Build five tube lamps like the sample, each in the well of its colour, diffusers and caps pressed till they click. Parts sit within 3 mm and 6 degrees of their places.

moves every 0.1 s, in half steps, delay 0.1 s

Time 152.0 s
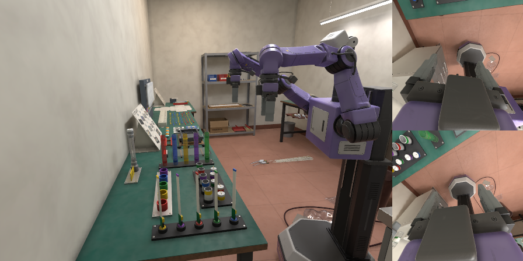C516 R556538531500600500516500599094e627520557 L572544446500600500516500599094e652492473

hold
R500496500e500496500 L500496500
R500486500e500488500 L500486500e500488500
R500472500e500474500 L500474500e500474500
R500458500e499460498 L500458500e500460500
R500444500e498458488 L500444500e501448497
R500432500e495458480 L500432500e501442497
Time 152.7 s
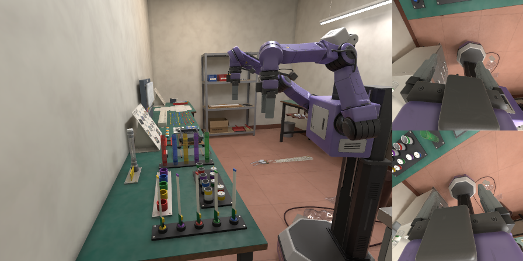C516 R556533531500600500516500599094e627514556 L572539446500600500516500599094e652486473

R500432500e497454483 L500432500e501440497
R500434500e499448489 L502434499e501442497
R500440500e501444497 L503440501e502442499
R500440500e500442500 L501440502e502442499
R499442498e501440502 L501442502e500442500
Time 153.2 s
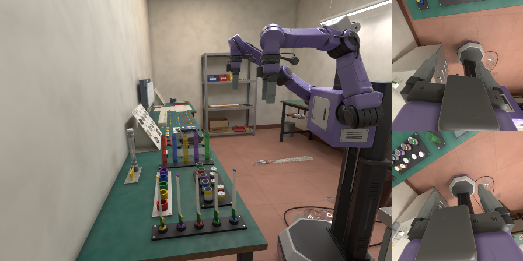C516 R556520531500600500516500599094e626506554 L572526446500600500516500599094e652476472

R499440498e501442502 L500442500e500442500
R499440498e501442502 L500442500e500442500
R498438501e500442500 L500440500e500442500
R498440501e501442502 L500442500e500442500
R498442501e501440502 L500442500e500442500
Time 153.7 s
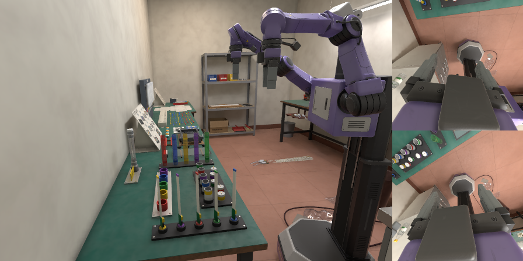C516 R556508531500600500516500599094e626494554 L572514446500600500516500599094e652463472

R500448500e502436508 L500448500e499444503
R500458500e506430522 L500458500e500448504
R500470500e504448519 L500472500e499464503
Re502472512
hold
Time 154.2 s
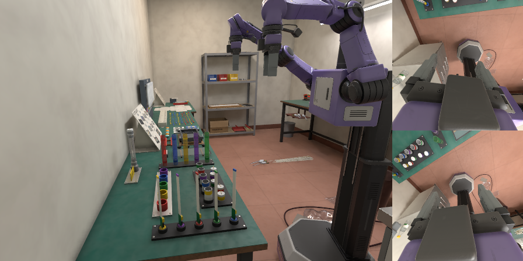C516 R556498531500600500516500599094e627480557 L572504446500600500516500599094e652451473

hold
R500500500
hold
hold
hold
B502500506
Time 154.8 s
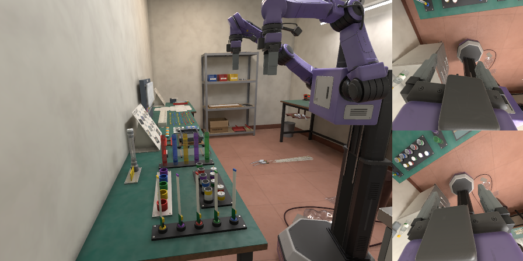C516 R556497531500600500516500599094e627479557 L572503446500600500516500599094e652451473

B505500517
B509500530
R497500495 L498502497 B513500542
L499502494 B517501554
R497502495 B519501563
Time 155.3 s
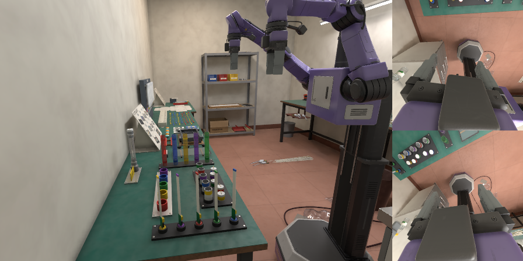C516 R552497521500600500508500600094e620479552 L574503438500600500508500600094e651451470

B521501569
R501500497 B523502574
B524502578
R501500497 L501500497 B524502578
B524502575
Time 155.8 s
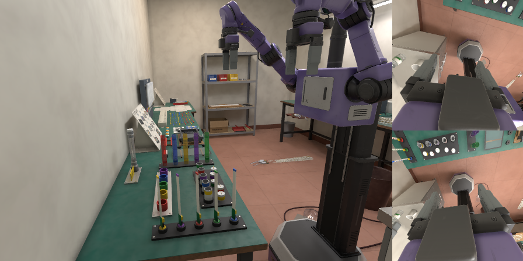C516 R541497479500600500479500598094e596480525 L587503406500600500479500598094e651451458

B523502572
B520501565
B517501557
B515501548
B512501537
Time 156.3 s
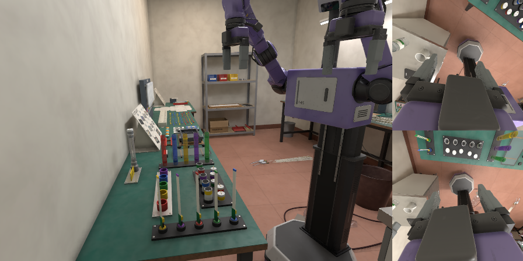C516 R541498443500600500456500590094e584480502 L604503383500600500456500590094e653451450

R499498503 L499498503 B507501524
L498498504 B503500511
R500498507 L498498508 B506500503
L500498507 B518500500
B532500500
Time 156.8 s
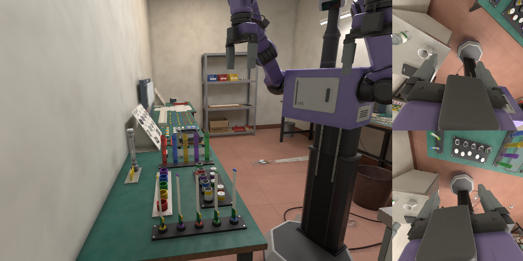C516 R543497434500600500450500587094e582480498 L609503378500600500450500587094e653451448

B545500499
B554500499
B560500499
B561500499
B559500500
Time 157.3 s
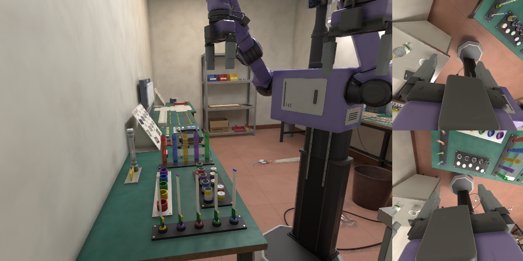C516 R521498421500600500450500587094e561480486 L587504365500600500450500587094e633451437

R505496504 B552500500
B542500500
B529500500
B515500500
B505500495
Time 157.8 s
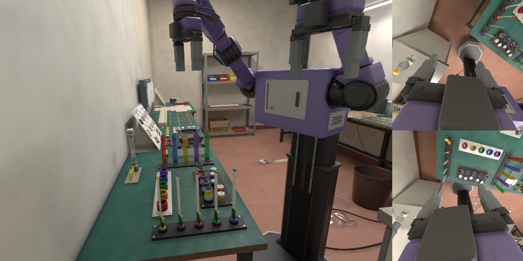C516 R498498409501600500450500587094e539480474 L564504353501600500450500587094e611451424

B503500482
R506496506 B506500465
R492502502 L492500502 B511500449
R485506502 B514499438
B516499431
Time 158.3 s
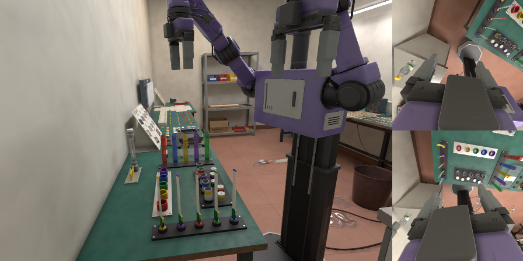C516 R492497420499600500458500591094e536479480 L552503357499600500459500591094e603451424

B515499430
L505496504 B514499434
B513499442
B511500454
B507500469
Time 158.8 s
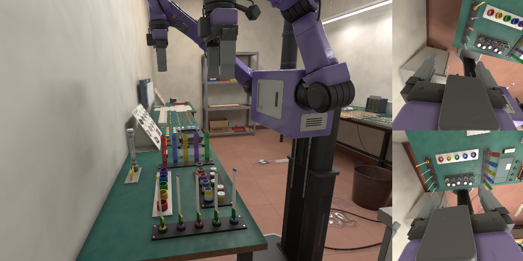C516 R473497450500600500482500598094e531479498 L517503376500600500482500598094e583451427

L501502495 B503500486
R504498495
hold
hold
hold
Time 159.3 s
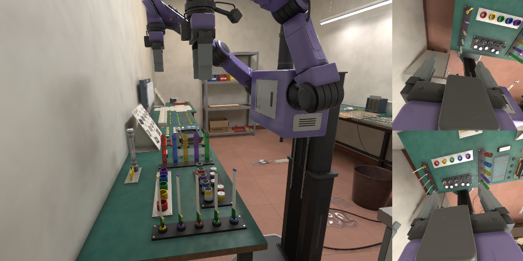C516 R470497457500600500487500599094e531479502 L509503380500600500488500599094e578451428

hold
hold
hold
hold
hold
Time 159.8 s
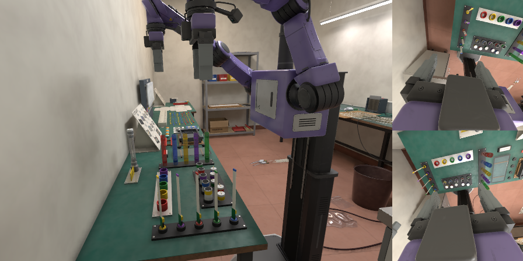C516 R470497457500600500487500599094e531480501 L509503380500600500487500599094e578451428

hold
hold
L500502500
L504512500501498495500
L509532500503496489500e495496480
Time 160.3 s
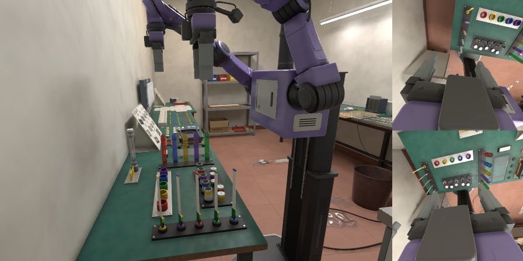C516 R470497457500600500487500599094e531480501 L509503380500600500487500599094e578451428

L516560500504492479500e493494460
L524588502505490469500e490492439
L534610508505490460500e486494423
L541622516502494455500e481496407
L545626527498500455500e481502391
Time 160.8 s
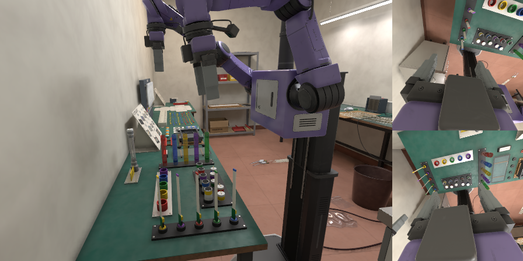C516 R470497457500600500487500599094e531480501 L513516381516599504482499598094e577450419

L547622538493506460500e482510379
L543614547490512471500e486520370
L531598554487516485500e489530364
L517580557487520501500e494542361
L497560564488520519500e501552364
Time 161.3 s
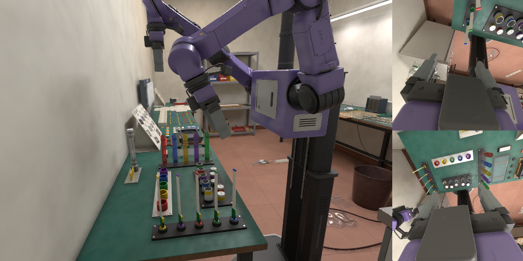C516 R470497457500600500487500599094e531480501 L522542388542591498487508599094e573453395

L480538566493518536500e509560371
L464516566497512548500e514566379
L453492563504504555500e520568390
L449474557509498560500e522568405
L449462548512494558500e525562419
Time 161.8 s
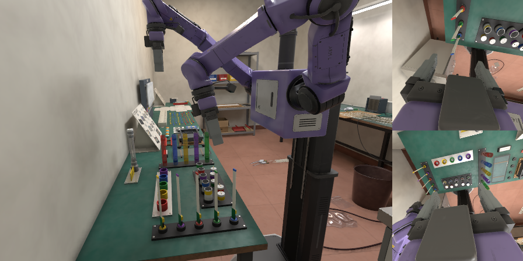C516 R470497457500600500487500599094e531480501 L518550402519597489496512599094e575465369

L454458536512492553500e524556433
L462460526513492543500e520546450
L473466518509492532500e517534465
Re500500500 L483478510506496519500
hold
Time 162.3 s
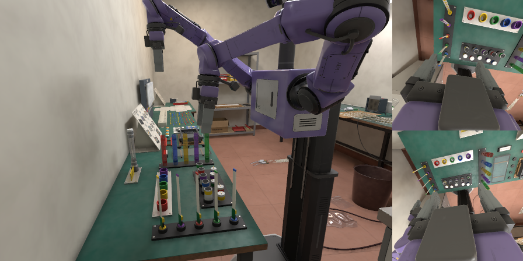C516 R470497457500600500487500599094e531480501 L509542409484599496488502599094e579475355

hold
hold
hold
R509518500500500500460
R517538497500498500460
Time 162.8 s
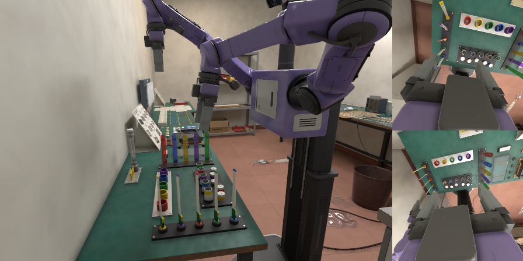C516 R470498457500600500487500599085e531479503 L508541410480598497487500599094e580477354

R531568498499496503460
R540592498499494505486
R547610498497492506500
R550620495497490506500e507474577
R552624494497488506500e501486562
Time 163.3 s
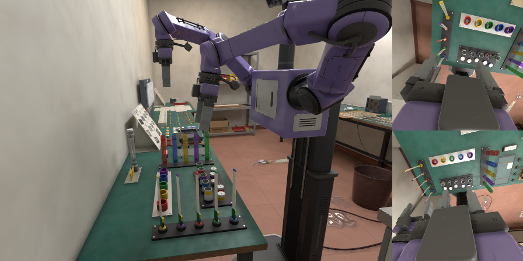C516 R477514457497600500484500599042e533468518 L508541410480598497487500599094e580477354

R551624492498488508500e497496548 L500500500
R552624494498490508500
R552624494497490506500
R552624494497490506500
R549624493497490506500e488512502
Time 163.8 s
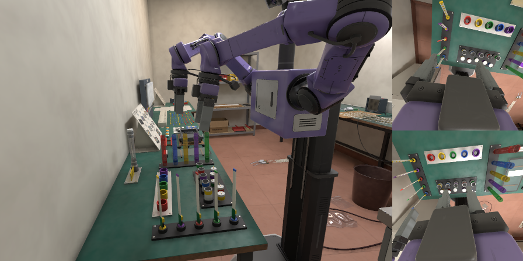C516 R489543455491600497476500597042e533467528 L508541410480598497487500599094e580477354

R549624493497490506500e485514495
R547624494497490506500e485518486
R548624496498490508500e488518475
R548624496500490507500e488520463
R549622493498490508500e489520453
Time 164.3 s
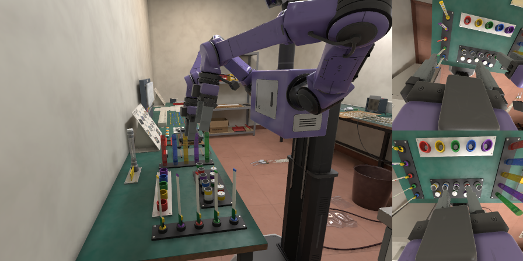C516 R498569454486599495469500595042e530471524 L508541410480598497487500599094e580477354

R549622493497490506500
R547622494497490506500
R545620495499490505500
R537606497e501534426
R527588499499496503500e501534437
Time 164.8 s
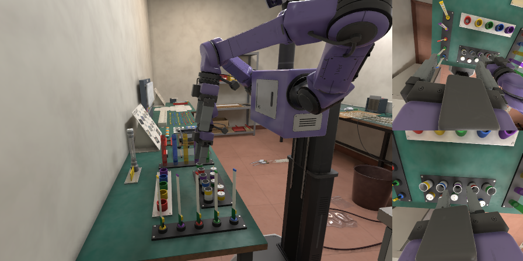C516 R507592453482598493463500593042e530475513 L508541410480598497487500599094e580477354

R515558498
hold
hold
hold
hold
hold
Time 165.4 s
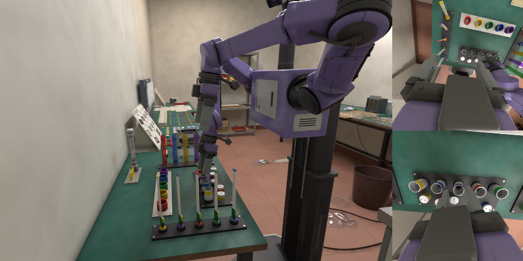C516 R510602453482598492462500592042e530479504 L508541410480598497487500599094e580477354

hold
R497506502e493506504
R496514505e489514504
R498524504e485522502
R499530503500498500500e484526500
R500532500e485528497
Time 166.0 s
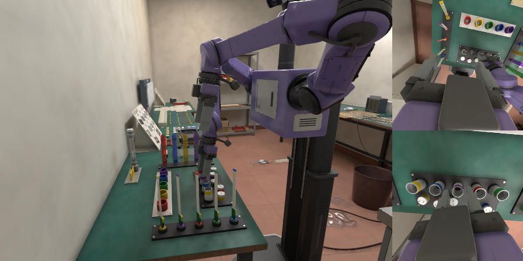C516 R509604453482598493462500592042e528481504 L508541410480598497487500599094e580477354

R500532500e485528495
R500524500e491520496
Re494512497
hold
hold
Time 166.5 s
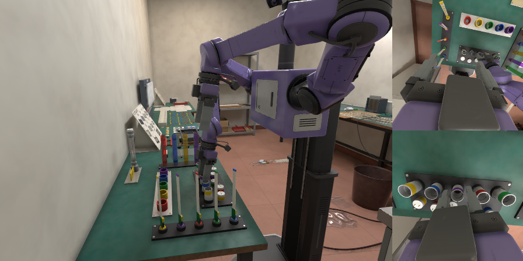C516 R509610453482598492461500592042e526486504 L508541410480598497487500599094e580477354

hold
hold
R500500500500500500482 L500500500500500500460
L500500500500500500460
L500500500500500500463
hold
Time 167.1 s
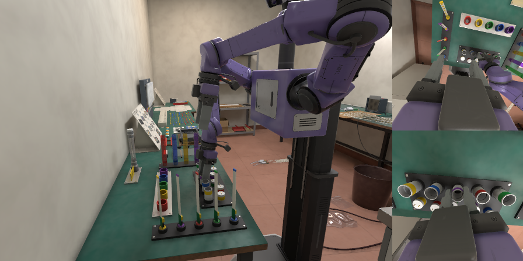C516 R509610453482598492461500592028e526486504 L508541410480598497487500599054e580476354

hold
R500500500500500500494
R500488500
R500464500
R488444507 L501508511
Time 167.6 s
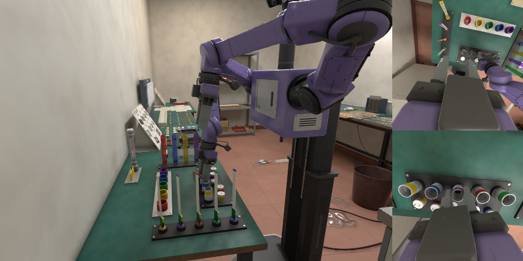C516 R509609453482598492461500592028e526486504 L508541410480598497487500599042e580477354

R468436521 L501524530500502500500
R437444538e483486579 L501548555500504500500
R409460554e473504589 L500570581500508500500
R388478566e467522592 L499586599500512500500
R378488572e467532588 L499594607500514500500
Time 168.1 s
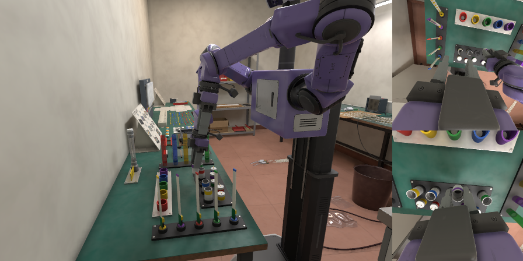C516 R496597460482598492461500592028e522482520 L508551421480598498491501600042e571474361

R376496573e469540580 L500596608501514502500
R378500572e473546570 L502596609503514501500
R381506570e476550560 L502596609503514501500
R386510567e479554549 L502596609503516501500
R404518557 L502598609503516501500
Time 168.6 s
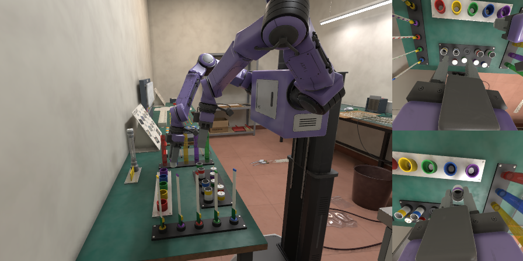C516 R473597473482598492461500592028e517490533 L508569441480598499499501600042e554474374

R435526539 L501600607503516501500e420548601
R465526523 L501604603501514502500e425556603
L502608596501514502500e433566600
L502604577501512502500e447568588
L500594553
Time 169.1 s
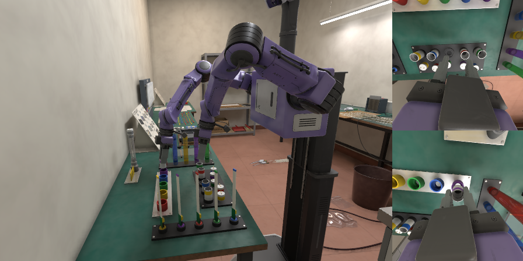C516 R462602480482598492461500592028e514498537 L508591462481598501510501599042e537484396

L501570530
L500542512
hold
L500504500
hold
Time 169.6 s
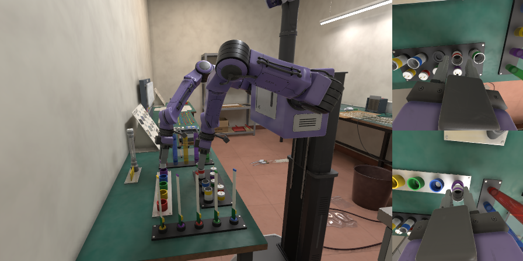C516 R462602480482598492461500592028e514498537 L508602467480598502512500599042e532492405

hold
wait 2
R501508497 L497514499
R501518497 L497528499
R501528497 L497540499
R500532500 L500540500e490530506
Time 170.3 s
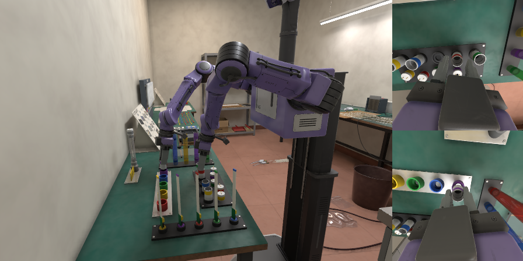C516 R462603480482598492461500592028e514499536 L507605468480598502512500599042e532493406

R500534500 L500530500e492524502
R502532499 Le496514500
R502522499
hold
hold
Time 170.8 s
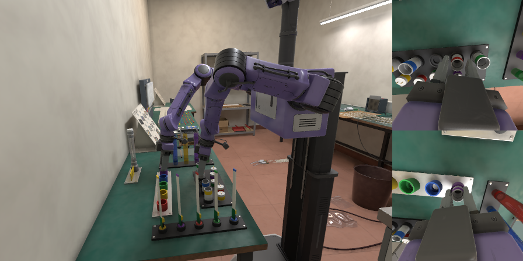C516 R462609480481598492461500592028e513503534 L507610467480598502512500599042e530498407

R500500500
hold
hold
R500500500500500500514 L500500500500500500482
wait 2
L500500500500500500494
L500488500
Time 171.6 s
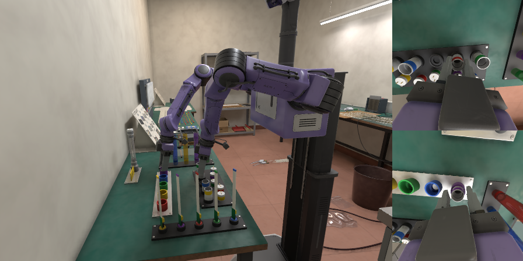C516 R462610480482598492461500592042e513503534 L507610468480598502512500599028e530498407

L500466500
L493446488
L480438470
L460446442e518474430
L441460416e518490414
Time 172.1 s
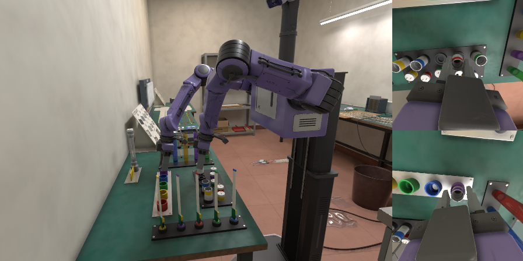C516 R462610480482598492461500592042e513503534 L505601465480598502513500599028e532493404

L428476398e518504407
L420486389e520512410
R500488500 L421494386
R500464500 L421498386
R509444492 L421500386
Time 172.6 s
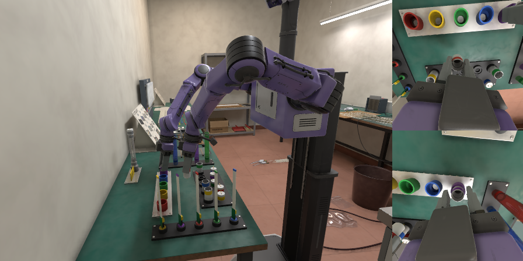C516 R462609480482598492461500592042e513503534 L490597443480598503513500599028e536493386

R527436478e512454505 L418502385e519532441
R551444457e515452489 L423506390e515538445
R574458437e517450469 L428510394e512540456
R593474421e519452448 L439516413e506536471
R603488414e520458434 L459524440
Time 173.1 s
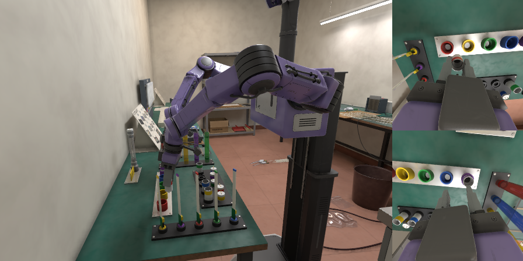C516 R470598472481598492461500592042e516493534 L475598420480598503513500599028e540500373

R607494409e522464425 L479524468
R608500411e524472417 L490516487
R610504410e528478415
R610506410e531482413
R606508412e534488414
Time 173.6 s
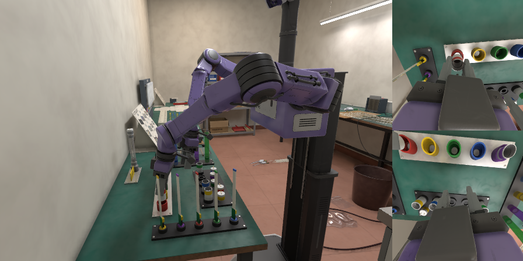C516 R493597454481598493461500592042e521486518 L470601414480598502512500599028e540504371

R599512416e532498419
R581520433e516516440
R556526452e499530466
R530526476e489532488
R513518490
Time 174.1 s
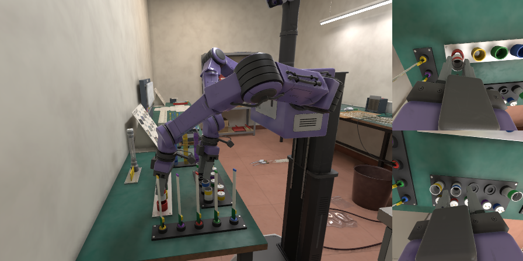C516 R511601439481598493461499592042e525488502 L471601414480598502512500599028e540504371

hold
hold
hold
hold
hold
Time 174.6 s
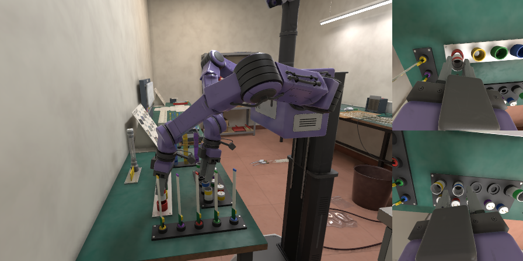C516 R512602438482598492461500592042e525489502 L470601414480598502512500599028e540504371

hold
R498514501e490516503 L500510500
R500528500e482532505 L498518501
R500540500e482540501 L498528501
R500540500e483540503 L498534501
R498530501e489528501 L500536500
Re492518502 L501532502
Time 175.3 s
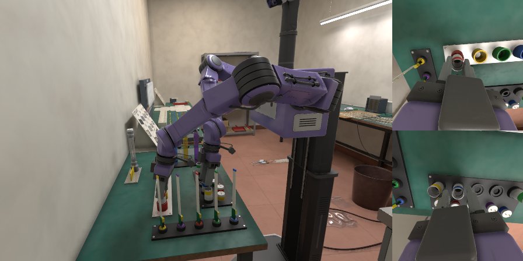C516 R511608438482598492461500592042e522495503 L470605414480598502512500599028e539506372

L503522501
L500510500
hold
hold
hold
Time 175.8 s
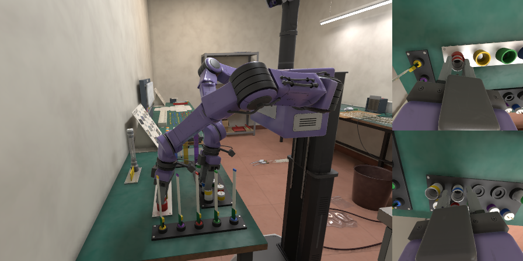C516 R511609439482598492461500592042e521497503 L470610414480598502512500599028e538508373

hold
R500500500500500500482 L500502500500500500514
hold
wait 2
R500496500
R500476500500500500494
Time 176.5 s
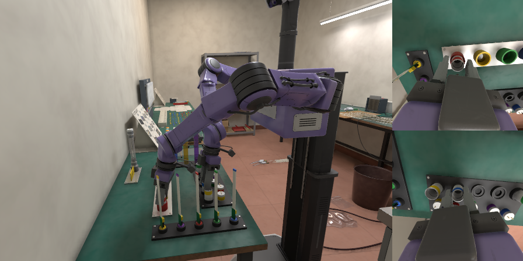C516 R511609438482598492461500592028e521497503 L470610414480598502512500599042e538509373

R497454502
R479440512
R455440526
R423452542e481490568
R398466556e475506577
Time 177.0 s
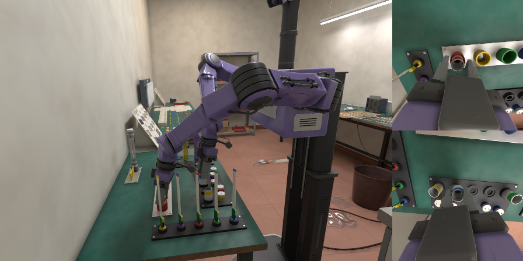C516 R507600441481598492461500592028e521492507 L470610414480598502512500599042e538509373

R382482563e473520578
R377492568e475528569 L498496501
R377500568e478534563 L500478500
R379502567e481538555 L503458501
R383506565e484542544 L514442504
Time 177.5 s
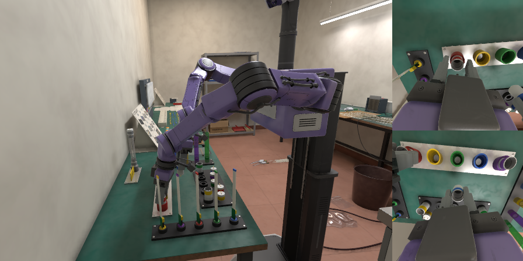C516 R482597453482598492461500592028e516496522 L470608414480598502512500599042e538508373

R391512560 L531438505
R420522546 L561448514
R451528528 L589462518e536450470
R479522512 L612478523e537456472
L622490525e535462473
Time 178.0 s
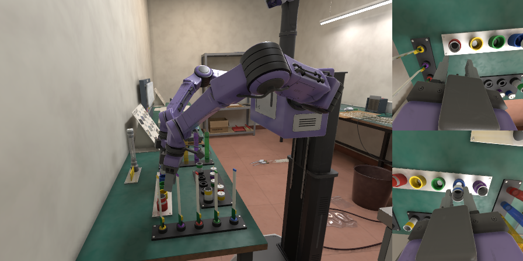C516 R464601463482598492461500592028e513504529 L480597417480598502512500599042e543499369

L626500527e530466480
R500500500 L624506528e526472485
L618512525e518480492
L605518523501500497500e510490494
L576524516
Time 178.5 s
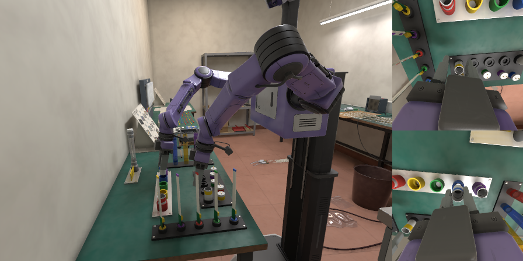C516 R464602463482598492461500592028e513505529 L506598423479598502512500599042e550492365

L544530509
L521524504
hold
hold
hold
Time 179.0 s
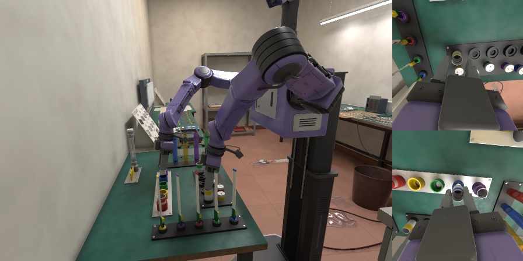C516 R464602463482598492461500592028e513505528 L513602424480598503512500599042e549493365

hold
hold
hold
R500508500 L497514499
R500518500 L497526499
R500528500 L497540499
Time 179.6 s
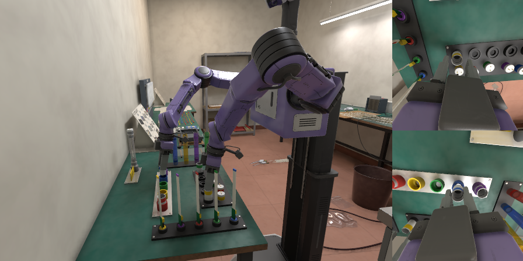C516 R464602463482598492461500592028e513505528 L513603424480598503512500599042e549493365

R498532501 L497542499
R498534501 L500530500
R500532500
R502522499
hold
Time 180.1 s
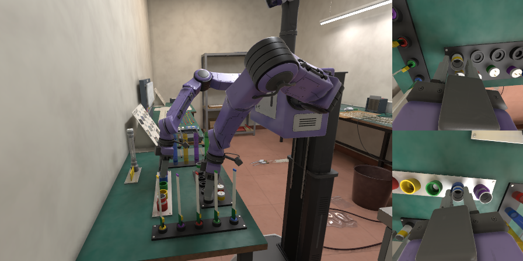C516 R464609463482598493461500592028e512509527 L513609424481598503513500599042e546497367

hold
L500500500
hold
hold
R500500500500500500514 L500500500500500500482
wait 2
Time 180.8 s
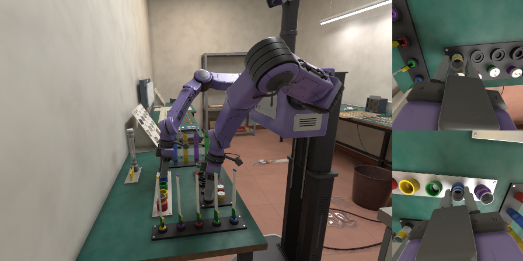C516 R464610463481598492461500592042e512510526 L513609424480598503512500599037e546497367

hold
R500488500e500498509 L500488500
R500468500 L500470500500500500494
R506448503 L491450500
R519436510 L477440504e519468494
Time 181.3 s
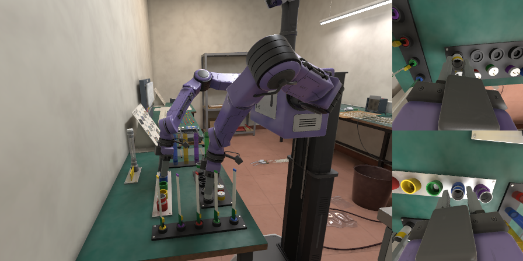C516 R464607463481598492461500592042e512509527 L513607424480598503512500599028e546496366

R546442520 L449442508e507476505
R573456532 L418456514e489490518
R597474541e521434553 L393470518e472504532
R611486549e524438551 L380484520e463518540
R618498553e526444545 L376494520e458530543
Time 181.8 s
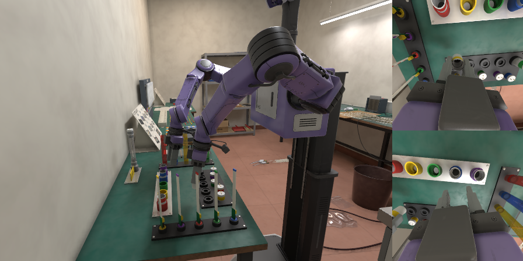C516 R476597469481598492461500592042e515496534 L499597426481598502512500599028e547492368

R621504551e525448536 L376500520e455538546
R617510548e523456528 L379506518e456544548
R609514546 L388510518e459546549
R588520537 L411518514e466544542
R559528526 L440526509e475538533
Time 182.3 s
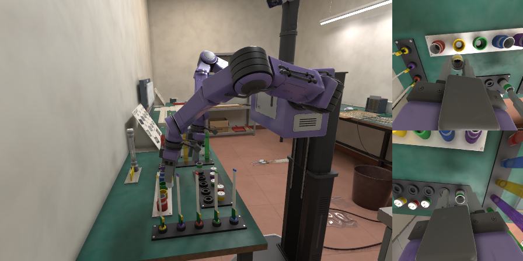C516 R501598480481598492461500592042e520485543 L472598430481598503513500599028e536502380

R531528514 L470526503e485530518
L487518501e493516508
hold
hold
hold
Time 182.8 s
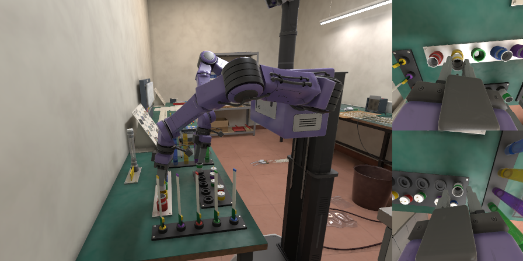C516 R505602482481598492461500592042e520486542 L468602431481598503512500599028e534505382

hold
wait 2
R502514499 L501508502
R504528500 L501518502
R504542500 L501528502
R500542500 L500532500
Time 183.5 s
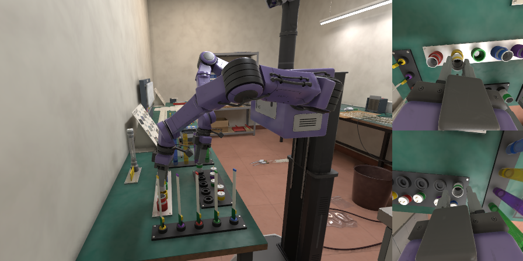C516 R506604482481598492461500592042e519487541 L468603431481598503512500599028e534506383

R500532500 L500534500
L502532499
L502522499
L500510500
hold
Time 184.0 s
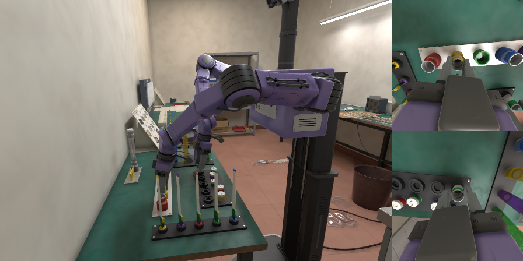C516 R506610482481598492461500592042e517491539 L468609431481598503512500599028e532509384

hold
R500500500500500500482 L501502502500500500514
hold
hold
hold
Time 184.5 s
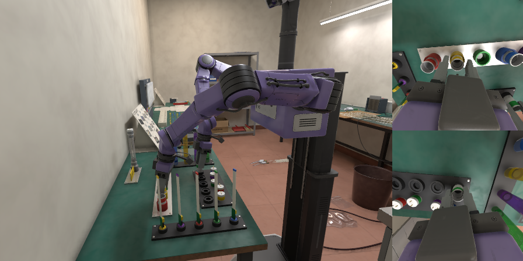C516 R506610482481598492461500592028e517491539 L468610431480598503512500599042e532509384

R500496500 L500494500
R499476498500500500494 L500476500
R496454498 L501452497e511478482
R482440485 L505424488501512502500
R465438467e511478503 L512408477502524503500
R437450442e498500485 L518402462502536503500
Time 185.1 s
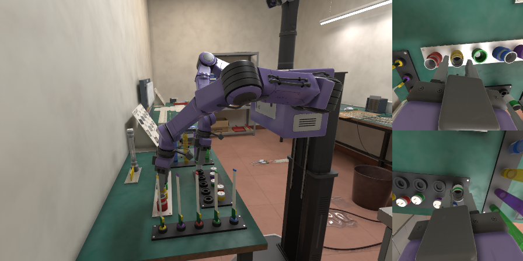C516 R505604481481598492461500592028e519487540 L468603431480598503514500599042e534506382

R415466424e486522467 L523406452502542503500
R400482414e478540450 L526412441502544503500
R396492410e476550442 L531416437504546502500
R396498410e477560435 L534422430502546503500
R396502410e480568429 L537424428502546503500
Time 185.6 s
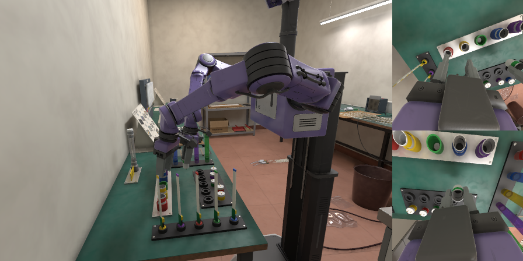C516 R486597464482598493461499592028e516494530 L474582419479597512544499590042e548498363

R400506414e484574428 L539430423502546503500
R409512421 L541436419504546502500
R432522442 L543444413504546502500
R459528464 L544452412502546503500
R479522484 L545464414502542503500
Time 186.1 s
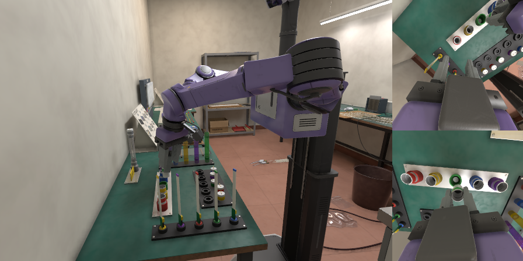C516 R469599449482598493461500592028e514506518 L481569405481596519569499573042e562499351

R493512495 L543478418502536503500
L533500437501524502500
L520518459
L510522481
hold
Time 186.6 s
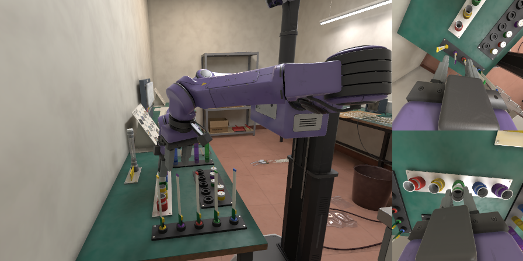C516 R466601447481598492461500592028e514509515 L489566390483595525583500555042e575504343

hold
R501500502
hold
hold
hold
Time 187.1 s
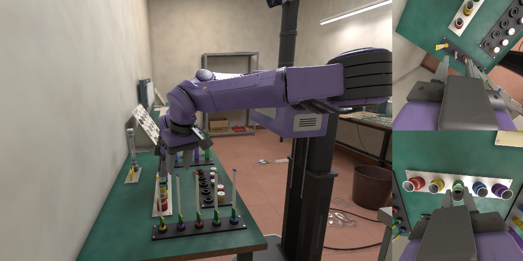C516 R466602447481598492461500592028e514509515 L490567389484596525584500555042e575504343

R501502502 L497504499500500500476
R502504503 L496512500
R504510502 L496524500500502500500e491514500
R501516502 L498534501
R500524500 L500540500
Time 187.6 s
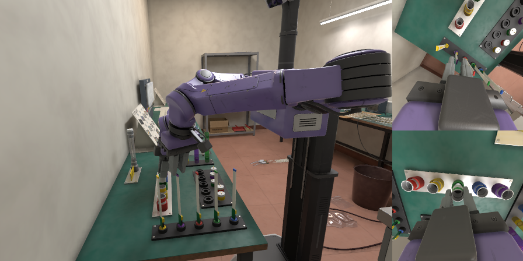C516 R467603447481598492461500592028e514509516 L489570389484596525584500554018e575505343

R500530500 L500542500
R502532499 L500530500
R500532500 L500516500
R502524499
hold
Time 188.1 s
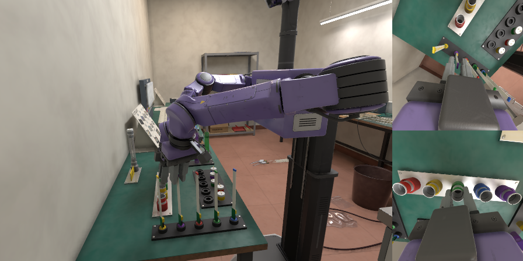C516 R466609447481598493461500592028e514513514 L489576389484596525584500554018e574507343

hold
R501500502
hold
hold
R500500500500500500514 L500500500500500500482
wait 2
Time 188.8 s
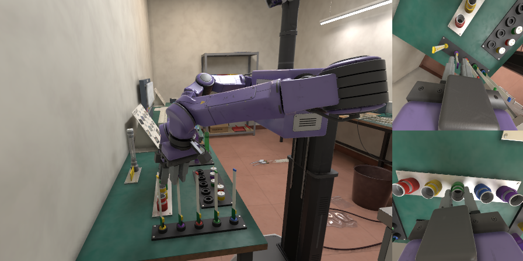C516 R466610447481598492461500592042e514514514 L489576389484596525584500554002e574507343

hold
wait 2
R500486500 L501488502
R500462500 L501468502
R504430507500494500500e498458529 L496448514
R510402517498482501500 L490438535500504500500
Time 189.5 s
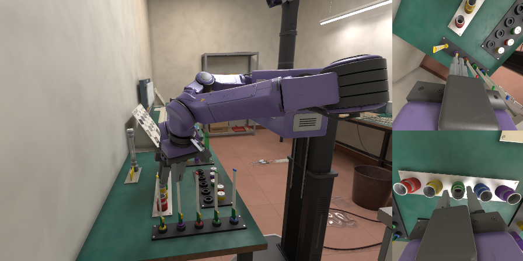C516 R466605447481598492460500592042e514510515 L489572389484596525584500554002e574506343

R520388535498470501500 L482442565500510500500
R529386555497460502500 L472450596500514500500
R539394572497456502500e513430619 L467464616500516500500
R547404586497452502500 L464472627500518500500
R553416597496452500500 L463478629500518500500e419476564
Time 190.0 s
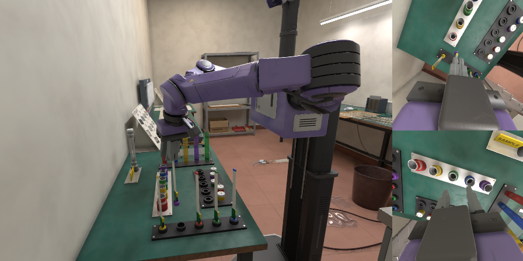C516 R471584456482597486441500580042e515497530 L484563405486596526588500547002e566500349

R558426601497452502500 L464480631501518502500e421480571
R560436606498452501500 L464484631503518501500e422488577
R562446609498452501500 L464484631503518501500e425492582
R564454613498452501500 L463486629501518502500e427496590
R565462617497452502500 L464488631501518502500
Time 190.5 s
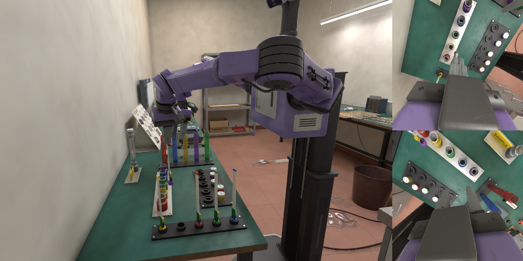C516 R483570478486597478417501555042e523491560 L476559432490596528594499535002e548496364

R566470619497452502500 L463490629501518502500
R568480620498452501500 L464490631501520502500
R569496617498454501500e597564610 L463492629501520502500e446514616
R564516613498456501500 L461494630501518502500e452524622
R553534592497466499500 L463496625501516502500
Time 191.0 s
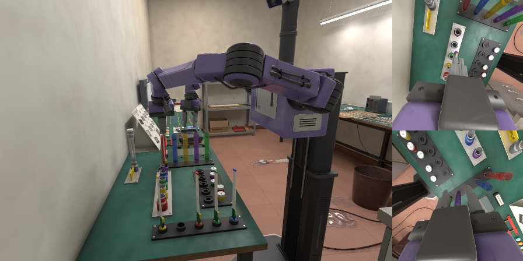C516 R496565502492596472403499525042e541498587 L468557459494596529598500522002e535496386

R536550563499478498500 L465500617501514502500
R522548534 L472508592
R510532513 L479516560
L489520529
L494514510
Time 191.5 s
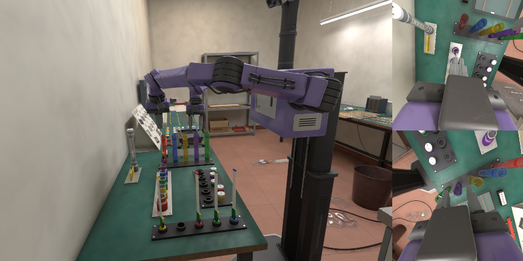C516 R502573513496595470401500512042e552509597 L462559480496596529599500514002e529502410

L498506501500500500500
R500500500
hold
hold
hold
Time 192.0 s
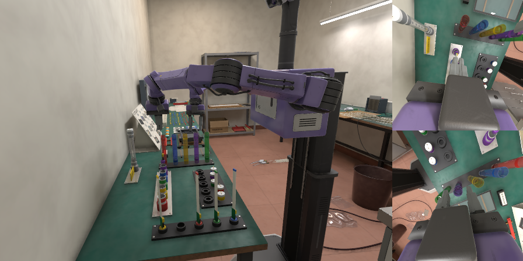C516 R502573513497595470401500512042e552509597 L461560480496596529599500514002e529503411

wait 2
R501504497 L500508500
R501512497 L501518497
R501526497 L501530497
R501536497 L501538497
R501546497 L500544500
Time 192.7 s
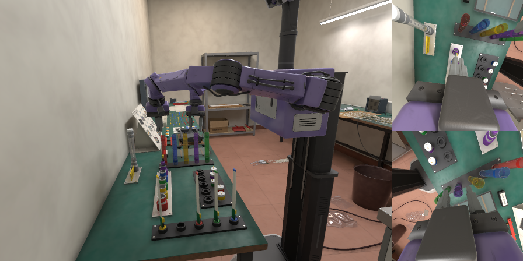C516 R502575513496595470401500512042e552509597 L461562480496595529599500514002e528504411

R502548499 L500546500
R500534500 L500544500
L500540500e496526498
L502528499
hold
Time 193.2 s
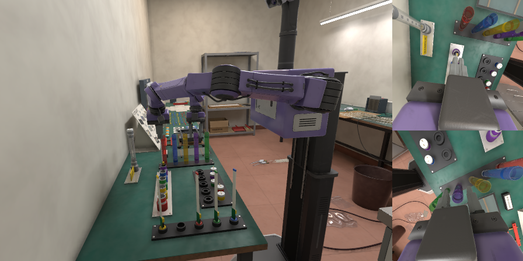C516 R502583513497595470401500512042e550510596 L461571480496596529599500514002e528508411

R500500500 L500504500
hold
hold
hold
hold
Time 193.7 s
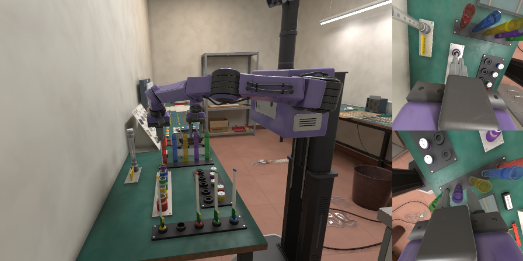C516 R502583513496595470401500512042e550510596 L461573480496596529599500514002e527510411

R502500499500500500474 L502500499500500500516
hold
hold
R500500500
R500488500 L500486500
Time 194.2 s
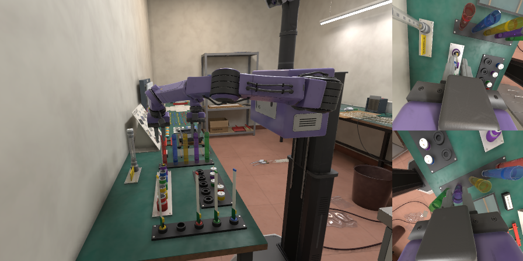C516 R502583513496595470401500512024e550510596 L461573480496596529599500514018e527510411

R500464500 L500464500
R499432494500500500490 L505444493
R498404485 L516436479
R490386471 L535442457497496499500
R477382456e466450469 L558456428495490499500
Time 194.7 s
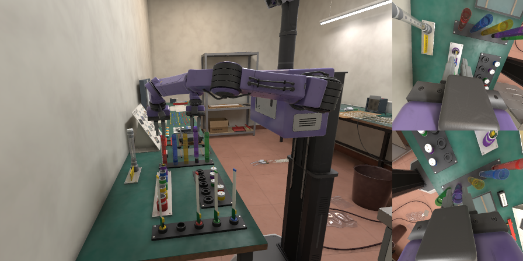C516 R502571511496595470401500512024e551508596 L463565479496596529599500514018e528505409

R463386443 L576474404494486497500
R449394435 L585484391494484497500e545448373
R438400432 L591494388493482495500e554458377
R429404432 L592498387493482495500e561466385
R423410433 L593502389493482495500e569470391
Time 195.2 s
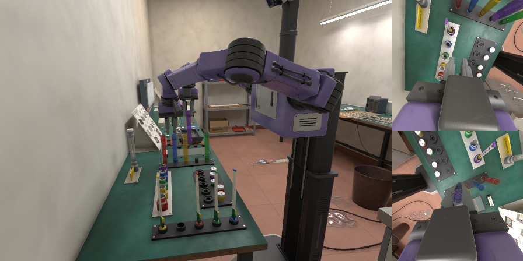C516 R492549499497596471401501512024e542495587 L479560459494597524597500525018e536493386

R417416435 L593502389493484495500e575476397
R410420436 L592504387493484495500e580484402
R406426436 L592506387493484495500e587490407
R404434440 L592506387491482496500e594500407
R407446447 L593508389491482496500
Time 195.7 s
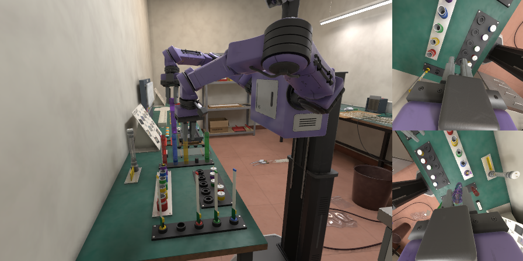C516 R474531486497596471401501512024e531485568 L498560436493598519593499537018e552489364

R424466460 L592508387491482496500
R448492474 L592508387493484495500
R472508488 L592508387492484493500
L593510389490484494500e623570432
L590514396491484496500e625596440
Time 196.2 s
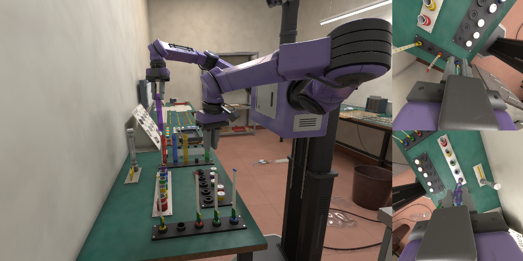C516 R462527478497596471401501512024e524484553 L517562412493599513588499548018e575493347

L584516401494486497500
L569522419494490497500
L548528443
L526526469496498498500
L511518487
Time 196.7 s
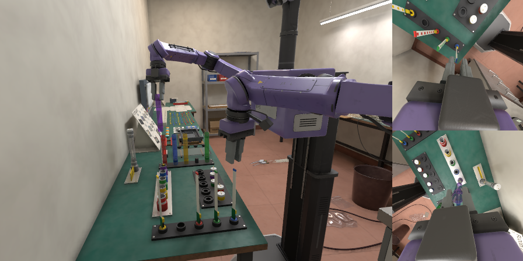C516 R462527478497596471401500512024e524484553 L532566395494599509584500555018e599515338

L504508495
hold
hold
hold
R500500500
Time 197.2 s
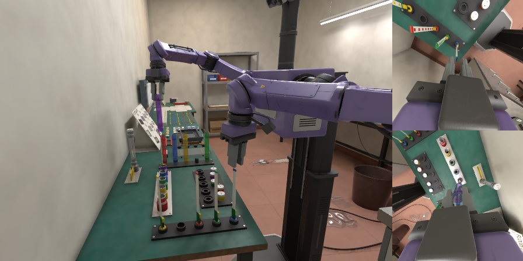C516 R462527479497595471401500512024e524484553 L533567394495599508584500555018e602518338

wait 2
R500512500 L497506499
R499526498 L495512499500502500500
R498550501 L496524498
R498572501 L497534499
R498598501e487538517 L498540501
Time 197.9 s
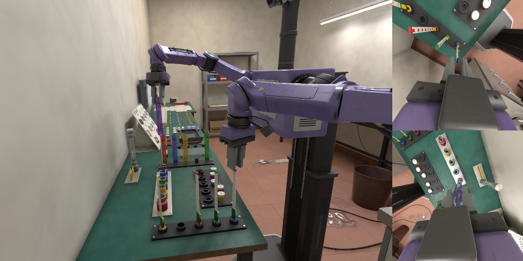C516 R462532479497596471401500512024e523485554 L532570394495600508584500554018e601518338

R500616500e484548516 L500542500
R500630500e483552514 L500530500
R500630500e484548509
R501618502e485546506
R503600501e488540502
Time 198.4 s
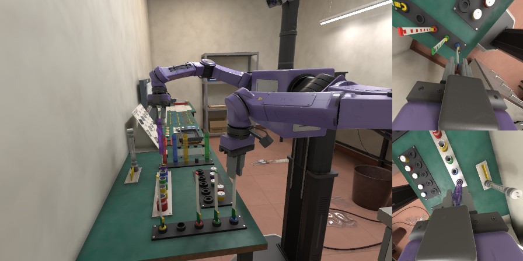C516 R461557479497596471401501512024e520494556 L532576394495600508584500554018e601518338

R501578502e489536501
R501562502
R500552500
R500546500
R502540499
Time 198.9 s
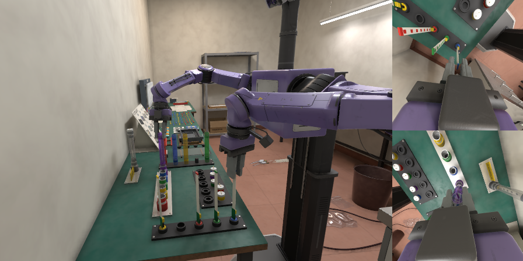C516 R462573479497595470401500512024e518501556 L532576394495600508584500554018e601518338

R501536502
R501538502
R497534502
R497522502
R497510502
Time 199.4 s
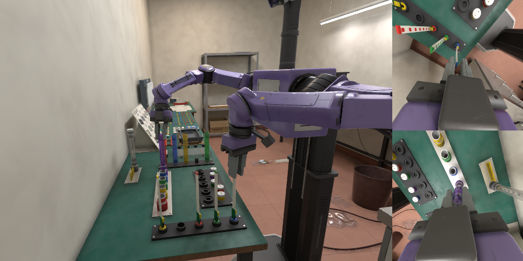C516 R462573479495595470401499512024e517502556 L533576394494599508584500554018e601518338

R498506501
R498506501502500499500
R500506500
hold
hold
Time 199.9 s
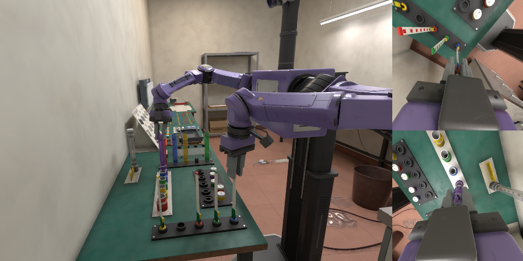C516 R462573479496595470401500512024e518501556 L532576394495599508584500554018e601519338

hold
hold
hold
R500506500502500499516 L500500500500500500482
hold
hold
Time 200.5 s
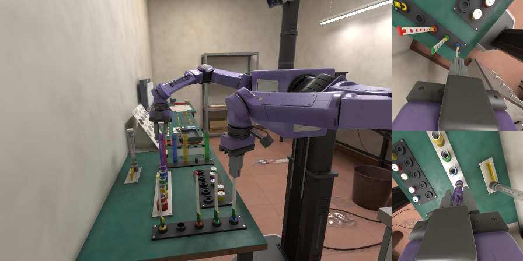C516 R462574479496596471401500512040e517502556 L532576394495600508584500554002e601519338

hold
R501498502
hold
R501496502 L500496500
R500478500 L498478501
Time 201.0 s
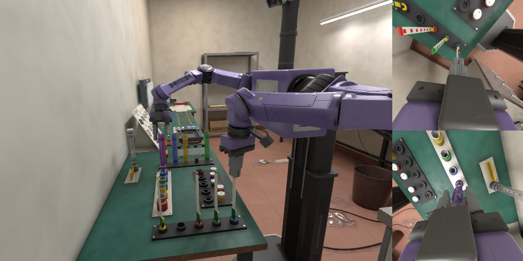C516 R462574479496596471401500512040e517501556 L532576394495599508584500554002e601519338

R500458500 L496458505
R501446506 L483444519500504500500
R506450515e513484518 L465440539500506500500
R517468541e519494542 L441448561500512500500
R526488570 L420458582500514500500
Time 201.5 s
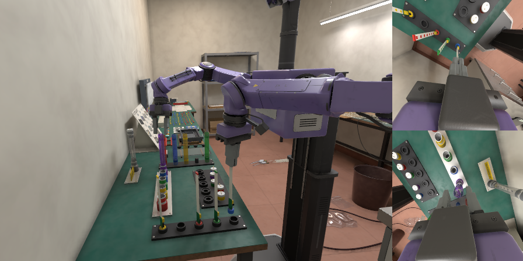C516 R462565480496596471401500512040e519498557 L529567397495600508585500552002e597512338

R536506599 L409468595500518500500
R542516614 L406476602501518502500
R547522614 L406480602501520502500e377438579
R544530606 L406484602504518502500e385460584
R535536577 L405486600503518501500e391476588
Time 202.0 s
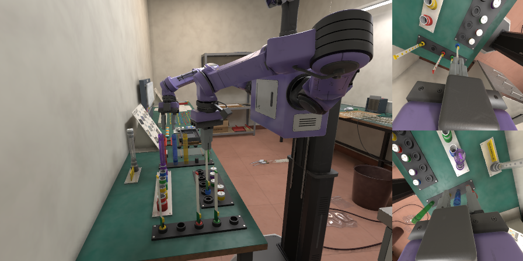C516 R470567501496595470401500513040e528499574 L510561416497600508591500541002e571489350

R521538548 L403488601503518501500
R510528522 L403490601501520502500
R502516508 L403490601501520502500
L405490600501518502500e418514602
L405492600501518502500
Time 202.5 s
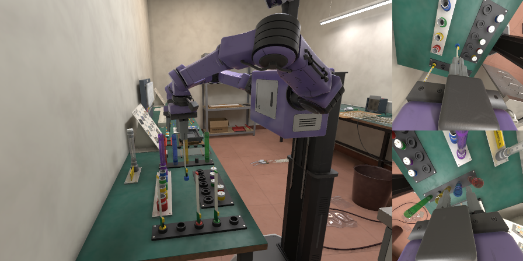C516 R473573509496596471401500512040e534502582 L490558437498600509596499528002e549485370

L404494598502518503500
L404496598502518503500
L410498593501516502500
L419504583501512502500
L441512559501508502500
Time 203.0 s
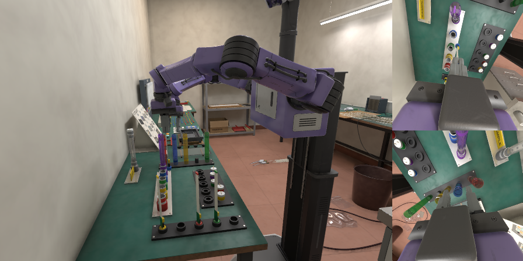C516 R473573509496596471401500512040e534502582 L470557457499600509599499516002e534491394

L463520535
L483518514
hold
hold
hold
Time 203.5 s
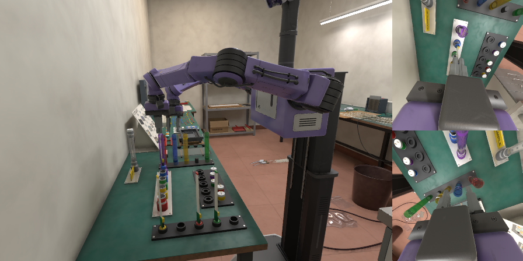C516 R473573509496596471401500512040e534502582 L464560464499599510599500514002e530497407

hold
hold
hold
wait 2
R503518501 L499502498
R503538501 L498506497
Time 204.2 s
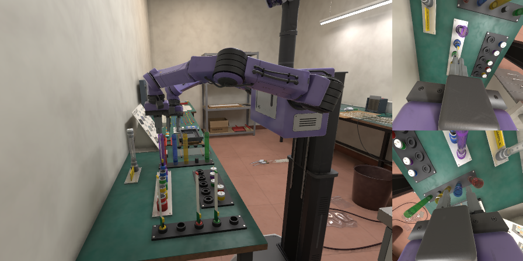C516 R473573509496596471401500512040e534502582 L464560464499599510599500514002e530497407

R503554501 L498510497
R502556499e493524500 L498516497
R500542500 L499526498e495518496
L500536500
R500506500 L501544502
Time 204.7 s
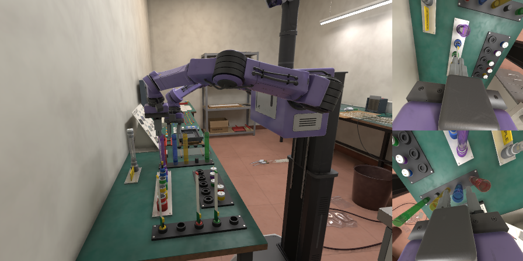C516 R473583509497596471401500512040e532506582 L463563463499599510599500514002e530498406

L500544500
L502544499
L502540499
L500528500
L500516500
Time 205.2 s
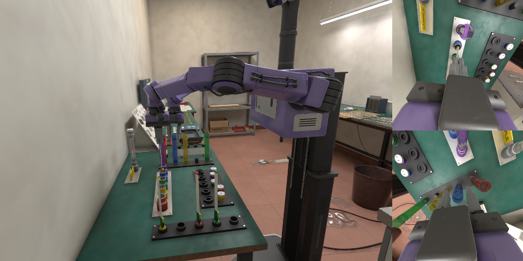C516 R473583509496596471401500512040e532506582 L463572463499599510599500514002e529503406

hold
hold
R500500500500500500476 L500502500500500500516
L500502500
hold
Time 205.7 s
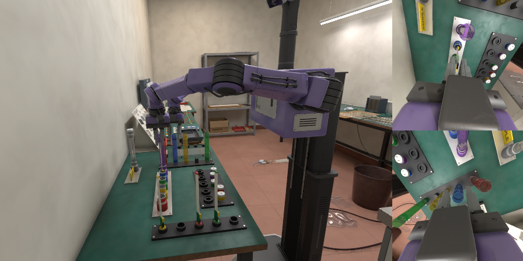C516 R473583509496596471401500512040e532506582 L463573463499599510599500514018e529503406

hold
hold
hold
R500496500 L500496500
R500478500 L500478500
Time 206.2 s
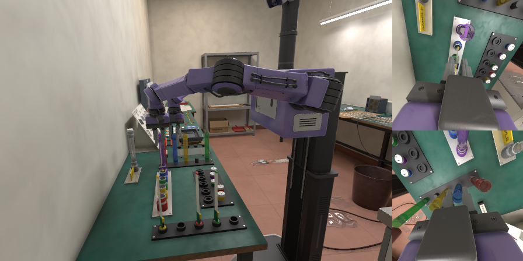C516 R473583509496596471401500512024e532506582 L463573463499599510599500514018e529504406

R502454499 L501456497
R506424490 L508440491500498500500
R513404479 L519436477501496502500e512464461
R519394457 L537448451504492502500e523456423
R521394440 L556462424505486501500e536454390
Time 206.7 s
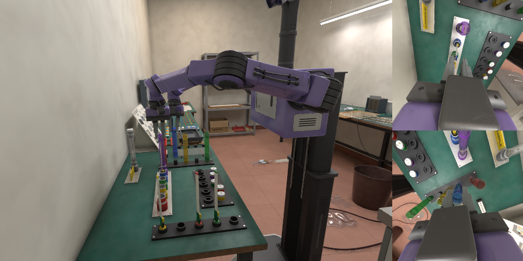C516 R474570507496596471401500512024e534502582 L465564461498599510599500515018e530499404

R515396422 L570476405508484502500
R510400413 L578488398510482501500
R501402409e472452440 L581494396510482501500
R491406408 L581500396507480500500
R481408407 L581502396507480500500e585496382
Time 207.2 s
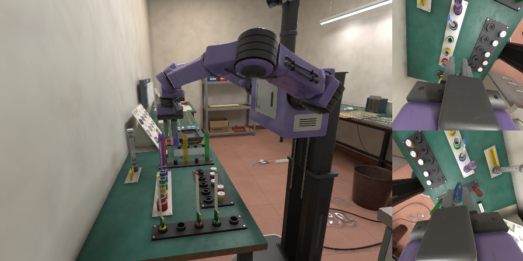C516 R477549491497596471401500512024e531491574 L480560442494599516596502527018e541490379

R473412405 L581506396507480500500e592508387
R464416405 L580508394508480502500e601520390
R458420406 L580508394508480502500e609528396
R453430414 L580508394508482502500
R453446426 L581510396507482500500
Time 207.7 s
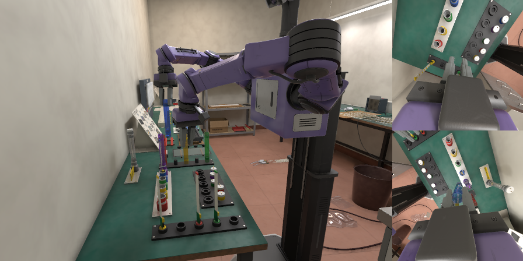C516 R470531471497596471401501512024e525483555 L496561420489597520591502541018e561491355

R461474448 L581512396507482500500
R474498471 L579514397507480500500
R487508489 L574516405507482500500
L567518416504486500500
L550524439
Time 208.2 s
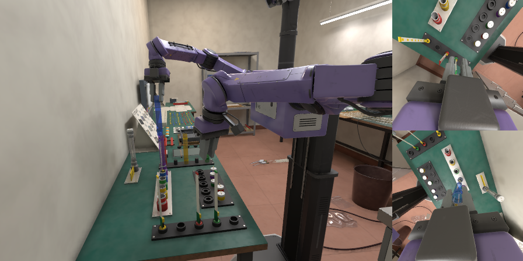C516 R464527462497596471401500512024e521483541 L513563399484596524585501553018e588505340

L531530462502496499500
R500502500 L514524480
L505514493499500498500
hold
hold
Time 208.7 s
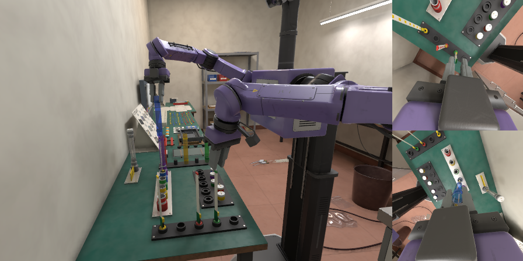C516 R464527462497596471401500512024e521483541 L518567393484595525584500555018e600517338

hold
hold
hold
R498510501 L497506499
R498524504 L497514499500502500500
R498548504 L497526499
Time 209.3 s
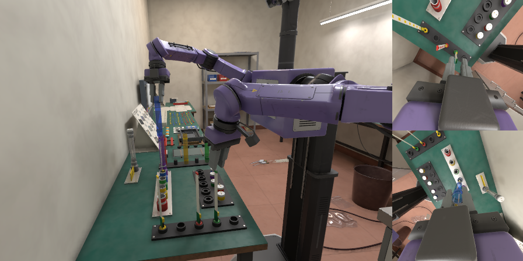C516 R464529462497596471401500512024e521483541 L518568393484596525584500554018e600516338

R498572501 L498534501
R500598500e484538516 L498540501
R500618500e482548517 L500542500
R500628500 L500530500
R501630502
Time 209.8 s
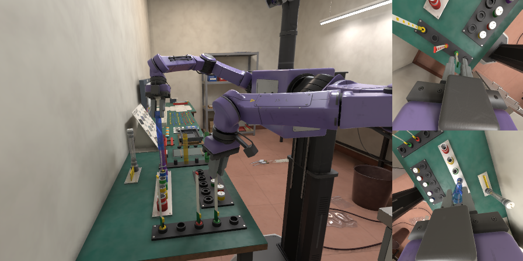C516 R464549462497596471401500512024e518491544 L518576393484596525584500554018e599517338

R501616502
R501600502
R500578500e489536501
R500562500
R500552500
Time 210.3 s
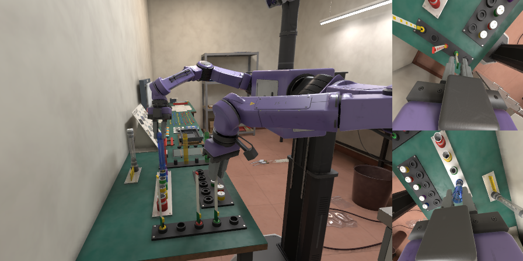C516 R464568463497596471401500512024e516497544 L518576393484596525584500554018e599517338

R501546502
R500540500
R501534502
R500536500
R498534501
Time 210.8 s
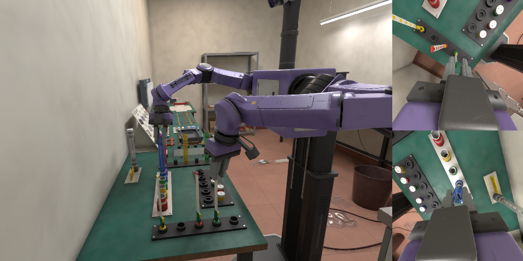C516 R464573463495595470401499512024e515501544 L519576393484596525584500554018e599517338

R496520500 L493504500
R498506501
R498504501
hold
hold
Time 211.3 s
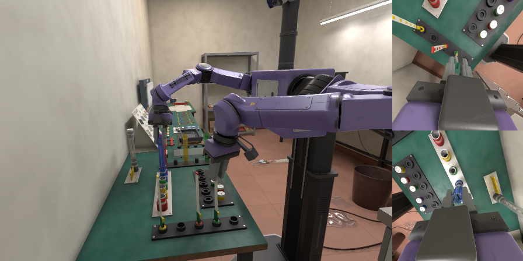C516 R464573462496595470401500512024e515500544 L518577393484596525584500554018e599517338

hold
hold
hold
hold
R500504500500500500516 L500500500500500500482
hold
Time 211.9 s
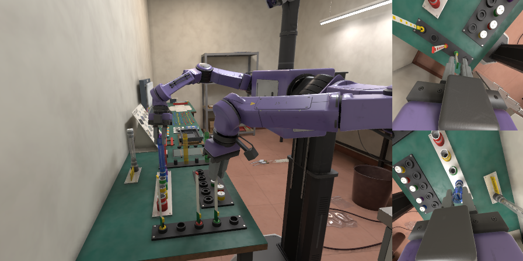C516 R464573462496595471401500512029e515500544 L518576393484596525584500554018e599517338

R500500500
L500500500
L500500500
hold
R500488500 L500488500
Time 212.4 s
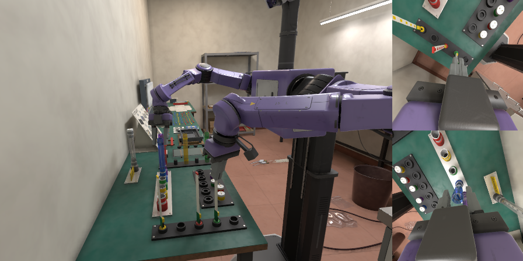C516 R464574463496595470401500512040e515500544 L518576393484596525584500554002e599517338

R500464500 L498466501
R505442504e509478511 L490446510500502500500
R514430513500496500500 L475436528500508500500
R533440534500490500500 L454440552500512500500
R559458559500482500500 L432450575500518500500e394410528
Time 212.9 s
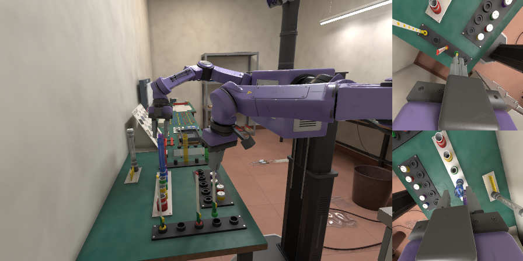C516 R465565463496595471401500511040e516497545 L515568395485596525585500552002e597514338

R581480581502476499500 L416460592500522500500
R596496595502472499500e548496613 L409470603501524502500
R602506598501470497500e555510616 L406474606501524502500
R605514599499470498500e561520615 L408480605501522502500
R605518599499468498500e567528609 L407482604501522502500
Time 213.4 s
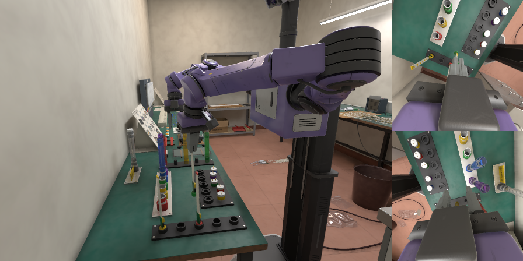C516 R482561481501596470400499494040e524494565 L498560414490596527593499538002e572496347

R605522599501468497500 L407486604501524502500
R605522599502468499500 L405488605504524502500
R605524599502470499500 L405490605504524502500
R601526597502470499500 L408492601501522502500e412516603
R596530592501472497500 L414496595501520502500e422524605
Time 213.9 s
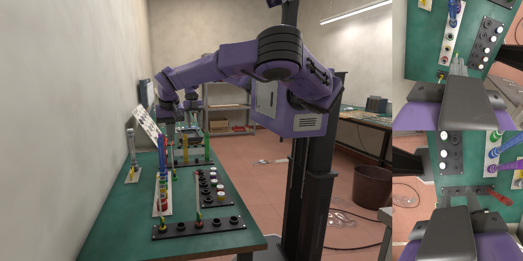C516 R503565502507596471404499472040e540500587 L478558435494596529598499522002e549491366

R580534576501478497500 L429504577501514502500e439528588
R558536552 L451518551
R532532528 L473522525
R515520510
hold
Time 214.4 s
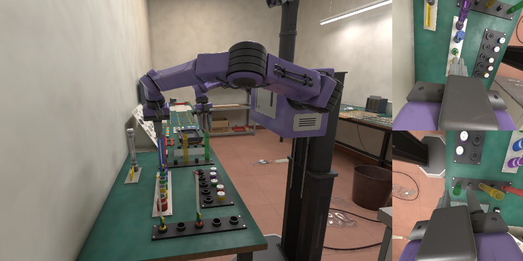C516 R516572515511595472408500461040e556511599 L466560448496596529599499514002e536496383

hold
hold
hold
hold
hold
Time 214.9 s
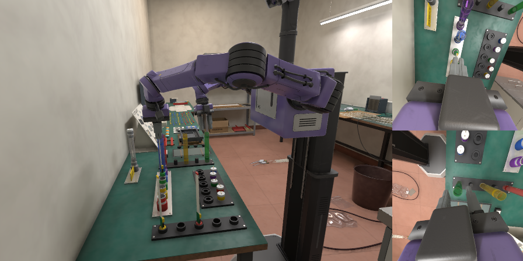C516 R517573515512596473408500461040e556511599 L466560448496595530599500514002e536497383

hold
L500500500
R503504501
R504510500 L499502498
R504520500 L499506498
R502532499 L499512498
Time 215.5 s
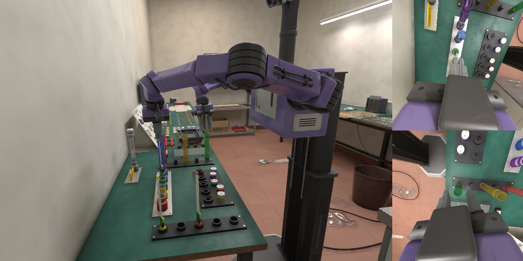C516 R517573515512596473408500461040e556511599 L466560448496595530599500514002e536497383

R502542499 L499520498
R500548500 L500532500
R500542500 L500540500
R500526500 L500544500
L500544500
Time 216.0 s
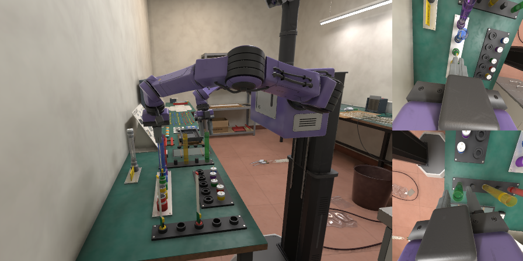C516 R517581515512596473408500461040e555513599 L466565447496595530599500514002e535499383

L502544499
L502534499
L500520500
R500500500
hold
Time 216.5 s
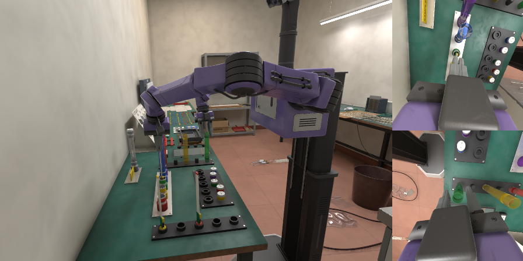C516 R517583515512596473408500461040e555513599 L466573447496595530599500514002e534502383

hold
R500500500500500500476 L502500499500500500516
hold
hold
L500500500
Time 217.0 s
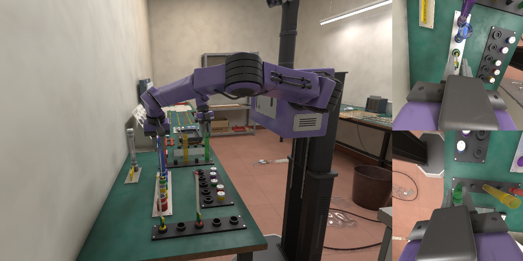C516 R517583515512596473408500461024e555513599 L466573447496595530599500514018e534502383

R500496500 L500496500
R500476500 L500476500
R499450498 L501454497e507482496
R492426486 L502436487500496500500e513478486
R481412471 L505432469500492500500
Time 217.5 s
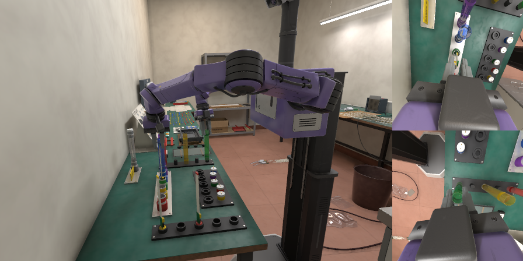C516 R517578515512596473408500461024e555512599 L466569447496595529599500514018e535500383

R461410448 L510446432500484500500
R448412429e426438448 L513464398500478500500
R436418412 L517484373500474500500
R432422405 L519496365500472500500
R430426402 L521502364500472500500
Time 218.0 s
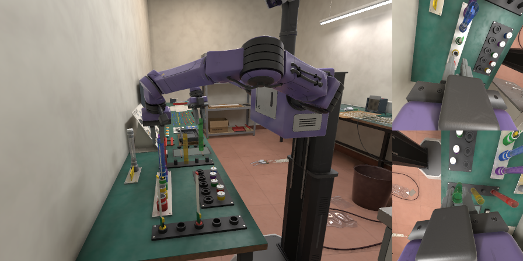C516 R508560502512596473408501461024e545501591 L468560430491595529596500527018e542495372

R428430403 L520506366499470498500e563508425
R428432403 L519510365499470498500
R427434401 L519514365499472498500
R425434400e447468395 L520518369500474500500
R426436402e452476392 L519522381500476500500
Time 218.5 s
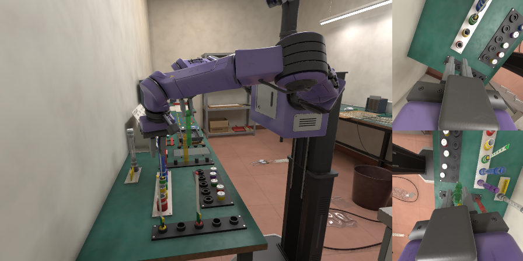C516 R493546482512596473408501461024e530489571 L473562402486595526588500547018e556496357

R426436402e456482387 L515528413
R426438402 L509532447499490498500
R424440403 L503524477
R424442403
R427448408
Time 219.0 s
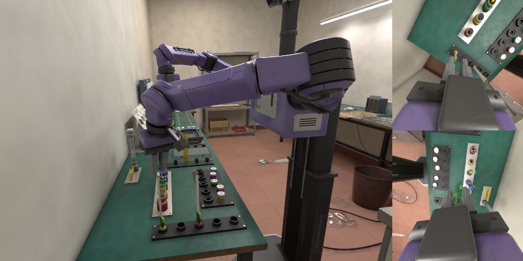C516 R476531459513596473408501461024e520485540 L475567387484596525583500555018e563500350

R435458418
R452480440499500503500
R470502464
hold
R493508500
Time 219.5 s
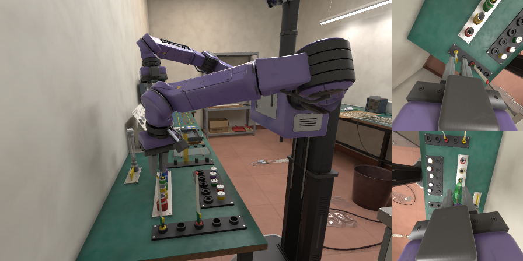C516 R467527446512596473408501461024e519488520 L475568387484596525583500555018e563500350

hold
hold
hold
hold
L500500500
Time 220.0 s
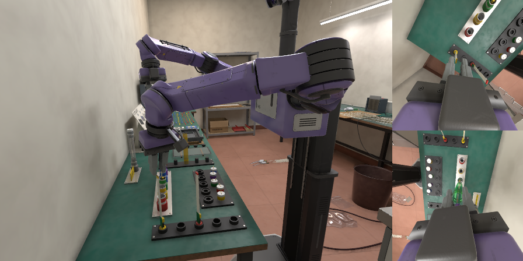C516 R467527446512596473408500461024e519488520 L475567387484596525583500555018e563500350

hold
hold
hold
hold
R500512500 L498506501500502500500
R500526500 L496512500500504500500
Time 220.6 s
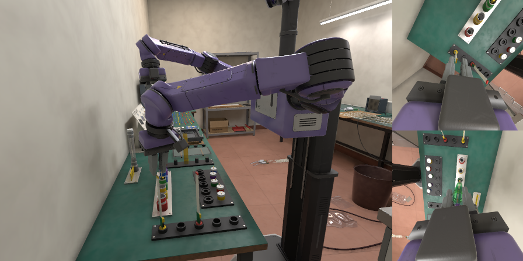C516 R467527446512596473408500461024e519488520 L475567387484596525583500555018e563500350

R500550500 L497524502
R498572501e487526521 L498532501
R498598501e483536523 L500542500
R500616500e482544524 L500542500
R500628500e481548520 L500530500
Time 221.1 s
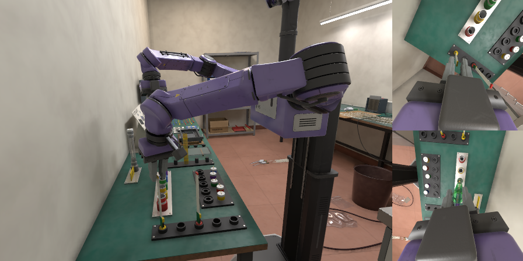C516 R467541446512596473408500461024e517492523 L475573387484596525584500554018e562501351

R500628500e483550514 L500516500
R501618502e485550511
R501600502
R501578502
R500562500
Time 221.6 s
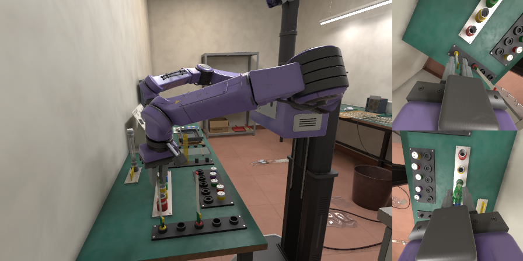C516 R467567446512595473408500461024e513503525 L474576387484596525584500554018e561503351

R502552499
R502546499
R500538500
R501536502
hold
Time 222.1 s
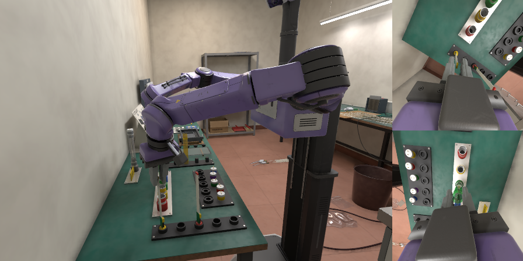C516 R467573446511595472408499461024e513506525 L475576387484595525584500554018e561503351

hold
R497520499
R498508501
R498504501
hold
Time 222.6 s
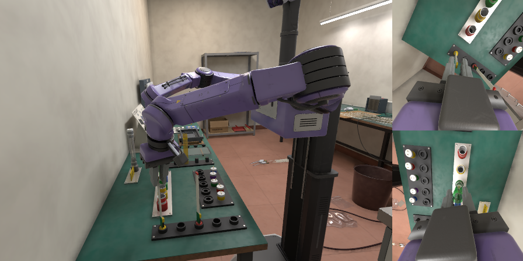C516 R467573446511595472408500461024e513506525 L475576387484596525584500554018e561503351

hold
hold
hold
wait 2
R500504500502500499516 L500500500500500500482
hold
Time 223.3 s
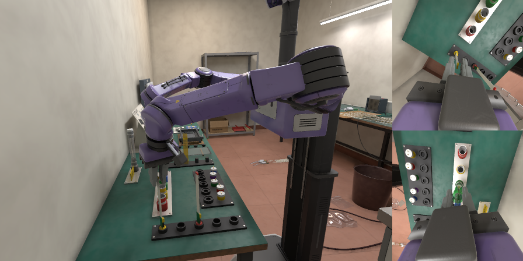C516 R467573446512595472408500461024e513506525 L475576387484596525584500554018e561503351

hold
hold
hold
hold
R501488502 L500490500
R501466502 L500470500
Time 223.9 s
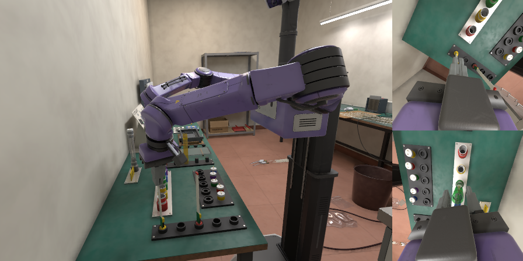C516 R467574446512596473408500461040e513506525 L475576387484596525584500554002e561503350

R501444506 L499448510500504500500
R505432513500504500500 L498432529500512500500
R514438536498510501500e508460551 L495432556500520500500e482478517
R523456568500516500500e511458588 L490440584500526500500e467480530
R531476599500522500500e519460618 L487454606500530500500e454482540
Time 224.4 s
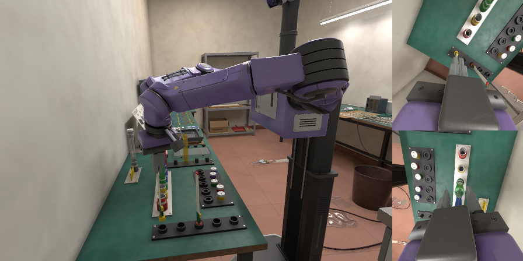C516 R468564448511596473407500463040e514500528 L474566390485595526587500549002e561499352

R538494619500528500500 L483464620500534500500e446482551
R542506626500530500500 L484472625500534500500e443486558
R545512627499530498500 L485476626500534500500
R546518626501530497500 L485482619500532500500
R545522627501530497500 L486490609501528502500
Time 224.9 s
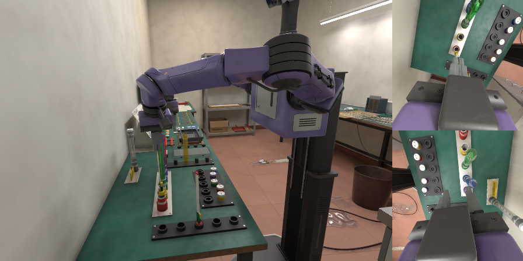C516 R474562471505595471402499481040e520493554 L471558414492596528596500528002e550496362

R545524627502530499500e567504614 L491502588501522502500
R545524627500530500500e573516612 L493514557
R544526622502530499500e575526602 L498520529
R540530615501526497500
R532534592501520497500
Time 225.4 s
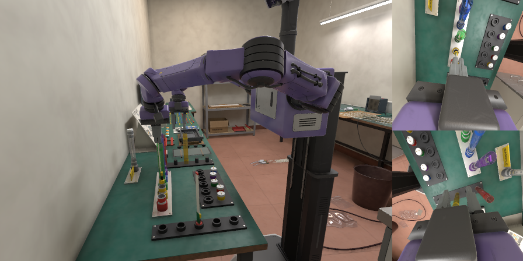C516 R483566498498595470400499503040e534494579 L468559431496596529599500514002e542495372

R522536563
R513532534502506499500
R506520515
hold
hold
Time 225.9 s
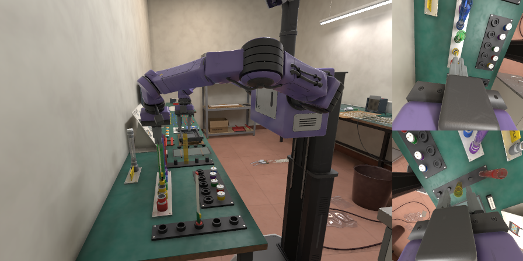C516 R488572511496595470401500512040e542499589 L468560431496596529599500514002e542496372

hold
hold
hold
hold
R500520500 L498502501
R501538502 L497504502
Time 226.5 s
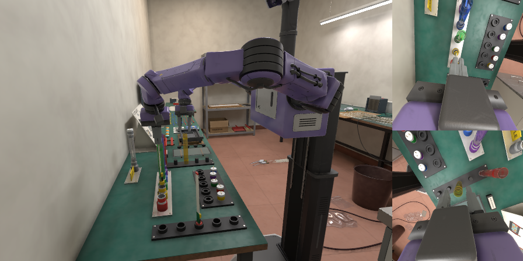C516 R488573511496596471401500512040e542499589 L468560431496596529599500514002e542496372

R501556502 L497510502
R501558502 L498516501
R500542500 L500526500
L502536499
L502542499
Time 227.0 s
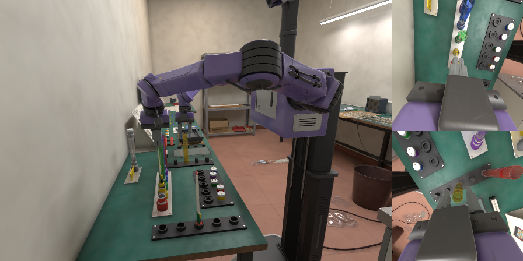C516 R488583511497596471401500512040e540501588 L468563432496596529599500514002e541497373

L502544499
L500544500e493522500
L501542502e495522499
L501530502e495520499
L500514500
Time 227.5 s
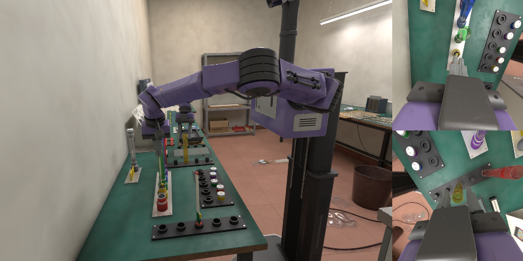C516 R488583511496596471401500512040e540501588 L468572432496596529599500514002e540501373

hold
hold
hold
R500500500500500500476 L500502500500500500516
hold
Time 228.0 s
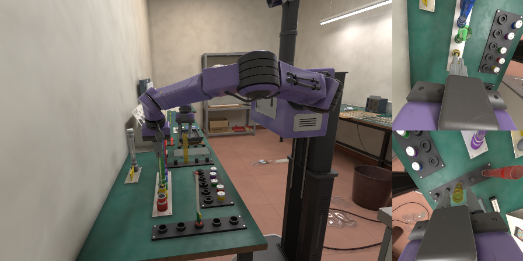C516 R488583511496596471401500512024e540501588 L468573432496595529599500514002e540502372

R500500500
hold
R500496500 L500496500
R500476500500500500490 L500478500
R501450497 L501456497
R503424485 L507438492500496500500
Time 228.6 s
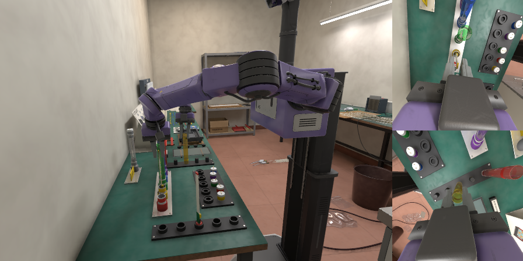C516 R488582511496596471401500513024e540501588 L468573432496595529599500514018e540502372

R508410466e502472492 L518434483500492500500
R508406438e487460473 L536444459500486500500
R508408413 L556460436500480500500
R502414395 L571480415501474497500
R498418384 L580492406501472497500e593494412
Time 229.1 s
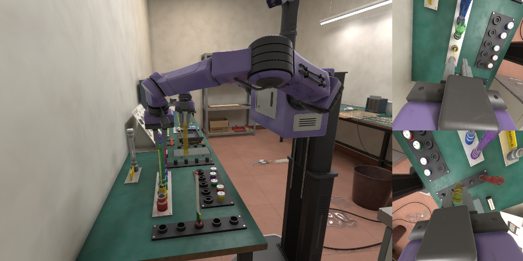C516 R489563501496596471401500513024e538491581 L474560425493596529597501522018e550494363

R492424380 L582502402501470497500e600508413
R487428381 L585508403500470500500
R481432382 L583512404500470500500
R475432380e463468399 L584514406499470498500
R471434381 L579518409499472498500
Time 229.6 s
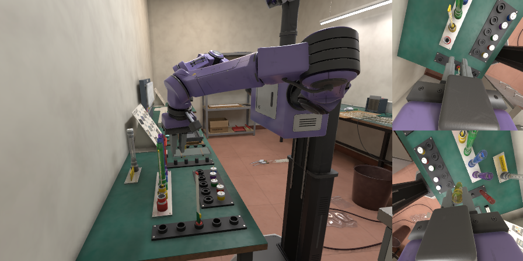C516 R487547476497596471401500512024e529480561 L491561404486595527590501543018e573498346

R467434381 L571524418499476498500
R462438381 L551530441
R458438381 L531532466499492498500
R451442383 L514524485
R444444387
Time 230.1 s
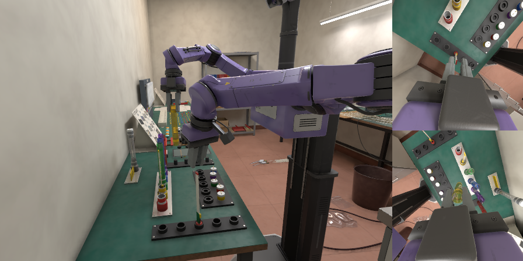C516 R480535453497596472401500512024e525477541 L503566391483595525584500554018e587505340

R443452397
R446462406
R461484432
R475504461
R487510485
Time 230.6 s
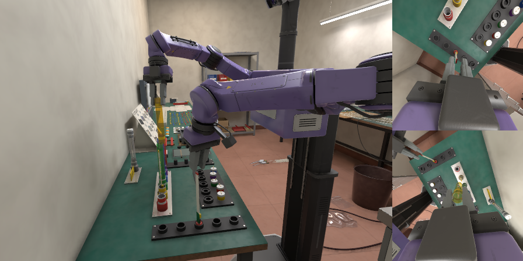C516 R470526431497596471401501512024e524484511 L504567391484596525584500555018e587506340

hold
hold
hold
hold
hold
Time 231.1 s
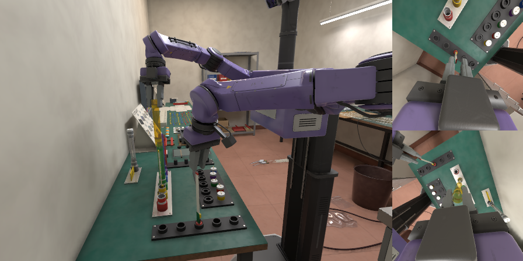C516 R469527430496596471401500512024e524485510 L504567391484596525584500555018e587506340

hold
hold
hold
R499502503 L500506500
R498506504 L497514499500502500500
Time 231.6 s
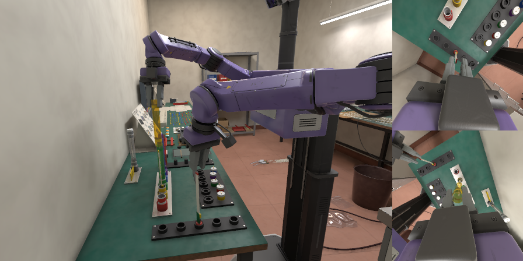C516 R469527430496596471401500513024e524485510 L504567391484596525584500555018e587506340

R498514504 L497526499
R499524503e490510515 L497534499
R499546503e487514517 L498540501
R501568502e484518521 L500540500
R500596500e483526519 L501530502
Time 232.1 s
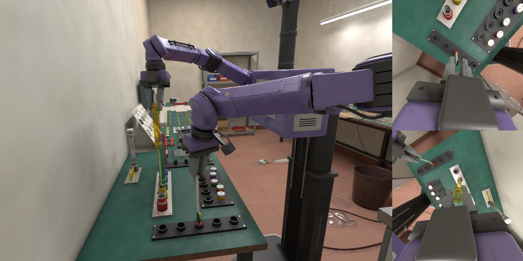C516 R468531430496596471401500512024e522486512 L503572391484596525584500554018e586506340

R500616500
R500628500 L501506502
R500630500
R501618502
R501600502
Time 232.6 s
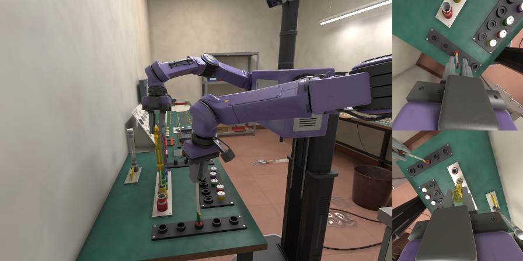C516 R468555430497596471401500512024e519493514 L503576391484596525584500554018e585507340

R501578502
R500560500
R500552500e494528501
R500546500
R500540500
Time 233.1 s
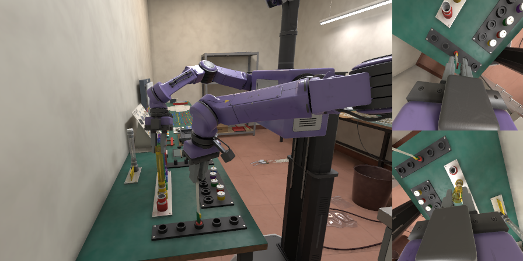C516 R468572430497596471401500512024e517500513 L503576391484596525584500554018e585507340

R501534502
R501536502
hold
R497520499
R497508499
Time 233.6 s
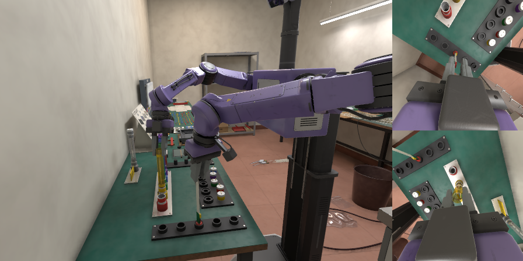C516 R469573430495595470401499513024e516501514 L504576391484596525584500554018e585507340

R498504501 L495502499
hold
hold
R501504502
hold
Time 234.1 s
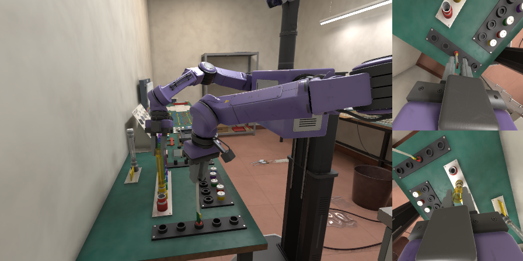C516 R468573430496595470401500513024e516501514 L503576391484596525584500554018e585507340

hold
hold
R501504502502500499516 L500500500500500500482
hold
hold
hold
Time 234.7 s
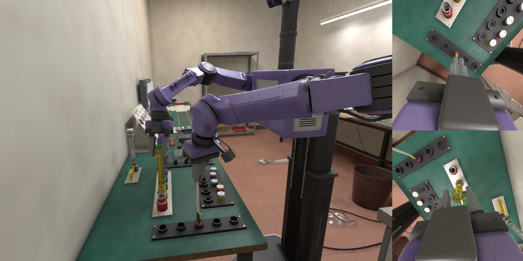C516 R468574430496596471401500513040e516501514 L503576391484596525584500554002e586507340

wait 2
R500488500 L500488500
R500466500 L498464501
R500446504 L487440510500506500500
R498432513498500501500 L470426524500516500500e467468514
R496436537497500502500 L446428542500526500500
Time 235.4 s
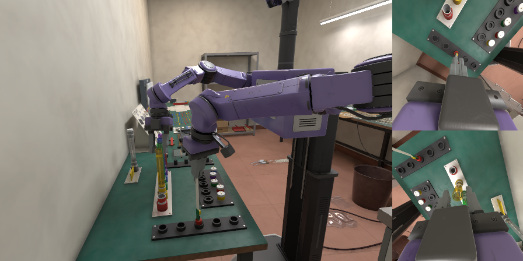C516 R468570430497596471401500513040e517499514 L503572391484596525584500554002e586506340

R491450569494500501500 L420438562500534500500
R489468601493500500500e497472608 L403452576500538500500
R486484621491500500500 L392464585500540500500
R486494628491498500500 L393474587501540502500
R487500630491498500500 L399482581501538502500
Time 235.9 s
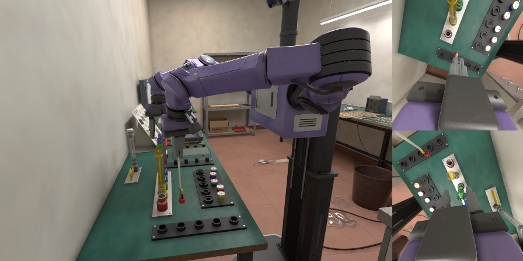C516 R466560445495594467401500513040e517492530 L487559402491596528595499532002e566495350

R487504630491500500500 L419496564502530503500
R487508630491500500500e522518619 L444514543
R487510630491500500500 L469520522e469520522
R488512629491500500500 L488516507e486514508
R488516629491500500500 Le496508500
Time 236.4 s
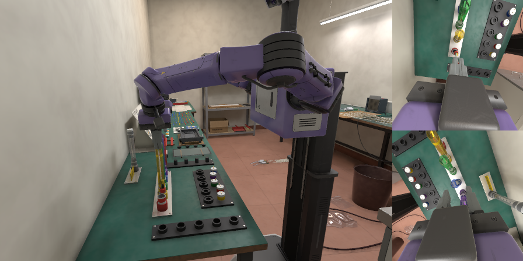C516 R463561474495591460401499512040e521494560 L471560415496595530599500514002e548496364

R488520629491500500500
R486528625491500500500
R487536618491500500500
R490546596493500500500
R494552561
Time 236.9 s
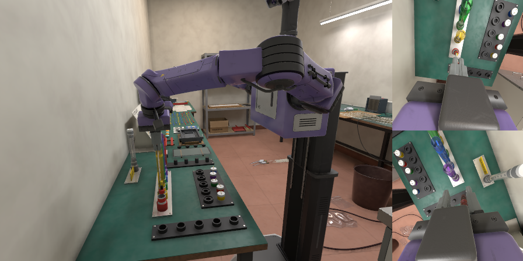C516 R460565498494589454401500512040e528500574 L471560415496595530599500514002e549496364

R497546532
hold
hold
R500502500 L500500500
hold
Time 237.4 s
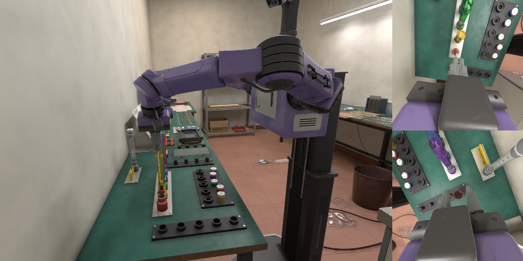C516 R459573506494588452401500512040e529504578 L471560415496595530599500514002e549496364

hold
hold
hold
R502518499 L499502498
R503538501 L497504499
R503554501 L497508499
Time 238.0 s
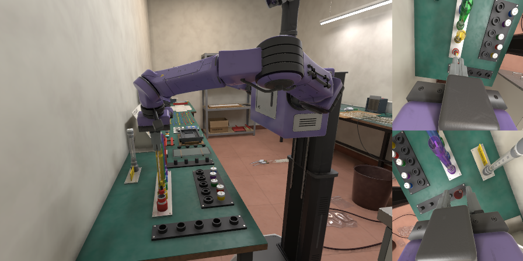C516 R459573506494588452401500512040e529504578 L471560415496595530599500514002e548496364

R500556500 L498514501
R500540500 L500526500
R500522500 L502536499
L502544499
L502544499
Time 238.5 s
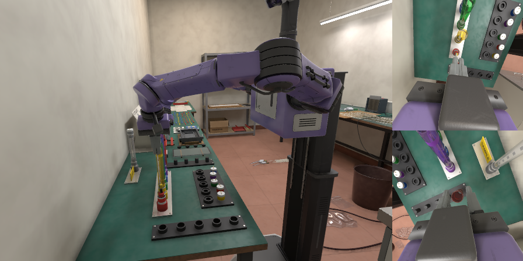C516 R459583506494588452401500512040e528507577 L470564415496595530599500514002e548498364

L500544500
L500542500
L500530500
hold
hold
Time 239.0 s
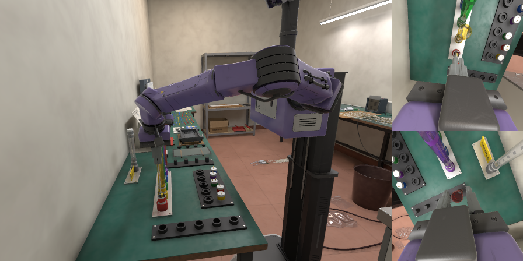C516 R459583506494588452401500512040e528507577 L470573415496595530599500514002e547501364

hold
R500500500500500500476 L500500500500500500537
hold
hold
hold
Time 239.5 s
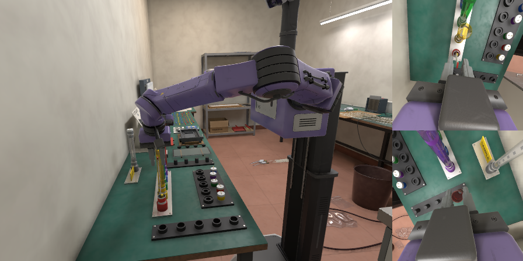C516 R459583506494588452401500512024e528507577 L470573415496595530599500514037e546501364

R502496499 L500496500
R502474499e506498506 L500474500
R503446498 L503450501
R513414490 L514438508499496498500
R528396477 L531440522499490498500e520468491
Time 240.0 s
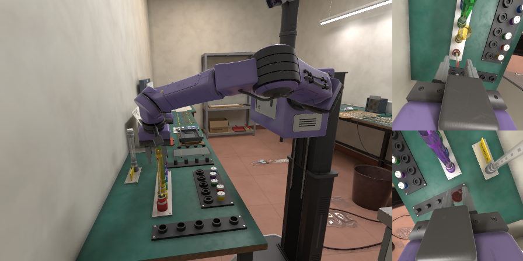C516 R459578506494588452401500513024e529505578 L470569415496595530599500514039e548498364

R547392453 L558468541496478498500e528468484
R561402433 L582500559496468498500
R566414414 L599532568496460498500
R565424401e501452477 L603552572496456498500
R560430392e491454464 L601568571496456498500
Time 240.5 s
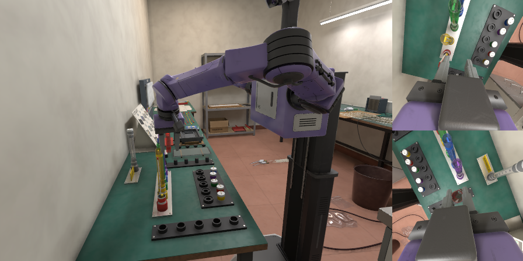C516 R468559496494588453401500513024e532497579 L482565424492596526595500530039e552493361

R555436383e483454450 L598576571495456496500
R546440379e478452437 L596582567495456496500
R539442374e475452424 L594586564495454496500
R528444371 L591592563496454498500e457468582
R522444370 L589596560498454497500
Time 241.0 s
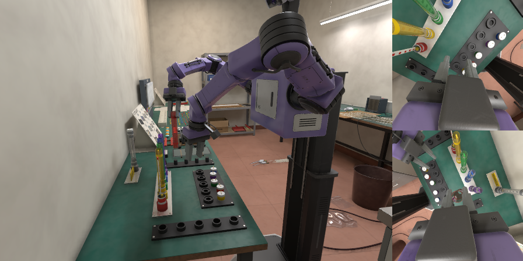C516 R479545472494588453401500512024e529487568 L502581439486597519581500559039e551485368

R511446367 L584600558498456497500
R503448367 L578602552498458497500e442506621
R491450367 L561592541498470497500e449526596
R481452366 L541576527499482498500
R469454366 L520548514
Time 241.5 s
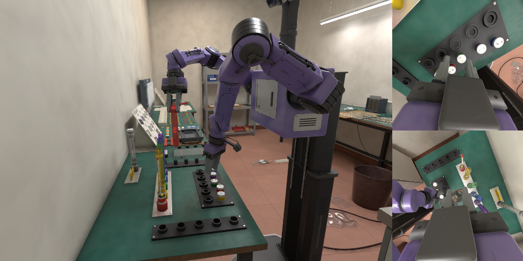C516 R482534445495588453401501512024e524479545 L519602450484598512560500580039e539483391

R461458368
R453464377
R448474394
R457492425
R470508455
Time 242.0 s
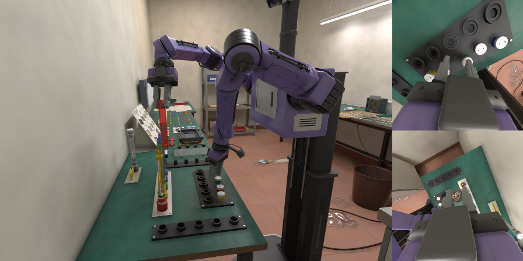C516 R475526418495588453401501512024e523483515 L521608452484598511557500582039e536487395

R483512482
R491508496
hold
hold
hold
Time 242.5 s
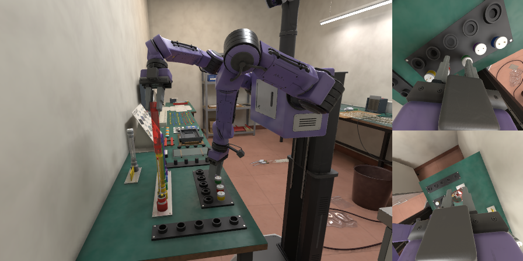C516 R471527413494588452401500512024e524488506 L521608452484598511557500582039e536487395

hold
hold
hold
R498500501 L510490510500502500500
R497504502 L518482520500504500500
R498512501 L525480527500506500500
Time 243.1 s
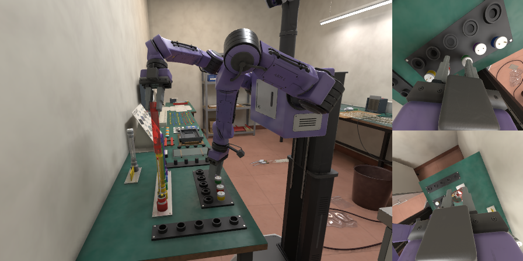C516 R471527413494588452401500512024e524488506 L521608452484598511557500582039e536487395

R499524503e492512509 L524486530500506500500
R499546503 L520504523
R500570500 L511518515500504500500
R499596498 L503520505
R499618498 L501514502
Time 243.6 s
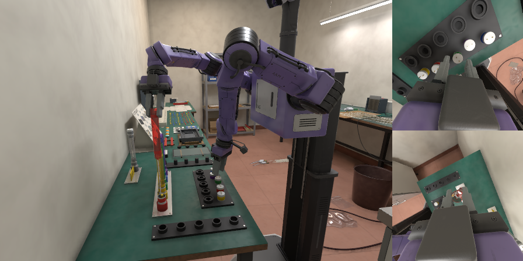C516 R471534413494588452401500512024e522490507 L526606458484598512560500580039e536486399

R500630500
R501630502
R501616502e484548504
R501600502e487546501
R500578500
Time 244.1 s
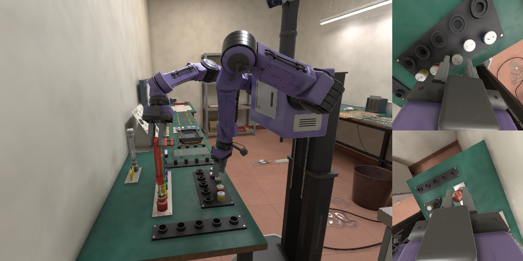C516 R470562413494588452401500512024e518501509 L526608458484598512560500580039e535487400

R500562500
R500552500
R500546500
R503540501
R501534502
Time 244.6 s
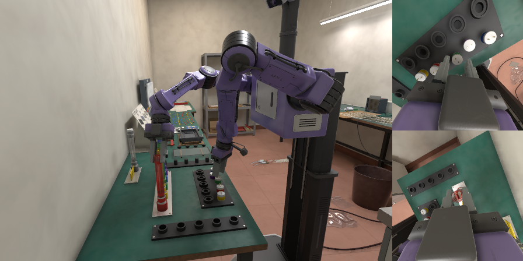C516 R470573413494588452401500512024e517506508 L526608458484598512560500580039e535487400

R500534500
hold
R498520497
R498508497 L494502497
R499504498
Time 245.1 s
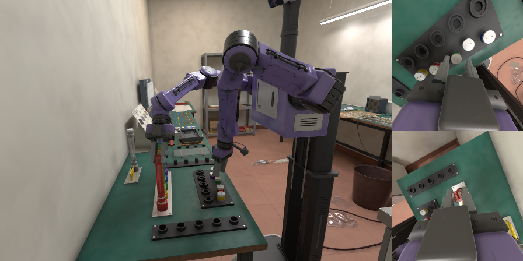C516 R471573413494587451401500513024e517506508 L526608458484598512560500580039e535488400

hold
hold
hold
R500504500500500500516
hold
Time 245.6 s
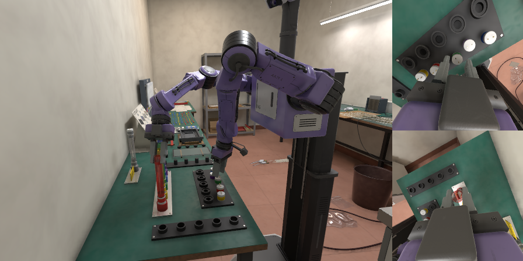C516 R470573413494587452401500513024e517505508 L526608458484598512560500580039e535487400

hold
hold
R503494501
R503474501 L500496500500508500500
R501452502 L500494500500518500500
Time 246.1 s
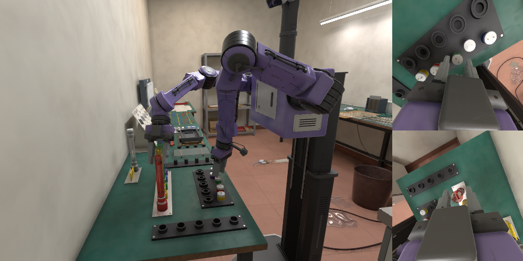C516 R470574413494587452401500513040e517505508 L526608458484598512560500580039e535487400

R502434512503498501500 L500492500500530500500
R506430531 L503492501500540500500
R513438566504494500500e496450569 L503492501500546500500e503498482
R520450599506492499500e495448600 L501490502500548500500e504500479
R523466625509490500500e498452618 L499490503500548500500e503502477
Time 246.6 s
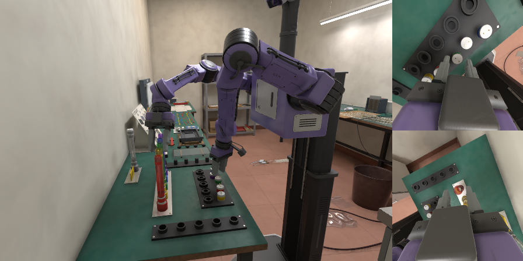C516 R471562417494588453401500511040e517497514 L526606458487598515576500565039e536486398

R527476636509488500500 L499490503500548500500
R529484640509488500500 L501492502500548500500
R530488642509488500500 L500492500500548500500
R530490642511488499500 L499494498500540500500
R528492643511488499500e531490616 L497496499500534500500
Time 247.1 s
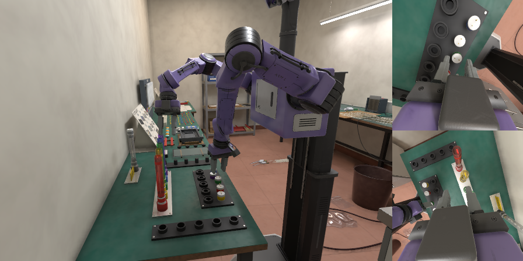C516 R477556447497591458400498503040e520487544 L526604458494598519595500532039e537487393

R528496643510488497500 L497500499500532500500
R528496643510486497500 L500504500500534500500
R528496643511486499500 L500508500500540500500
R528498643511488499500 L502510499500542500500e493532479
R528500643511488499500 L502514499500538500500
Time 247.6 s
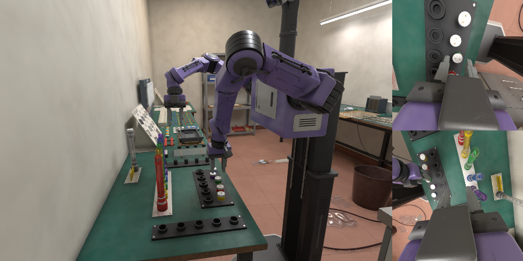C516 R481555474501593463400499495040e526486563 L526605458498598520600500510039e536490390

R527502641511488499500e562524596 L503520498500528500500
R526504635511490499500e561532587 L500518500500516500500
R524508622508492498500
R519518590506494499500
R512524558
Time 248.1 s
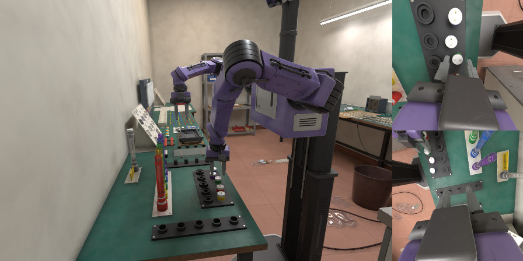C516 R487555502503595469401499488040e539491583 L526608458502598520600500491039e535495387

R506520527
hold
hold
hold
hold
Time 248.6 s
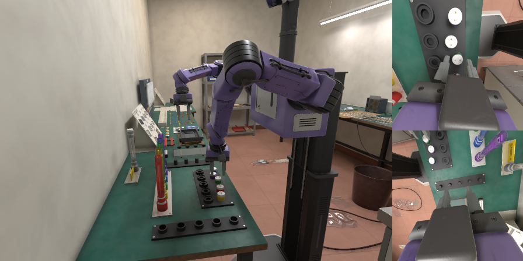C516 R488558510504596471401500486040e542494587 L526608458502598520600500491039e535495388

L503516501
L502532499500502500500
L502546499
L500548500
L501536502
hold
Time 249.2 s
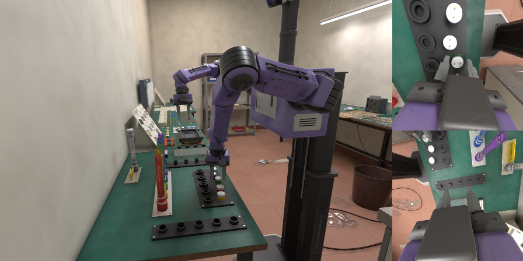C516 R488558510504596471401500486040e542494587 L526614458502598520599500490039e533499390

hold
hold
hold
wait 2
L500500500500500500461
hold
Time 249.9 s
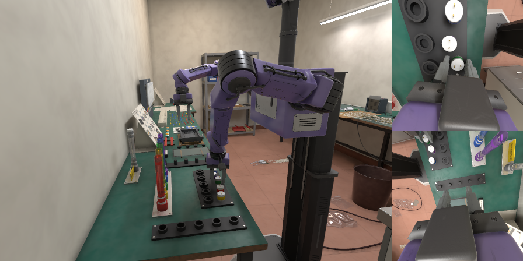C516 R488558510504596471401500486040e542494587 L526616458502598520599500490039e532500391

hold
hold
R504506495500504500500 L499488498500498500500
R514516488500508500500 L495466499e510480485
R523528480500518500500 L486442496500488500500e518464478
R531536473502530499500 L477428497500474500500e524452477
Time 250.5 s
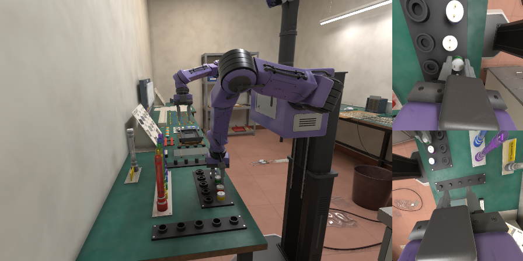C516 R489559509504596471401500488040e542494587 L526615458502598520600500490028e532499390

R534540471502538499500 L468422496500462500500e527446482
R535540469503544498500 L463422496500456500500e529444486
R535540469502546496500 L458422494500452500500e530446488
R535540469501546497500 L455422494500452500500e531448489
R535542469502546499500 L452422493500452500500e530452492
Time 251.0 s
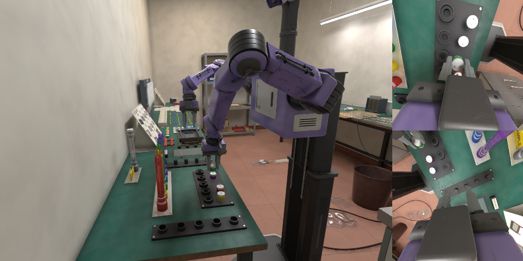C516 R495567503497596472401501514040e542493586 L519599457497598520599500516028e538488386

R536542470502546499500 L451424491500452500500e529454495
R536542470502546499500 L449426492500452500500e527458499
R536542470503544498500 L447428491500452500500e526460501
R536542470502544496500 L444430491500452500500e524464505
R535542469502546496500 L441432490500452500500e523466508
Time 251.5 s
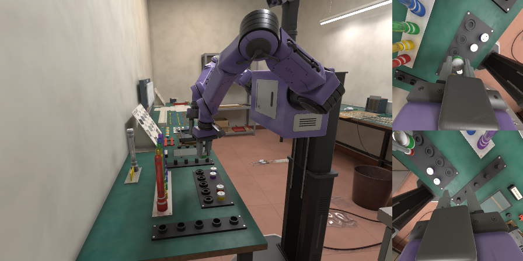C516 R503576497489597476411502546040e538488580 L509583455490598518587500549028e544479385

R536542470501546497500 L441434490500452500500e519470512
R536542470502546499500 L438434489500450500500e516472516
R536542470502546499500 L436438488500450500500e512476521
R536544470502546499500 L431440489500452500500e509480525
R536544470502546499500 L429444488500452500500e504484528
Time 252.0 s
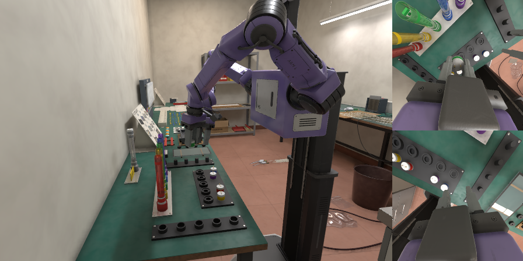C516 R511586490484597483433502575040e530480563 L495568452485598513562500579028e548472389

R534544471502546499500 L426448487500452500500e499490531
R533546474501546497500 L423454486500452500500
R533548474501546497500 L420462486498452501500
R530550476501546497500 L418474485498454501500
R528552480503546498500 L416488486498456501500
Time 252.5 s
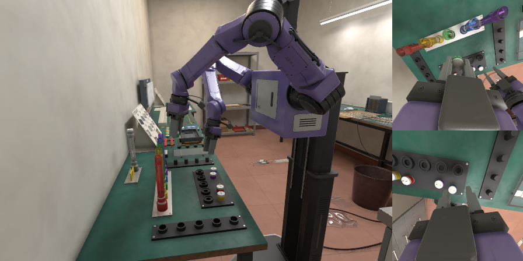C516 R518596484481598491461501592040e523481545 L479558449482598506531500595028e547471397

R522556483502540499500 L426506487501466502500
R515560487502526499500 L444526491501478502500
R511550491e476542470 L465532495
R505532497e484530488
Re493514500
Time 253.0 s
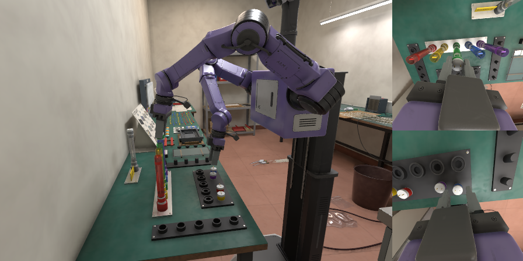C516 R522606481480598497482500598040e519487534 L467560447481598503512500599028e542475402

hold
hold
L502500499
hold
hold
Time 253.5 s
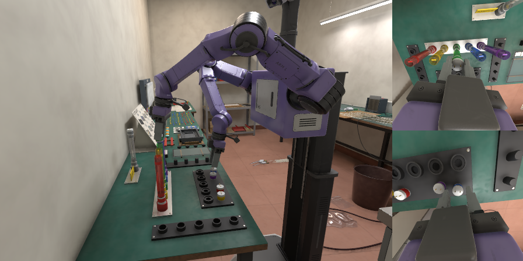C516 R522608481480598497482500598040e518489534 L466561447480598503512500599028e541476402

hold
R502516499500498500500 L501504502
R502532499 L501512502500498500500e495508499
R502546499 L500526500
R502548499500498500500 L498536501
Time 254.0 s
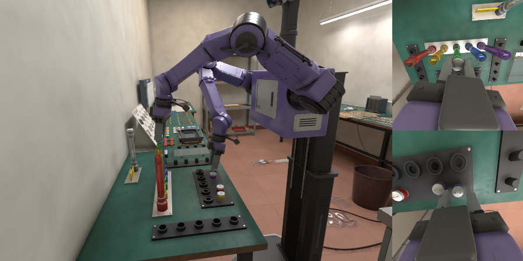C516 R523612481480598497481500598040e516492532 L466563447480598502511500599028e541477402

R499534498 L500540500
R500518500 L500538500
L503532501
L503534498
L499536498
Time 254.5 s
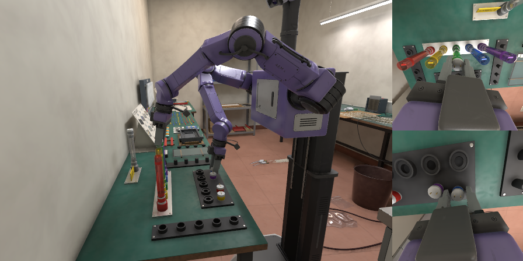C516 R523616481480598496481500598040e515496531 L466567447479598503511500599028e540478403

L496534498
L499522498
L501510497
L499500498
R497500499 L499492498
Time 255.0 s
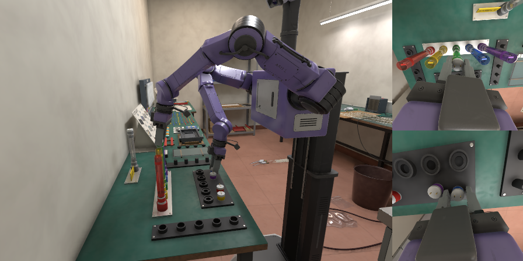C516 R523617481480598496480500598040e515496531 L466567447479598502511500599028e540478403

L500490500
L502490499
hold
hold
hold
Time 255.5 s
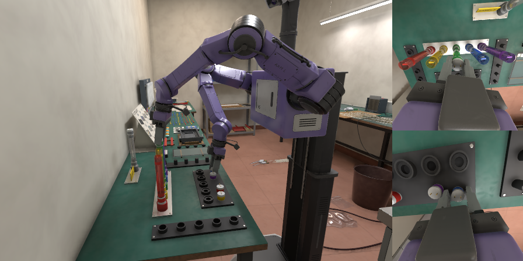C516 R523616481480598496480500598040e515496531 L466566447480598503511500599028e540477403

hold
hold
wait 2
L502504499
L500508500
hold
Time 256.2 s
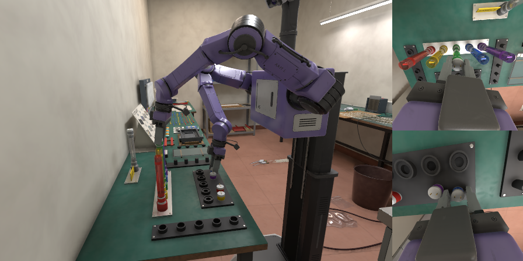C516 R522617481480598496480500598040e515496531 L466566447480598503511500599028e540477403

L500506500
hold
hold
hold
R500500500500500500460 L502500499500500500511
hold
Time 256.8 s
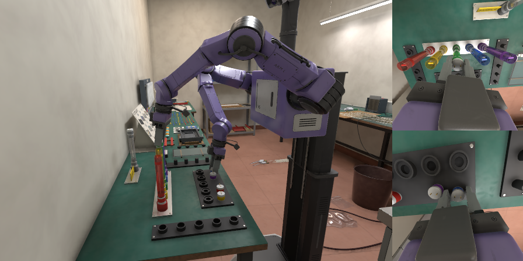C516 R523617481480598496480500598040e515496531 L466567447480598503511500599028e540478403

hold
hold
R499486498 L500488500
R496464498 L501466502e508490493
R484434496500498500500 L504444495e515480487
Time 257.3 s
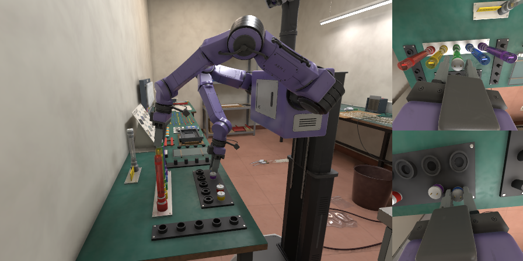C516 R522615481480598496480500598028e515496531 L466566447480598503511500599039e540478403

R465408490500494500500 L513428483e526470476
R445392485500492500500e537428548 L529430463e539460459
R430386478500490500500e537440553 L549440437e555454439
R421390474500490500500e530458549 L564454415e567454423
R412394472500490500500e522472543 L575466402e577458412
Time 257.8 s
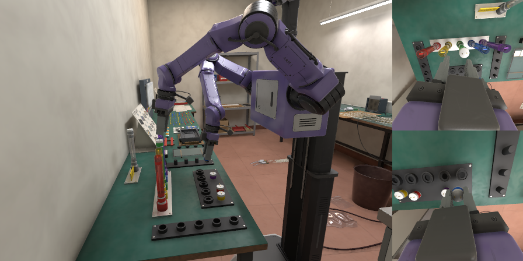C516 R511593478480598495475500597028e522481541 L473552438480598503511500599039e549469393

R408400472500490500500e514486533 L579474397499502498500e581468408
R403402470500490500500e508494523 L583482395
R399408472500488500500e502502512 L583486395
R395412470500488500500e496508500 L582490393
R393418469500490500500e489512488 L578494395
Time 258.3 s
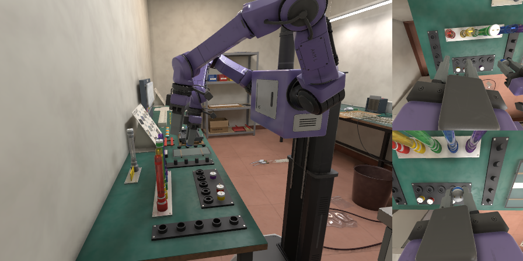C516 R491573471481598494468500595028e524480545 L490548417480598503512500599039e568464374

R389422467500490500500e483518475 L573498403
R389432467500490500500e480522465 L561508421
R392446467500492500500e478528457 L542520448
R410470475498494501500 L522524474
R436496484
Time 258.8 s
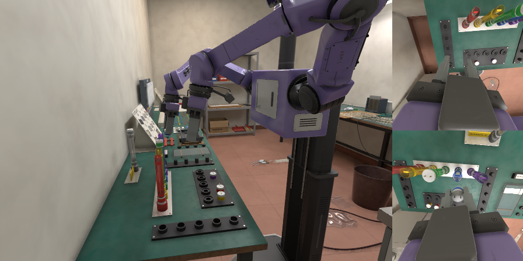C516 R468560464483598493462500592028e520485538 L501550402480598503512500599039e581467362

R464512493
R485512497
hold
hold
L502500499
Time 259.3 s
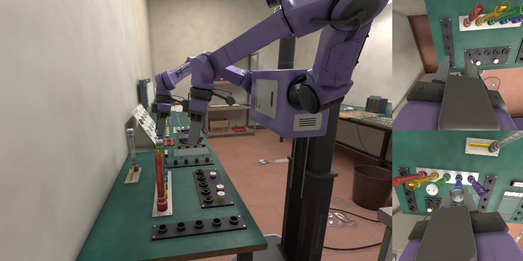C516 R464561463482598492461501592028e519487536 L502551402480598502512500599039e581467362

hold
hold
hold
R500506500 L511518515
R500514500 L521540532
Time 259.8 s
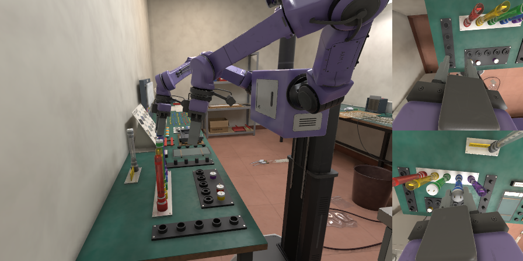C516 R464561463482598492461501592028e519487536 L502551402480598502512500599039e581467362

R498526501 L535568554500498500500
R499534503 L544586569500496500500e460486539
R499540503 L552598579500494500500e448482555
R501538502 L557602583500494500500e435482572
R500532500 L557604583503494501500
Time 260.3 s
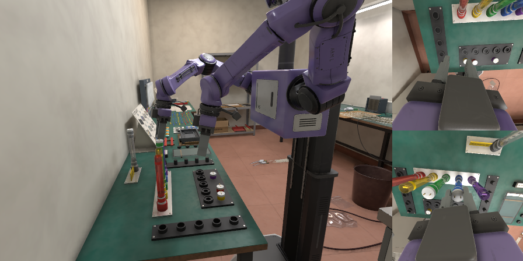C516 R463567463482598492461501592028e518489535 L509566414480598501510501600039e575465368

R501536502 L555604584503494501500
L551608581502494499500
L547612579502494499500e421500672
R497522502 L543616575502494499500e428520689
R498510501 L543618567e427546659
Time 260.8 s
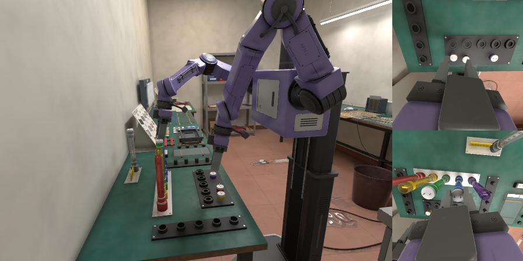C516 R464567463480598491461500592028e517489535 L521588431479598500505501600039e558461394

R498500501 L533608550e426568593
R500492500 L521590532
L506556515
R501490497 L503526505
R502492499
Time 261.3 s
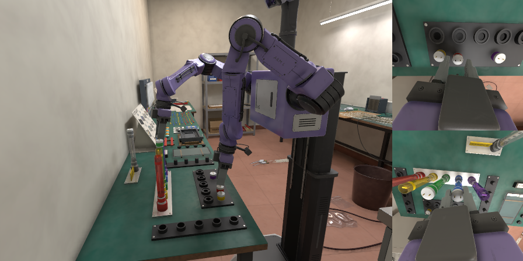C516 R463567463482598492461501592028e518489536 L526607439480598501503500600039e543473414

L501500502500498500500
L501500502
hold
hold
hold
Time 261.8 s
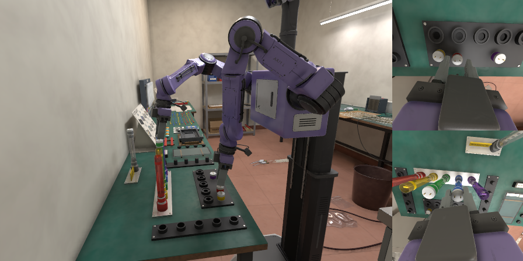C516 R463566463482598492461501592028e518489535 L526608439480598500503500600039e542474413

L500500500
hold
hold
R500504500 L500516500500502500500
R500508500 L503534501
L503548501
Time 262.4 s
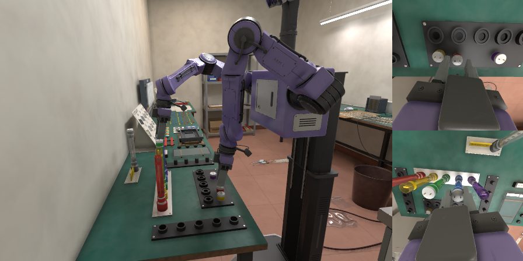C516 R464566463482598492461501592028e518489535 L526609440480598501503500600039e542475413

R500506500502500499500 L500550500
L500536500
hold
R503500501
L500500500
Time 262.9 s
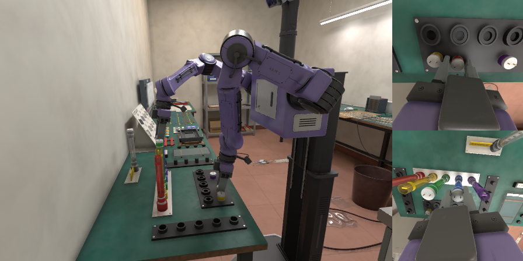C516 R463567463482598492461500592028e518489535 L526617440480598501503500600039e536484410

hold
hold
hold
R501500502500500500511 L500500500500500500461
hold
hold
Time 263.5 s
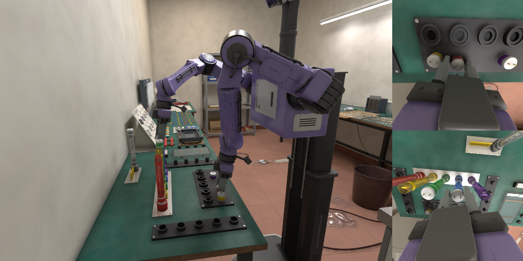C516 R464567463482598492461500592039e518489535 L526617440480598501504500600028e536484410

hold
L500496500
L497476499
L494450497500502500500
L477420488
L457398481500504500500e580398523
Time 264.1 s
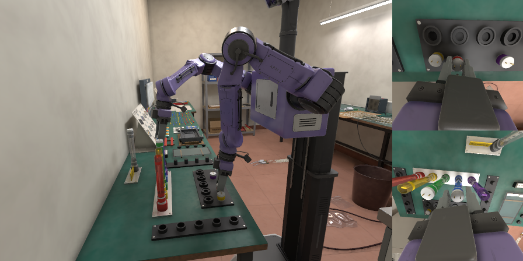C516 R464567463482598492461500592039e518489535 L526613439480598501504500600028e538480411

L437388474e574414465
R500496500 L424388472501504502500e558448396
R499476498 L418394466500504500500e543480353
R500456496 L417398460501506497500e537502355
R511446499 L413402457e532512378
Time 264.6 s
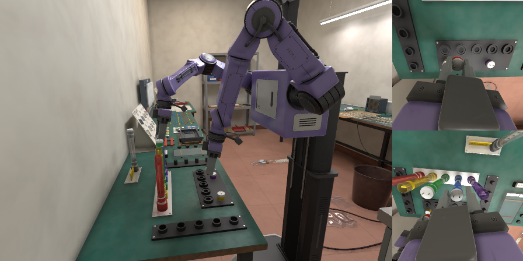C516 R464566464482598492461500592039e518489535 L513591434479598501506500600028e551465400

R529454502500502500500 L410404459499506498500e525518403
R557488507500504500500 L405410458
R583522508500506500500e517474525 L401414455498504501500
R602554509502506499500e514480524 L397422453500504500500
R610570506502506499500e512484516 L394428452500504500500
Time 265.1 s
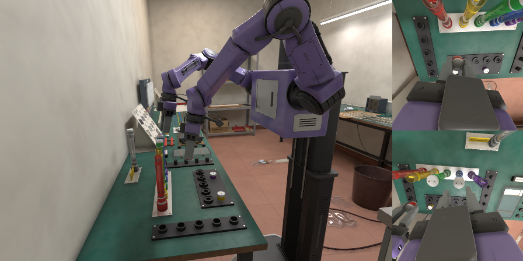C516 R473562464481598492463500593039e522482540 L492570424480598502510500600028e556470378

R612580507500508500500e509486504 L395440454500504500500
R613584509499508498500e508488493 L402456457
R612588510499508498500e503490482 L427482468
R611590508499506498500e501494469 L454504480
R608592507500506500500e498498455 L479512491
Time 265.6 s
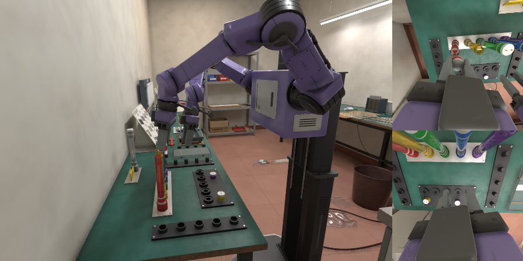C516 R497579466481598494468500595039e523479538 L472560415481598502512500599028e551476377

R606592508500508500500e495504443 L493510495
R601598507499508498500e492512433
R592600507499508498500e488526426
R567596505e485538433
R541580504e484542447
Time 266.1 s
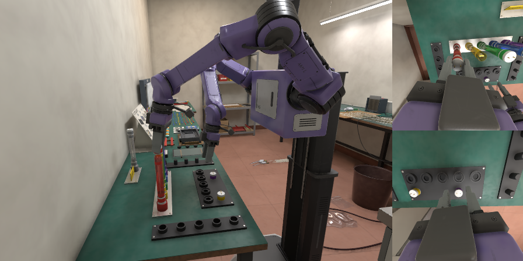C516 R516597468480598494473500596039e522481527 L471562414480598502512500599028e551476377

R520554502
hold
hold
hold
hold
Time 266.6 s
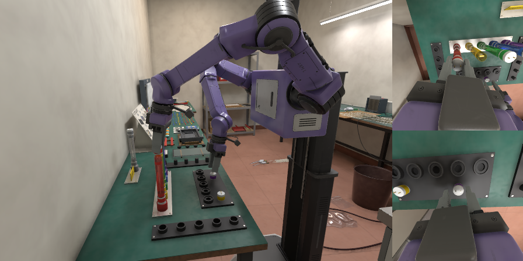C516 R521608468481598494474500597039e520487520 L471562414481598502512500599028e551476377

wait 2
R500516500 L498500501
R498532501 L497502502
R498546501 L497506502
R498548501 L498510501
R500536500 L498522501
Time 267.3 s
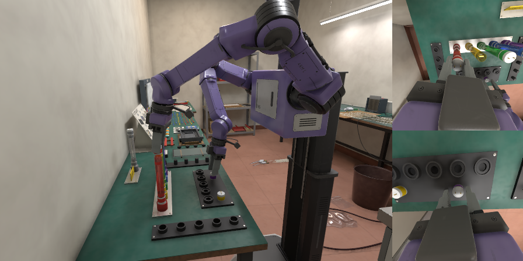C516 R521612468481598495474500597039e519490518 L470562414481598502512500599028e550476377

L500532500
L501538502
L503538501
L500532500
L502534499500500500500
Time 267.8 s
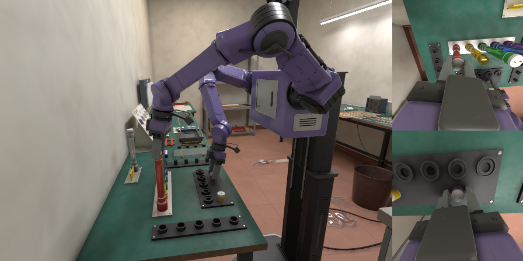C516 R521617468481598494474500597039e518493517 L470567415480598502512500599028e548478378

L501534497
L498532497
L498522497
L498510497
L498500497e501504495
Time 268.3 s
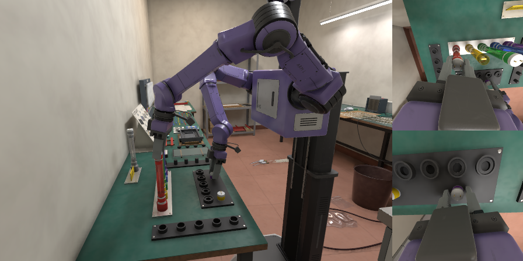C516 R522616469480598494474500597039e518493516 L470567415478598502512500599028e548478378

L501492497
L502490499
L502490499
hold
hold
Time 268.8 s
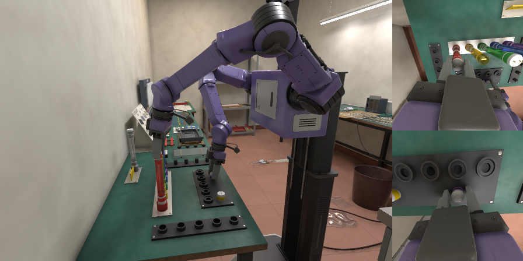C516 R521617468481598494474500597039e518493517 L470566415480598503512500599028e549478377

hold
hold
hold
hold
L502504499
L500508500
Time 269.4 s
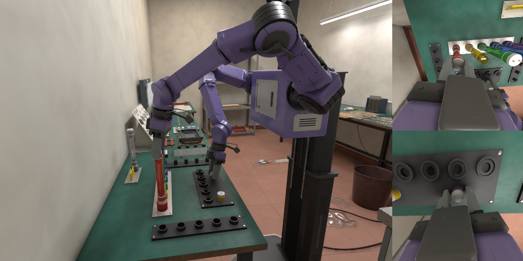C516 R521617468481598494474500597039e518493517 L470566414480598503512500599028e549478377

hold
hold
hold
hold
R500500500500500500461 L502500499500500500511
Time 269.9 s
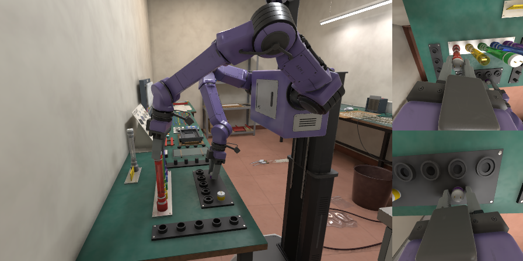C516 R521617468481598494474500597039e518493517 L470567415480598503512500599028e549478377

hold
hold
hold
R497488499 L501488502
R494468501 L501466502
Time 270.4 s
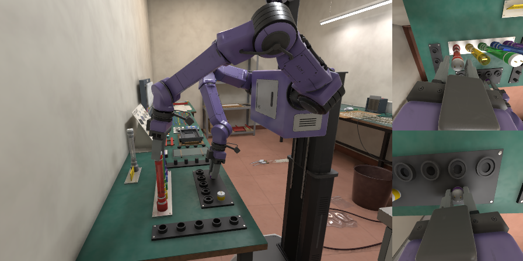C516 R521617468481598494474500597028e518493517 L470567414480598503512500599039e549478377

R480442505500498500500e512458533 L508450502
R459418509500496500500e516446556 L520446502
R438402512502494499500e519444574 L544466509
R424394516502494499500e521450585 L575498515499504498500
R413394517500494500500e522460587 L601530520499506498500
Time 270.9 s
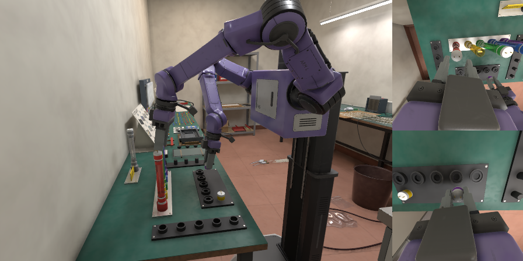C516 R514602470481598494472500596028e520485525 L475559415480598503512500599039e553474376

R410396519500494500500e519472586 L614554522499506498500
R407398519500492500500e517484578 L617568523500506500500e532484484
R405402520500492500500e514494568 L616578521500508500500
R401406520500492500500e511500556 L611584522
R397408522500494500500e507504544 L607588522501508497500
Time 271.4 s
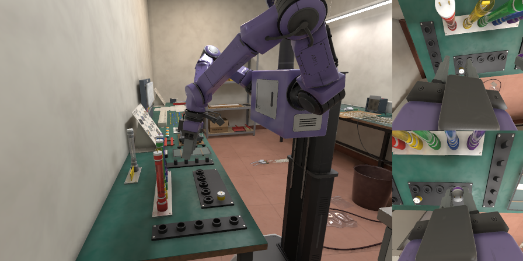C516 R494581473481598493467500594028e524479542 L498571420480598503517500599039e561470373

R393412522500494500500e502508531 L602594522501508497500
R389416524500494500500e498512520 L598598522500508500500
R391428523501492502500e492516507 L590604520500508500500
R395440521e487520498 L584610519e433526568
R411462518501496502500 L567606517501506497500
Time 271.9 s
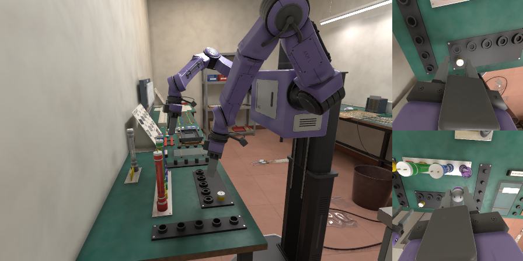C516 R472563478482598492462500593028e524481549 L518592425480598504522501598039e556467383

R440492511 L546596513
R466510505 L523570508
L509540504
hold
R501500502
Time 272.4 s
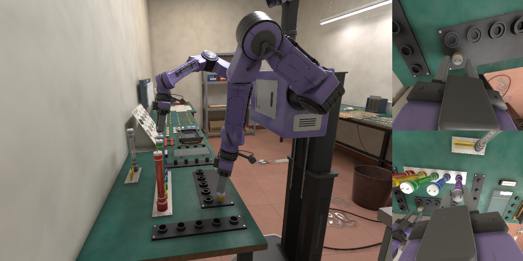C516 R461562479482598493461500592028e522484547 L526608427481598505524500597039e544479386

hold
hold
hold
hold
hold
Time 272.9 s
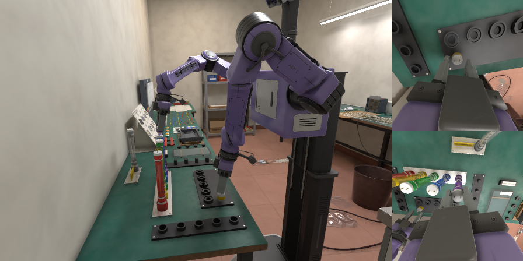C516 R461562479482598492461500592028e522485547 L526608427481598505524500597039e543480385

L502514499
L502532499500502500500
L499546498
L499548498
L500536500
hold
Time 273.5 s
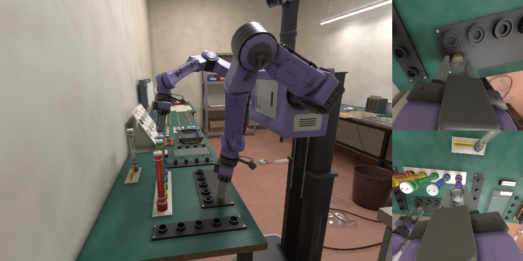C516 R461562479482598492461500592028e522485547 L526615427481598505525500597039e539488383

hold
L500500500
hold
hold
hold
L500500500500500500461
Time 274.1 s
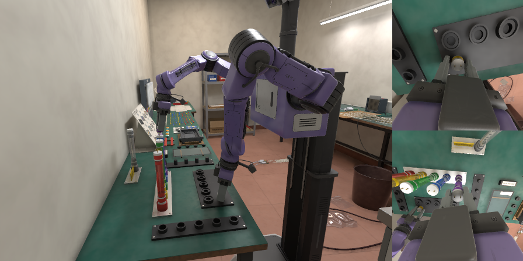C516 R461562479482598492461500592028e522485547 L526617427481598505525500597039e539489383

hold
hold
hold
R500502500 L500486500
R501508502500502500500 L496464500
R501518502 L485436502500498500500
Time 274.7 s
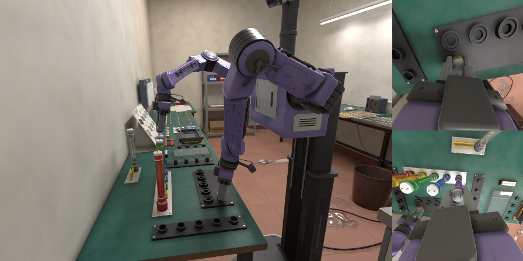C516 R461562479482598492461500592028e521485547 L526615427481598505525500597028e539489383

R501530502 L467410503500496500500
R501538502 L447394505500494500500
R501540502 L432388506500494500500e565406534
R500536500 L420390509501494502500e558444488
R500532500 L415394509501494502500e546478451
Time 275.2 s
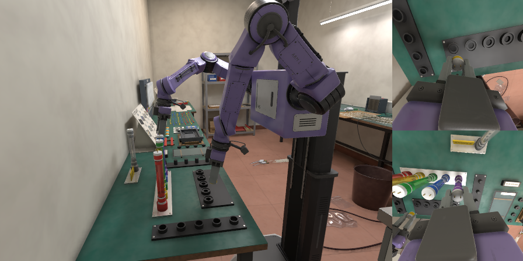C516 R461567480481598492462500593028e520486546 L516596427480598504522501598028e549470391

R500534500 L410400508502494499500
L403406507501494497500
R497528502 L395410509501494497500
R498516504 L391414511499494498500
R498506504 L389418511500492500500e484516500
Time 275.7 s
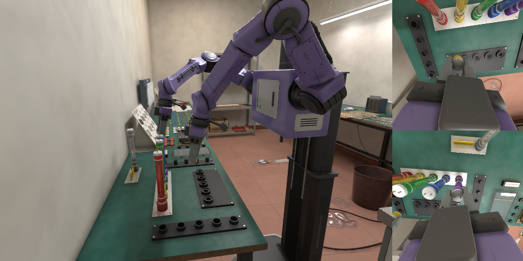C516 R462567479480598492462500593028e520486546 L498575429480598503518500598028e555468382

R498496501 L386422510
R498492501 L388432509502494499500
R500490500 L392444509500494500500
L413468508
L441494506
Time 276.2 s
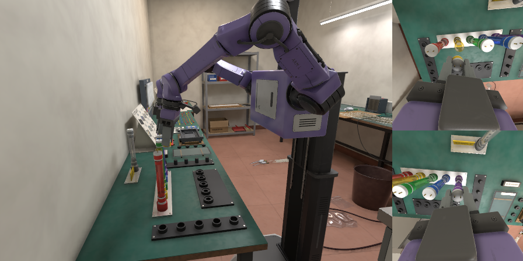C516 R461567479481598492462500593028e521486547 L474560430481598503513500599028e550472385

L468510504
L487512501501500502500
hold
hold
hold
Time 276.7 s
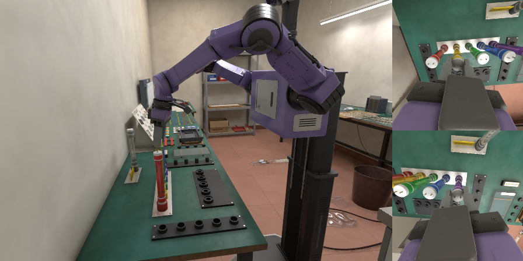C516 R461566479481598492462500593028e521486547 L468561431480598503512500599028e545475388

hold
R501500502
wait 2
R501504502502502499500 L501504502
R501508502 L499506503
L499510503
R500506500 L498512501
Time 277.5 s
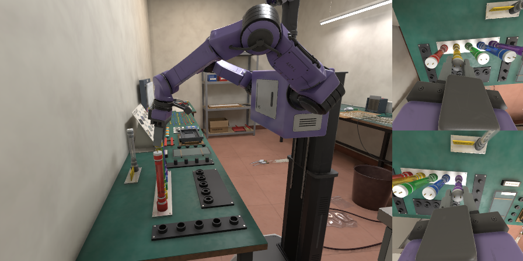C516 R461567480481598492463500593028e521486546 L468562431480598503512500599028e545476389

L500522500
L500532500e489516497
L500538500
R501500502 L500538500
L500532500
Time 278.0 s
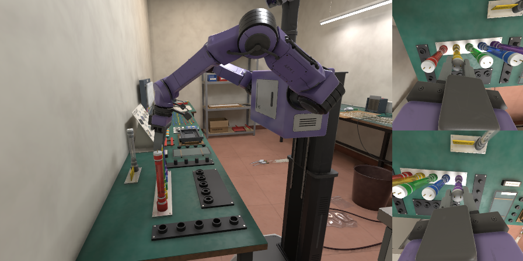C516 R461567480481598493463500593028e521486546 L468567431480598503512500599028e543478388

L502536499
L500536500
L499534498
L499524498
L500512496
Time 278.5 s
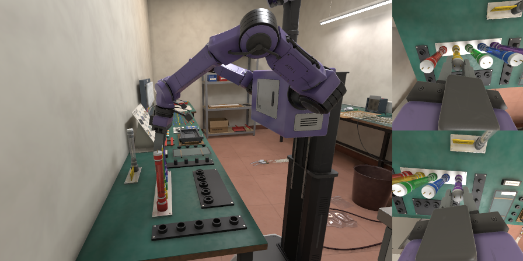C516 R462567480481598492463500593028e521486546 L468567431478598502512500599028e543478389

L499502498
L499494498
L502492499
R500500500
hold
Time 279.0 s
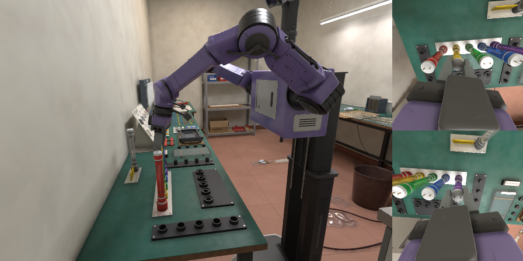C516 R461567480482598493463500593028e521486546 L468567431480598503512500599028e543478389

hold
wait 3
L500502500
L500506500
hold
hold
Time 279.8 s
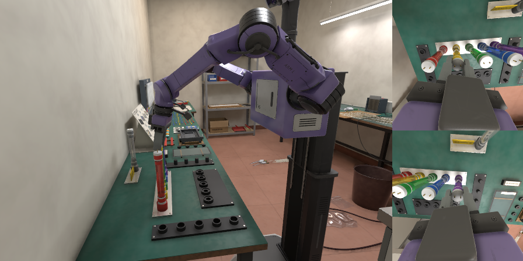C516 R462567480482598493463500593028e521486546 L468567431480598503512500599028e544478389

hold
hold
R500500500498500501511 L503500501500500500511
hold
L500500500
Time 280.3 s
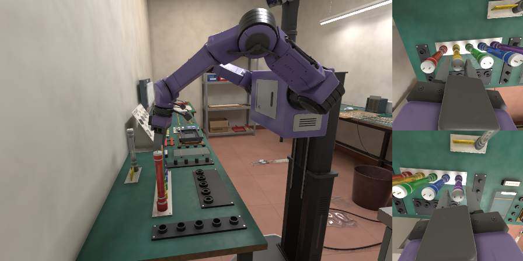C516 R461567480482598492463500593039e521486546 L468567431480598503512500599039e543478389

hold
R500488500e500502504 L500488500
R500468500e506492506 L500468500
R505444504e513482511 L505444497
R515424510e522470518 L514428488
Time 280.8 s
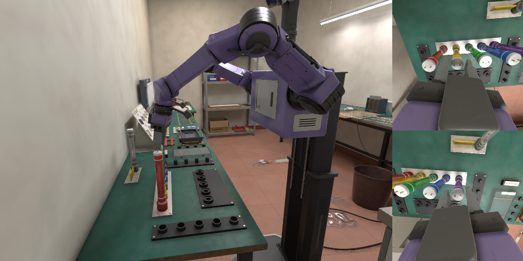C516 R461565480481598492463500593039e521486547 L468564431480598503512500599039e544477389

R535422526502498499500e532462537 L534426471
R562430543e546460561 L557436451
R583444561 L577450433
R598460571500498500500 L591464421e587474418
R599474572 L597474415499500498500e594484414
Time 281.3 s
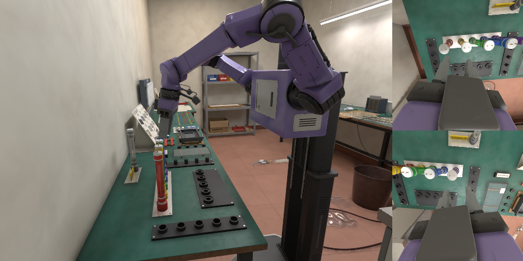C516 R471550487481598492462500593039e528478556 L478551423479598503512500599039e554470381

R594486568 L597480412e598494414
R575502554 L593488417e598504421
R549518537 L587496423
R525522520 L570508437
R509518508 L545520458
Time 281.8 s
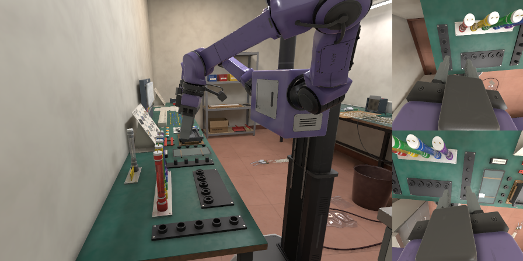C516 R487549499481598492461500592039e540477573 L497547406479598503512500599039e575468364

L524524477
L509518492
hold
hold
hold
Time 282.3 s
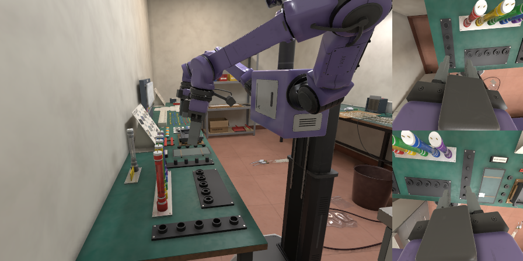C516 R488551500481598492461500592039e541477574 L502551402480598502512500599039e581470359

hold
hold
hold
hold
hold
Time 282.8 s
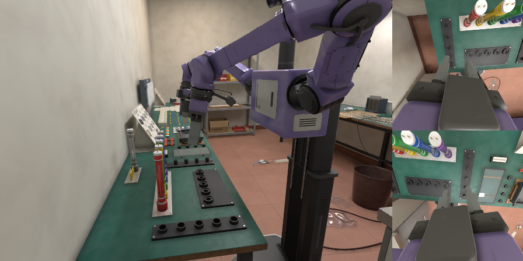C516 R488551500481598492461500592039e541477574 L502551402480598502512500599039e581470359

hold
hold
hold
hold
hold
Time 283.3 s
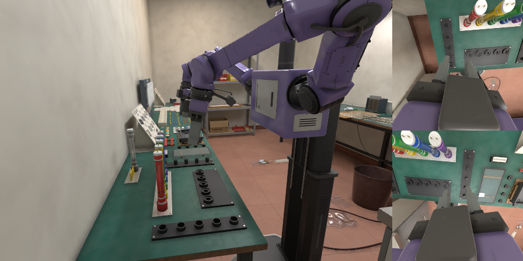C516 R488551500481598492461500592039e541477574 L502551402480598502512500599039e581470359

done
